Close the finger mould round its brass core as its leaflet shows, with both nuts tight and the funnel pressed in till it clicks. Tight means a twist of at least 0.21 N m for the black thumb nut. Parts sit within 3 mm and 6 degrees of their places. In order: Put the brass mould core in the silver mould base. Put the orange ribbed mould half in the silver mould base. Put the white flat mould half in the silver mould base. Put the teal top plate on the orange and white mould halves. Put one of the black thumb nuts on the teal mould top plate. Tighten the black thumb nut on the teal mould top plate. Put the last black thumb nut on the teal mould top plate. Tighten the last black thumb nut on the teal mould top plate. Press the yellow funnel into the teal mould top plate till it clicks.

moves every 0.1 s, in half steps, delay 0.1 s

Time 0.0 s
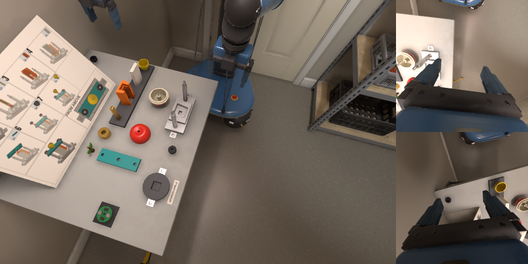C566 R418632416500600500593500463094e470596472 L524632354500600500593500463094e566592419

hold
B502502503
B506506510
B512512519
B518518527
B524523535
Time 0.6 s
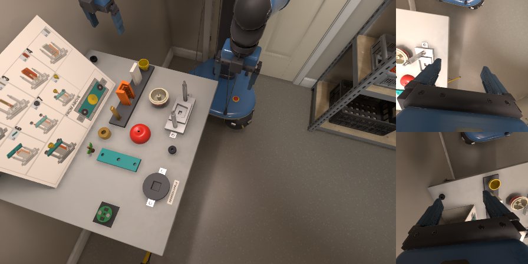C566 R423632407500600499594499466094e472596466 L531631350500600499594500466094e570592416

B528527542
B530531547
B531532549
B531532550
B531532549
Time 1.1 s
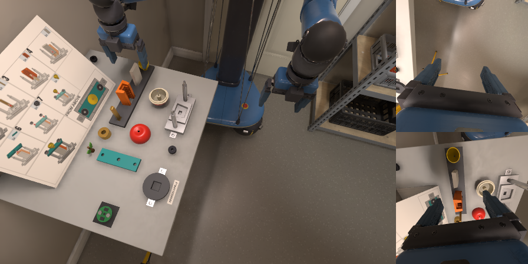C566 R449632366500600500599500483094e485596436 L565632328500600500599500483094e590592402

B529531546
B526527541
B522522535
B518517528
B512511519
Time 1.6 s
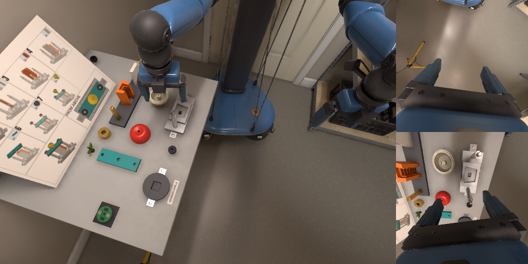C566 R479632334500600501600500499094e504596407 L599632315500600500600500499094e613592392

B506505509
hold
hold
hold
hold
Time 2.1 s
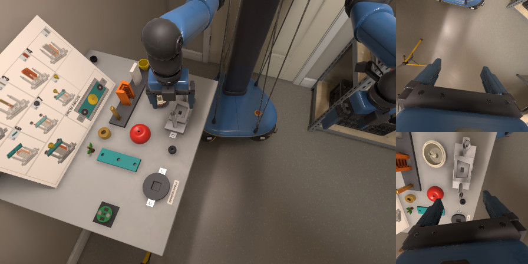C566 R483632330500600500600500501094e509596402 L604632314500600500600500501094e618592390

hold
hold
hold
hold
R482502504500516500460
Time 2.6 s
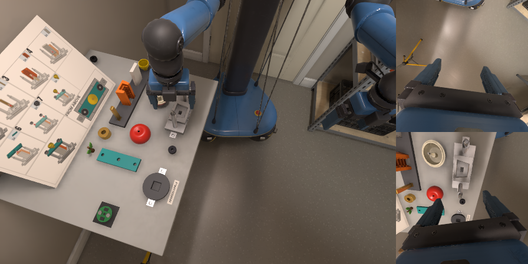C566 R483632330500600500600500501094e509596402 L604632313500600500600500501094e618592390

R466504505500534500460
R444506507500558500460
R427508510500578500500
R417510509500586500460
R413510511500590500463
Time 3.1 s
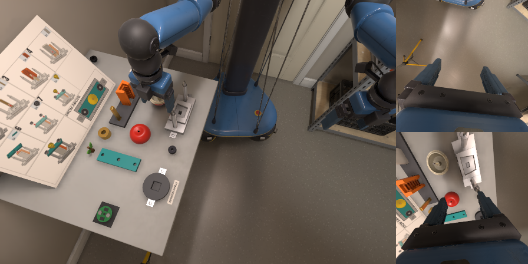C566 R469634332500600500588500452065e505595400 L604632313500600500600500501094e618592390

R412510513500592500500
R412510513499590502500
R413510511501590503500
R416512511502590501500
R421516509500584500500
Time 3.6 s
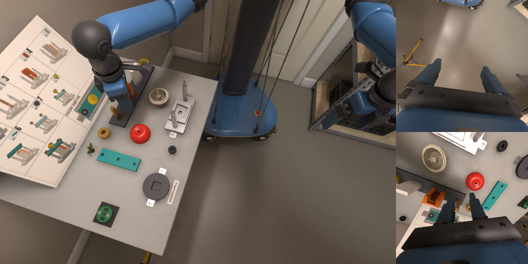C566 R445637335501600500520500402036e495592396 L604632314500600500600500501094e618592390

R432524510499572502500
R453528507499548502500
R476528503499526502500
R490520502499512502500
R499510502
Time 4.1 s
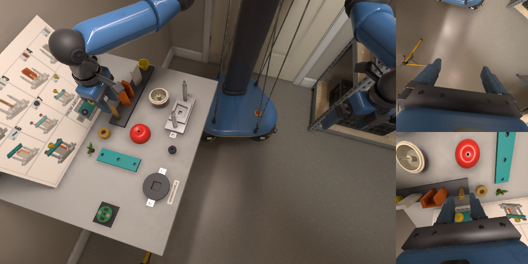C566 R431644336501600500471500404036e487589393 L604632314500600500600500501094e618592390

hold
hold
hold
R500514500
R497530501
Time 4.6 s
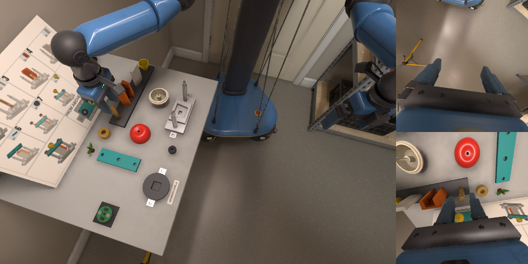C566 R431646336500600500471500404036e487589394 L604632314500600500600500501094e618592390

R497538501
R499538502
R499528502
R500518500500500500464
R500508500
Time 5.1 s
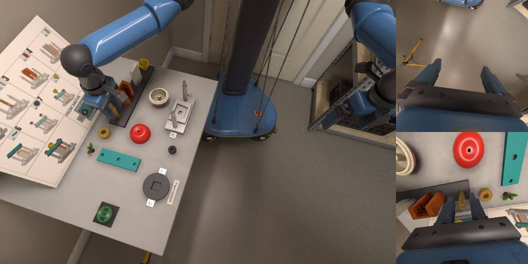C566 R431654337500600500471500404036e487589393 L604632313500600500600500501094e618592390

R500504500
hold
hold
hold
hold
R502488501
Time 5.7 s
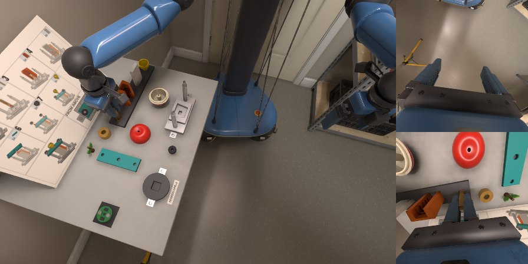C566 R431655337500600500471500404013e487588393 L604632314500600500600500501094e618592390

R502476501
R502464501
R504454500
R514442503
R525436504
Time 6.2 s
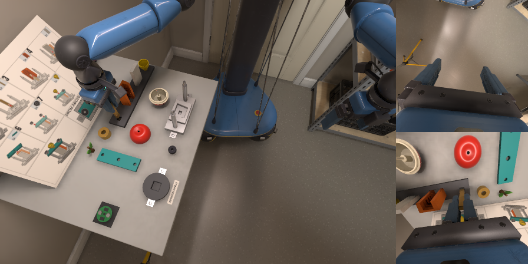C566 R432646337500600500471500404013e487589394 L604632313500600500600500501094e618592390

R541442503
R558452505
R577464508
R589476510
R597488512
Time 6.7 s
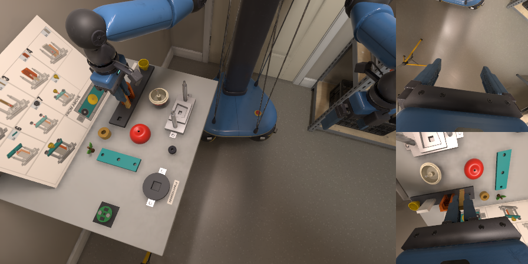C566 R447633338500600500471500404013e495593398 L604632313500600500600500501094e618592390

R600498511
R601508509
R598516510
R588526509
R575536507
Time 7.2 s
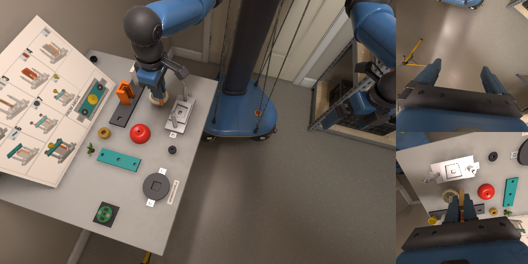C566 R476635341500600500471500404013e510598411 L604632314500600500600500501094e618592390

R556546504
R538550504
R521546504
R508538502
R503522499
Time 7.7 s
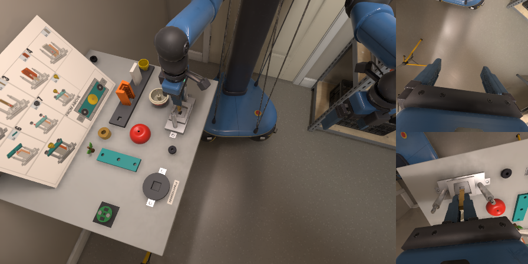C566 R486648342500600500471500404013e514599416 L604632314500600500600500501094e618592390

R500508500
R500502500
hold
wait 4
R499500502
R500504500
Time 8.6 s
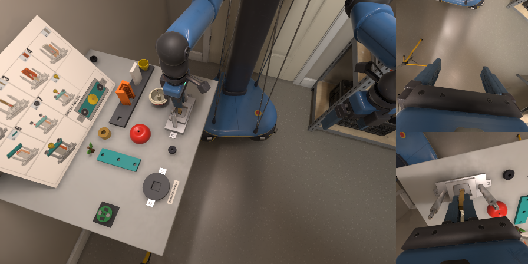C566 R486649342500600500471500404013e514599417 L604632314500600500600500501094e618592390

R500508500
R500508500
R500508500
R500508500
R500510500
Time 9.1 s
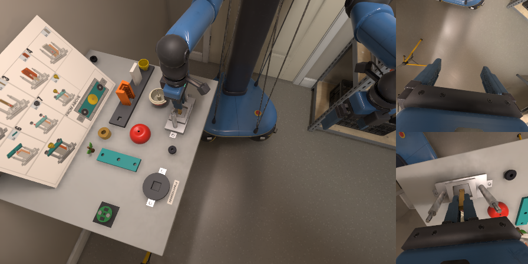C566 R486651342500600500471500404013e514599417 L604632314500600500600500501094e618592390

R500510500
R500510500
hold
hold
R500500500
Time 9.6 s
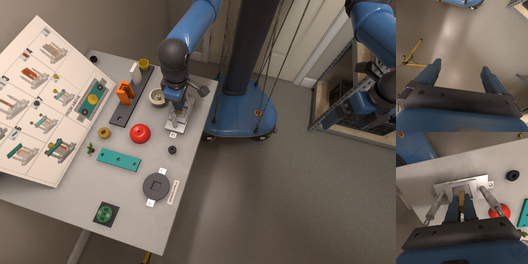C566 R486654342500600500471500404013e514599417 L604632314500600500600500501094e618592390

hold
hold
R500500500500500500517
hold
hold
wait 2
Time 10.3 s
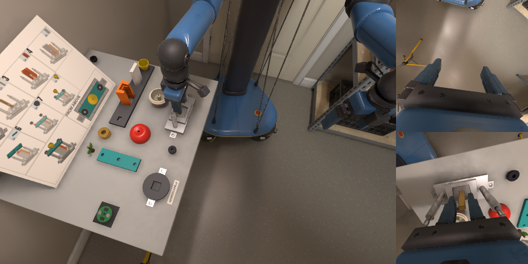C566 R486654342500600500471500404030e514599417 L604632314500600500600500501094e618592390

hold
R501490503
R499476502
R495458502
R487442504
R473440509
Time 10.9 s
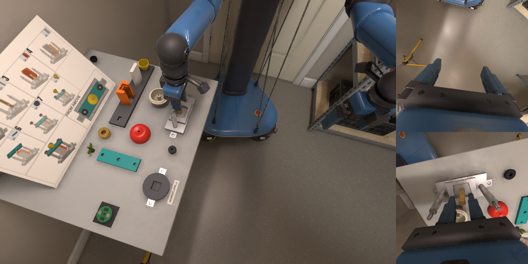C566 R485647343500600500471500404030e514599416 L604632314500600500600500501094e618592390

R461450511
R446462517500500500540
R430476522502500501540
R416488527502500501540
R408500529500500500540
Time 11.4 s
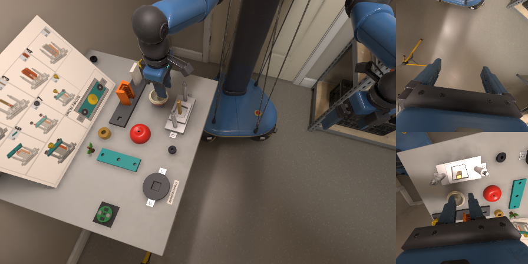C566 R472636346500600500471500404030e511598413 L604632314500600500600500501094e618592390

R404510529500500500532
R404514529
R408516529
R412516527
R428518521
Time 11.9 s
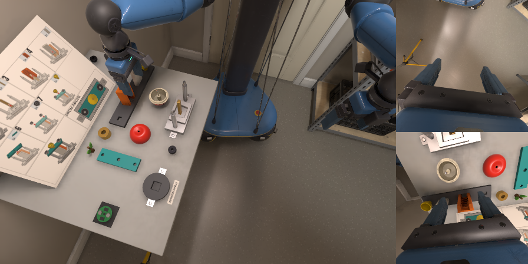C566 R447639354501600500471500404072e502597409 L604632314500600500600500501094e618592390

R452520516
R473518509
R490510502
R500504500
hold
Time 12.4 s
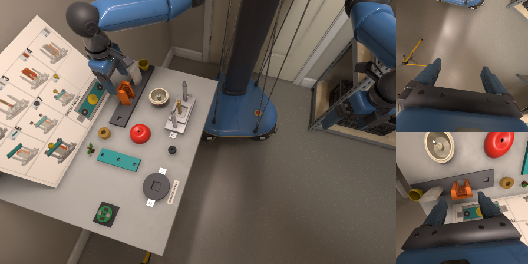C566 R435643358501600500471500404072e496595407 L604632314500600500600500501094e618592390

R500500500
hold
hold
R500514500
R500530500
R502538501
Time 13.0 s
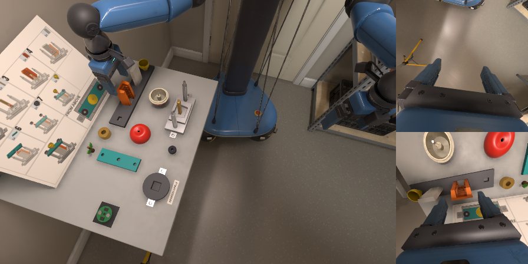C566 R435645358500600500471500404072e497595407 L604632314500600500600500501094e618592390

R502538501
R500530500
R500518500500500500460
R500508500500500500460
R500504500499500502460
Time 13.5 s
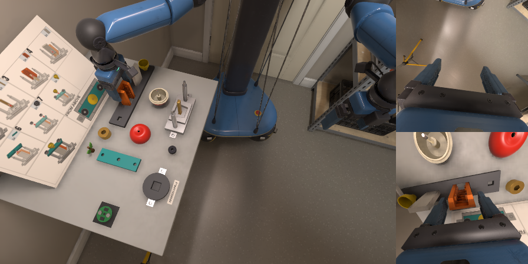C566 R435654358500600500471500404072e497595408 L604632314500600500600500501094e618592390

hold
R499498502500500500460
R499498502500500500490
R500498500500500500490
R500498500500500500490
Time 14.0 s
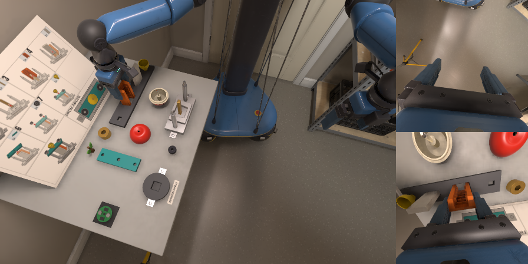C566 R435654358500600500471500404054e497596408 L604632314500600500600500501094e618592390

hold
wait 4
R500488500
R502474501
R503458499
R505448498
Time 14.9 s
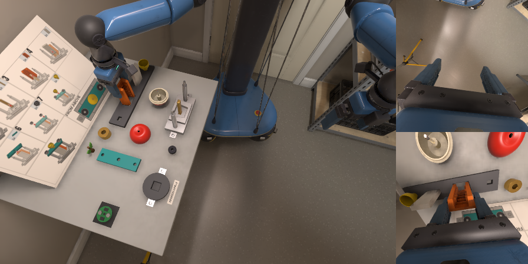C566 R435650358500600500471500404054e497596408 L604632313500600500600500501094e618592390

R516436495
R531432491
R548438486
R563450483
R582466477497500501500
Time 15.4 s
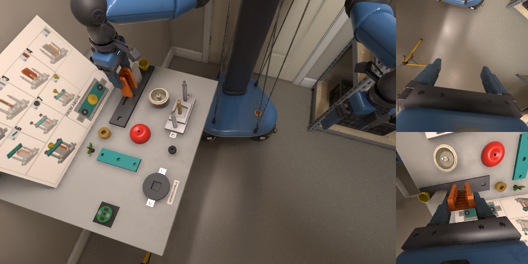C566 R443634355499600500471500404054e499596408 L604632314500600500600500501094e618592390

R597478473494500504500
R604490473
R602502472
R592516471502500496500
R580528471505500494500
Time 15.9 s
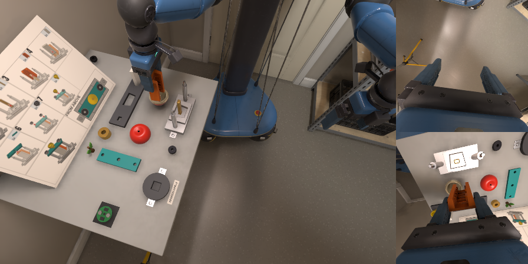C566 R469630348497600497471497404054e510598413 L604632314500600500600500501094e618592390

R561542477
R541552485
R524550492501500498500
R512542499
R504528500
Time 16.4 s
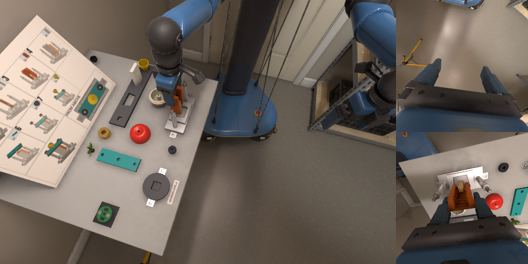C566 R482642343500600501471501404054e513599415 L604632313500600500600500501094e618592390

R502514501
hold
hold
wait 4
R499500497
R499504497
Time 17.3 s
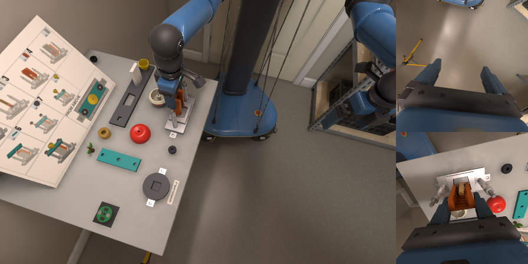C566 R482645344500600500471500404054e513599416 L604632314500600500600500501094e618592390

R500508500
R502510501
R500510500
R500508500
R500508500
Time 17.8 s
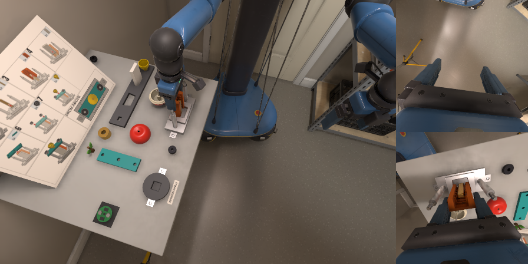C566 R482648343500600501471501404054e513599416 L604632314500600500600500501094e618592390

R499510502
R499510502
hold
R500500500
R500498500
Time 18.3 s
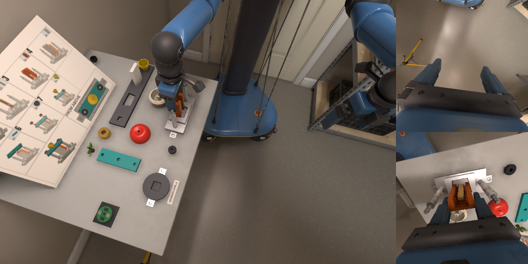C566 R482650343500600500471500404054e513599416 L604632314500600500600500501094e618592390

hold
hold
R500500500499500502515
R500500500499500502510
R499498502500500500500
hold
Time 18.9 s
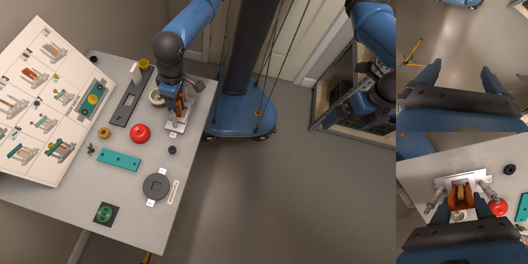C566 R482650343500600500471500404054e514599416 L604632314500600500600500501094e618592390

R500500500
hold
R500496500
R500480500
R499458502
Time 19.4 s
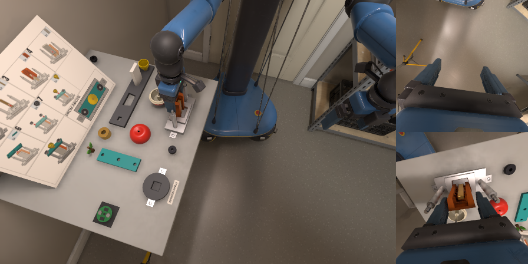C566 R482649343500600500471500404064e513599416 L604632314500600500600500501094e618592390

R495432506
R487414511
R478420520491500504500
R471438530485500508500
R462460539489500508500
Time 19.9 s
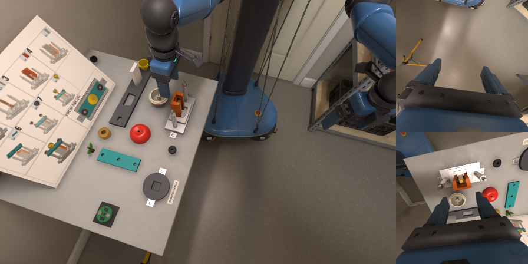C566 R479630346498600495471495404064e513599416 L604632313500600500600500501094e618592390

R454480546
R442504556502500501500
R431524564508500497500
R427538568512500495500
R427544568513500493500
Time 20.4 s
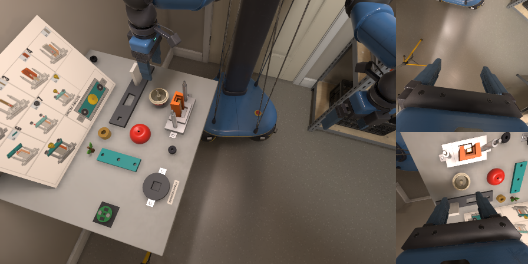C566 R463629361497600495471494404064e514599421 L604632314500600500600500501094e618592390

R428548569509500496500
R433546564
R450540549
R468534531
R486524515
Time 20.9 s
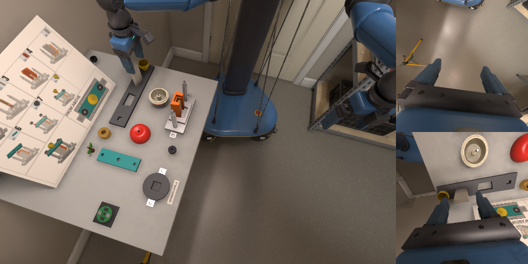C566 R447641377500600499471500404064e512599420 L604632314500600500600500501094e618592390

R495512504
hold
hold
hold
R500512500
R500526500
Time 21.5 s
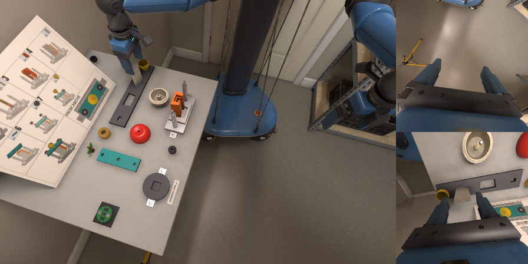C566 R445644378500600500471500404064e512599420 L604632314500600500600500501094e618592390

R502536501
R500540500
R500538500
R500532500
R501524503
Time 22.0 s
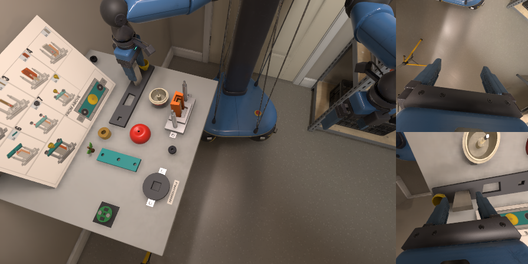C566 R445653378500600500471500404064e513599421 L604632314500600500600500501094e618592390

R501514503500500500460
R500506500500500500460
R500502500500500500460
R500502500500500500460
R500500500500500500490
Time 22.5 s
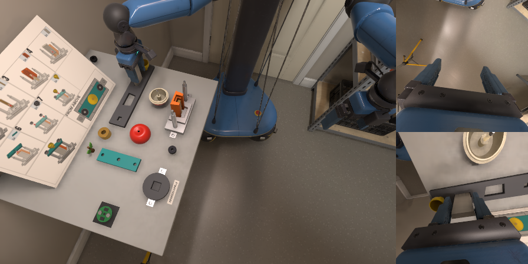C566 R445657378500600500471500404048e513599421 L604632314500600500600500501094e618592390

R500500500500500500490
R500500500500500500490
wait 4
R500490500
R500476500
R501462498
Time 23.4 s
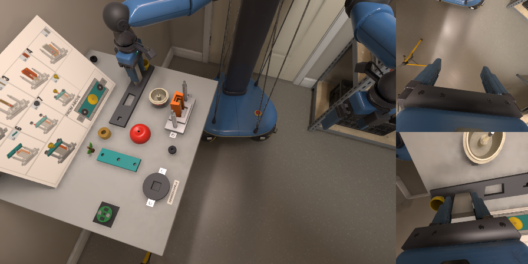C566 R445656378500600500471500404047e513599421 L604632314500600500600500501094e618592390

R506452496
R517442489
R529438479
R545438465
R558440453
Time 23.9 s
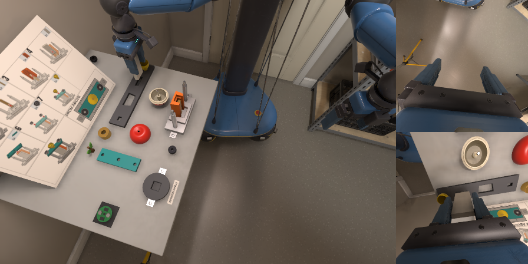C566 R450641374499600500471500404047e513599421 L604632314500600500600500501094e618592390

R569448450496500500500
R575456446491500504500
R579464446490500506500
R580468445489500503500
R579470444488500501500
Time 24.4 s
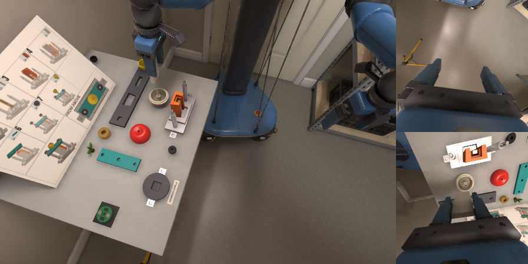C566 R470628360495600495471494404047e516599423 L604632314500600500600500501094e618592390

R578474441488500501500
R575484442492500498500
R567496444
R552510455503500495500
R536524465507500495500
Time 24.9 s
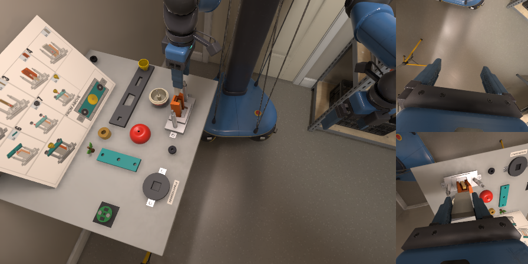C566 R490624345495599489471488405047e516599421 L604632314500600500600500501094e618592390

R518540473513500493500
R505554482517500493500
R496572491512500495500
R491580500
R491566504
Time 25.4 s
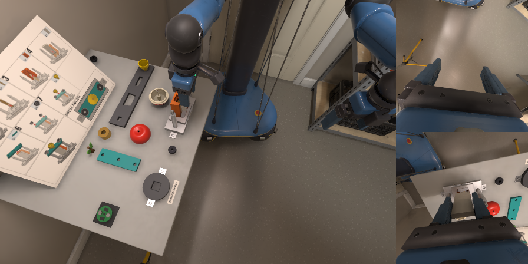C566 R493639340501600500471501404047e514598414 L604632313500600500600500501094e618592390

R494544504499500502500
R496524503
R499510502
R500502500
hold
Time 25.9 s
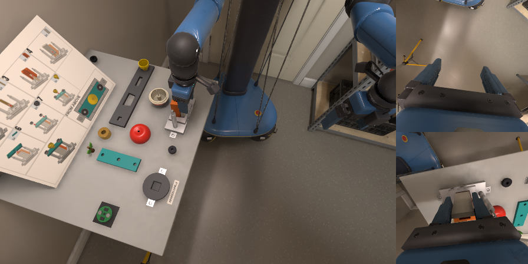C566 R492648340500600500471500404047e514599416 L604632314500600500600500501094e618592390

hold
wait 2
R500500500
R497502501
R497504501
R499506502
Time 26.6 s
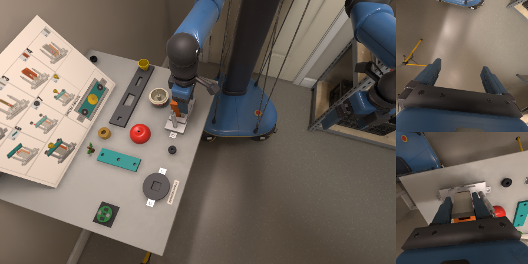C566 R491648340500600500471500404047e514599416 L604632314500600500600500501094e618592390

R500510500
R500510500
R502508501
R502512501
R500512500
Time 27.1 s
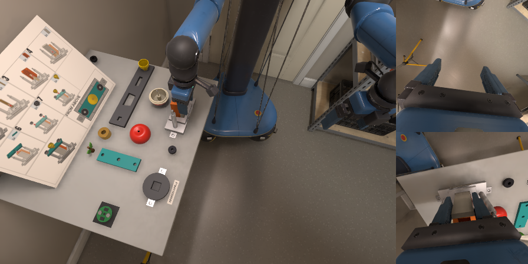C566 R491651341500600500471500404047e514599417 L604632314500600500600500501094e618592390

R500510500
hold
hold
hold
hold
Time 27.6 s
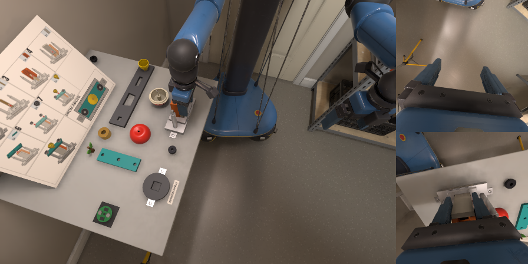C566 R491653341500600500471500404047e515599417 L604632314500600500600500501094e618592390

R500500500500500500514
R500500500500500500509
hold
hold
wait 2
R502490501
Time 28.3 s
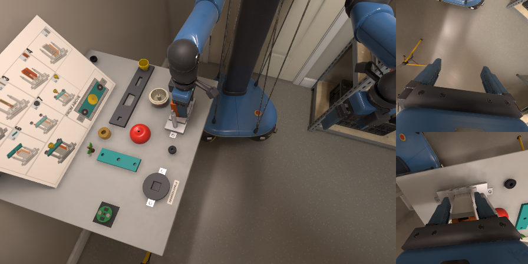C566 R491653340500600500471500404056e515599417 L604632314500600500600500501094e618592390

R504472500
R511452497500500500508
R522432493
R521430490
R508444484
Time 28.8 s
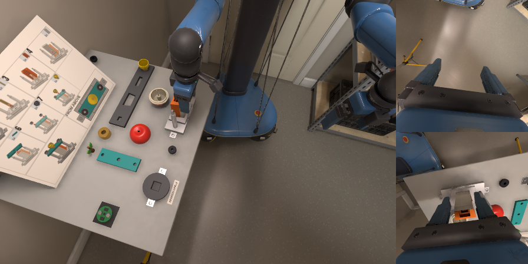C566 R494643340500600500471500404056e514599416 L604632314500600500600500501094e618592390

R488456476
R464464466498498499500
R440472455
R422480446500500500500
R412486443503500499500
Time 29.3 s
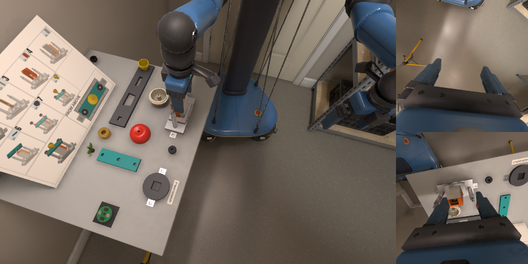C566 R485630330500600499472499404064e508596401 L604632314500600500600500501094e618592390

R408490443
R408490443
R409488444
R409488444
R409490444
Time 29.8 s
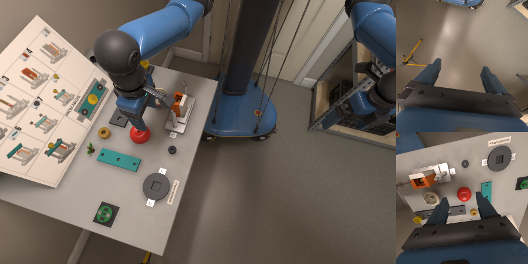C566 R463628316501600500472501404064e497588385 L604632313500600500600500501094e618592390

R409492444
R414492444
R429496454
R449506469
R472510481
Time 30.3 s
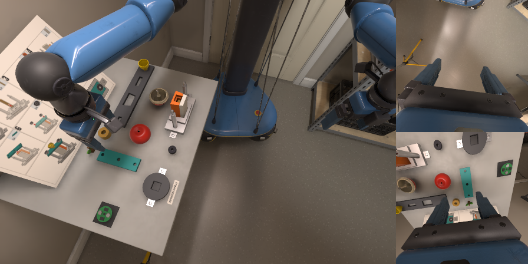C566 R439626301501600501472501404064e482572368 L604632313500600500600500501094e618592390

R490508493
R498504499
hold
hold
hold
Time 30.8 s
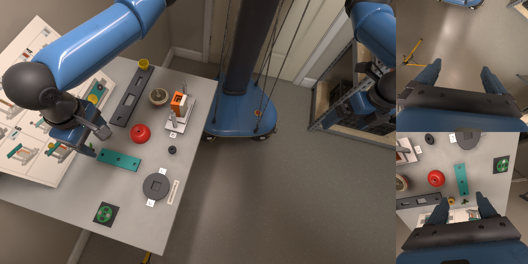C566 R436628299500600500472500404064e479568366 L604632314500600500600500501094e618592390

R501502498
R500508500e500508500 L500506500e500508500
R500518500e500522500 L500520500e500520500
R502532501e502536501 L502534501e500534500
R500544500e500540500 L500544500e501540503
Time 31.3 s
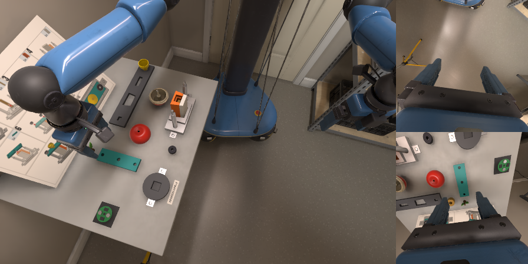C566 R436631299500600500472500404064e479570366 L604635314500600500600500501094e618594390

R500552500e500540500 L500550500e501542503
R500548500e500540500 L500548500e501540503
R500542500e500540500 L499542502e499540502
R500538500e500540500 L499538502e500540500
R500538500e500542500 L502538501e500540500
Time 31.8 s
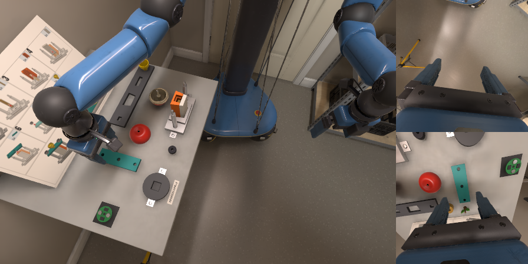C566 R436645299500600500472500404064e479583366 L604649314500600500600500501094e618607390

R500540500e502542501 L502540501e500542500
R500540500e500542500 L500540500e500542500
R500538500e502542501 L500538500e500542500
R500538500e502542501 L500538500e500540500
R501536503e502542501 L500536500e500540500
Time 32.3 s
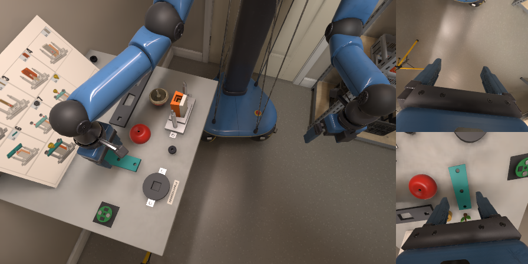C566 R436655299500600500472500404064e479592366 L604659314500600500600500501094e618617390

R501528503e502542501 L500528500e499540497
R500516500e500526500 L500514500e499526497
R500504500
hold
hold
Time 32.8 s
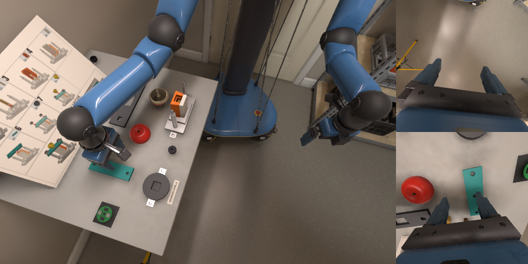C566 R436660299500600500472500404064e479601366 L604664313500600500600500501094e618625390

hold
hold
R496484495
R494462490
R489434483
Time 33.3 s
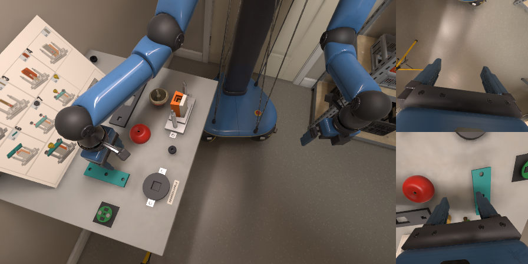C566 R435658298500600500472500404064e479600365 L604664313500600500600500501094e618624390

R485414477
R483404476
R483402476
R483408476
R485416477
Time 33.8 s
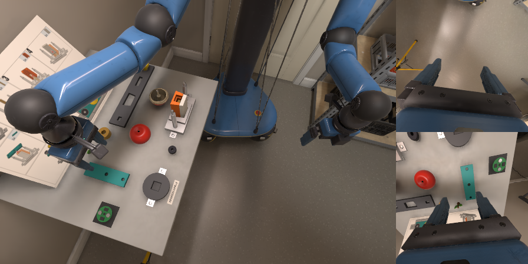C566 R431634292500600500472500404064e474589359 L604664313500600500600500501094e618624390

R489440483
R493464487
R496488494
R497498496
hold
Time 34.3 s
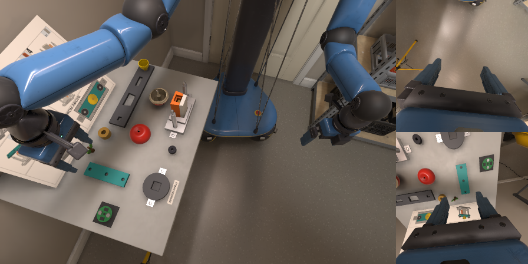C566 R429623288500600500472500404064e471578354 L604664313500600500600500501094e618624390

hold
hold
R500504500
R500512500e502512501 L499498502e499510497
R500520500e502524501 Le500520496
R500524500e502530501 Le499524493
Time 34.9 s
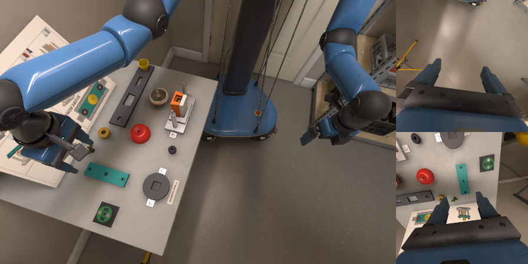C566 R428625288500600500472500404064e471579354 L604664314500600500600500501094e618625390

R500524500e500526500 L501498498e499522493
R500520500e500522500 L500500500e499518493
R499512502 Le499510497
hold
L502500501
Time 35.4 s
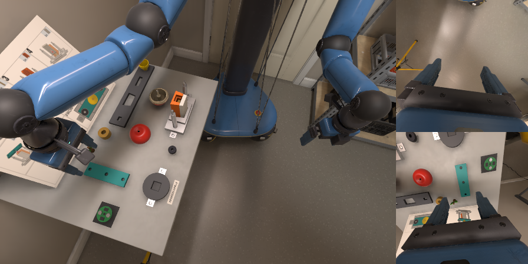C566 R428630288500600500472500404064e471585354 L604664314500600500600500501094e618631388

R502500501
hold
hold
R498484499
R497468496
R497464496
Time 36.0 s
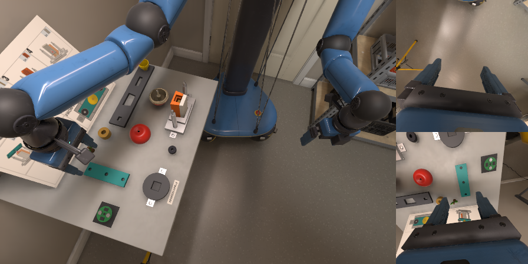C566 R428629288500600500472500404064e471584354 L604664314500600500600500501094e618630388

R499472497
R499486497
R498498499
R500502500
hold
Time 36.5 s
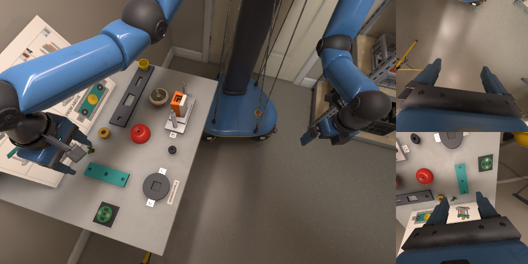C566 R428623287500600500472500404064e470581352 L604664314500600500600500501094e618630388

hold
hold
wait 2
R500502500
R500506500e500508500 L500502500e501506498
hold
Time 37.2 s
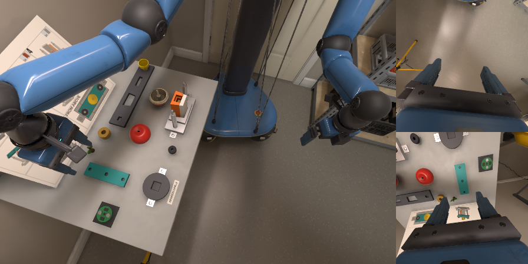C566 R428624287500600500472500404064e470581352 L604664314500600500600500501094e618630388

hold
hold
L500500500
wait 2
R499492502
R499486502
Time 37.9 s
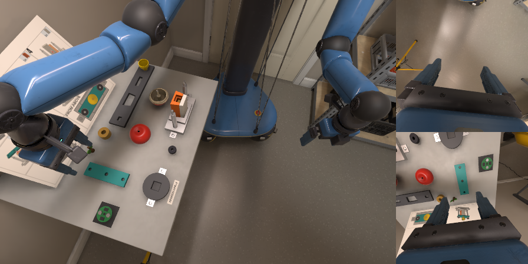C566 R428624287500600500472500404064e470582352 L604665313500600500600500501094e618631388

hold
R500498500
R500502500
R500502500
hold
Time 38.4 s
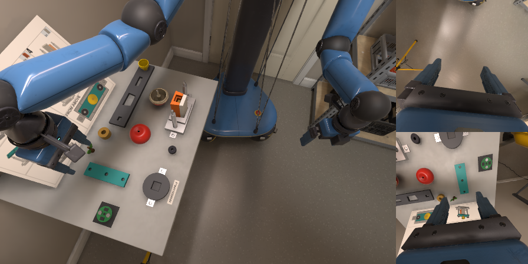C566 R428623287500600500472500404064e470581352 L604665313500600500600500501094e618631388

hold
hold
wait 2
R500502500
L500500500
hold
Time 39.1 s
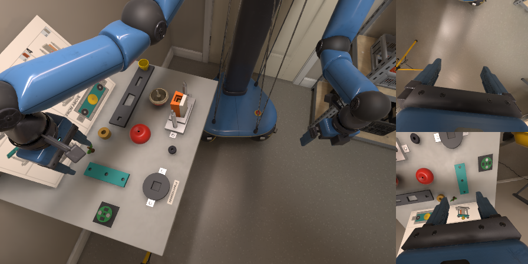C566 R428623287500600500472500404064e470581352 L604665313500600500600500501094e618631388

hold
L500500500
R500506500e502510501 L500506500e500510500
R500518500e502522501 L500516500e500522500
R500532500e502534501 L500530500e499534502
R500542500e502542501 L500542500e501540503
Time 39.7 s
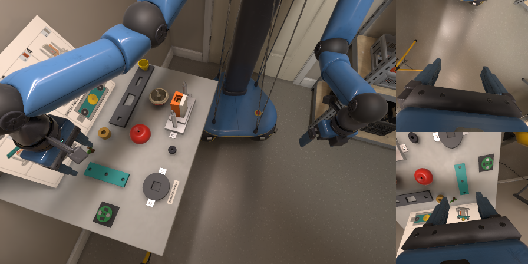C566 R428626287500600500472500404064e470584352 L604667313500600500600500501094e618634388

R500552500e502548501 L500554500e502544505
R500550500e502546501 L500550500e500544504
R500546500e502544501 L500544500e501542503
R500540500e502542501 L500540500e501542503
R499536502e500542500 L500538500e501542503
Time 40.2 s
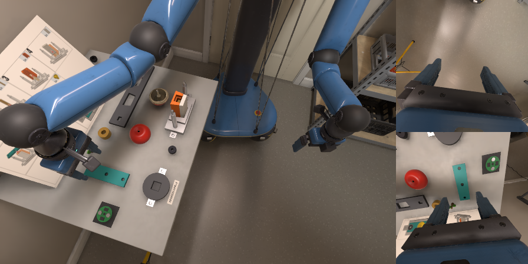C566 R428640287500600500472500404064e470596352 L604681313500600500600500501094e618645388

R500538500e500542500 L500540500e501542503
R500540500e500542500 L500540500e501542503
R502540501e502544501 L502540501e501542503
R500540500e502542501 L502540501e501542503
R500532500e501538498 L499532502e500542500
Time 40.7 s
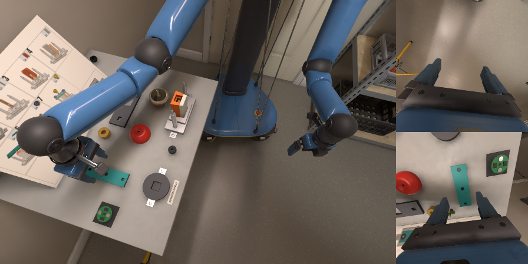C566 R428651287500600500472500404064e470607352 L604692313500600500600500501094e618657388

R500518500e501528498 L499518502e499532497
L500506500
hold
hold
hold
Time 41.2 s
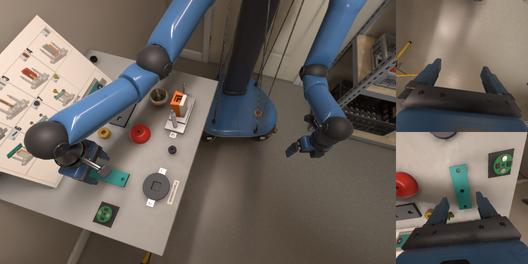C566 R428654287500600500472500404064e470613352 L604696313500600500600500501094e618663388

hold
R500514500
R500528500
R502538501
R500542500499500502500
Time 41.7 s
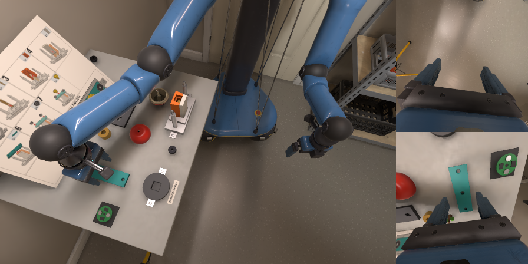C566 R428659287500600500472500404064e470614352 L604696313500600500600500501094e618663388

R500540500
R500536500
R500526500
R500514500500500500460
R500508500500500500460
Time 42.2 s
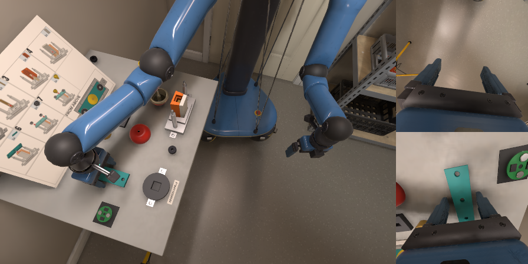C566 R428668287500600500472500404064e471617353 L604696313500600500600500501094e618663388

R500504500500500500460
hold
R499498502500500500460
R499498502500500500460
R500500500500500500490
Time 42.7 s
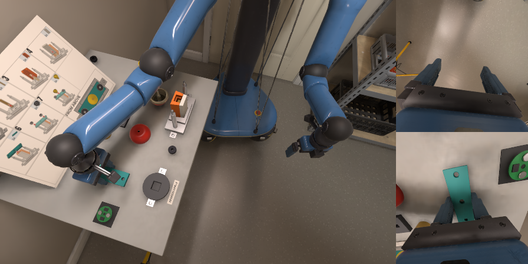C566 R428669287500600500472500404043e471617353 L604696313500600500600500501094e618663388

R500498500500500500490
R500498500500500500490
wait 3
R502498501
hold
R502498501
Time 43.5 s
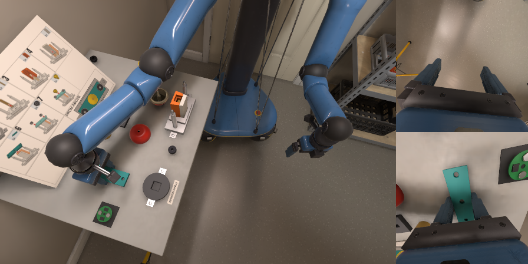C566 R428669287500600500472500404043e471617353 L604696313500600500600500501094e618663388

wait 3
R500494500 L500494500
R500486500e500488500 L500488500e501488503
R500478500e502478501 L500478500e501478503
R499470502e502470501 L500470500e501470503
R501462503e500466500 L500464500e501464503
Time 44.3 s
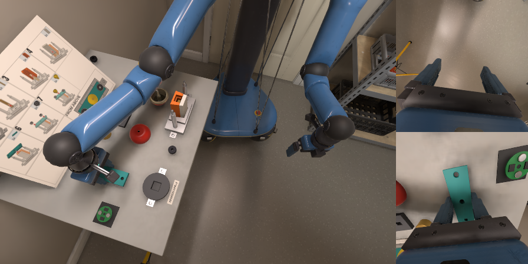C566 R428666287500600500472500404043e471614353 L604693313500600500600500501094e618660388

R500454500e500460500 L500456500e501460503
R500450500e500458500 L502450501e500460500
R502452501e500460500 L502452501e500460500
R500454500e500460500 L500456500e500460500
R500458500e500460500 L499458502e499460502
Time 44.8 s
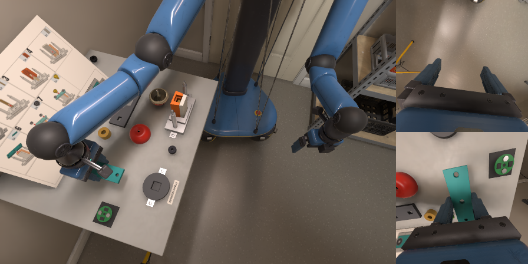C566 R428654287500600500472500404043e471604353 L604681313500600500600500501094e618650387

R500458500e500460500 L499458502e501460503
R500458500e500460500 L500458500e499460502
R500456500e500460500 L500458500e500460500
R500456500e500460500 L500456500e500460500
R500456500e500458500 L502454501e501458503
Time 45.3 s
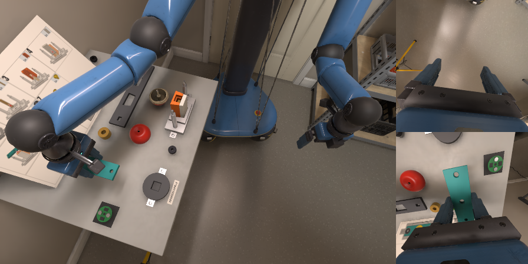C566 R428642287500600500472500404043e471592353 L604670313500600500600500501094e617638387

R499454502e500458500 L502454501e501458503
R499456502e500458500 L500458500500500500500e499458502
R502458501e500460500 L499458502e500460500
R500456500e500460500 L499456502e500458500
R500458500e500458500 L500458500e500458500
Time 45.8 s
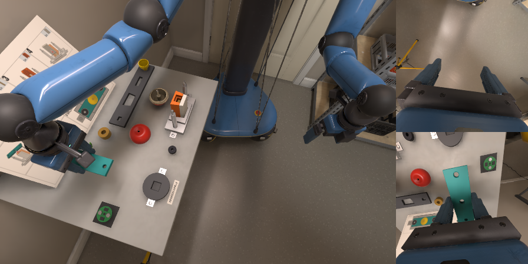C566 R428630287500600500472500404043e471580353 L604657313500600500600500501094e618626388

R500458500e500460500 L500460500e500460500
R500458500e500462500 L502460501e500460500
R500458500e500460500 L502460501e500460500
R502458501e500462500 L500460500e500460500
R502458501e500462500 L500460500e500460500
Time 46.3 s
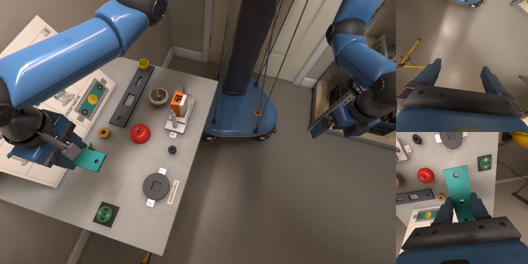C566 R428619287500600500472500404043e471569353 L604646313500600500600500501094e618615388

R500462500e500462500 L500460500e499460502
R500460500e500460500 L499460502e500460500
R499458502e500460500 L499460502e499460502
R499458502e500462500 L502460501e502460501
R500460500e500462500 L502460501e500460500
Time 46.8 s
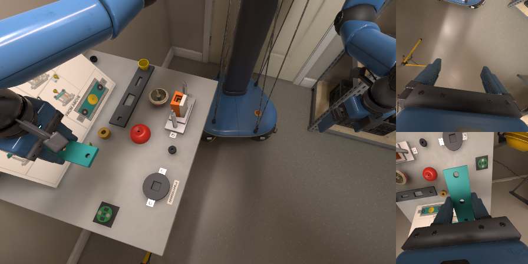C566 R428608287500600500472500404043e471557353 L604635313500600500600500501094e617604388

R500460500e500462500 L500460500e500460500
R502466501e502464501 L500466500e501462503
R502474501e502464501 L500474500e502462505
R500482500e502474501 L502482501e500474504
R500488500e500490500 L500490500e501490503
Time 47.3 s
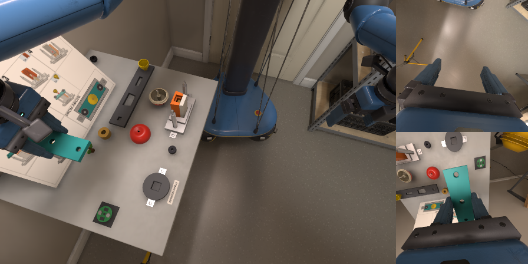C566 R428598287500600500472500404043e471547354 L604626313500600500600500501094e618593388

hold
hold
R500498500 L500498500
hold
hold
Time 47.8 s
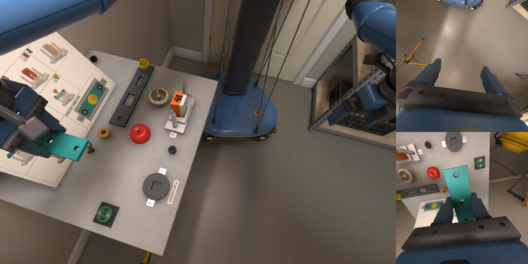C566 R428597287500600500472500404043e471546353 L604625313500600500600500501094e618592388

R507502508500494500500
R519508519500484500500
R537520537500472500500
R556528553500458500500
R568536564496450503500
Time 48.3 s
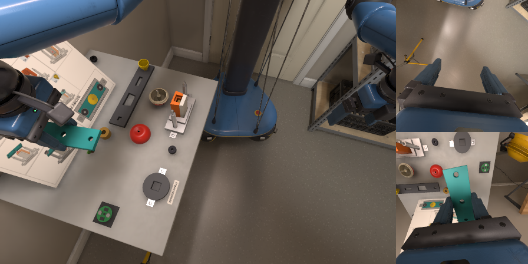C566 R434600292500600500488500401043e475555357 L604625313500600500600500501094e618592388

R572538569493446505500
R573538572491444509500
R573538572490444511500
R574540570493444510500
R574540570498442508500
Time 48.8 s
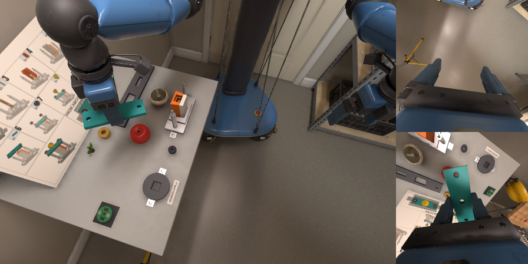C566 R453611311494599490539493408043e491583378 L604625313500600500600500501094e618592388

R573542572502442505500
R574542570504444505500
R574540570507444504500
R574540570508444502500
R569542567509446500500
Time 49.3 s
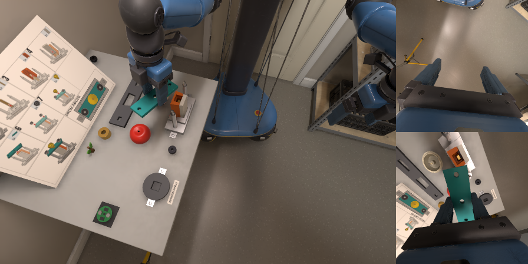C566 R474622331495599489581498442043e506596401 L604625313500600500600500501094e618592388

R560544558513452497500
R544544541513466496500
R525542522513482496500
R509532509509492496500
R501516503
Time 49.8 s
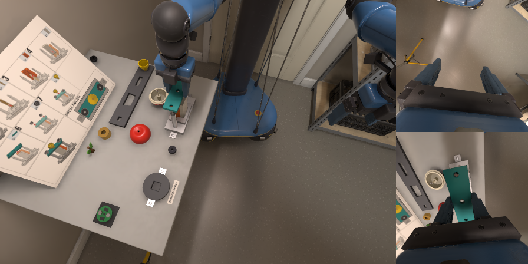C566 R486634342499600499596500471043e513599414 L604625313500600500600500501094e618592388

R500506500
hold
hold
hold
hold
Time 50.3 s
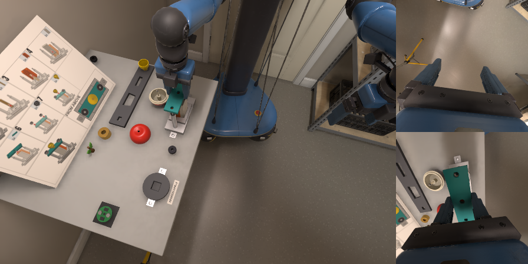C566 R486635343500600500596500472043e513599414 L604625313500600500600500501094e618592388

hold
hold
hold
hold
R500502500
R500506500
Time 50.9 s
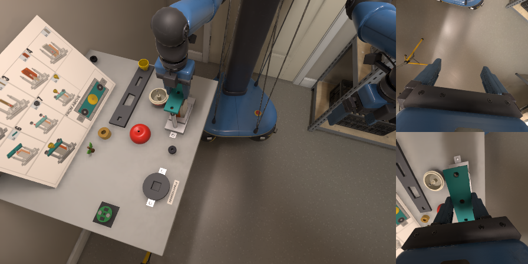C566 R486635342500600500596500471043e513599414 L604625313500600500600500501094e618592388

R500508500
R500508500
R500508500
R500508500
R500508500
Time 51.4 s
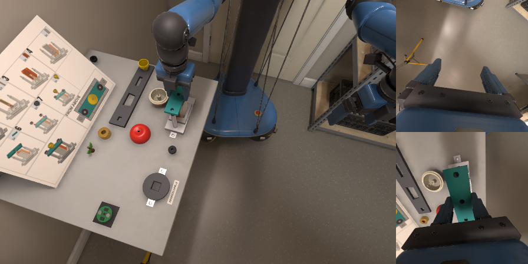C566 R486638342500600500596500471043e513599415 L604625313500600500600500501094e618592388

R502508501
R502508501
R500508500
R500510500
R500510500
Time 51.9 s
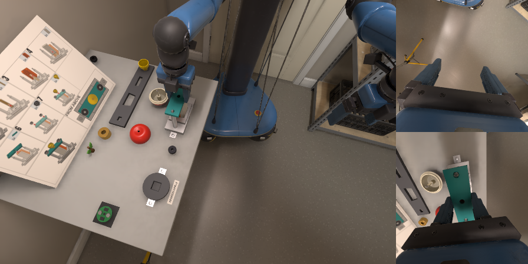C566 R486641342500600500596500471043e514599415 L604625313500600500600500501094e618592388

R500508500
R500502500
R500498500
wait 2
R499500502500500500514
R499500502500500500513
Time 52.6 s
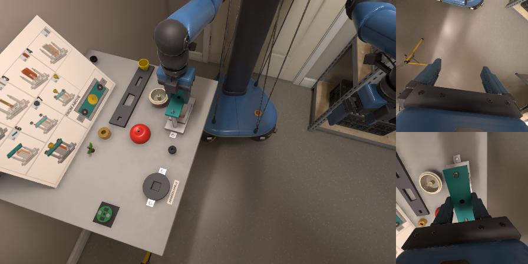C566 R486642342500600500596500471043e514599416 L604625313500600500600500501094e618592388

hold
R500498500
R501496498
R499486497500498500500
R499474493500490500500
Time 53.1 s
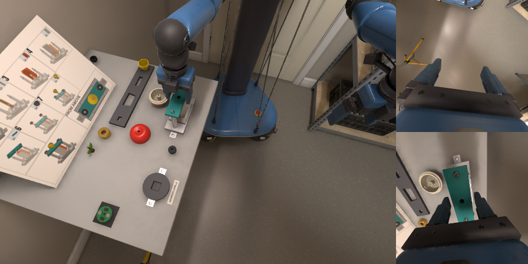C566 R486641342500600500596500472056e514599415 L604625313500600500600500501094e618592388

R495468475500466500500
R493468453500442500489
R489474438502422501500
R487480428502410501500 L500500500
R487482426500406500500
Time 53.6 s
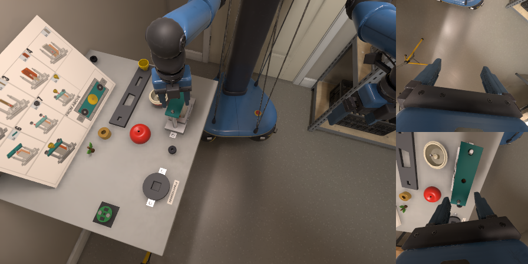C566 R484634331500600500598500521056e510597405 L604624313500600500600500501094e618592388

R487488428498406499500
R490504436497416501500
R491520444499426502500
R491542452500438500500
R492562462498450499500
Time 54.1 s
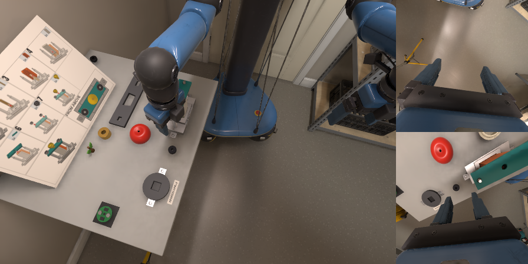C566 R481635313500600501553499585045e505592388 L604625313500600500600500501094e618592388

R494584472497462501500
R496594482497474501500
R498578490497488501500
R501556498499496502500
R502532501
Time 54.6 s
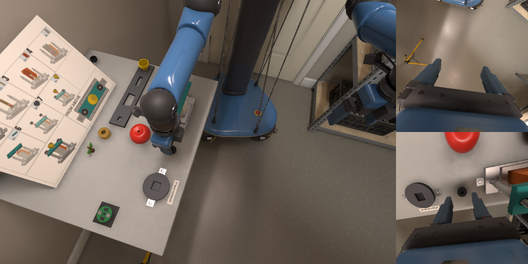C566 R480657307500600500529500596045e504589383 L604625313500600500600500501094e618592388

R500512500
R500502500
hold
R499500502
hold
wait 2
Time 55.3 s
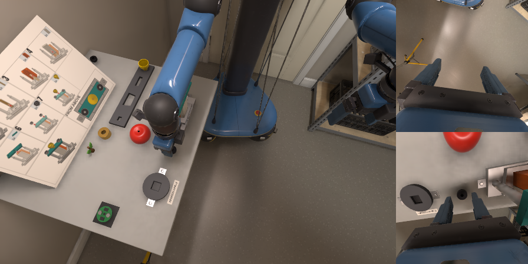C566 R480660307500600500529500596045e504589382 L604625313500600500600500501094e618592388

R502512501
R500526500
R500532500
R500530500
R500522500
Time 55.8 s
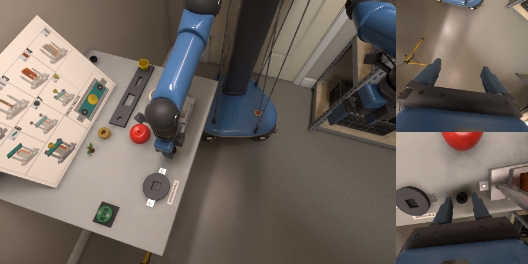C566 R480665307500600500529500596045e503588381 L604625313500600500600500501094e618592388

R500512500498500499460
R501506503498500499460
R501504503500500500460
hold
R500500500500500500463
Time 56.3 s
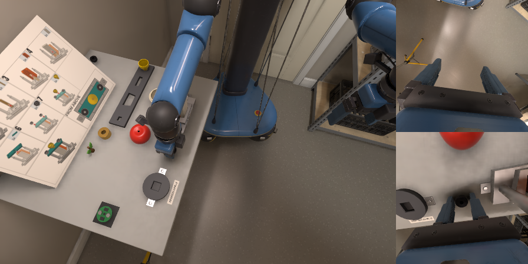C566 R480668307500600500529500596030e503588381 L604625313500600500600500501094e618592388

hold
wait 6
R498500499
hold
hold
hold
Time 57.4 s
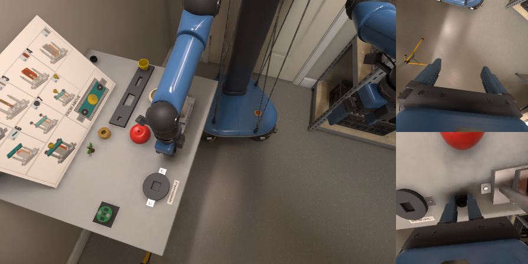C566 R480668307500600500529500596026e503588381 L604625313500600500600500501094e618592388

R500484500
R500464500
R503438504500498500500
R503414511500494500500
R504400518501488498500
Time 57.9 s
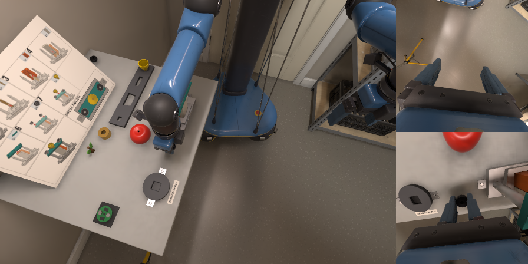C566 R480658308500600499528501596026e504589383 L604625313500600500600500501094e618592388

R506400528503480499500
R507410539502472501500
R510424550500464500500
R513442563500456500500
R516458574500450500500
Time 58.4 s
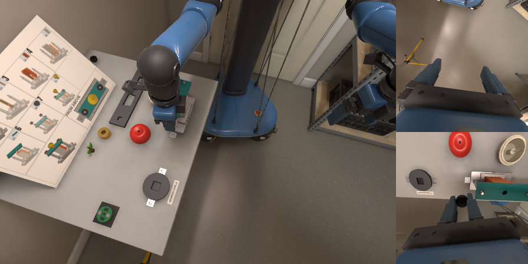C566 R482634318500600499503501600026e506593391 L604625313500600500600500501094e618592388

R519474586496440503500
R520486596493432505500
R521494603495428506500
R521500603499428506500
R519508589503438504500
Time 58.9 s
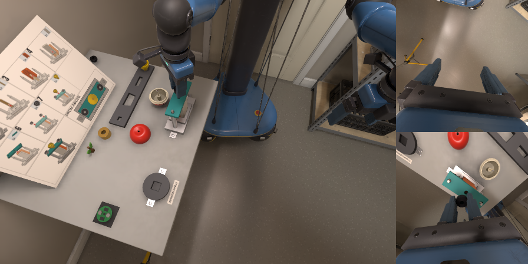C566 R487629343498600493445504583026e513599414 L604625313500600500600500501094e618592388

R514516568506450501500
R508524540510470498500
R504528518511486497500
R502522505
R499510502503500499500
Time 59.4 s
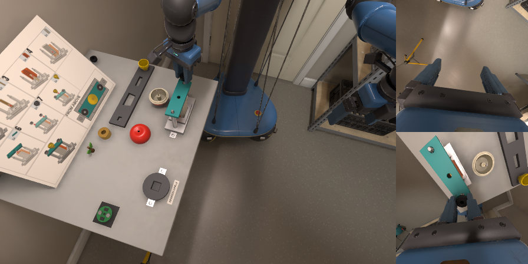C566 R490634356500600499421500561026e518599427 L604625313500600500600500501094e618592388

R499502502
R500500500500500500500
hold
hold
hold
hold
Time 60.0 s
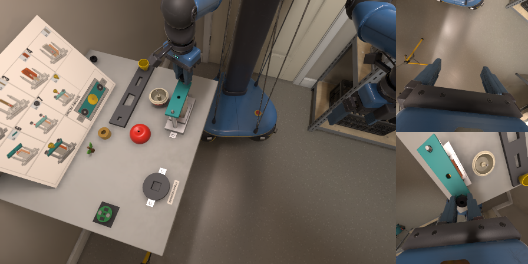C566 R490635356500600500421500561026e518599427 L604625313500600500600500501094e618592388

R502500501
R502502501
R502506501
R502508501
R500508500
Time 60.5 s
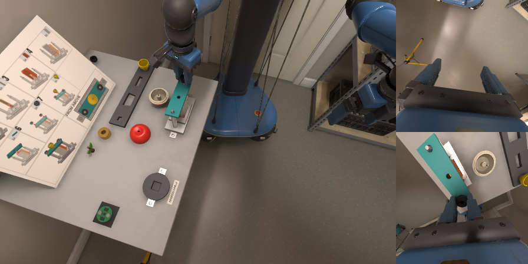C566 R490636356500600500421500561026e518599427 L604625313500600500600500501094e618592388

R500508500
R500508500
R500504500
hold
hold
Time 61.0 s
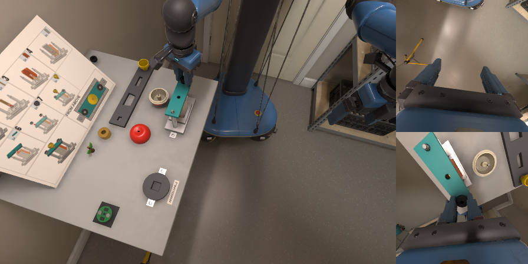C566 R490637356500600500421500561026e518599428 L604624313500600500600500501094e618592388

hold
R500502500500550500500
R500500500500600500500
R500500500500616500500
R500500500500616500500
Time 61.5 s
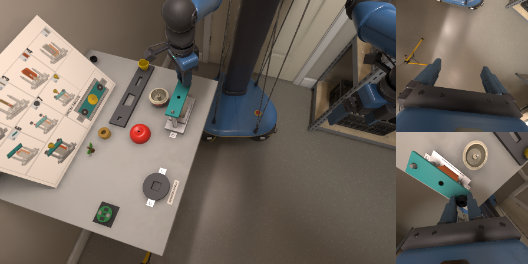C566 R490637356500600500458500591026e518599428 L604625313500600500600500501094e618592388

R502500501500616500500
R501500503500618500500
R501500503500618500500
R502500501500618500500
R502500501500616500500
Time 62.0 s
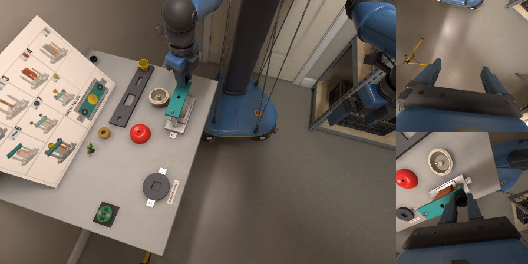C566 R490637356500600500564500577026e518599428 L604625313500600500600500501094e618592388

R502500501500616500500
R502500501500618500500
R502500501500618500500
R502500501500618500500
R502500501500618500500
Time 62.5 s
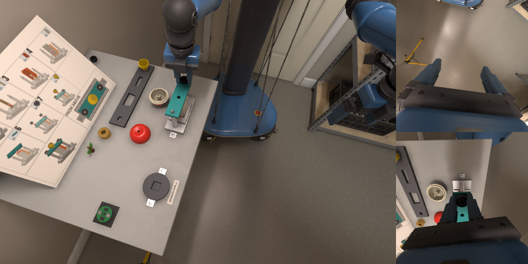C566 R490637356500600500597500476026e518599428 L604625313500600500600500501094e618592388

R504500502500616500500
R504500502500616500500
R502500501500618500500
R503500499500618500500
R503500499500618500500
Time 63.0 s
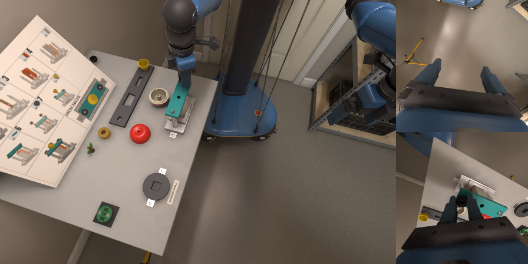C566 R490637356500600500521500402026e518599428 L604625313500600500600500501094e618592388

R503500499500616500500
R503500499500616500500
R503500499500618500500
R503500499500618500500
R503502499500608500515
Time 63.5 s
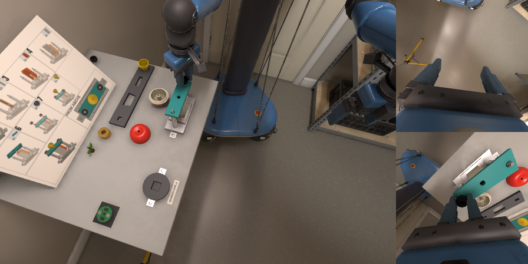C566 R490638356500600500421500439026e518599428 L604624313500600500600500501094e618592388

R502500501500568500508
hold
hold
hold
hold
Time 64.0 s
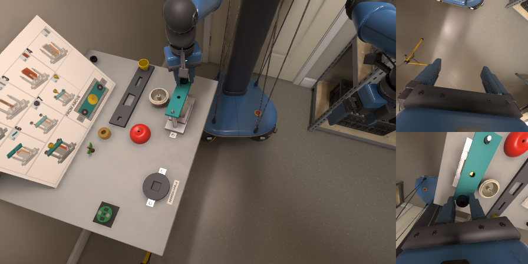C566 R490638356500600500403500475034e518599428 L604625313500600500600500501094e618592388

R500500500500492500500
R500500500500450500500
R500500500500406500500
R499500502500386500500
R499500502500384500500
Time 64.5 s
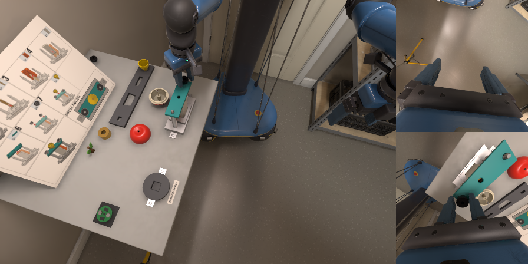C566 R490638356500600500426500433034e518599428 L604625313500600500600500501094e618592388

R500498500500384500500
R500498500500382500500
R500500500500382500500
R500500500500384500500
R500500500500384500500
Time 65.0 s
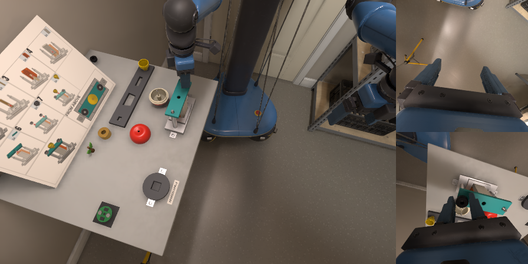C566 R490638356500600500527500404034e518599428 L604625313500600500600500501094e618592388

R500500500500382500500
R500500500502382501500
R500498500502382501500
R500498500500382500500
R500500500500384500500
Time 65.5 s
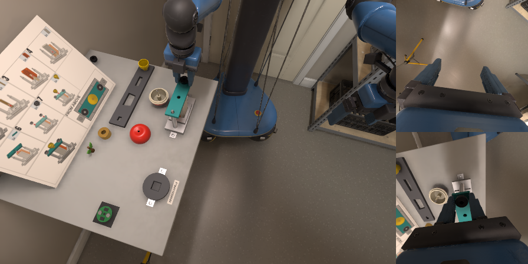C566 R490638356500600500599500483034e518599428 L604625313500600500600500501094e618592388

R499500502500384500500
R500500500500382500500
R500500500500382500500
R500500500500384500500
R500500500500384500500
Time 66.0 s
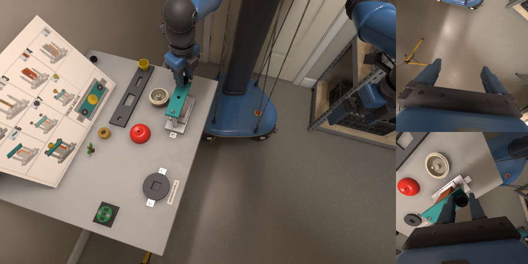C566 R490638356500600500558500581034e518599428 L604625313500600500600500501094e618592388

R500498500500382500500
R502498501500382500500
R500500500499384502500
R499500502499384502500
R499500502500390500485
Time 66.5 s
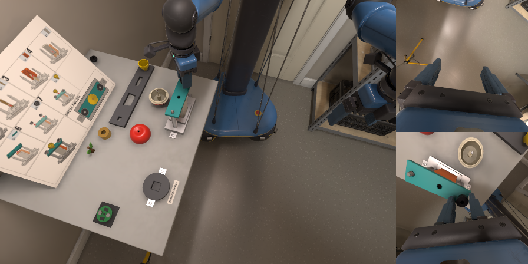C566 R490638356500600500452500588034e518599428 L604625313500600500600500501094e618592388

R500500500500432500500
R500500500500476500500
hold
hold
hold
R502498501500510500492
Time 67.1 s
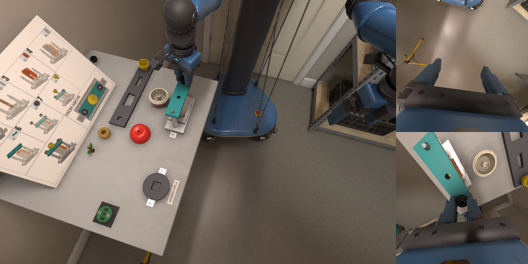C566 R490638356500600500421500561026e518599428 L604625313500600500600500501094e618592388

R502500501500550500500
R502500501500594500500
R502500501500614500500
R500500500500616500500
R500500500500616500500
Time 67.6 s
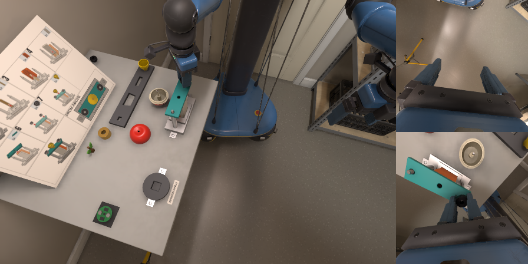C566 R490638356500600500469500595026e518599428 L604625313500600500600500501094e618592388

R500500500498618499500
R502500501498618499500
R502500501500618500500
R502500501500618500500
R502500501500616500500
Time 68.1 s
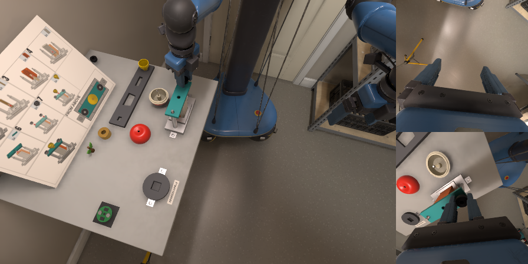C566 R490638356500600500572500570026e518599428 L604625313500600500600500501094e618592388

R502500501500616500500
R502500501500618500500
R501500503500618500500
R502500501500616500500
R502500501500618500500
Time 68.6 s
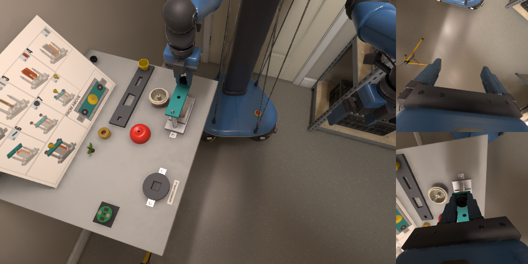C566 R490638356500600500594500466026e518599428 L604625313500600500600500501094e618592388

R502500501500618500500
R502500501500618500500
R502500501500618500500
R504500502500616500500
R502500501500616500500
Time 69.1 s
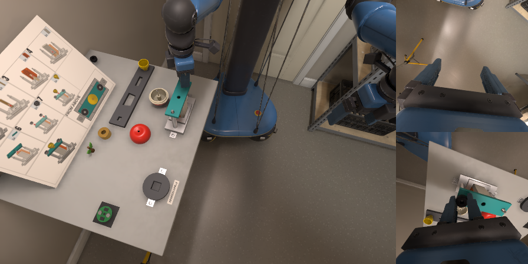C566 R490638356500600500510500400026e518599428 L604625313500600500600500501094e618592388

R502500501500618500500
R502500501500618500500
R502500501500612500500
R503500499500602500515
R503500499500566500508
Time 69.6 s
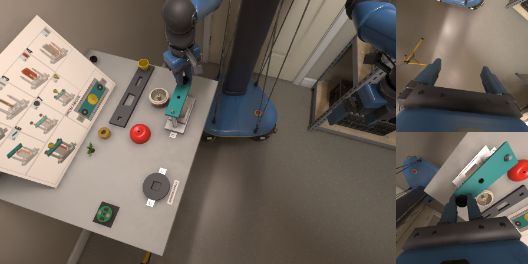C566 R490638356500600500416500446026e518599428 L604625313500600500600500501094e618592388

R503500499500528500500
R503500499500508500500
R500498500500502500500
hold
hold
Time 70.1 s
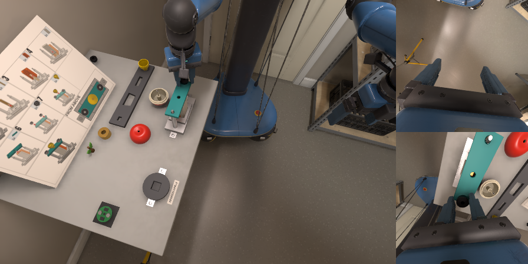C566 R490638356500600500403500475034e518599428 L604625313500600500600500501094e618592388

hold
R500500500
hold
hold
R502500501500450500500
R500500500500400500500
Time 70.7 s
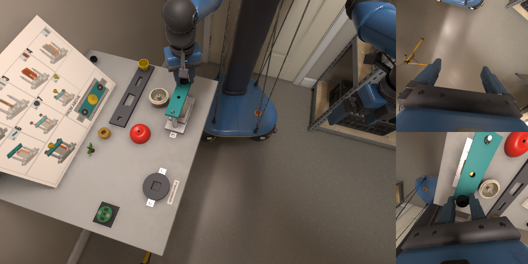C566 R490638356500600500403500475034e518599428 L604625313500600500600500501094e618592388

R499498502500384500500
R499498502500384500500
R500500500500384500500
R500500500500382500500
R500500500500382500500
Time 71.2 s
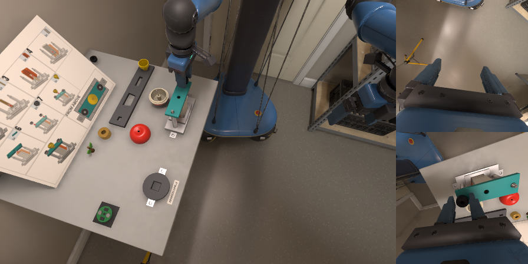C566 R490638356500600500472500404034e518599428 L604625313500600500600500501094e618592388

R500500500500382500500
R500500500500382500500
R502500501500384500500
R502498501500384500500
R500498500500382500500
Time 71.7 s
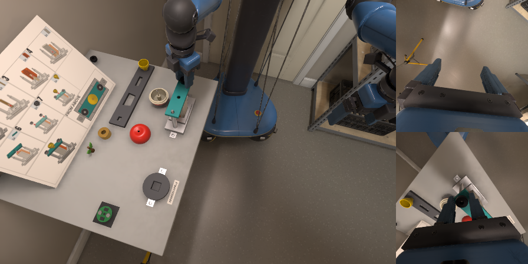C566 R490638356500600500575500433034e518599428 L604625313500600500600500501094e618592388

R500500500500382500500
R500500500500384500500
R500500500500384500500
R499500502500382500500
R499500502499382502500
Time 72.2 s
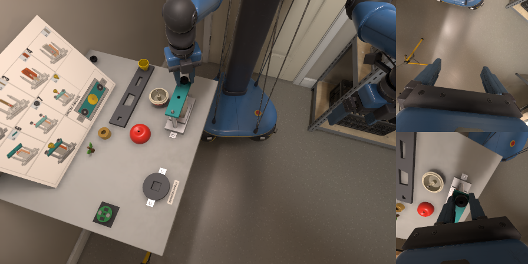C566 R490638356501600500593500538034e518599428 L604625313500600500600500501094e618592388

R500498500499384502500
R500498500500384500500
R500500500500382500500
R500500500500382500500
R500500500500382500500
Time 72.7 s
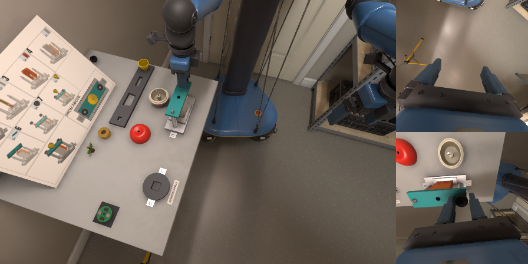C566 R490638356501600500506500600034e518599428 L604625313500600500600500501094e618592388

R500500500499384502500
R500500500499392502485
R500498500500432500500
R500498500500476500500
hold
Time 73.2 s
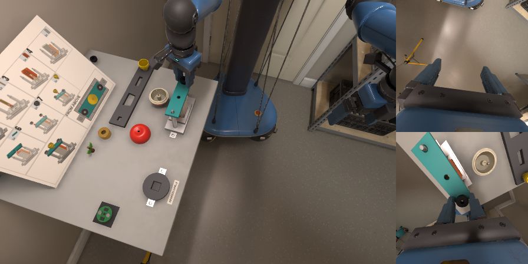C566 R490638356500600500422500562034e518599428 L604625313500600500600500501094e618592388

R502500501
hold
R502500501500508500500
R502500501500550500491
R502500501500594500500
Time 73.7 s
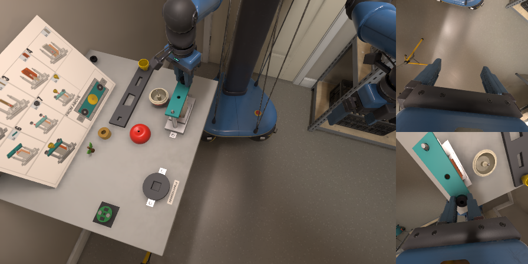C566 R490638356500600500425500567026e518599428 L604625313500600500600500501094e618592388

R502500501500614500500
R502500501500618500500
R502500501500618500500
R502500501500618500500
R502500501500618500500
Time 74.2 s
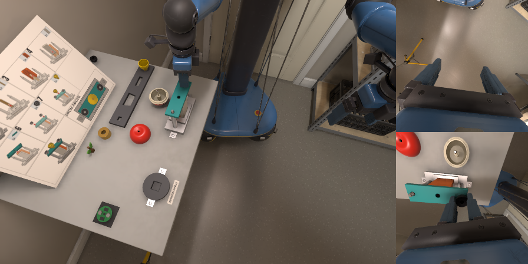C566 R490638356500600500513500599026e518599428 L604625313500600500600500501094e618592388

R502500501498616499500
R502500501498616499500
R502500501500618500500
R502500501500618500500
R502500501500616500500
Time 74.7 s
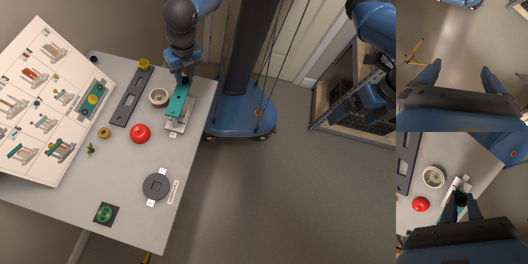C566 R490638356500600500595500532026e518599428 L604625313500600500600500501094e618592388

R502500501500618500500
R502500501498618499500
R502500501498618499500
R504500502500618500500
R504500502500616500500
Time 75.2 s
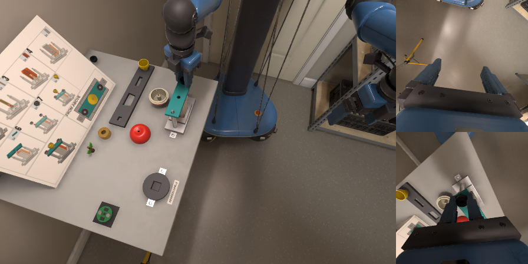C566 R490638356500600500570500428026e518599428 L604625313500600500600500501094e618592388

R504500502500616500500
R504500502500618500500
R504500502500618500500
R504500502500618500500
R502500501498618499500
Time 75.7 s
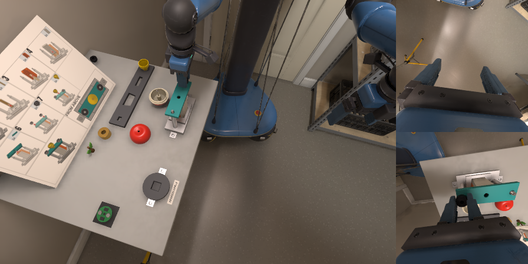C566 R490638356500600500466500406026e518599428 L604625313500600500600500501094e618592388

R503500499498616499500
R503500499500608500514
R503500499500568500508
R503500499500524500500
hold
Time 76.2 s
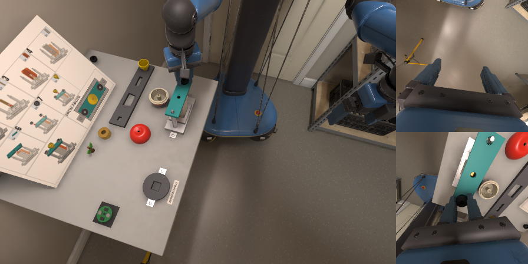C566 R490638356500600500403500474026e518599428 L604624313500600500600500501094e618592388

R500500500500492500500
R499500502500450500500
R499500502498406499500
R500500500498386499500
R500498500500382500500
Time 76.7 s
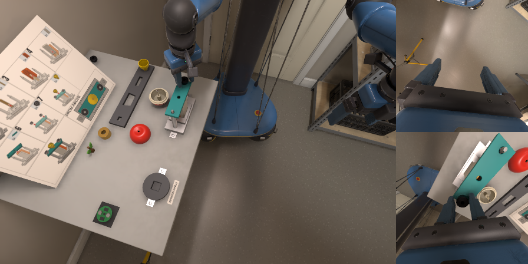C566 R490638356500600500418500442034e518599428 L604625313500600500600500501094e618592388

R500498500500382500500
R500500500500382500500
R500500500500384500500
R500500500500384500500
R500500500500382500500
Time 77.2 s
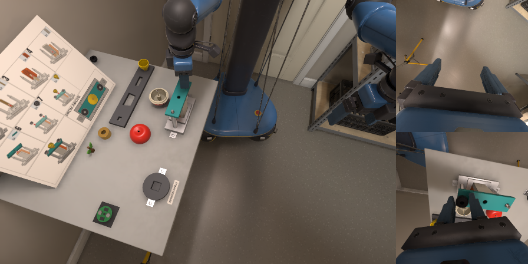C566 R490638356500600500517500401034e518599428 L604625313500600500600500501094e618592388

R500500500500382500500
R500498500500382500500
R500498500500384500500
R500500500500384500500
R500500500500382500500
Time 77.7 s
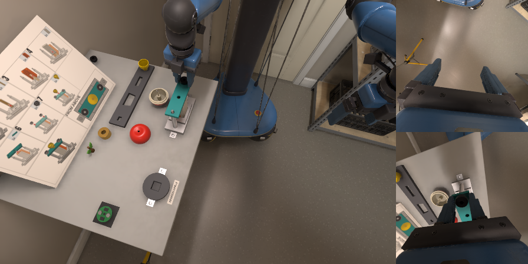C566 R490638356500600500596500472034e518599428 L604625313500600500600500501094e618592388

R499500502499382502500
R501500503499384502500
R502500501500382500500
R500498500500382500500
R500498500500384500500
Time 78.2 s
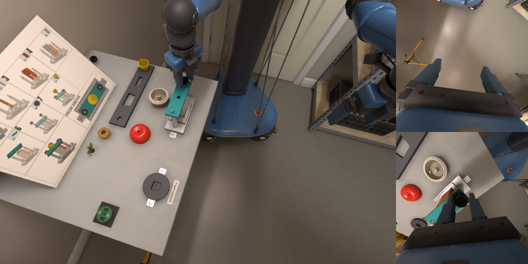C566 R490638356500600500567500574034e518599428 L604625313500600500600500501094e618592388

R500500500500384500500
R500500500500382500500
R500500500500382500500
R500500500500386500500
R500500500500398500485
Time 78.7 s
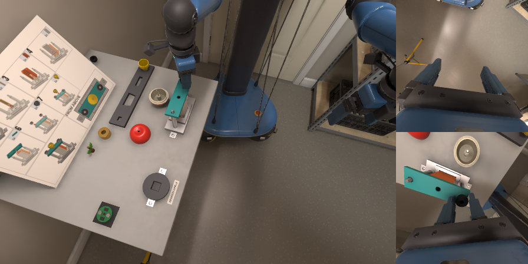C566 R490638356500600500462500593034e518599428 L604625313500600500600500501094e618592388

R500500500500434500500
R500498500500472500500
hold
hold
hold
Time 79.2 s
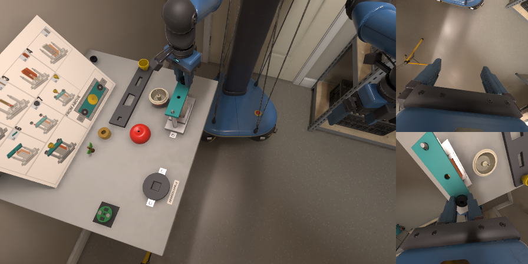C566 R490638356500600501421500561026e518599428 L604625313500600500600500501094e618592388

hold
R500500500499500502492
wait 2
R500500500500548500500
R500500500500598500500
R500500500500616500500
R500500500500618500500
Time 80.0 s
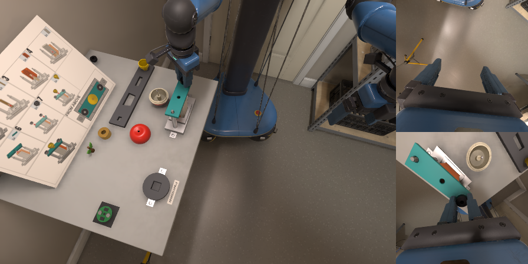C566 R490638356500600500448500585026e518599428 L604625313500600500600500501094e618592388

R500500500500618500500
R500500500500618500500
R502500501500618500500
R502500501500618500500
R502500501500616500500
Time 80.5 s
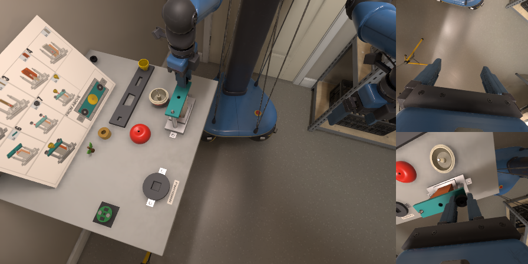C566 R490638356500600500555500584026e518599428 L604625313500600500600500501094e618592388

R501500503500616500500
R501500503500618500500
R501500503500618500500
R501500503500616500500
R501500503500616500500
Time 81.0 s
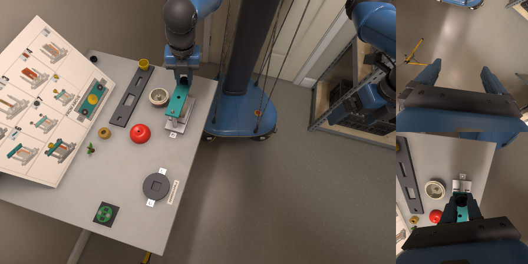C566 R490638356500600500599500487026e518599428 L604625313500600500600500501094e618592388

R504500502500618500500
R504500502500618500500
R504500502500618500500
R504500502500618500500
R504500502500616500500
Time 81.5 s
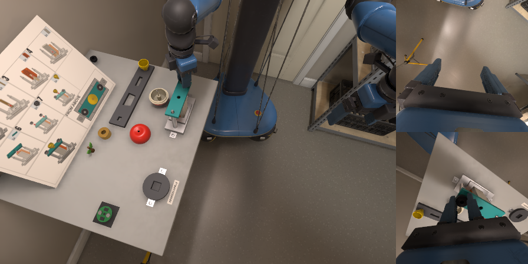C566 R490638356500600500532500405026e518599428 L604625313500600500600500501094e618592388

R504500502500616500500
R504500502500618500500
R504500502500618500500
R504500500500618500500
R503500499500608500514
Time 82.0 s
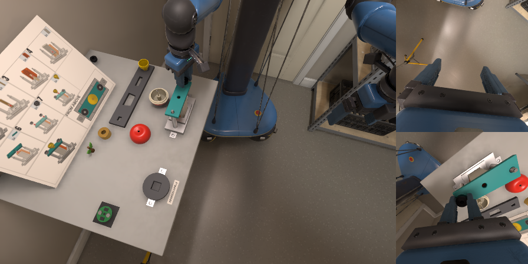C566 R490638356500600500421500438026e518599428 L604625313500600500600500501094e618592388

R503500499500566500508
R503500499500524500500
hold
hold
hold
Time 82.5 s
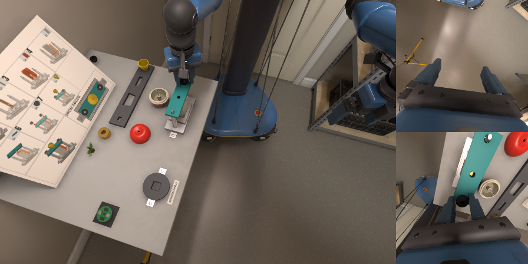C566 R490639356500600500403500476034e518599428 L604625313500600500600500501094e618592388

R499500502500492500500
R499500502500450500500
R500500500500406500500
R500498500500386500500
R500498500500382500500
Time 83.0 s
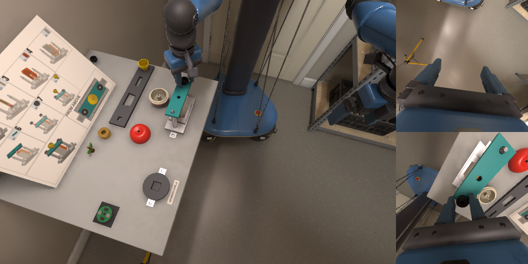C566 R490639356500600500419500442034e518599428 L604625313500600500600500501094e618592388

R500500500500384500500
R500500500500384500500
R500500500500382500500
R500500500500382500500
R500500500500384500500
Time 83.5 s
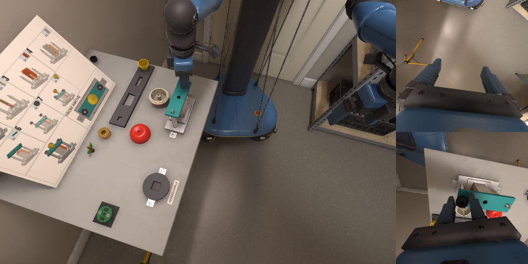C566 R490639356500600500517500401034e518599428 L604625313500600500600500501094e618592388

R500498500500382500500
R500498500502382501500
R500500500502384501500
R500500500500384500500
R499500502500382500500
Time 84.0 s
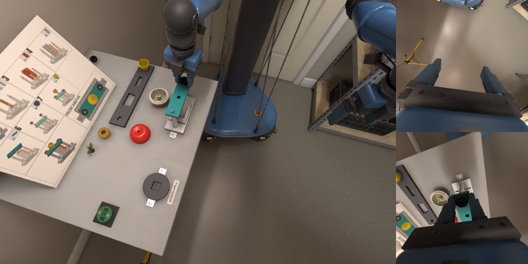C566 R490639356500600500596500472034e518599428 L604625313500600500600500501094e618592388

R501500503500382500500
R500500500500384500500
R500498500500384500500
R500498500500382500500
R500500500500382500500
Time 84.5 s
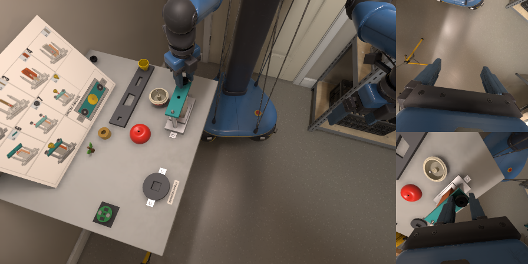C566 R490639356500600500567500574034e518599428 L604625313500600500600500501094e618592388

R500500500500382500500
R500500500499382502500
R500500500499384502500
R502500501500388500500
R500498500500398500485
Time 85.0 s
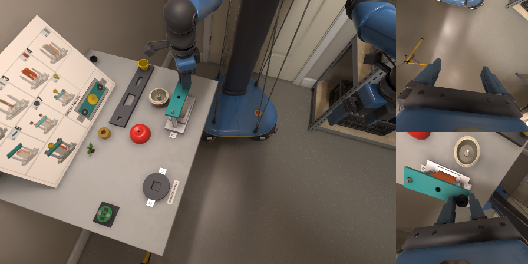C566 R490639356500600500462500593034e518599428 L604625313500600500600500501094e618592388

R500498500500432500500
R499500502500472500500
R500500500500492500500
R500500500
hold
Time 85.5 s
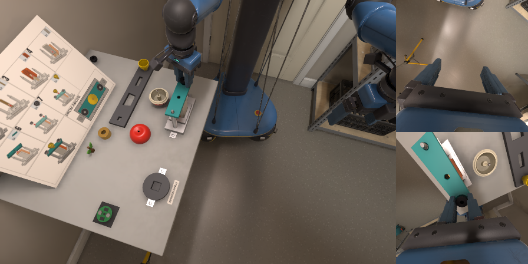C566 R490639356500600500421500561026e518599428 L604625313500600500600500501094e618592388

hold
R500500500500500500492
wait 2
R500500500500550500500
R501500498500600500500
R500500500500616500500
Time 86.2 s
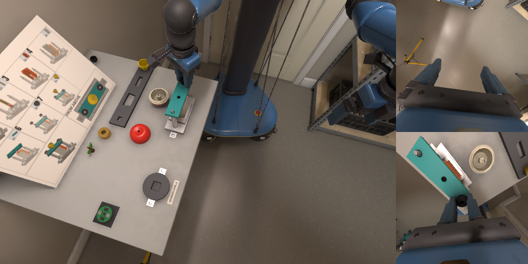C566 R490639356500600500439500579026e518599428 L604625313500600500600500501094e618592388

R500500500500616500500
R500500500500618500500
R500500500500618500500
R500500500500618500500
R500500500500618500500
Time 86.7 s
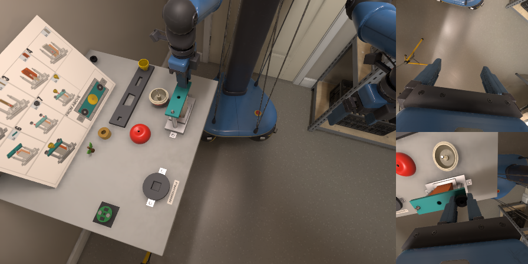C566 R490639356500600500545500589026e518599428 L604625313500600500600500501094e618592388

R501500503500616500500
R501500503500616500500
R501500503500618500500
R501500503500618500500
R501500503500616500500
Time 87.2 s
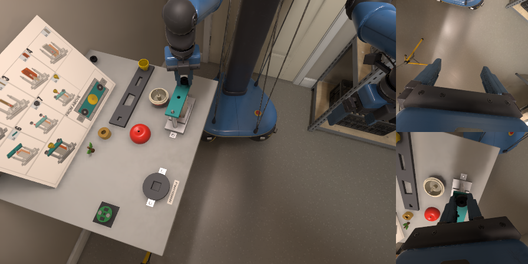C566 R490639356500600500600500499026e518599428 L604625313500600500600500501094e618592388

R503500504500618500500
R503500504500618500500
R504500502500618500500
R504500502500618500500
R504500502500618500500
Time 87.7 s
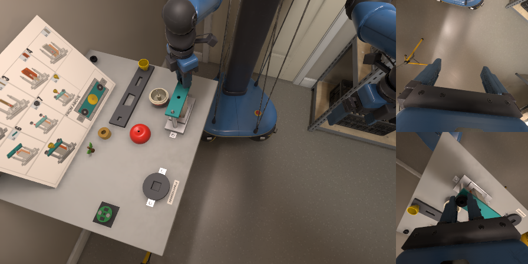C566 R490639356500600500543500410026e518599428 L604625313500600500600500501094e618592388

R502500501500620500500
R500500500500620500500
R499500502500620500500
R499500502500612500500
R499500502500570500500
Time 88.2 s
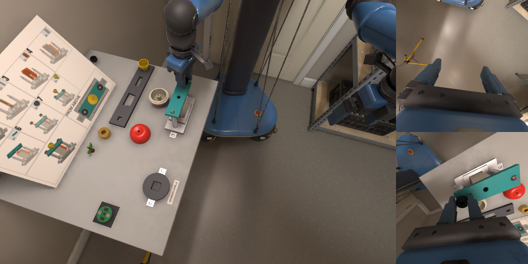C566 R490639356500600500439500421029e518599428 L604625313500600500600500501094e618592388

hold
hold
R502500501500502500500
hold
hold
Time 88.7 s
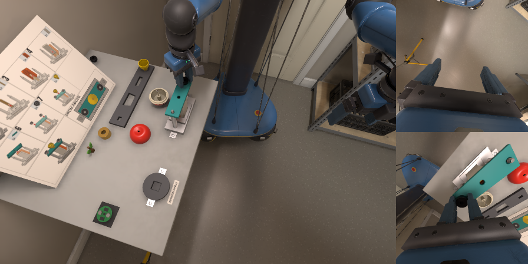C566 R490639356500600500424500435028e518599428 L604625313500600500600500501094e618592388

R501500503500500500518
hold
hold
hold
R500498500
hold
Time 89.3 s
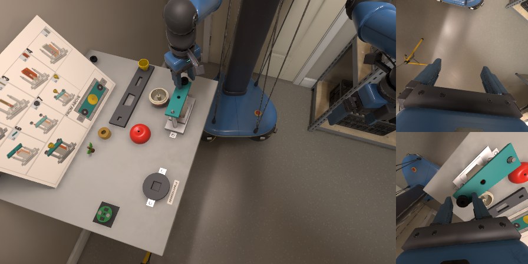C566 R490639356500600500424500435046e518599428 L604625313500600500600500501094e618592388

R500496500
R497484501
R494470504
R480468512496496503500
R461474523495492504500
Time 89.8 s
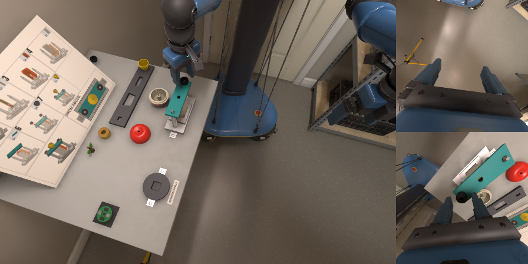C566 R489634357500600500424500435046e518599428 L604625313500600500600500501094e618592388

R438488538501488507500
R418500550505484507500
R406510555511484505500
R404514556512482504500
R404516556511482505500
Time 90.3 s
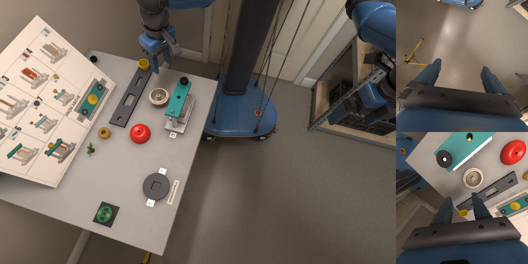C566 R466634371495600503435499424046e519599426 L604625313500600500600500501094e618592388

R403516558508482506500
R403516558507482508500
R403516558506482510500
R403516558506482510500
R403516558504482509500
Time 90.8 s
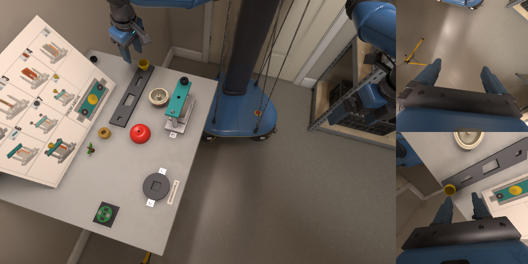C566 R442638385488599507447500415046e515599422 L604625313500600500600500501094e618592388

R402516555504482509500
R402516555504482509500
R402516555504482509500
R402518555504482509500
R405524550504484509500
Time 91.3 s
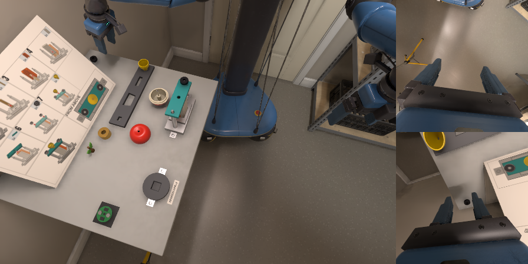C566 R416643400480598508462500407046e504599419 L604625313500600500600500501094e618592388

R410534539503486508500
R425544522502490505500
R444552509
R461550502
R474542498
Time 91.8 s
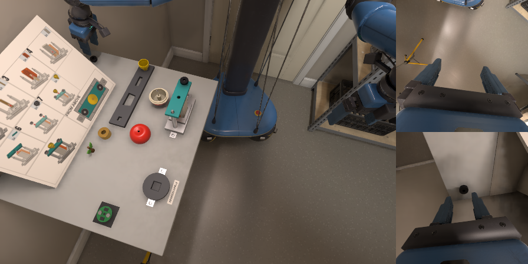C566 R396655407476597508471500404046e489595418 L604624313500600500600500501094e618592388

R488528498
R496512498
R500504500
hold
hold
hold
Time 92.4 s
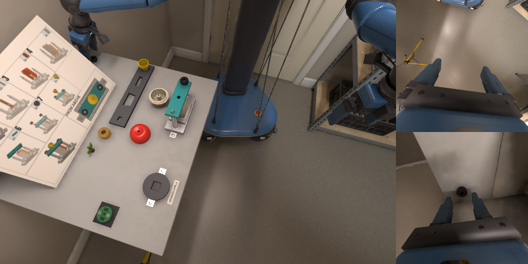C566 R393660407475597508471500404046e485594417 L604625313500600500600500501094e618592388

R500512500
R498526499
R498532499
R500530500
R500522500
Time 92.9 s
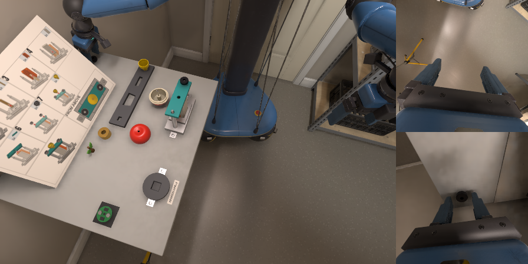C566 R393665407475597508471500404046e484593417 L604625313500600500600500501094e618592388

R500512500500500500460
R500506500500500500460
R500502500500500500460
hold
R500500500
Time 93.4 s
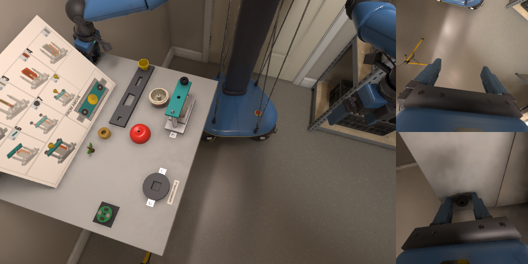C566 R393668407476597508471500404040e484593417 L604625313500600500600500501094e618592388

R500500500500500500467
hold
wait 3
R502486501
R506468501
R518444500
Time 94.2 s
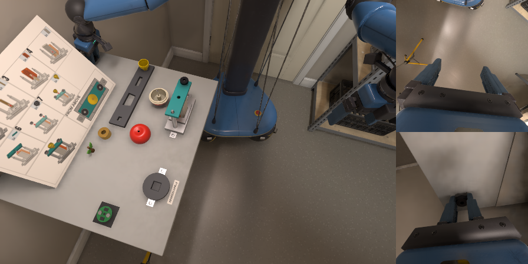C566 R393667407476597508471500404026e484593417 L604625313500600500600500501094e618592388

R530428499500498500500
R539432493500496500500
R546444485500492500500
R555452468500482500500
R564460450500474500500
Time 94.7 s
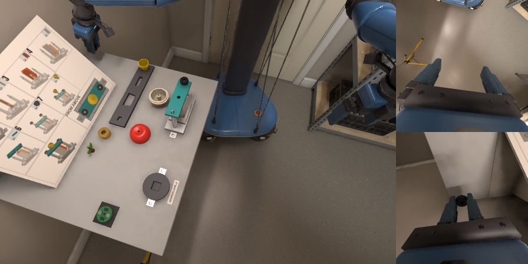C566 R401651406475597507474500403026e494597418 L604625313500600500600500501094e618592388

R571470436501468498500
R575476428501462498500
R575480424500460500500
R575482424498460499500
R575484424498460499500
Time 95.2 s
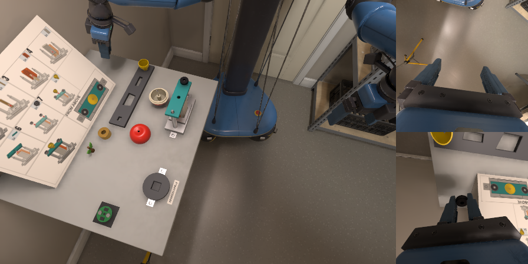C566 R421642388474596499505501400026e508599420 L604625313500600500600500501094e618592388

R575484424500460500500
R575484424501460498500
R575484424499460497500
R576482422498460499500
R576482422498460499500
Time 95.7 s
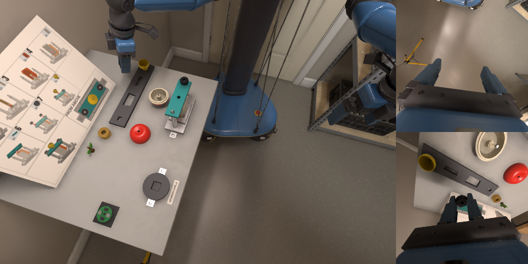C566 R441638368476597490541501409026e516599423 L604625313500600500600500501094e618592388

R577484425498460499500
R577484425498460499500
R578484423501460498500
R576482422501460498500
R576484422498460499500
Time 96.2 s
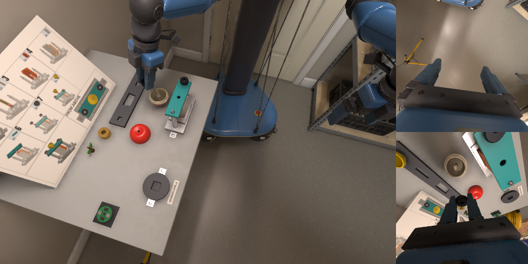C566 R462633347481597482572501430026e515599422 L604625313500600500600500501094e618592388

R574486426498462499500
R562496440500468500500
R548506455501474498500
R528518472499484497500
R514522487498494499500
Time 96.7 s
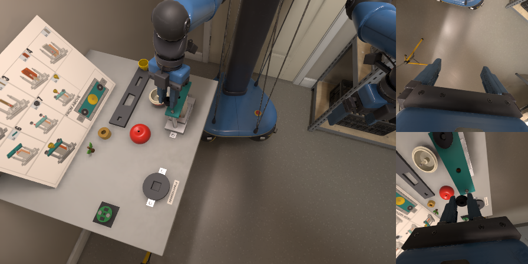C566 R480631330488597477590501456026e513599414 L604625313500600500600500501094e618592388

R505518496
R500510500
hold
hold
hold
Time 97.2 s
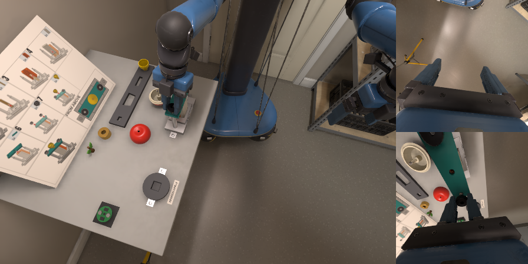C566 R482635328489597476591500459026e513599415 L604625313500600500600500501094e618592388

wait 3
R499502502500498500500
R499504502
R499506502
R499506502
R500506500
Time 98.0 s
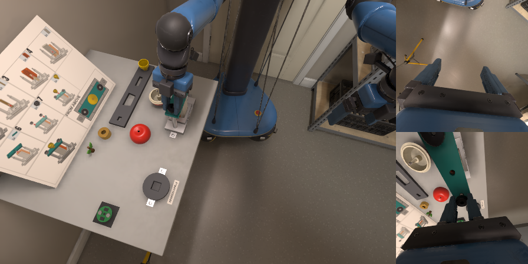C566 R481636328490597476591500460026e514599415 L604625313500600500600500501094e618592388

R502508501
R501510503
R501506503
R501502503
hold
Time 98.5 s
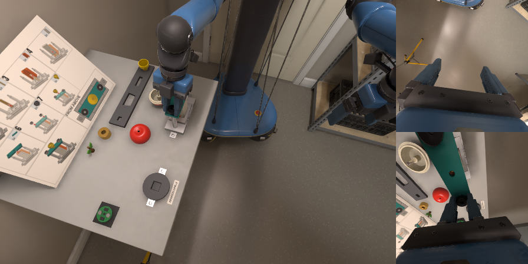C566 R481637328489596476591500460026e514599415 L604625313500600500600500501094e618592388

hold
R500500500500500500500
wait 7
R500500500500500500515
R500500500500500500508
hold
hold
R500500500503490499500
R502500501505450498500
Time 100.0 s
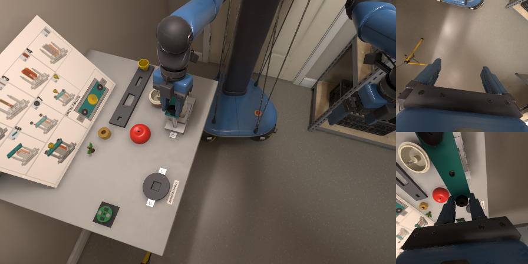C566 R481637328489596476591500460034e514599415 L604625313500600500600500501094e618592388

R502500501508410497500
R502500501509394500500
R500500500510390503500
R500500500509390505500
R500498500508390506500
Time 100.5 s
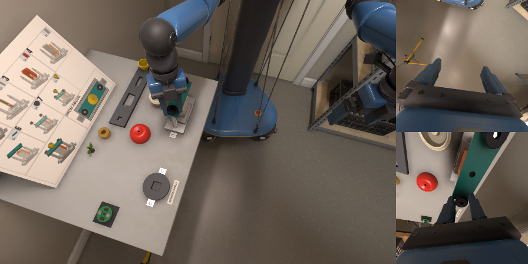C566 R482638328507598482593500536034e510598409 L604624313500600500600500501094e618592388

R502498501507390508500
R501498503507392508500
R501500503504392509500
R499500502502390510500
R500498500499390511500
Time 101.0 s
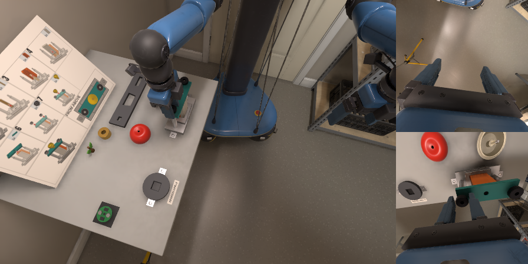C566 R482638328510600499516500599034e507596401 L604625313500600500600500501094e618592388

R500498500497390510500
R499500502494390508500
R500500500495402506485
R500498500495442504500
hold
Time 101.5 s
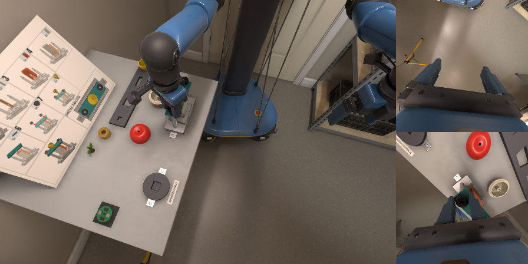C566 R482638328501600501424500566034e508596401 L604625313500600500600500501094e618592388

R499500502500498500500
hold
hold
R500500500500512500500
R500500500500556500500
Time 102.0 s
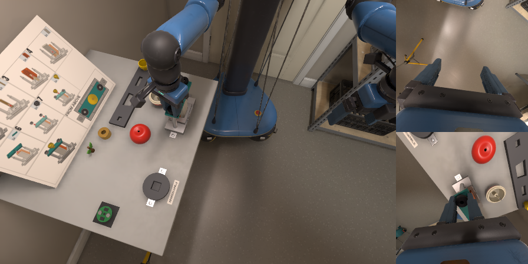C566 R482637328500600500420500560027e509597402 L604625313500600500600500501094e618592388

R500500500500598500500
R500500500500614500500
R500500500500616500500
R500500500500616500500
R500500500500618500500
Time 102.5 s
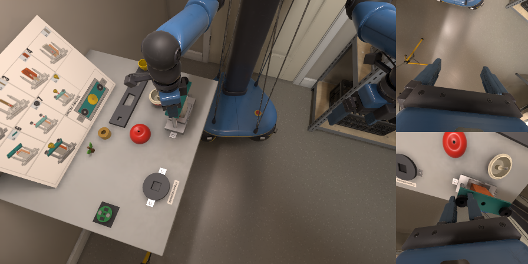C566 R482638328500600500490500600027e509596402 L604625313500600500600500501094e618592388

R500500500500618500500
R500500500500618500500
R500500500500618500500
R500500500500616500500
R500500500500616500500
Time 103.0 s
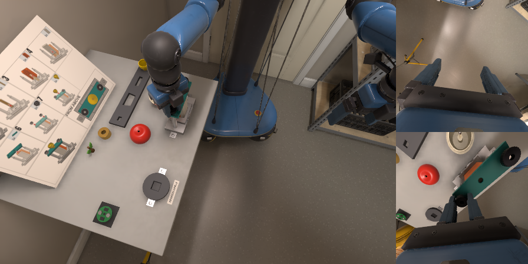C566 R482638328500600500585500552027e508596401 L604625313500600500600500501094e618592388

R500500500500618500500
R500500500500618500500
R502500501500618500500
R502500501500618500500
R502500501500616500500
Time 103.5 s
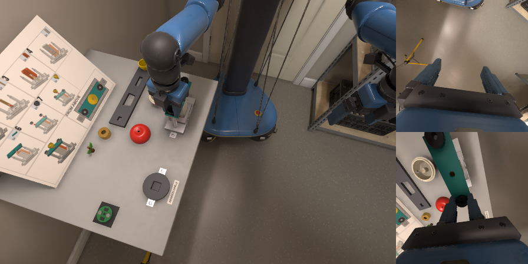C566 R481638328500600500584500446027e508596401 L604625313500600500600500501094e618592388

R502500501500616500500
R502500501500618500500
R502500501500618500500
R502500501500618500500
R502500501500616500500
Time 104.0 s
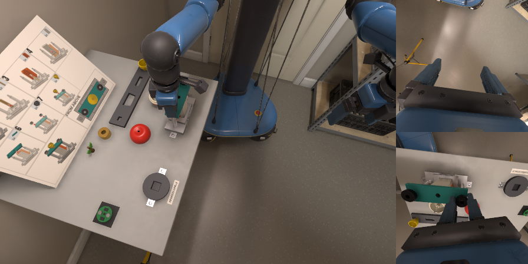C566 R481638328500600500488500401027e508596401 L604625313500600500600500501094e618592388

R503500499500616500500
R501500498500618500500
R501500498500606500514
R501500498500562500507
R501500498500520500500
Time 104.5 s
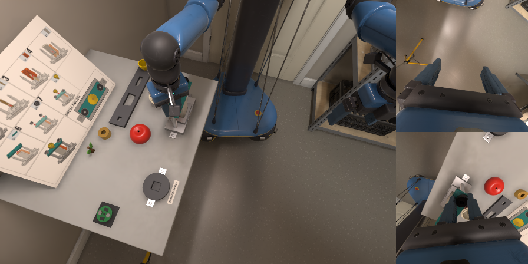C566 R481638328500600500407500464027e508596401 L604624314500600500600500501094e618592388

hold
R500500500500500500500
hold
R499500502500488500500
R500500500500446500500
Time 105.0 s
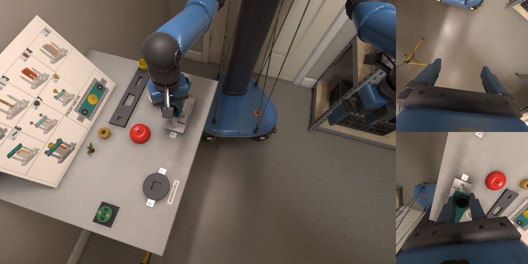C566 R482638328500600500404500472034e508596401 L604625313500600500600500501094e618592388

R502500501500404500500
R502500501500386500500
R500500500500382500500
R500498500500382500500
R499498502500382500500
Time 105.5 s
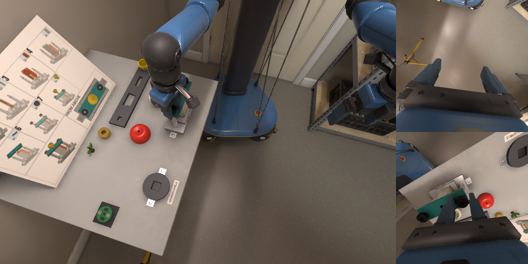C566 R482638328500600500456500410034e509596401 L604625313500600500600500501094e618592388

R499500502500384500500
R500500500500384500500
R500500500500382500500
R500500500500382500500
R500500500500382500500
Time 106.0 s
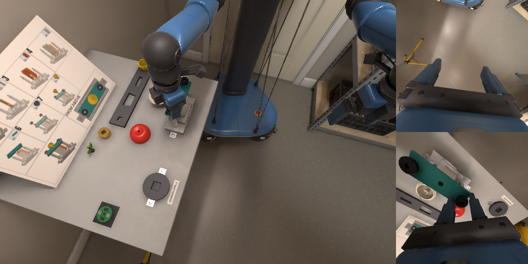C566 R482638328500600500562500421034e508597402 L604625313500600500600500501094e618592388

R500498500500384500500
R500498500500384500500
R500500500502382501500
R499500502502382501500
R500498500500384500500
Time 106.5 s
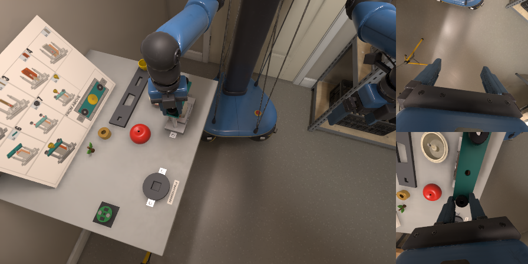C566 R482638328500600500598500521034e508596401 L604625313500600500600500501094e618592388

R500500500500384500500
R502500501500382500500
R502500501500382500500
R500498500500384500500
R500500500500384500500
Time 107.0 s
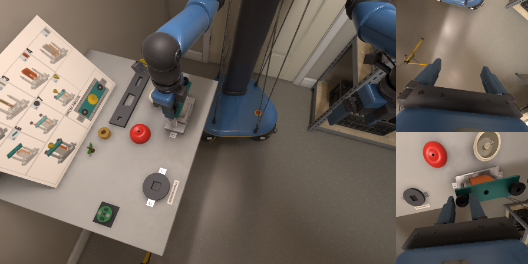C566 R482638328500600500523500597034e508596401 L604625313500600500600500501094e618592388

R500500500500384500500
R499500502500386500500
R499498502500400500484
R500498500500438500500
R500500500500474500500
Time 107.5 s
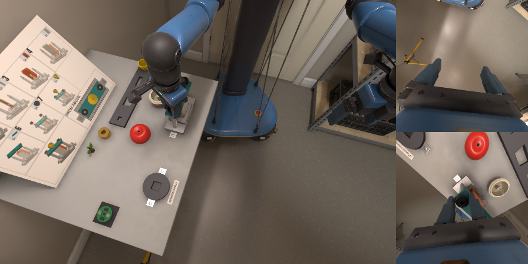C566 R482638328500600500427500568034e508596401 L604625313500600500600500501094e618592388

hold
hold
hold
hold
R500500500498550499500
R500500500498600499500
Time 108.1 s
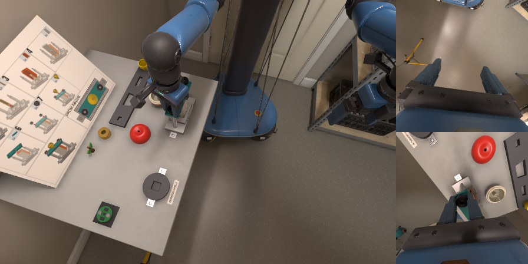C566 R481638328500600500419500559028e508596401 L604625313500600500600500501094e618592388

R500500500500616500500
R500500500500616500500
R500500500500616500500
R500500500500618500500
R500500500500618500500
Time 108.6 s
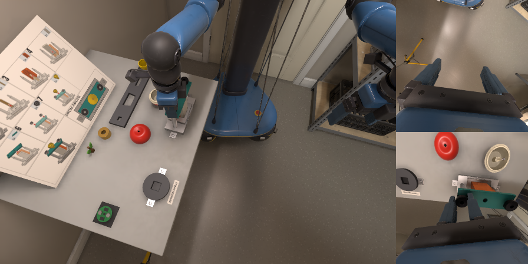C566 R481638328500600500510500600028e508596401 L604625313500600500600500501094e618592388

R500500500500616500500
R500500500500618500500
R500500500500618500500
R500500500500618500500
R500500500500618500500
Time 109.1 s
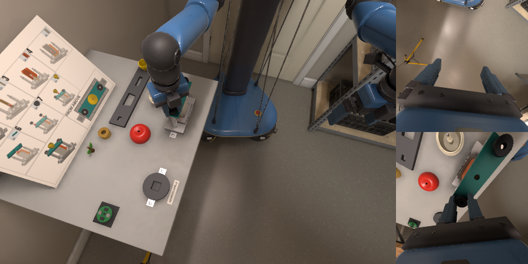C566 R481638328500600500594500534028e508596401 L604625313500600500600500501094e618592388

R500500500500616500500
R500500500500616500500
R500500500500618500500
R500500500500618500500
R500500500500618500500
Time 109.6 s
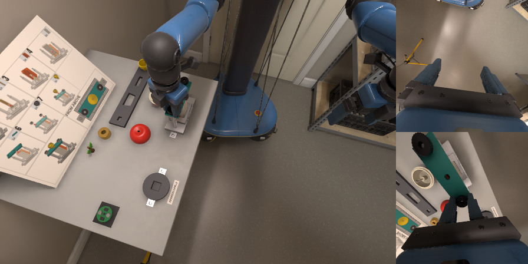C566 R482638328500600500572500430028e508596401 L604625313500600500600500501094e618592388

R500500500500616500500
R500500500500616500500
R500500500500618500500
R500500500500618500500
R500500500500618500500
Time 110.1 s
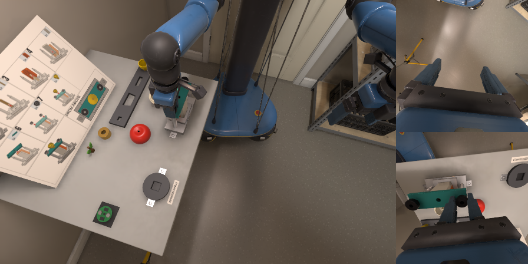C566 R482638328500600500469500405028e508596402 L604625313500600500600500501094e618592388

R500500500500618500500
R500500500500610500514
R500500500500566500506
R500500500500522500500
R500500500500504500500
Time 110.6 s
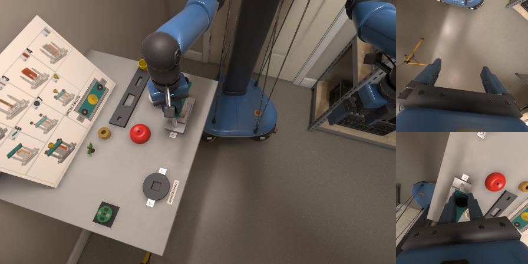C566 R481638328500600500404500471036e508597402 L604625313500600500600500501094e618592388

hold
hold
R502500501500490500500
R502500501500450500500
R500500500500406500500
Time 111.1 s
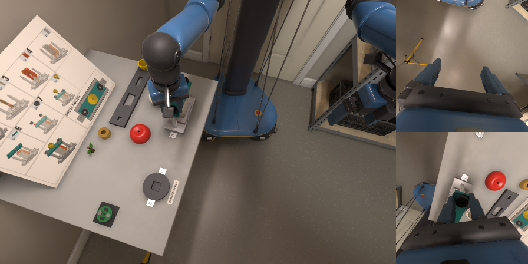C566 R482638328500600500405500470034e509597402 L604625313500600500600500501094e618592388

R500498500500386500500
R500498500500384500500
R500500500500384500500
R500500500500382500500
R500500500500382500500
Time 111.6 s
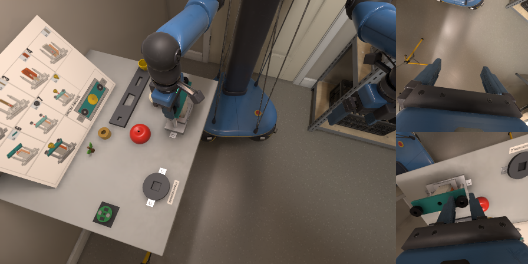C566 R482638328500600500475500403034e509597402 L604625313500600500600500501094e618592388

R499498502500384500500
R499498502500382500500
R500500500502382501500
R500500500502384501500
R500500500500384500500
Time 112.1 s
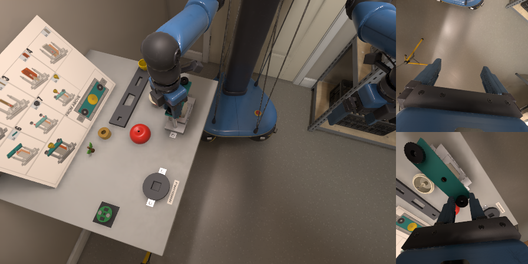C566 R482638328500600500576500435034e508596401 L604625313500600500600500501094e618592388

R500500500500382500500
R502500501500382500500
R502498501500384500500
R500498500500384500500
R500500500500382500500
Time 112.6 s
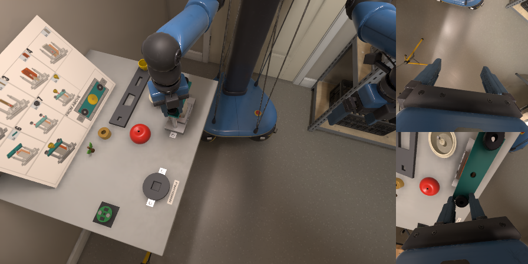C566 R482638328500600500592500540034e509596402 L604625313500600500600500501094e618592388

R500500500500382500500
R499500502500382500500
R499500502500382500500
R500500500500384500500
R500500500500384500500
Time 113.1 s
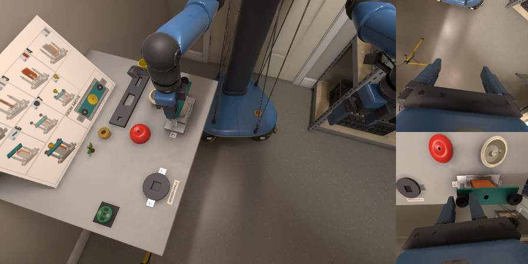C566 R482638328500600500503500600034e508596402 L604625313500600500600500501094e618592388

R500498500500382500500
R500498500500392500485
R500500500500432500500
hold
hold
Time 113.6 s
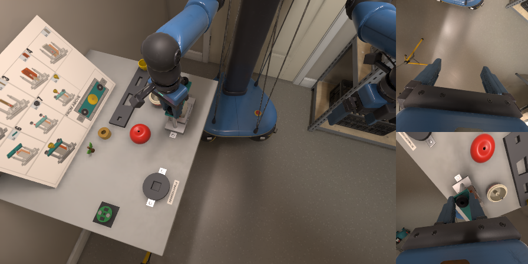C566 R482638328500600500420500560034e508596401 L604625313500600500600500501094e618592388

hold
hold
R502498501498508499500
R502498501498550499500
R502498501500594500500
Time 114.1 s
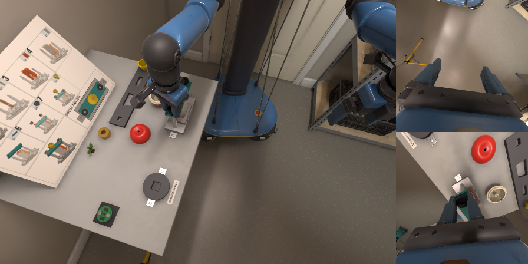C566 R481638328500600500424500565027e509597402 L604625313500600500600500501094e618592388

R502498501500612500500
R502498501500616500500
R502498501500618500500
R502498501500618500500
R502498501500618500500
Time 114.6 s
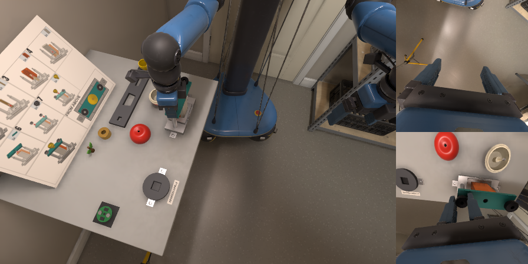C566 R481638328500600500510500599027e509597402 L604625313500600500600500501094e618592388

R503498499500618500500
R501498498500616500500
R500498500500616500500
R500498500500618500500
R502500501500618500500
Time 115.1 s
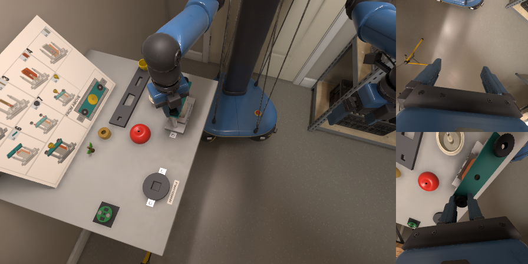C566 R481638328499600500597500524026e509596401 L604625313500600500600500501094e618592388

R502500501498618499500
R502500501498618499492
R502500501500618500500
R502500501500618500500
R502500501500616500500
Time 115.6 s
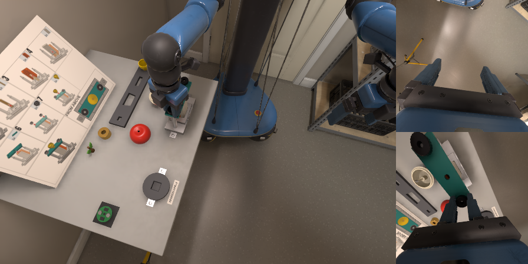C566 R481638328500600500571500430026e509596401 L604625313500600500600500501094e618592388

R502500501500616500500
R502500501500618500500
R502500501500618500500
R503500499500616500500
R503500499500616500500
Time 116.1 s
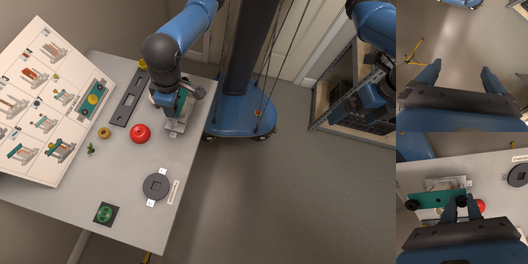C566 R481639328500600500468500405026e508596401 L604625313500600500600500501094e618592388

R503500499500614500500
R501500498500604500514
R501500498500566500508
R501500498500528500500
hold
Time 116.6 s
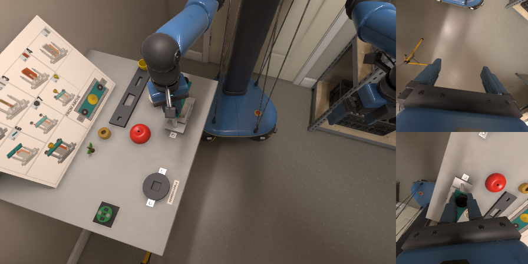C566 R481639328500600500405500469026e508596401 L604624313500600500600500501094e618592388

hold
R500498500
hold
hold
hold
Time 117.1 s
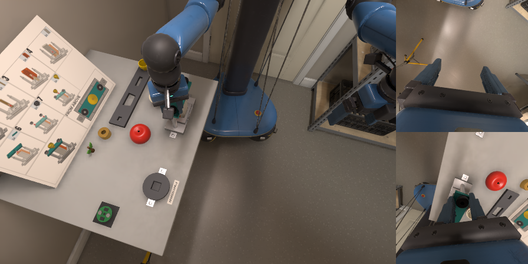C566 R482638328500600500404500472034e508596401 L604625313500600500600500501094e618592388

hold
R500500500500452500500
R500500500500402500500
R499500502498384499500
R499498502498382499500
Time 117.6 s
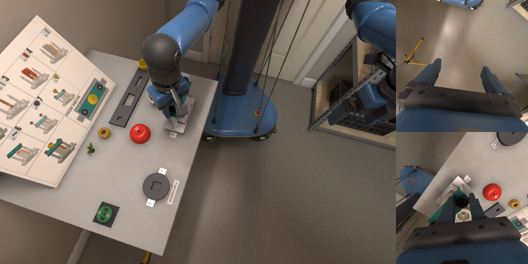C566 R482639328500600500427500431034e508596401 L604625313500600500600500501094e618592388

R500498500500382500500
R500500500500384500500
R502500501500384500500
R502500501500382500500
R500500500500382500500
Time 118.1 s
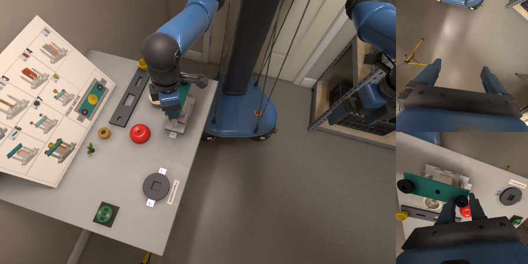C566 R482638328500600500530500405034e508596401 L604625313500600500600500501094e618592388

R499500502500384500500
R499498502500384500500
R500498500500382500500
R500500500500382500500
R500500500500384500500
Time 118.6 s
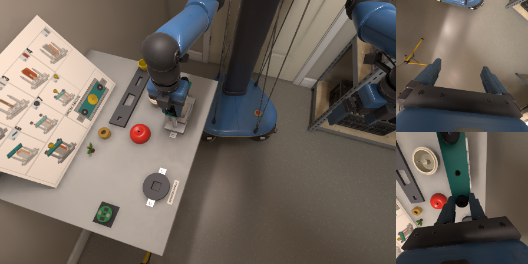C566 R482638328500600500599500486034e508596401 L604625313500600500600500501094e618592388

R500500500499384502500
R500500500499382502500
R500500500500382500500
R500498500500382500500
R500498500500384500500
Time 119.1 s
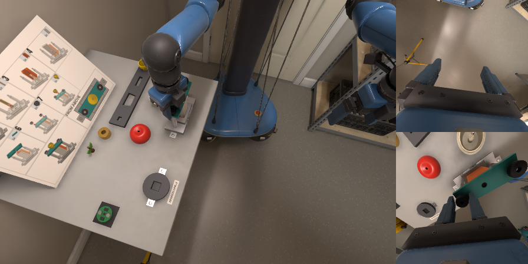C566 R482639328500600500556500583034e509597402 L604625313500600500600500501094e618592388

R500500500500384500500
R500500500500382500500
R499500502500382500500
R501500503500384500500
R502500501500392500485
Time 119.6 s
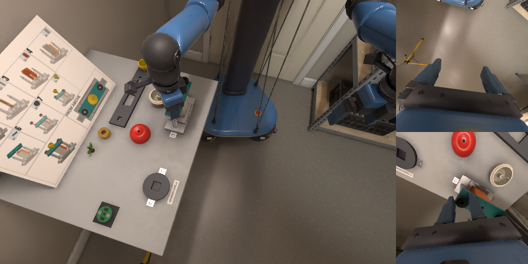C566 R481639328500600500450500587034e508596402 L604625313500600500600500501094e618592388

R500498500500432500500
R500498500500476500500
hold
R500500500
hold
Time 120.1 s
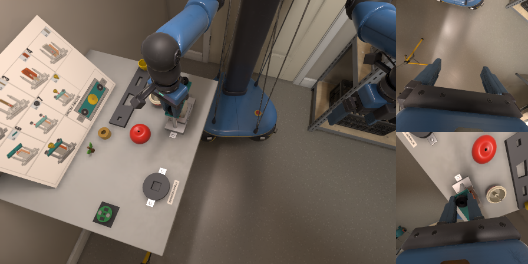C566 R482638328500600500419500559027e508596402 L604625313500600500600500501094e618592388

R500500500500508500500
R500500500500550500500
R500500500500594500500
R500500500500614500500
R500500500499618502500
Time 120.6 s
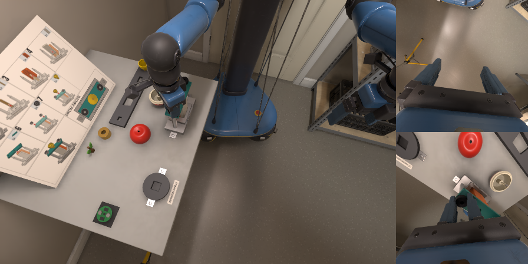C566 R481638328500600500456500590026e508596402 L604625313500600500600500501094e618592388

R500500500500618500500
R500500500500616500500
R500500500500618500500
R500500500500618500500
R500500500500616500500
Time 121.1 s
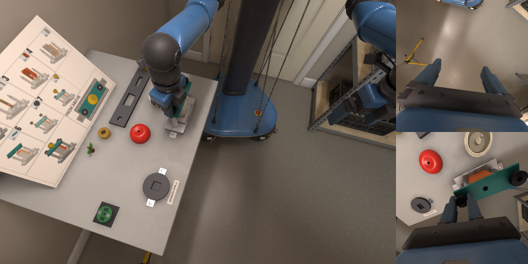C566 R481638328500600500562500579026e509597402 L604625313500600500600500501094e618592388

R500500500500616500500
R500500500500618500500
R500500500500618500500
R500500500500618500500
R500500500500618500500
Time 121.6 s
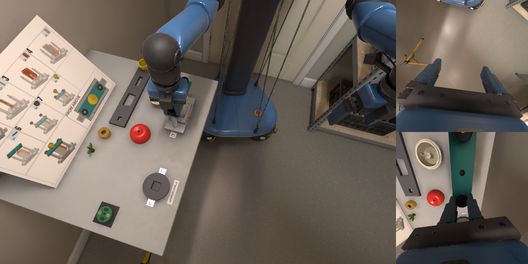C566 R481639328500600500598500479026e508596402 L604625313500600500600500501094e618592388

R500500500500618500500
R500500500500618500500
R500500500500618500500
R500500500500616500500
R500500500500616500500
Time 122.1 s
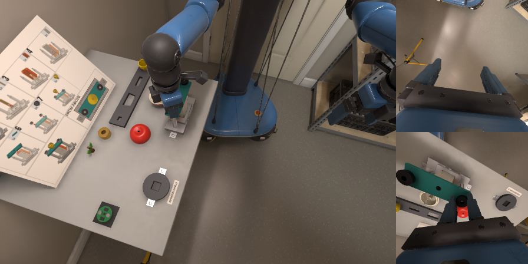C566 R482639328500600500523500403026e508596401 L604625313500600500600500501094e618592388

R500500500500618500500
R500500500500618500500
R500500500500616500500
R500500500500618500500
R500500500500610500515
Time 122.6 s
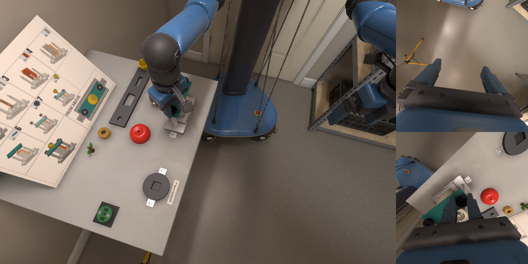C566 R482639328500600500423500436026e508597402 L604625313500600500600500501094e618592388

R500500500500568500508
hold
hold
R500500500500500500500
hold
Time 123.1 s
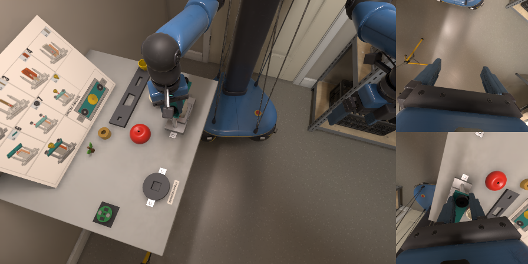C566 R481639328500600500404500473034e509597402 L604625313500600500600500501094e618592388

R500500500500492500500
R500500500500450500500
R502498501500406500500
R502498501500386500500
R500500500500384500500
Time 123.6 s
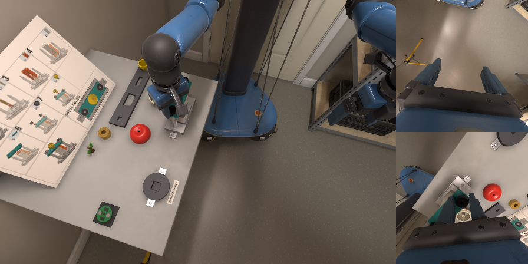C566 R482639328500600500436500424034e509597402 L604625313500600500600500501094e618592388

R500500500500384500500
R500500500500382500500
R499500502500382500500
R499500502500384500500
R500498500500382500500
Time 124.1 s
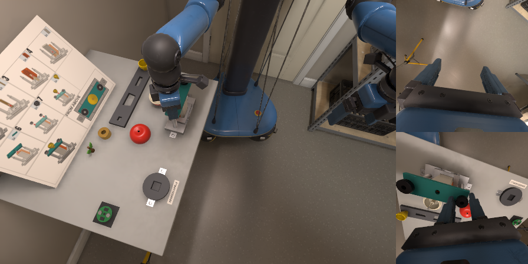C566 R482639328500600500540500408034e509597402 L604625313500600500600500501094e618592388

R500498500500382500500
R500500500500384500500
R500500500500384500500
R500500500500382500500
R500500500500382500500
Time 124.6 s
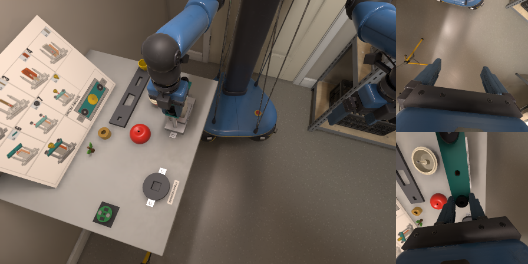C566 R482639328500600500599500485034e508597402 L604625313500600500600500501094e618592388

R500500500500382500500
R500498500499382502500
R499498502499384502500
R501500503500384500500
R500500500502384501500
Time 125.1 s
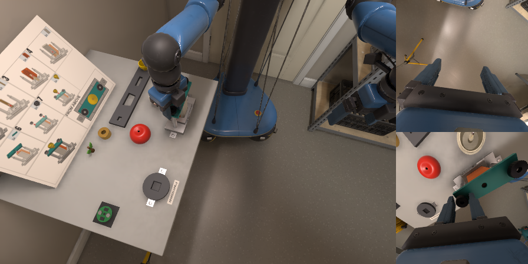C566 R481639328500600500556500583034e509597402 L604625313500600500600500501094e618592388

R500500500500382500500
R500498500500382500500
R500500500500384500500
R500500500500388500500
R500500500500396500485
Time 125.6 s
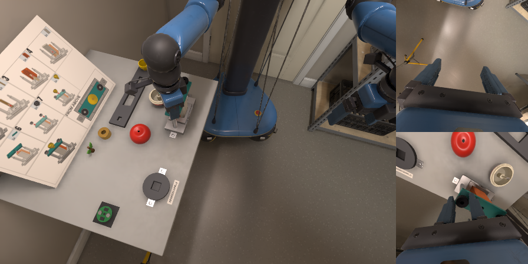C566 R482639328500600500451500587034e508597402 L604625313500600500600500501094e618592388

R500498500500432500500
R502498501500472500500
hold
hold
R500500500
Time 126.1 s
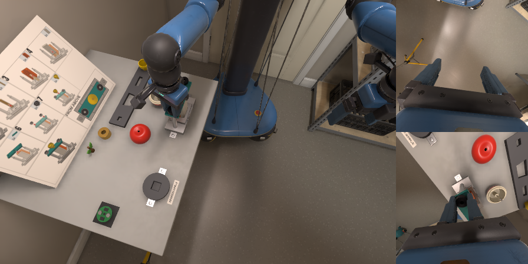C566 R482639328500600500419500559026e509597402 L604625313500600500600500501094e618592388

hold
R500500500500500500491
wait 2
R500500500500550500500
R500500500498600499500
R500500500500616500500
R500500500500616500500
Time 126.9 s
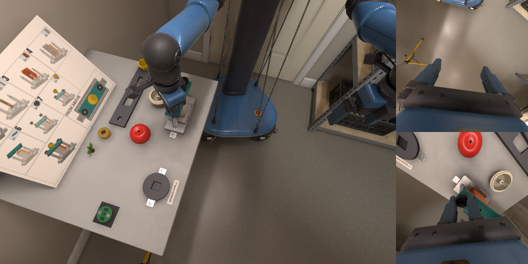C566 R482639328500600500456500590026e509597402 L604625313500600500600500501094e618592388

R500500500500616500500
R500500500500616500500
R500500500500618500500
R500500500500618500500
R500500500500618500500
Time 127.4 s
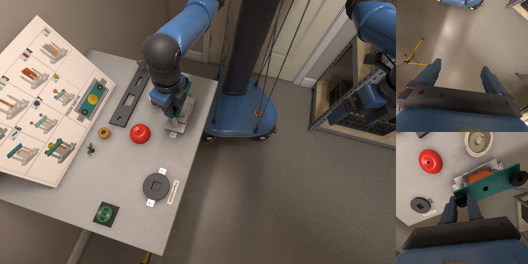C566 R482639328500600500562500579026e509597402 L604625313500600500600500501094e618592388

R500500500500616500500
R500500500500616500500
R500500500500618500500
R500500500500618500500
R500500500500616500500
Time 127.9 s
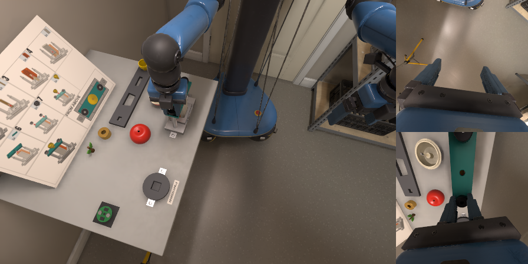C566 R481639328500600500598500479026e508596402 L604625313500600500600500501094e618592388

R500500500500616500500
R500500500500618500500
R502500501500618500500
R502500501500618500500
R502500501500618500500
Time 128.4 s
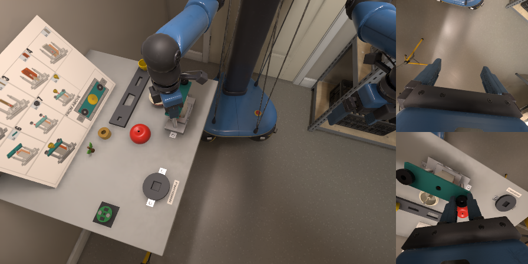C566 R481639328500600500524500403026e508597402 L604625313500600500600500501094e618592388

R500500500500618500500
R500500500500620500500
R500500500500614500490
R500500500500570500500
R499500502500526500500
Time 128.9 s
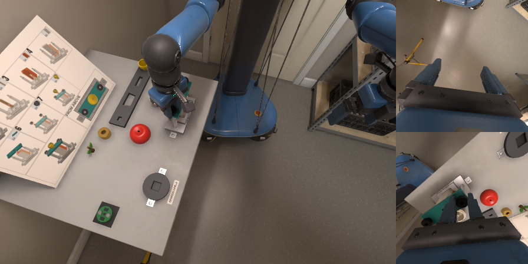C566 R482639328500600500427500432027e508596402 L604625313500600500600500501094e618592388

hold
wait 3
R500500500500500500519
hold
hold
hold
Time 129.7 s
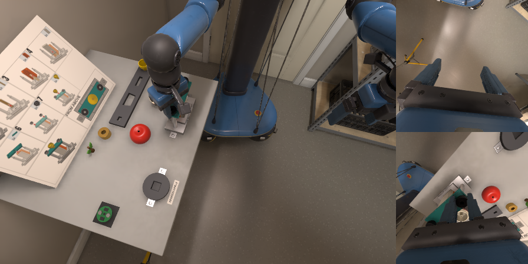C566 R482639328500600500425500434027e508596402 L604625313500600500600500501094e618592388

hold
hold
R499490502
R498472504
R495462511497498501510
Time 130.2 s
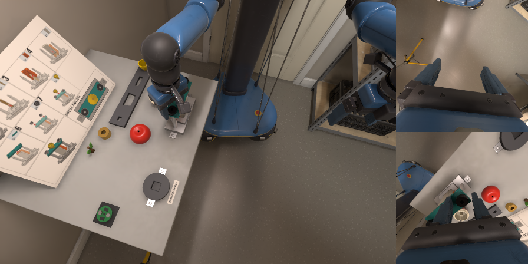C566 R481637328500600500425500434046e508596402 L604625313500600500600500501094e618592388

R490464524497496501500
R479474545497496501500
R467488564496494503500
R459506580499492502500
R455520592505490498500
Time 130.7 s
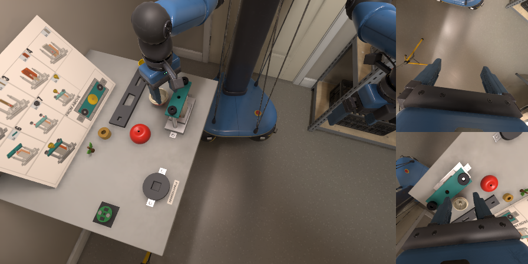C566 R476631340499600497428497430056e509598408 L604625313500600500600500501094e618592388

R453528595505490498500
R451532594503490499500
R451532594502490501500
R453532595502490501500
R453532595502490501500
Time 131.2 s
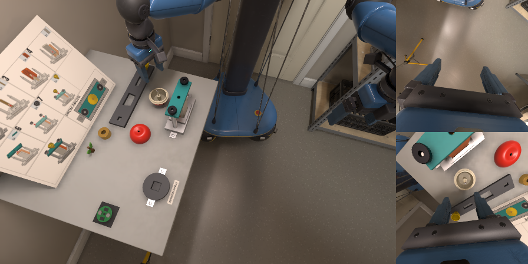C566 R462639366501600499435500424056e515599421 L604625313500600500600500501094e618592388

R451532594502492501500
R451534590502492501500
R456540585502492501500
R465542568501492503500
R478540543
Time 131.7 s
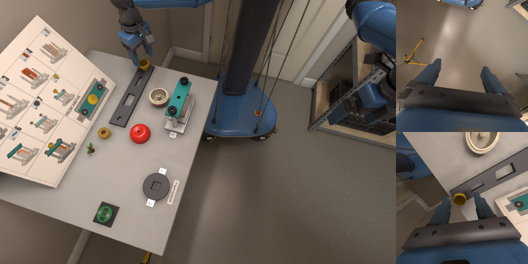C566 R450649390501600499441500419056e520599425 L604625313500600500600500501094e618592388

R489532521502498501500
R496518507
R499508502
hold
hold
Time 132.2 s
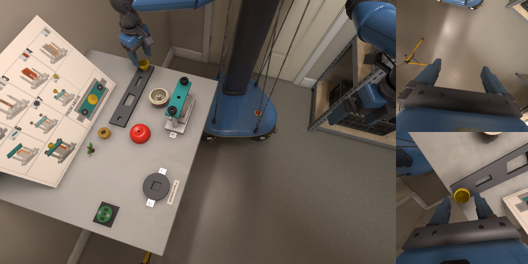C566 R448655394501600500443500418056e521599425 L604625313500600500600500501094e618592388

hold
R500512500
R500526500
R502532501
R500532500
R500524500
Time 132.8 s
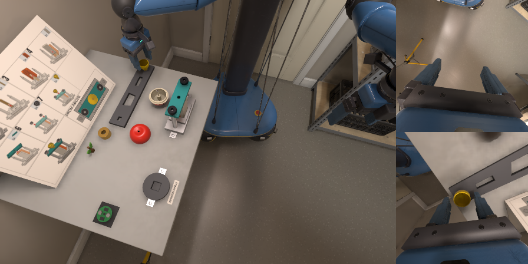C566 R448659394500600500443500418056e521599425 L604625313500600500600500501094e618592388

R500514500502500501460
R500506500501500503460
R500504500500500500460
R502502501500500500460
R500500500500500500461
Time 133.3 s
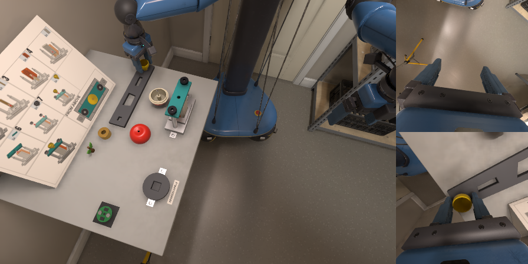C566 R448664394500600500443500418039e521599425 L604625313500600500600500501094e618592388

hold
hold
hold
hold
R500486500
R501470498
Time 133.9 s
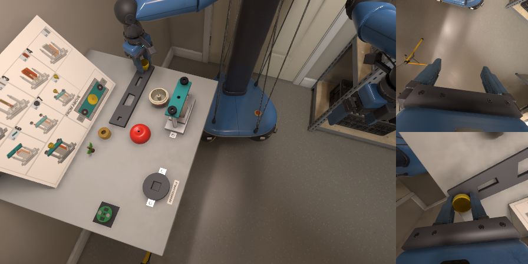C566 R448663394500600500443500418038e521599425 L604625313500600500600500501094e618592388

R506452492
R513438484
R523432465
R534436448
R546444433
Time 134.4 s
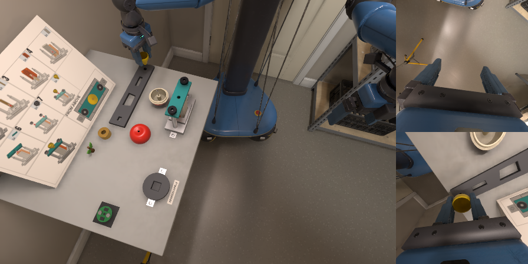C566 R452648388500600501443500418038e522599426 L604625313500600500600500501094e618592388

R554450422498500499500
R561458417
R564466416
R564470416498500499500
R562470415495500502500
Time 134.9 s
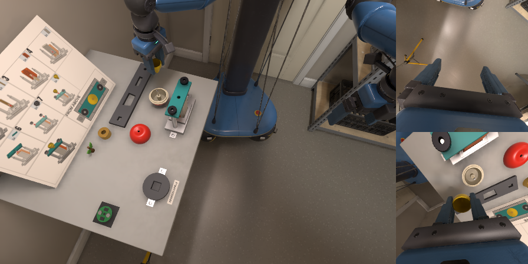C566 R468636367499600500443500418038e519599426 L604625313500600500600500501094e618592388

R562470415492500503500
R561472417490500502500
R553482428
R541496442
R524512463502500496500
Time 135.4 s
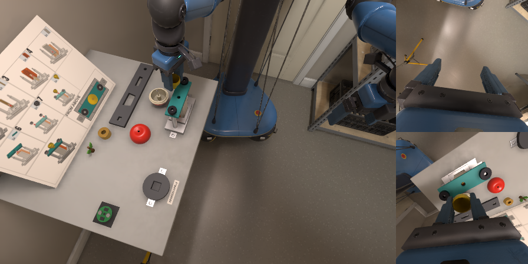C566 R483630346497600495443495418038e514599419 L604625313500600500600500501094e618592388

R509522482507500495500
R502518492
R501510498504500497500
hold
hold
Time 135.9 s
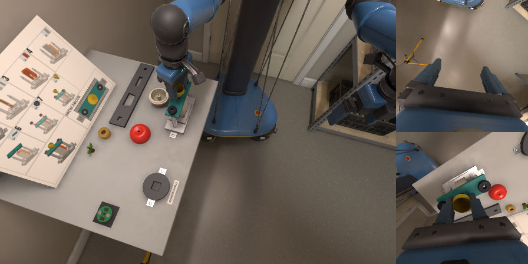C566 R486634342500600500443500418038e513599414 L604625313500600500600500501094e618592388

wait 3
R500500500
R500502500
R500504500
R500506500
R500508500
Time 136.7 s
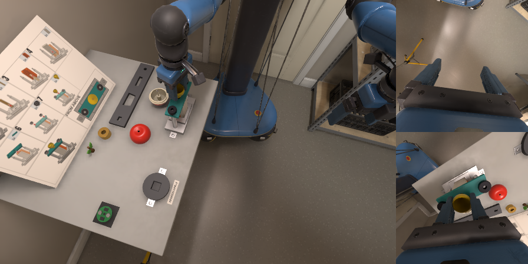C566 R486634342500600500443500418038e513599414 L604625313500600500600500501094e618592388

R500510500
R502510501
R502510501
R500510500
R501510498
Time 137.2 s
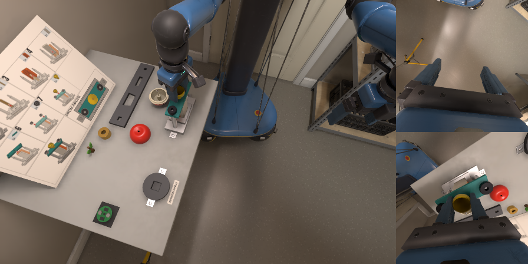C566 R486637342500600500443500418038e513599414 L604625313500600500600500501094e618592388

R501508498
R500500500500500500500
hold
hold
hold
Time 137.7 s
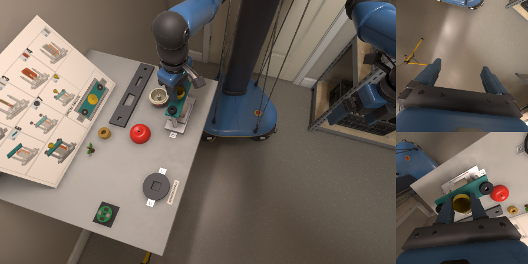C566 R486637342500600500443500418038e513599414 L604625313500600500600500501094e618592388

hold
hold
R500500500500500500514
hold
hold
hold
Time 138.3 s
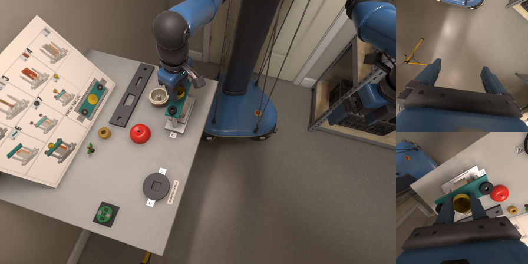C566 R486637342500600500443500418043e513599414 L604625313500600500600500501094e618592388

hold
R500488500
R500472500497500501500
R491464500495500502500
R480466499491500504500
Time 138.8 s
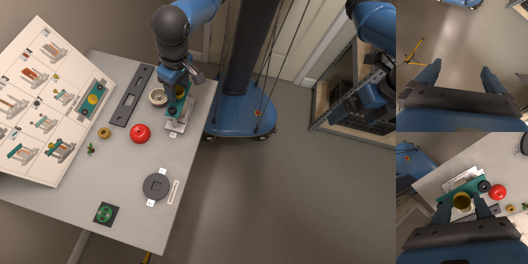C566 R485633342499600499443499418052e513599414 L604625313500600500600500501094e618592388

R459472497491500504500
R435480496
R416490493
R404502493504500500500
R403506495507500499500
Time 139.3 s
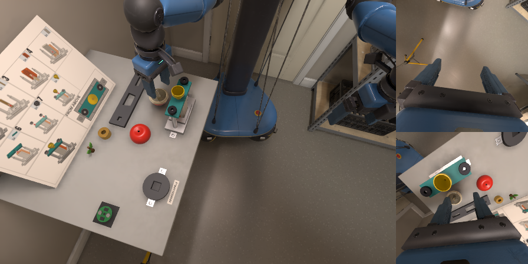C566 R469628341498600494443494418052e509598410 L604624313500600500600500501094e618592388

R409506494508500497500
R426504496506500496500
R450502497
R471500499502500501500
R487500500
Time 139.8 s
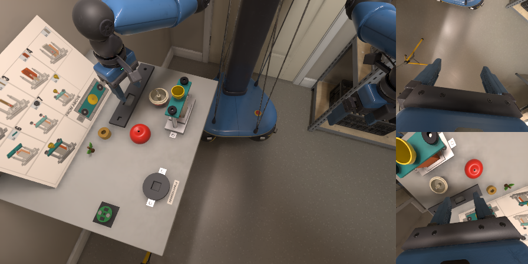C566 R449629339500600500443500418052e497594399 L604625313500600500600500501094e618592388

R496500500
hold
hold
hold
hold
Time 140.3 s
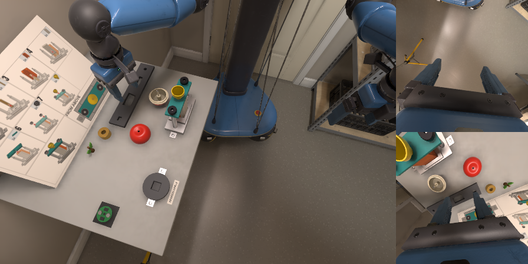C566 R448629339500600500443500418052e496594399 L604625313500600500600500501094e618592388

hold
hold
hold
hold
hold
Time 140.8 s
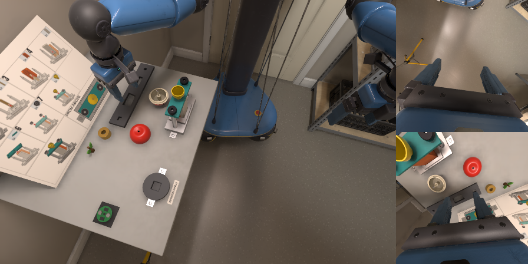C566 R448629339500600500443500418052e496594399 L604625313500600500600500501094e618592388

done
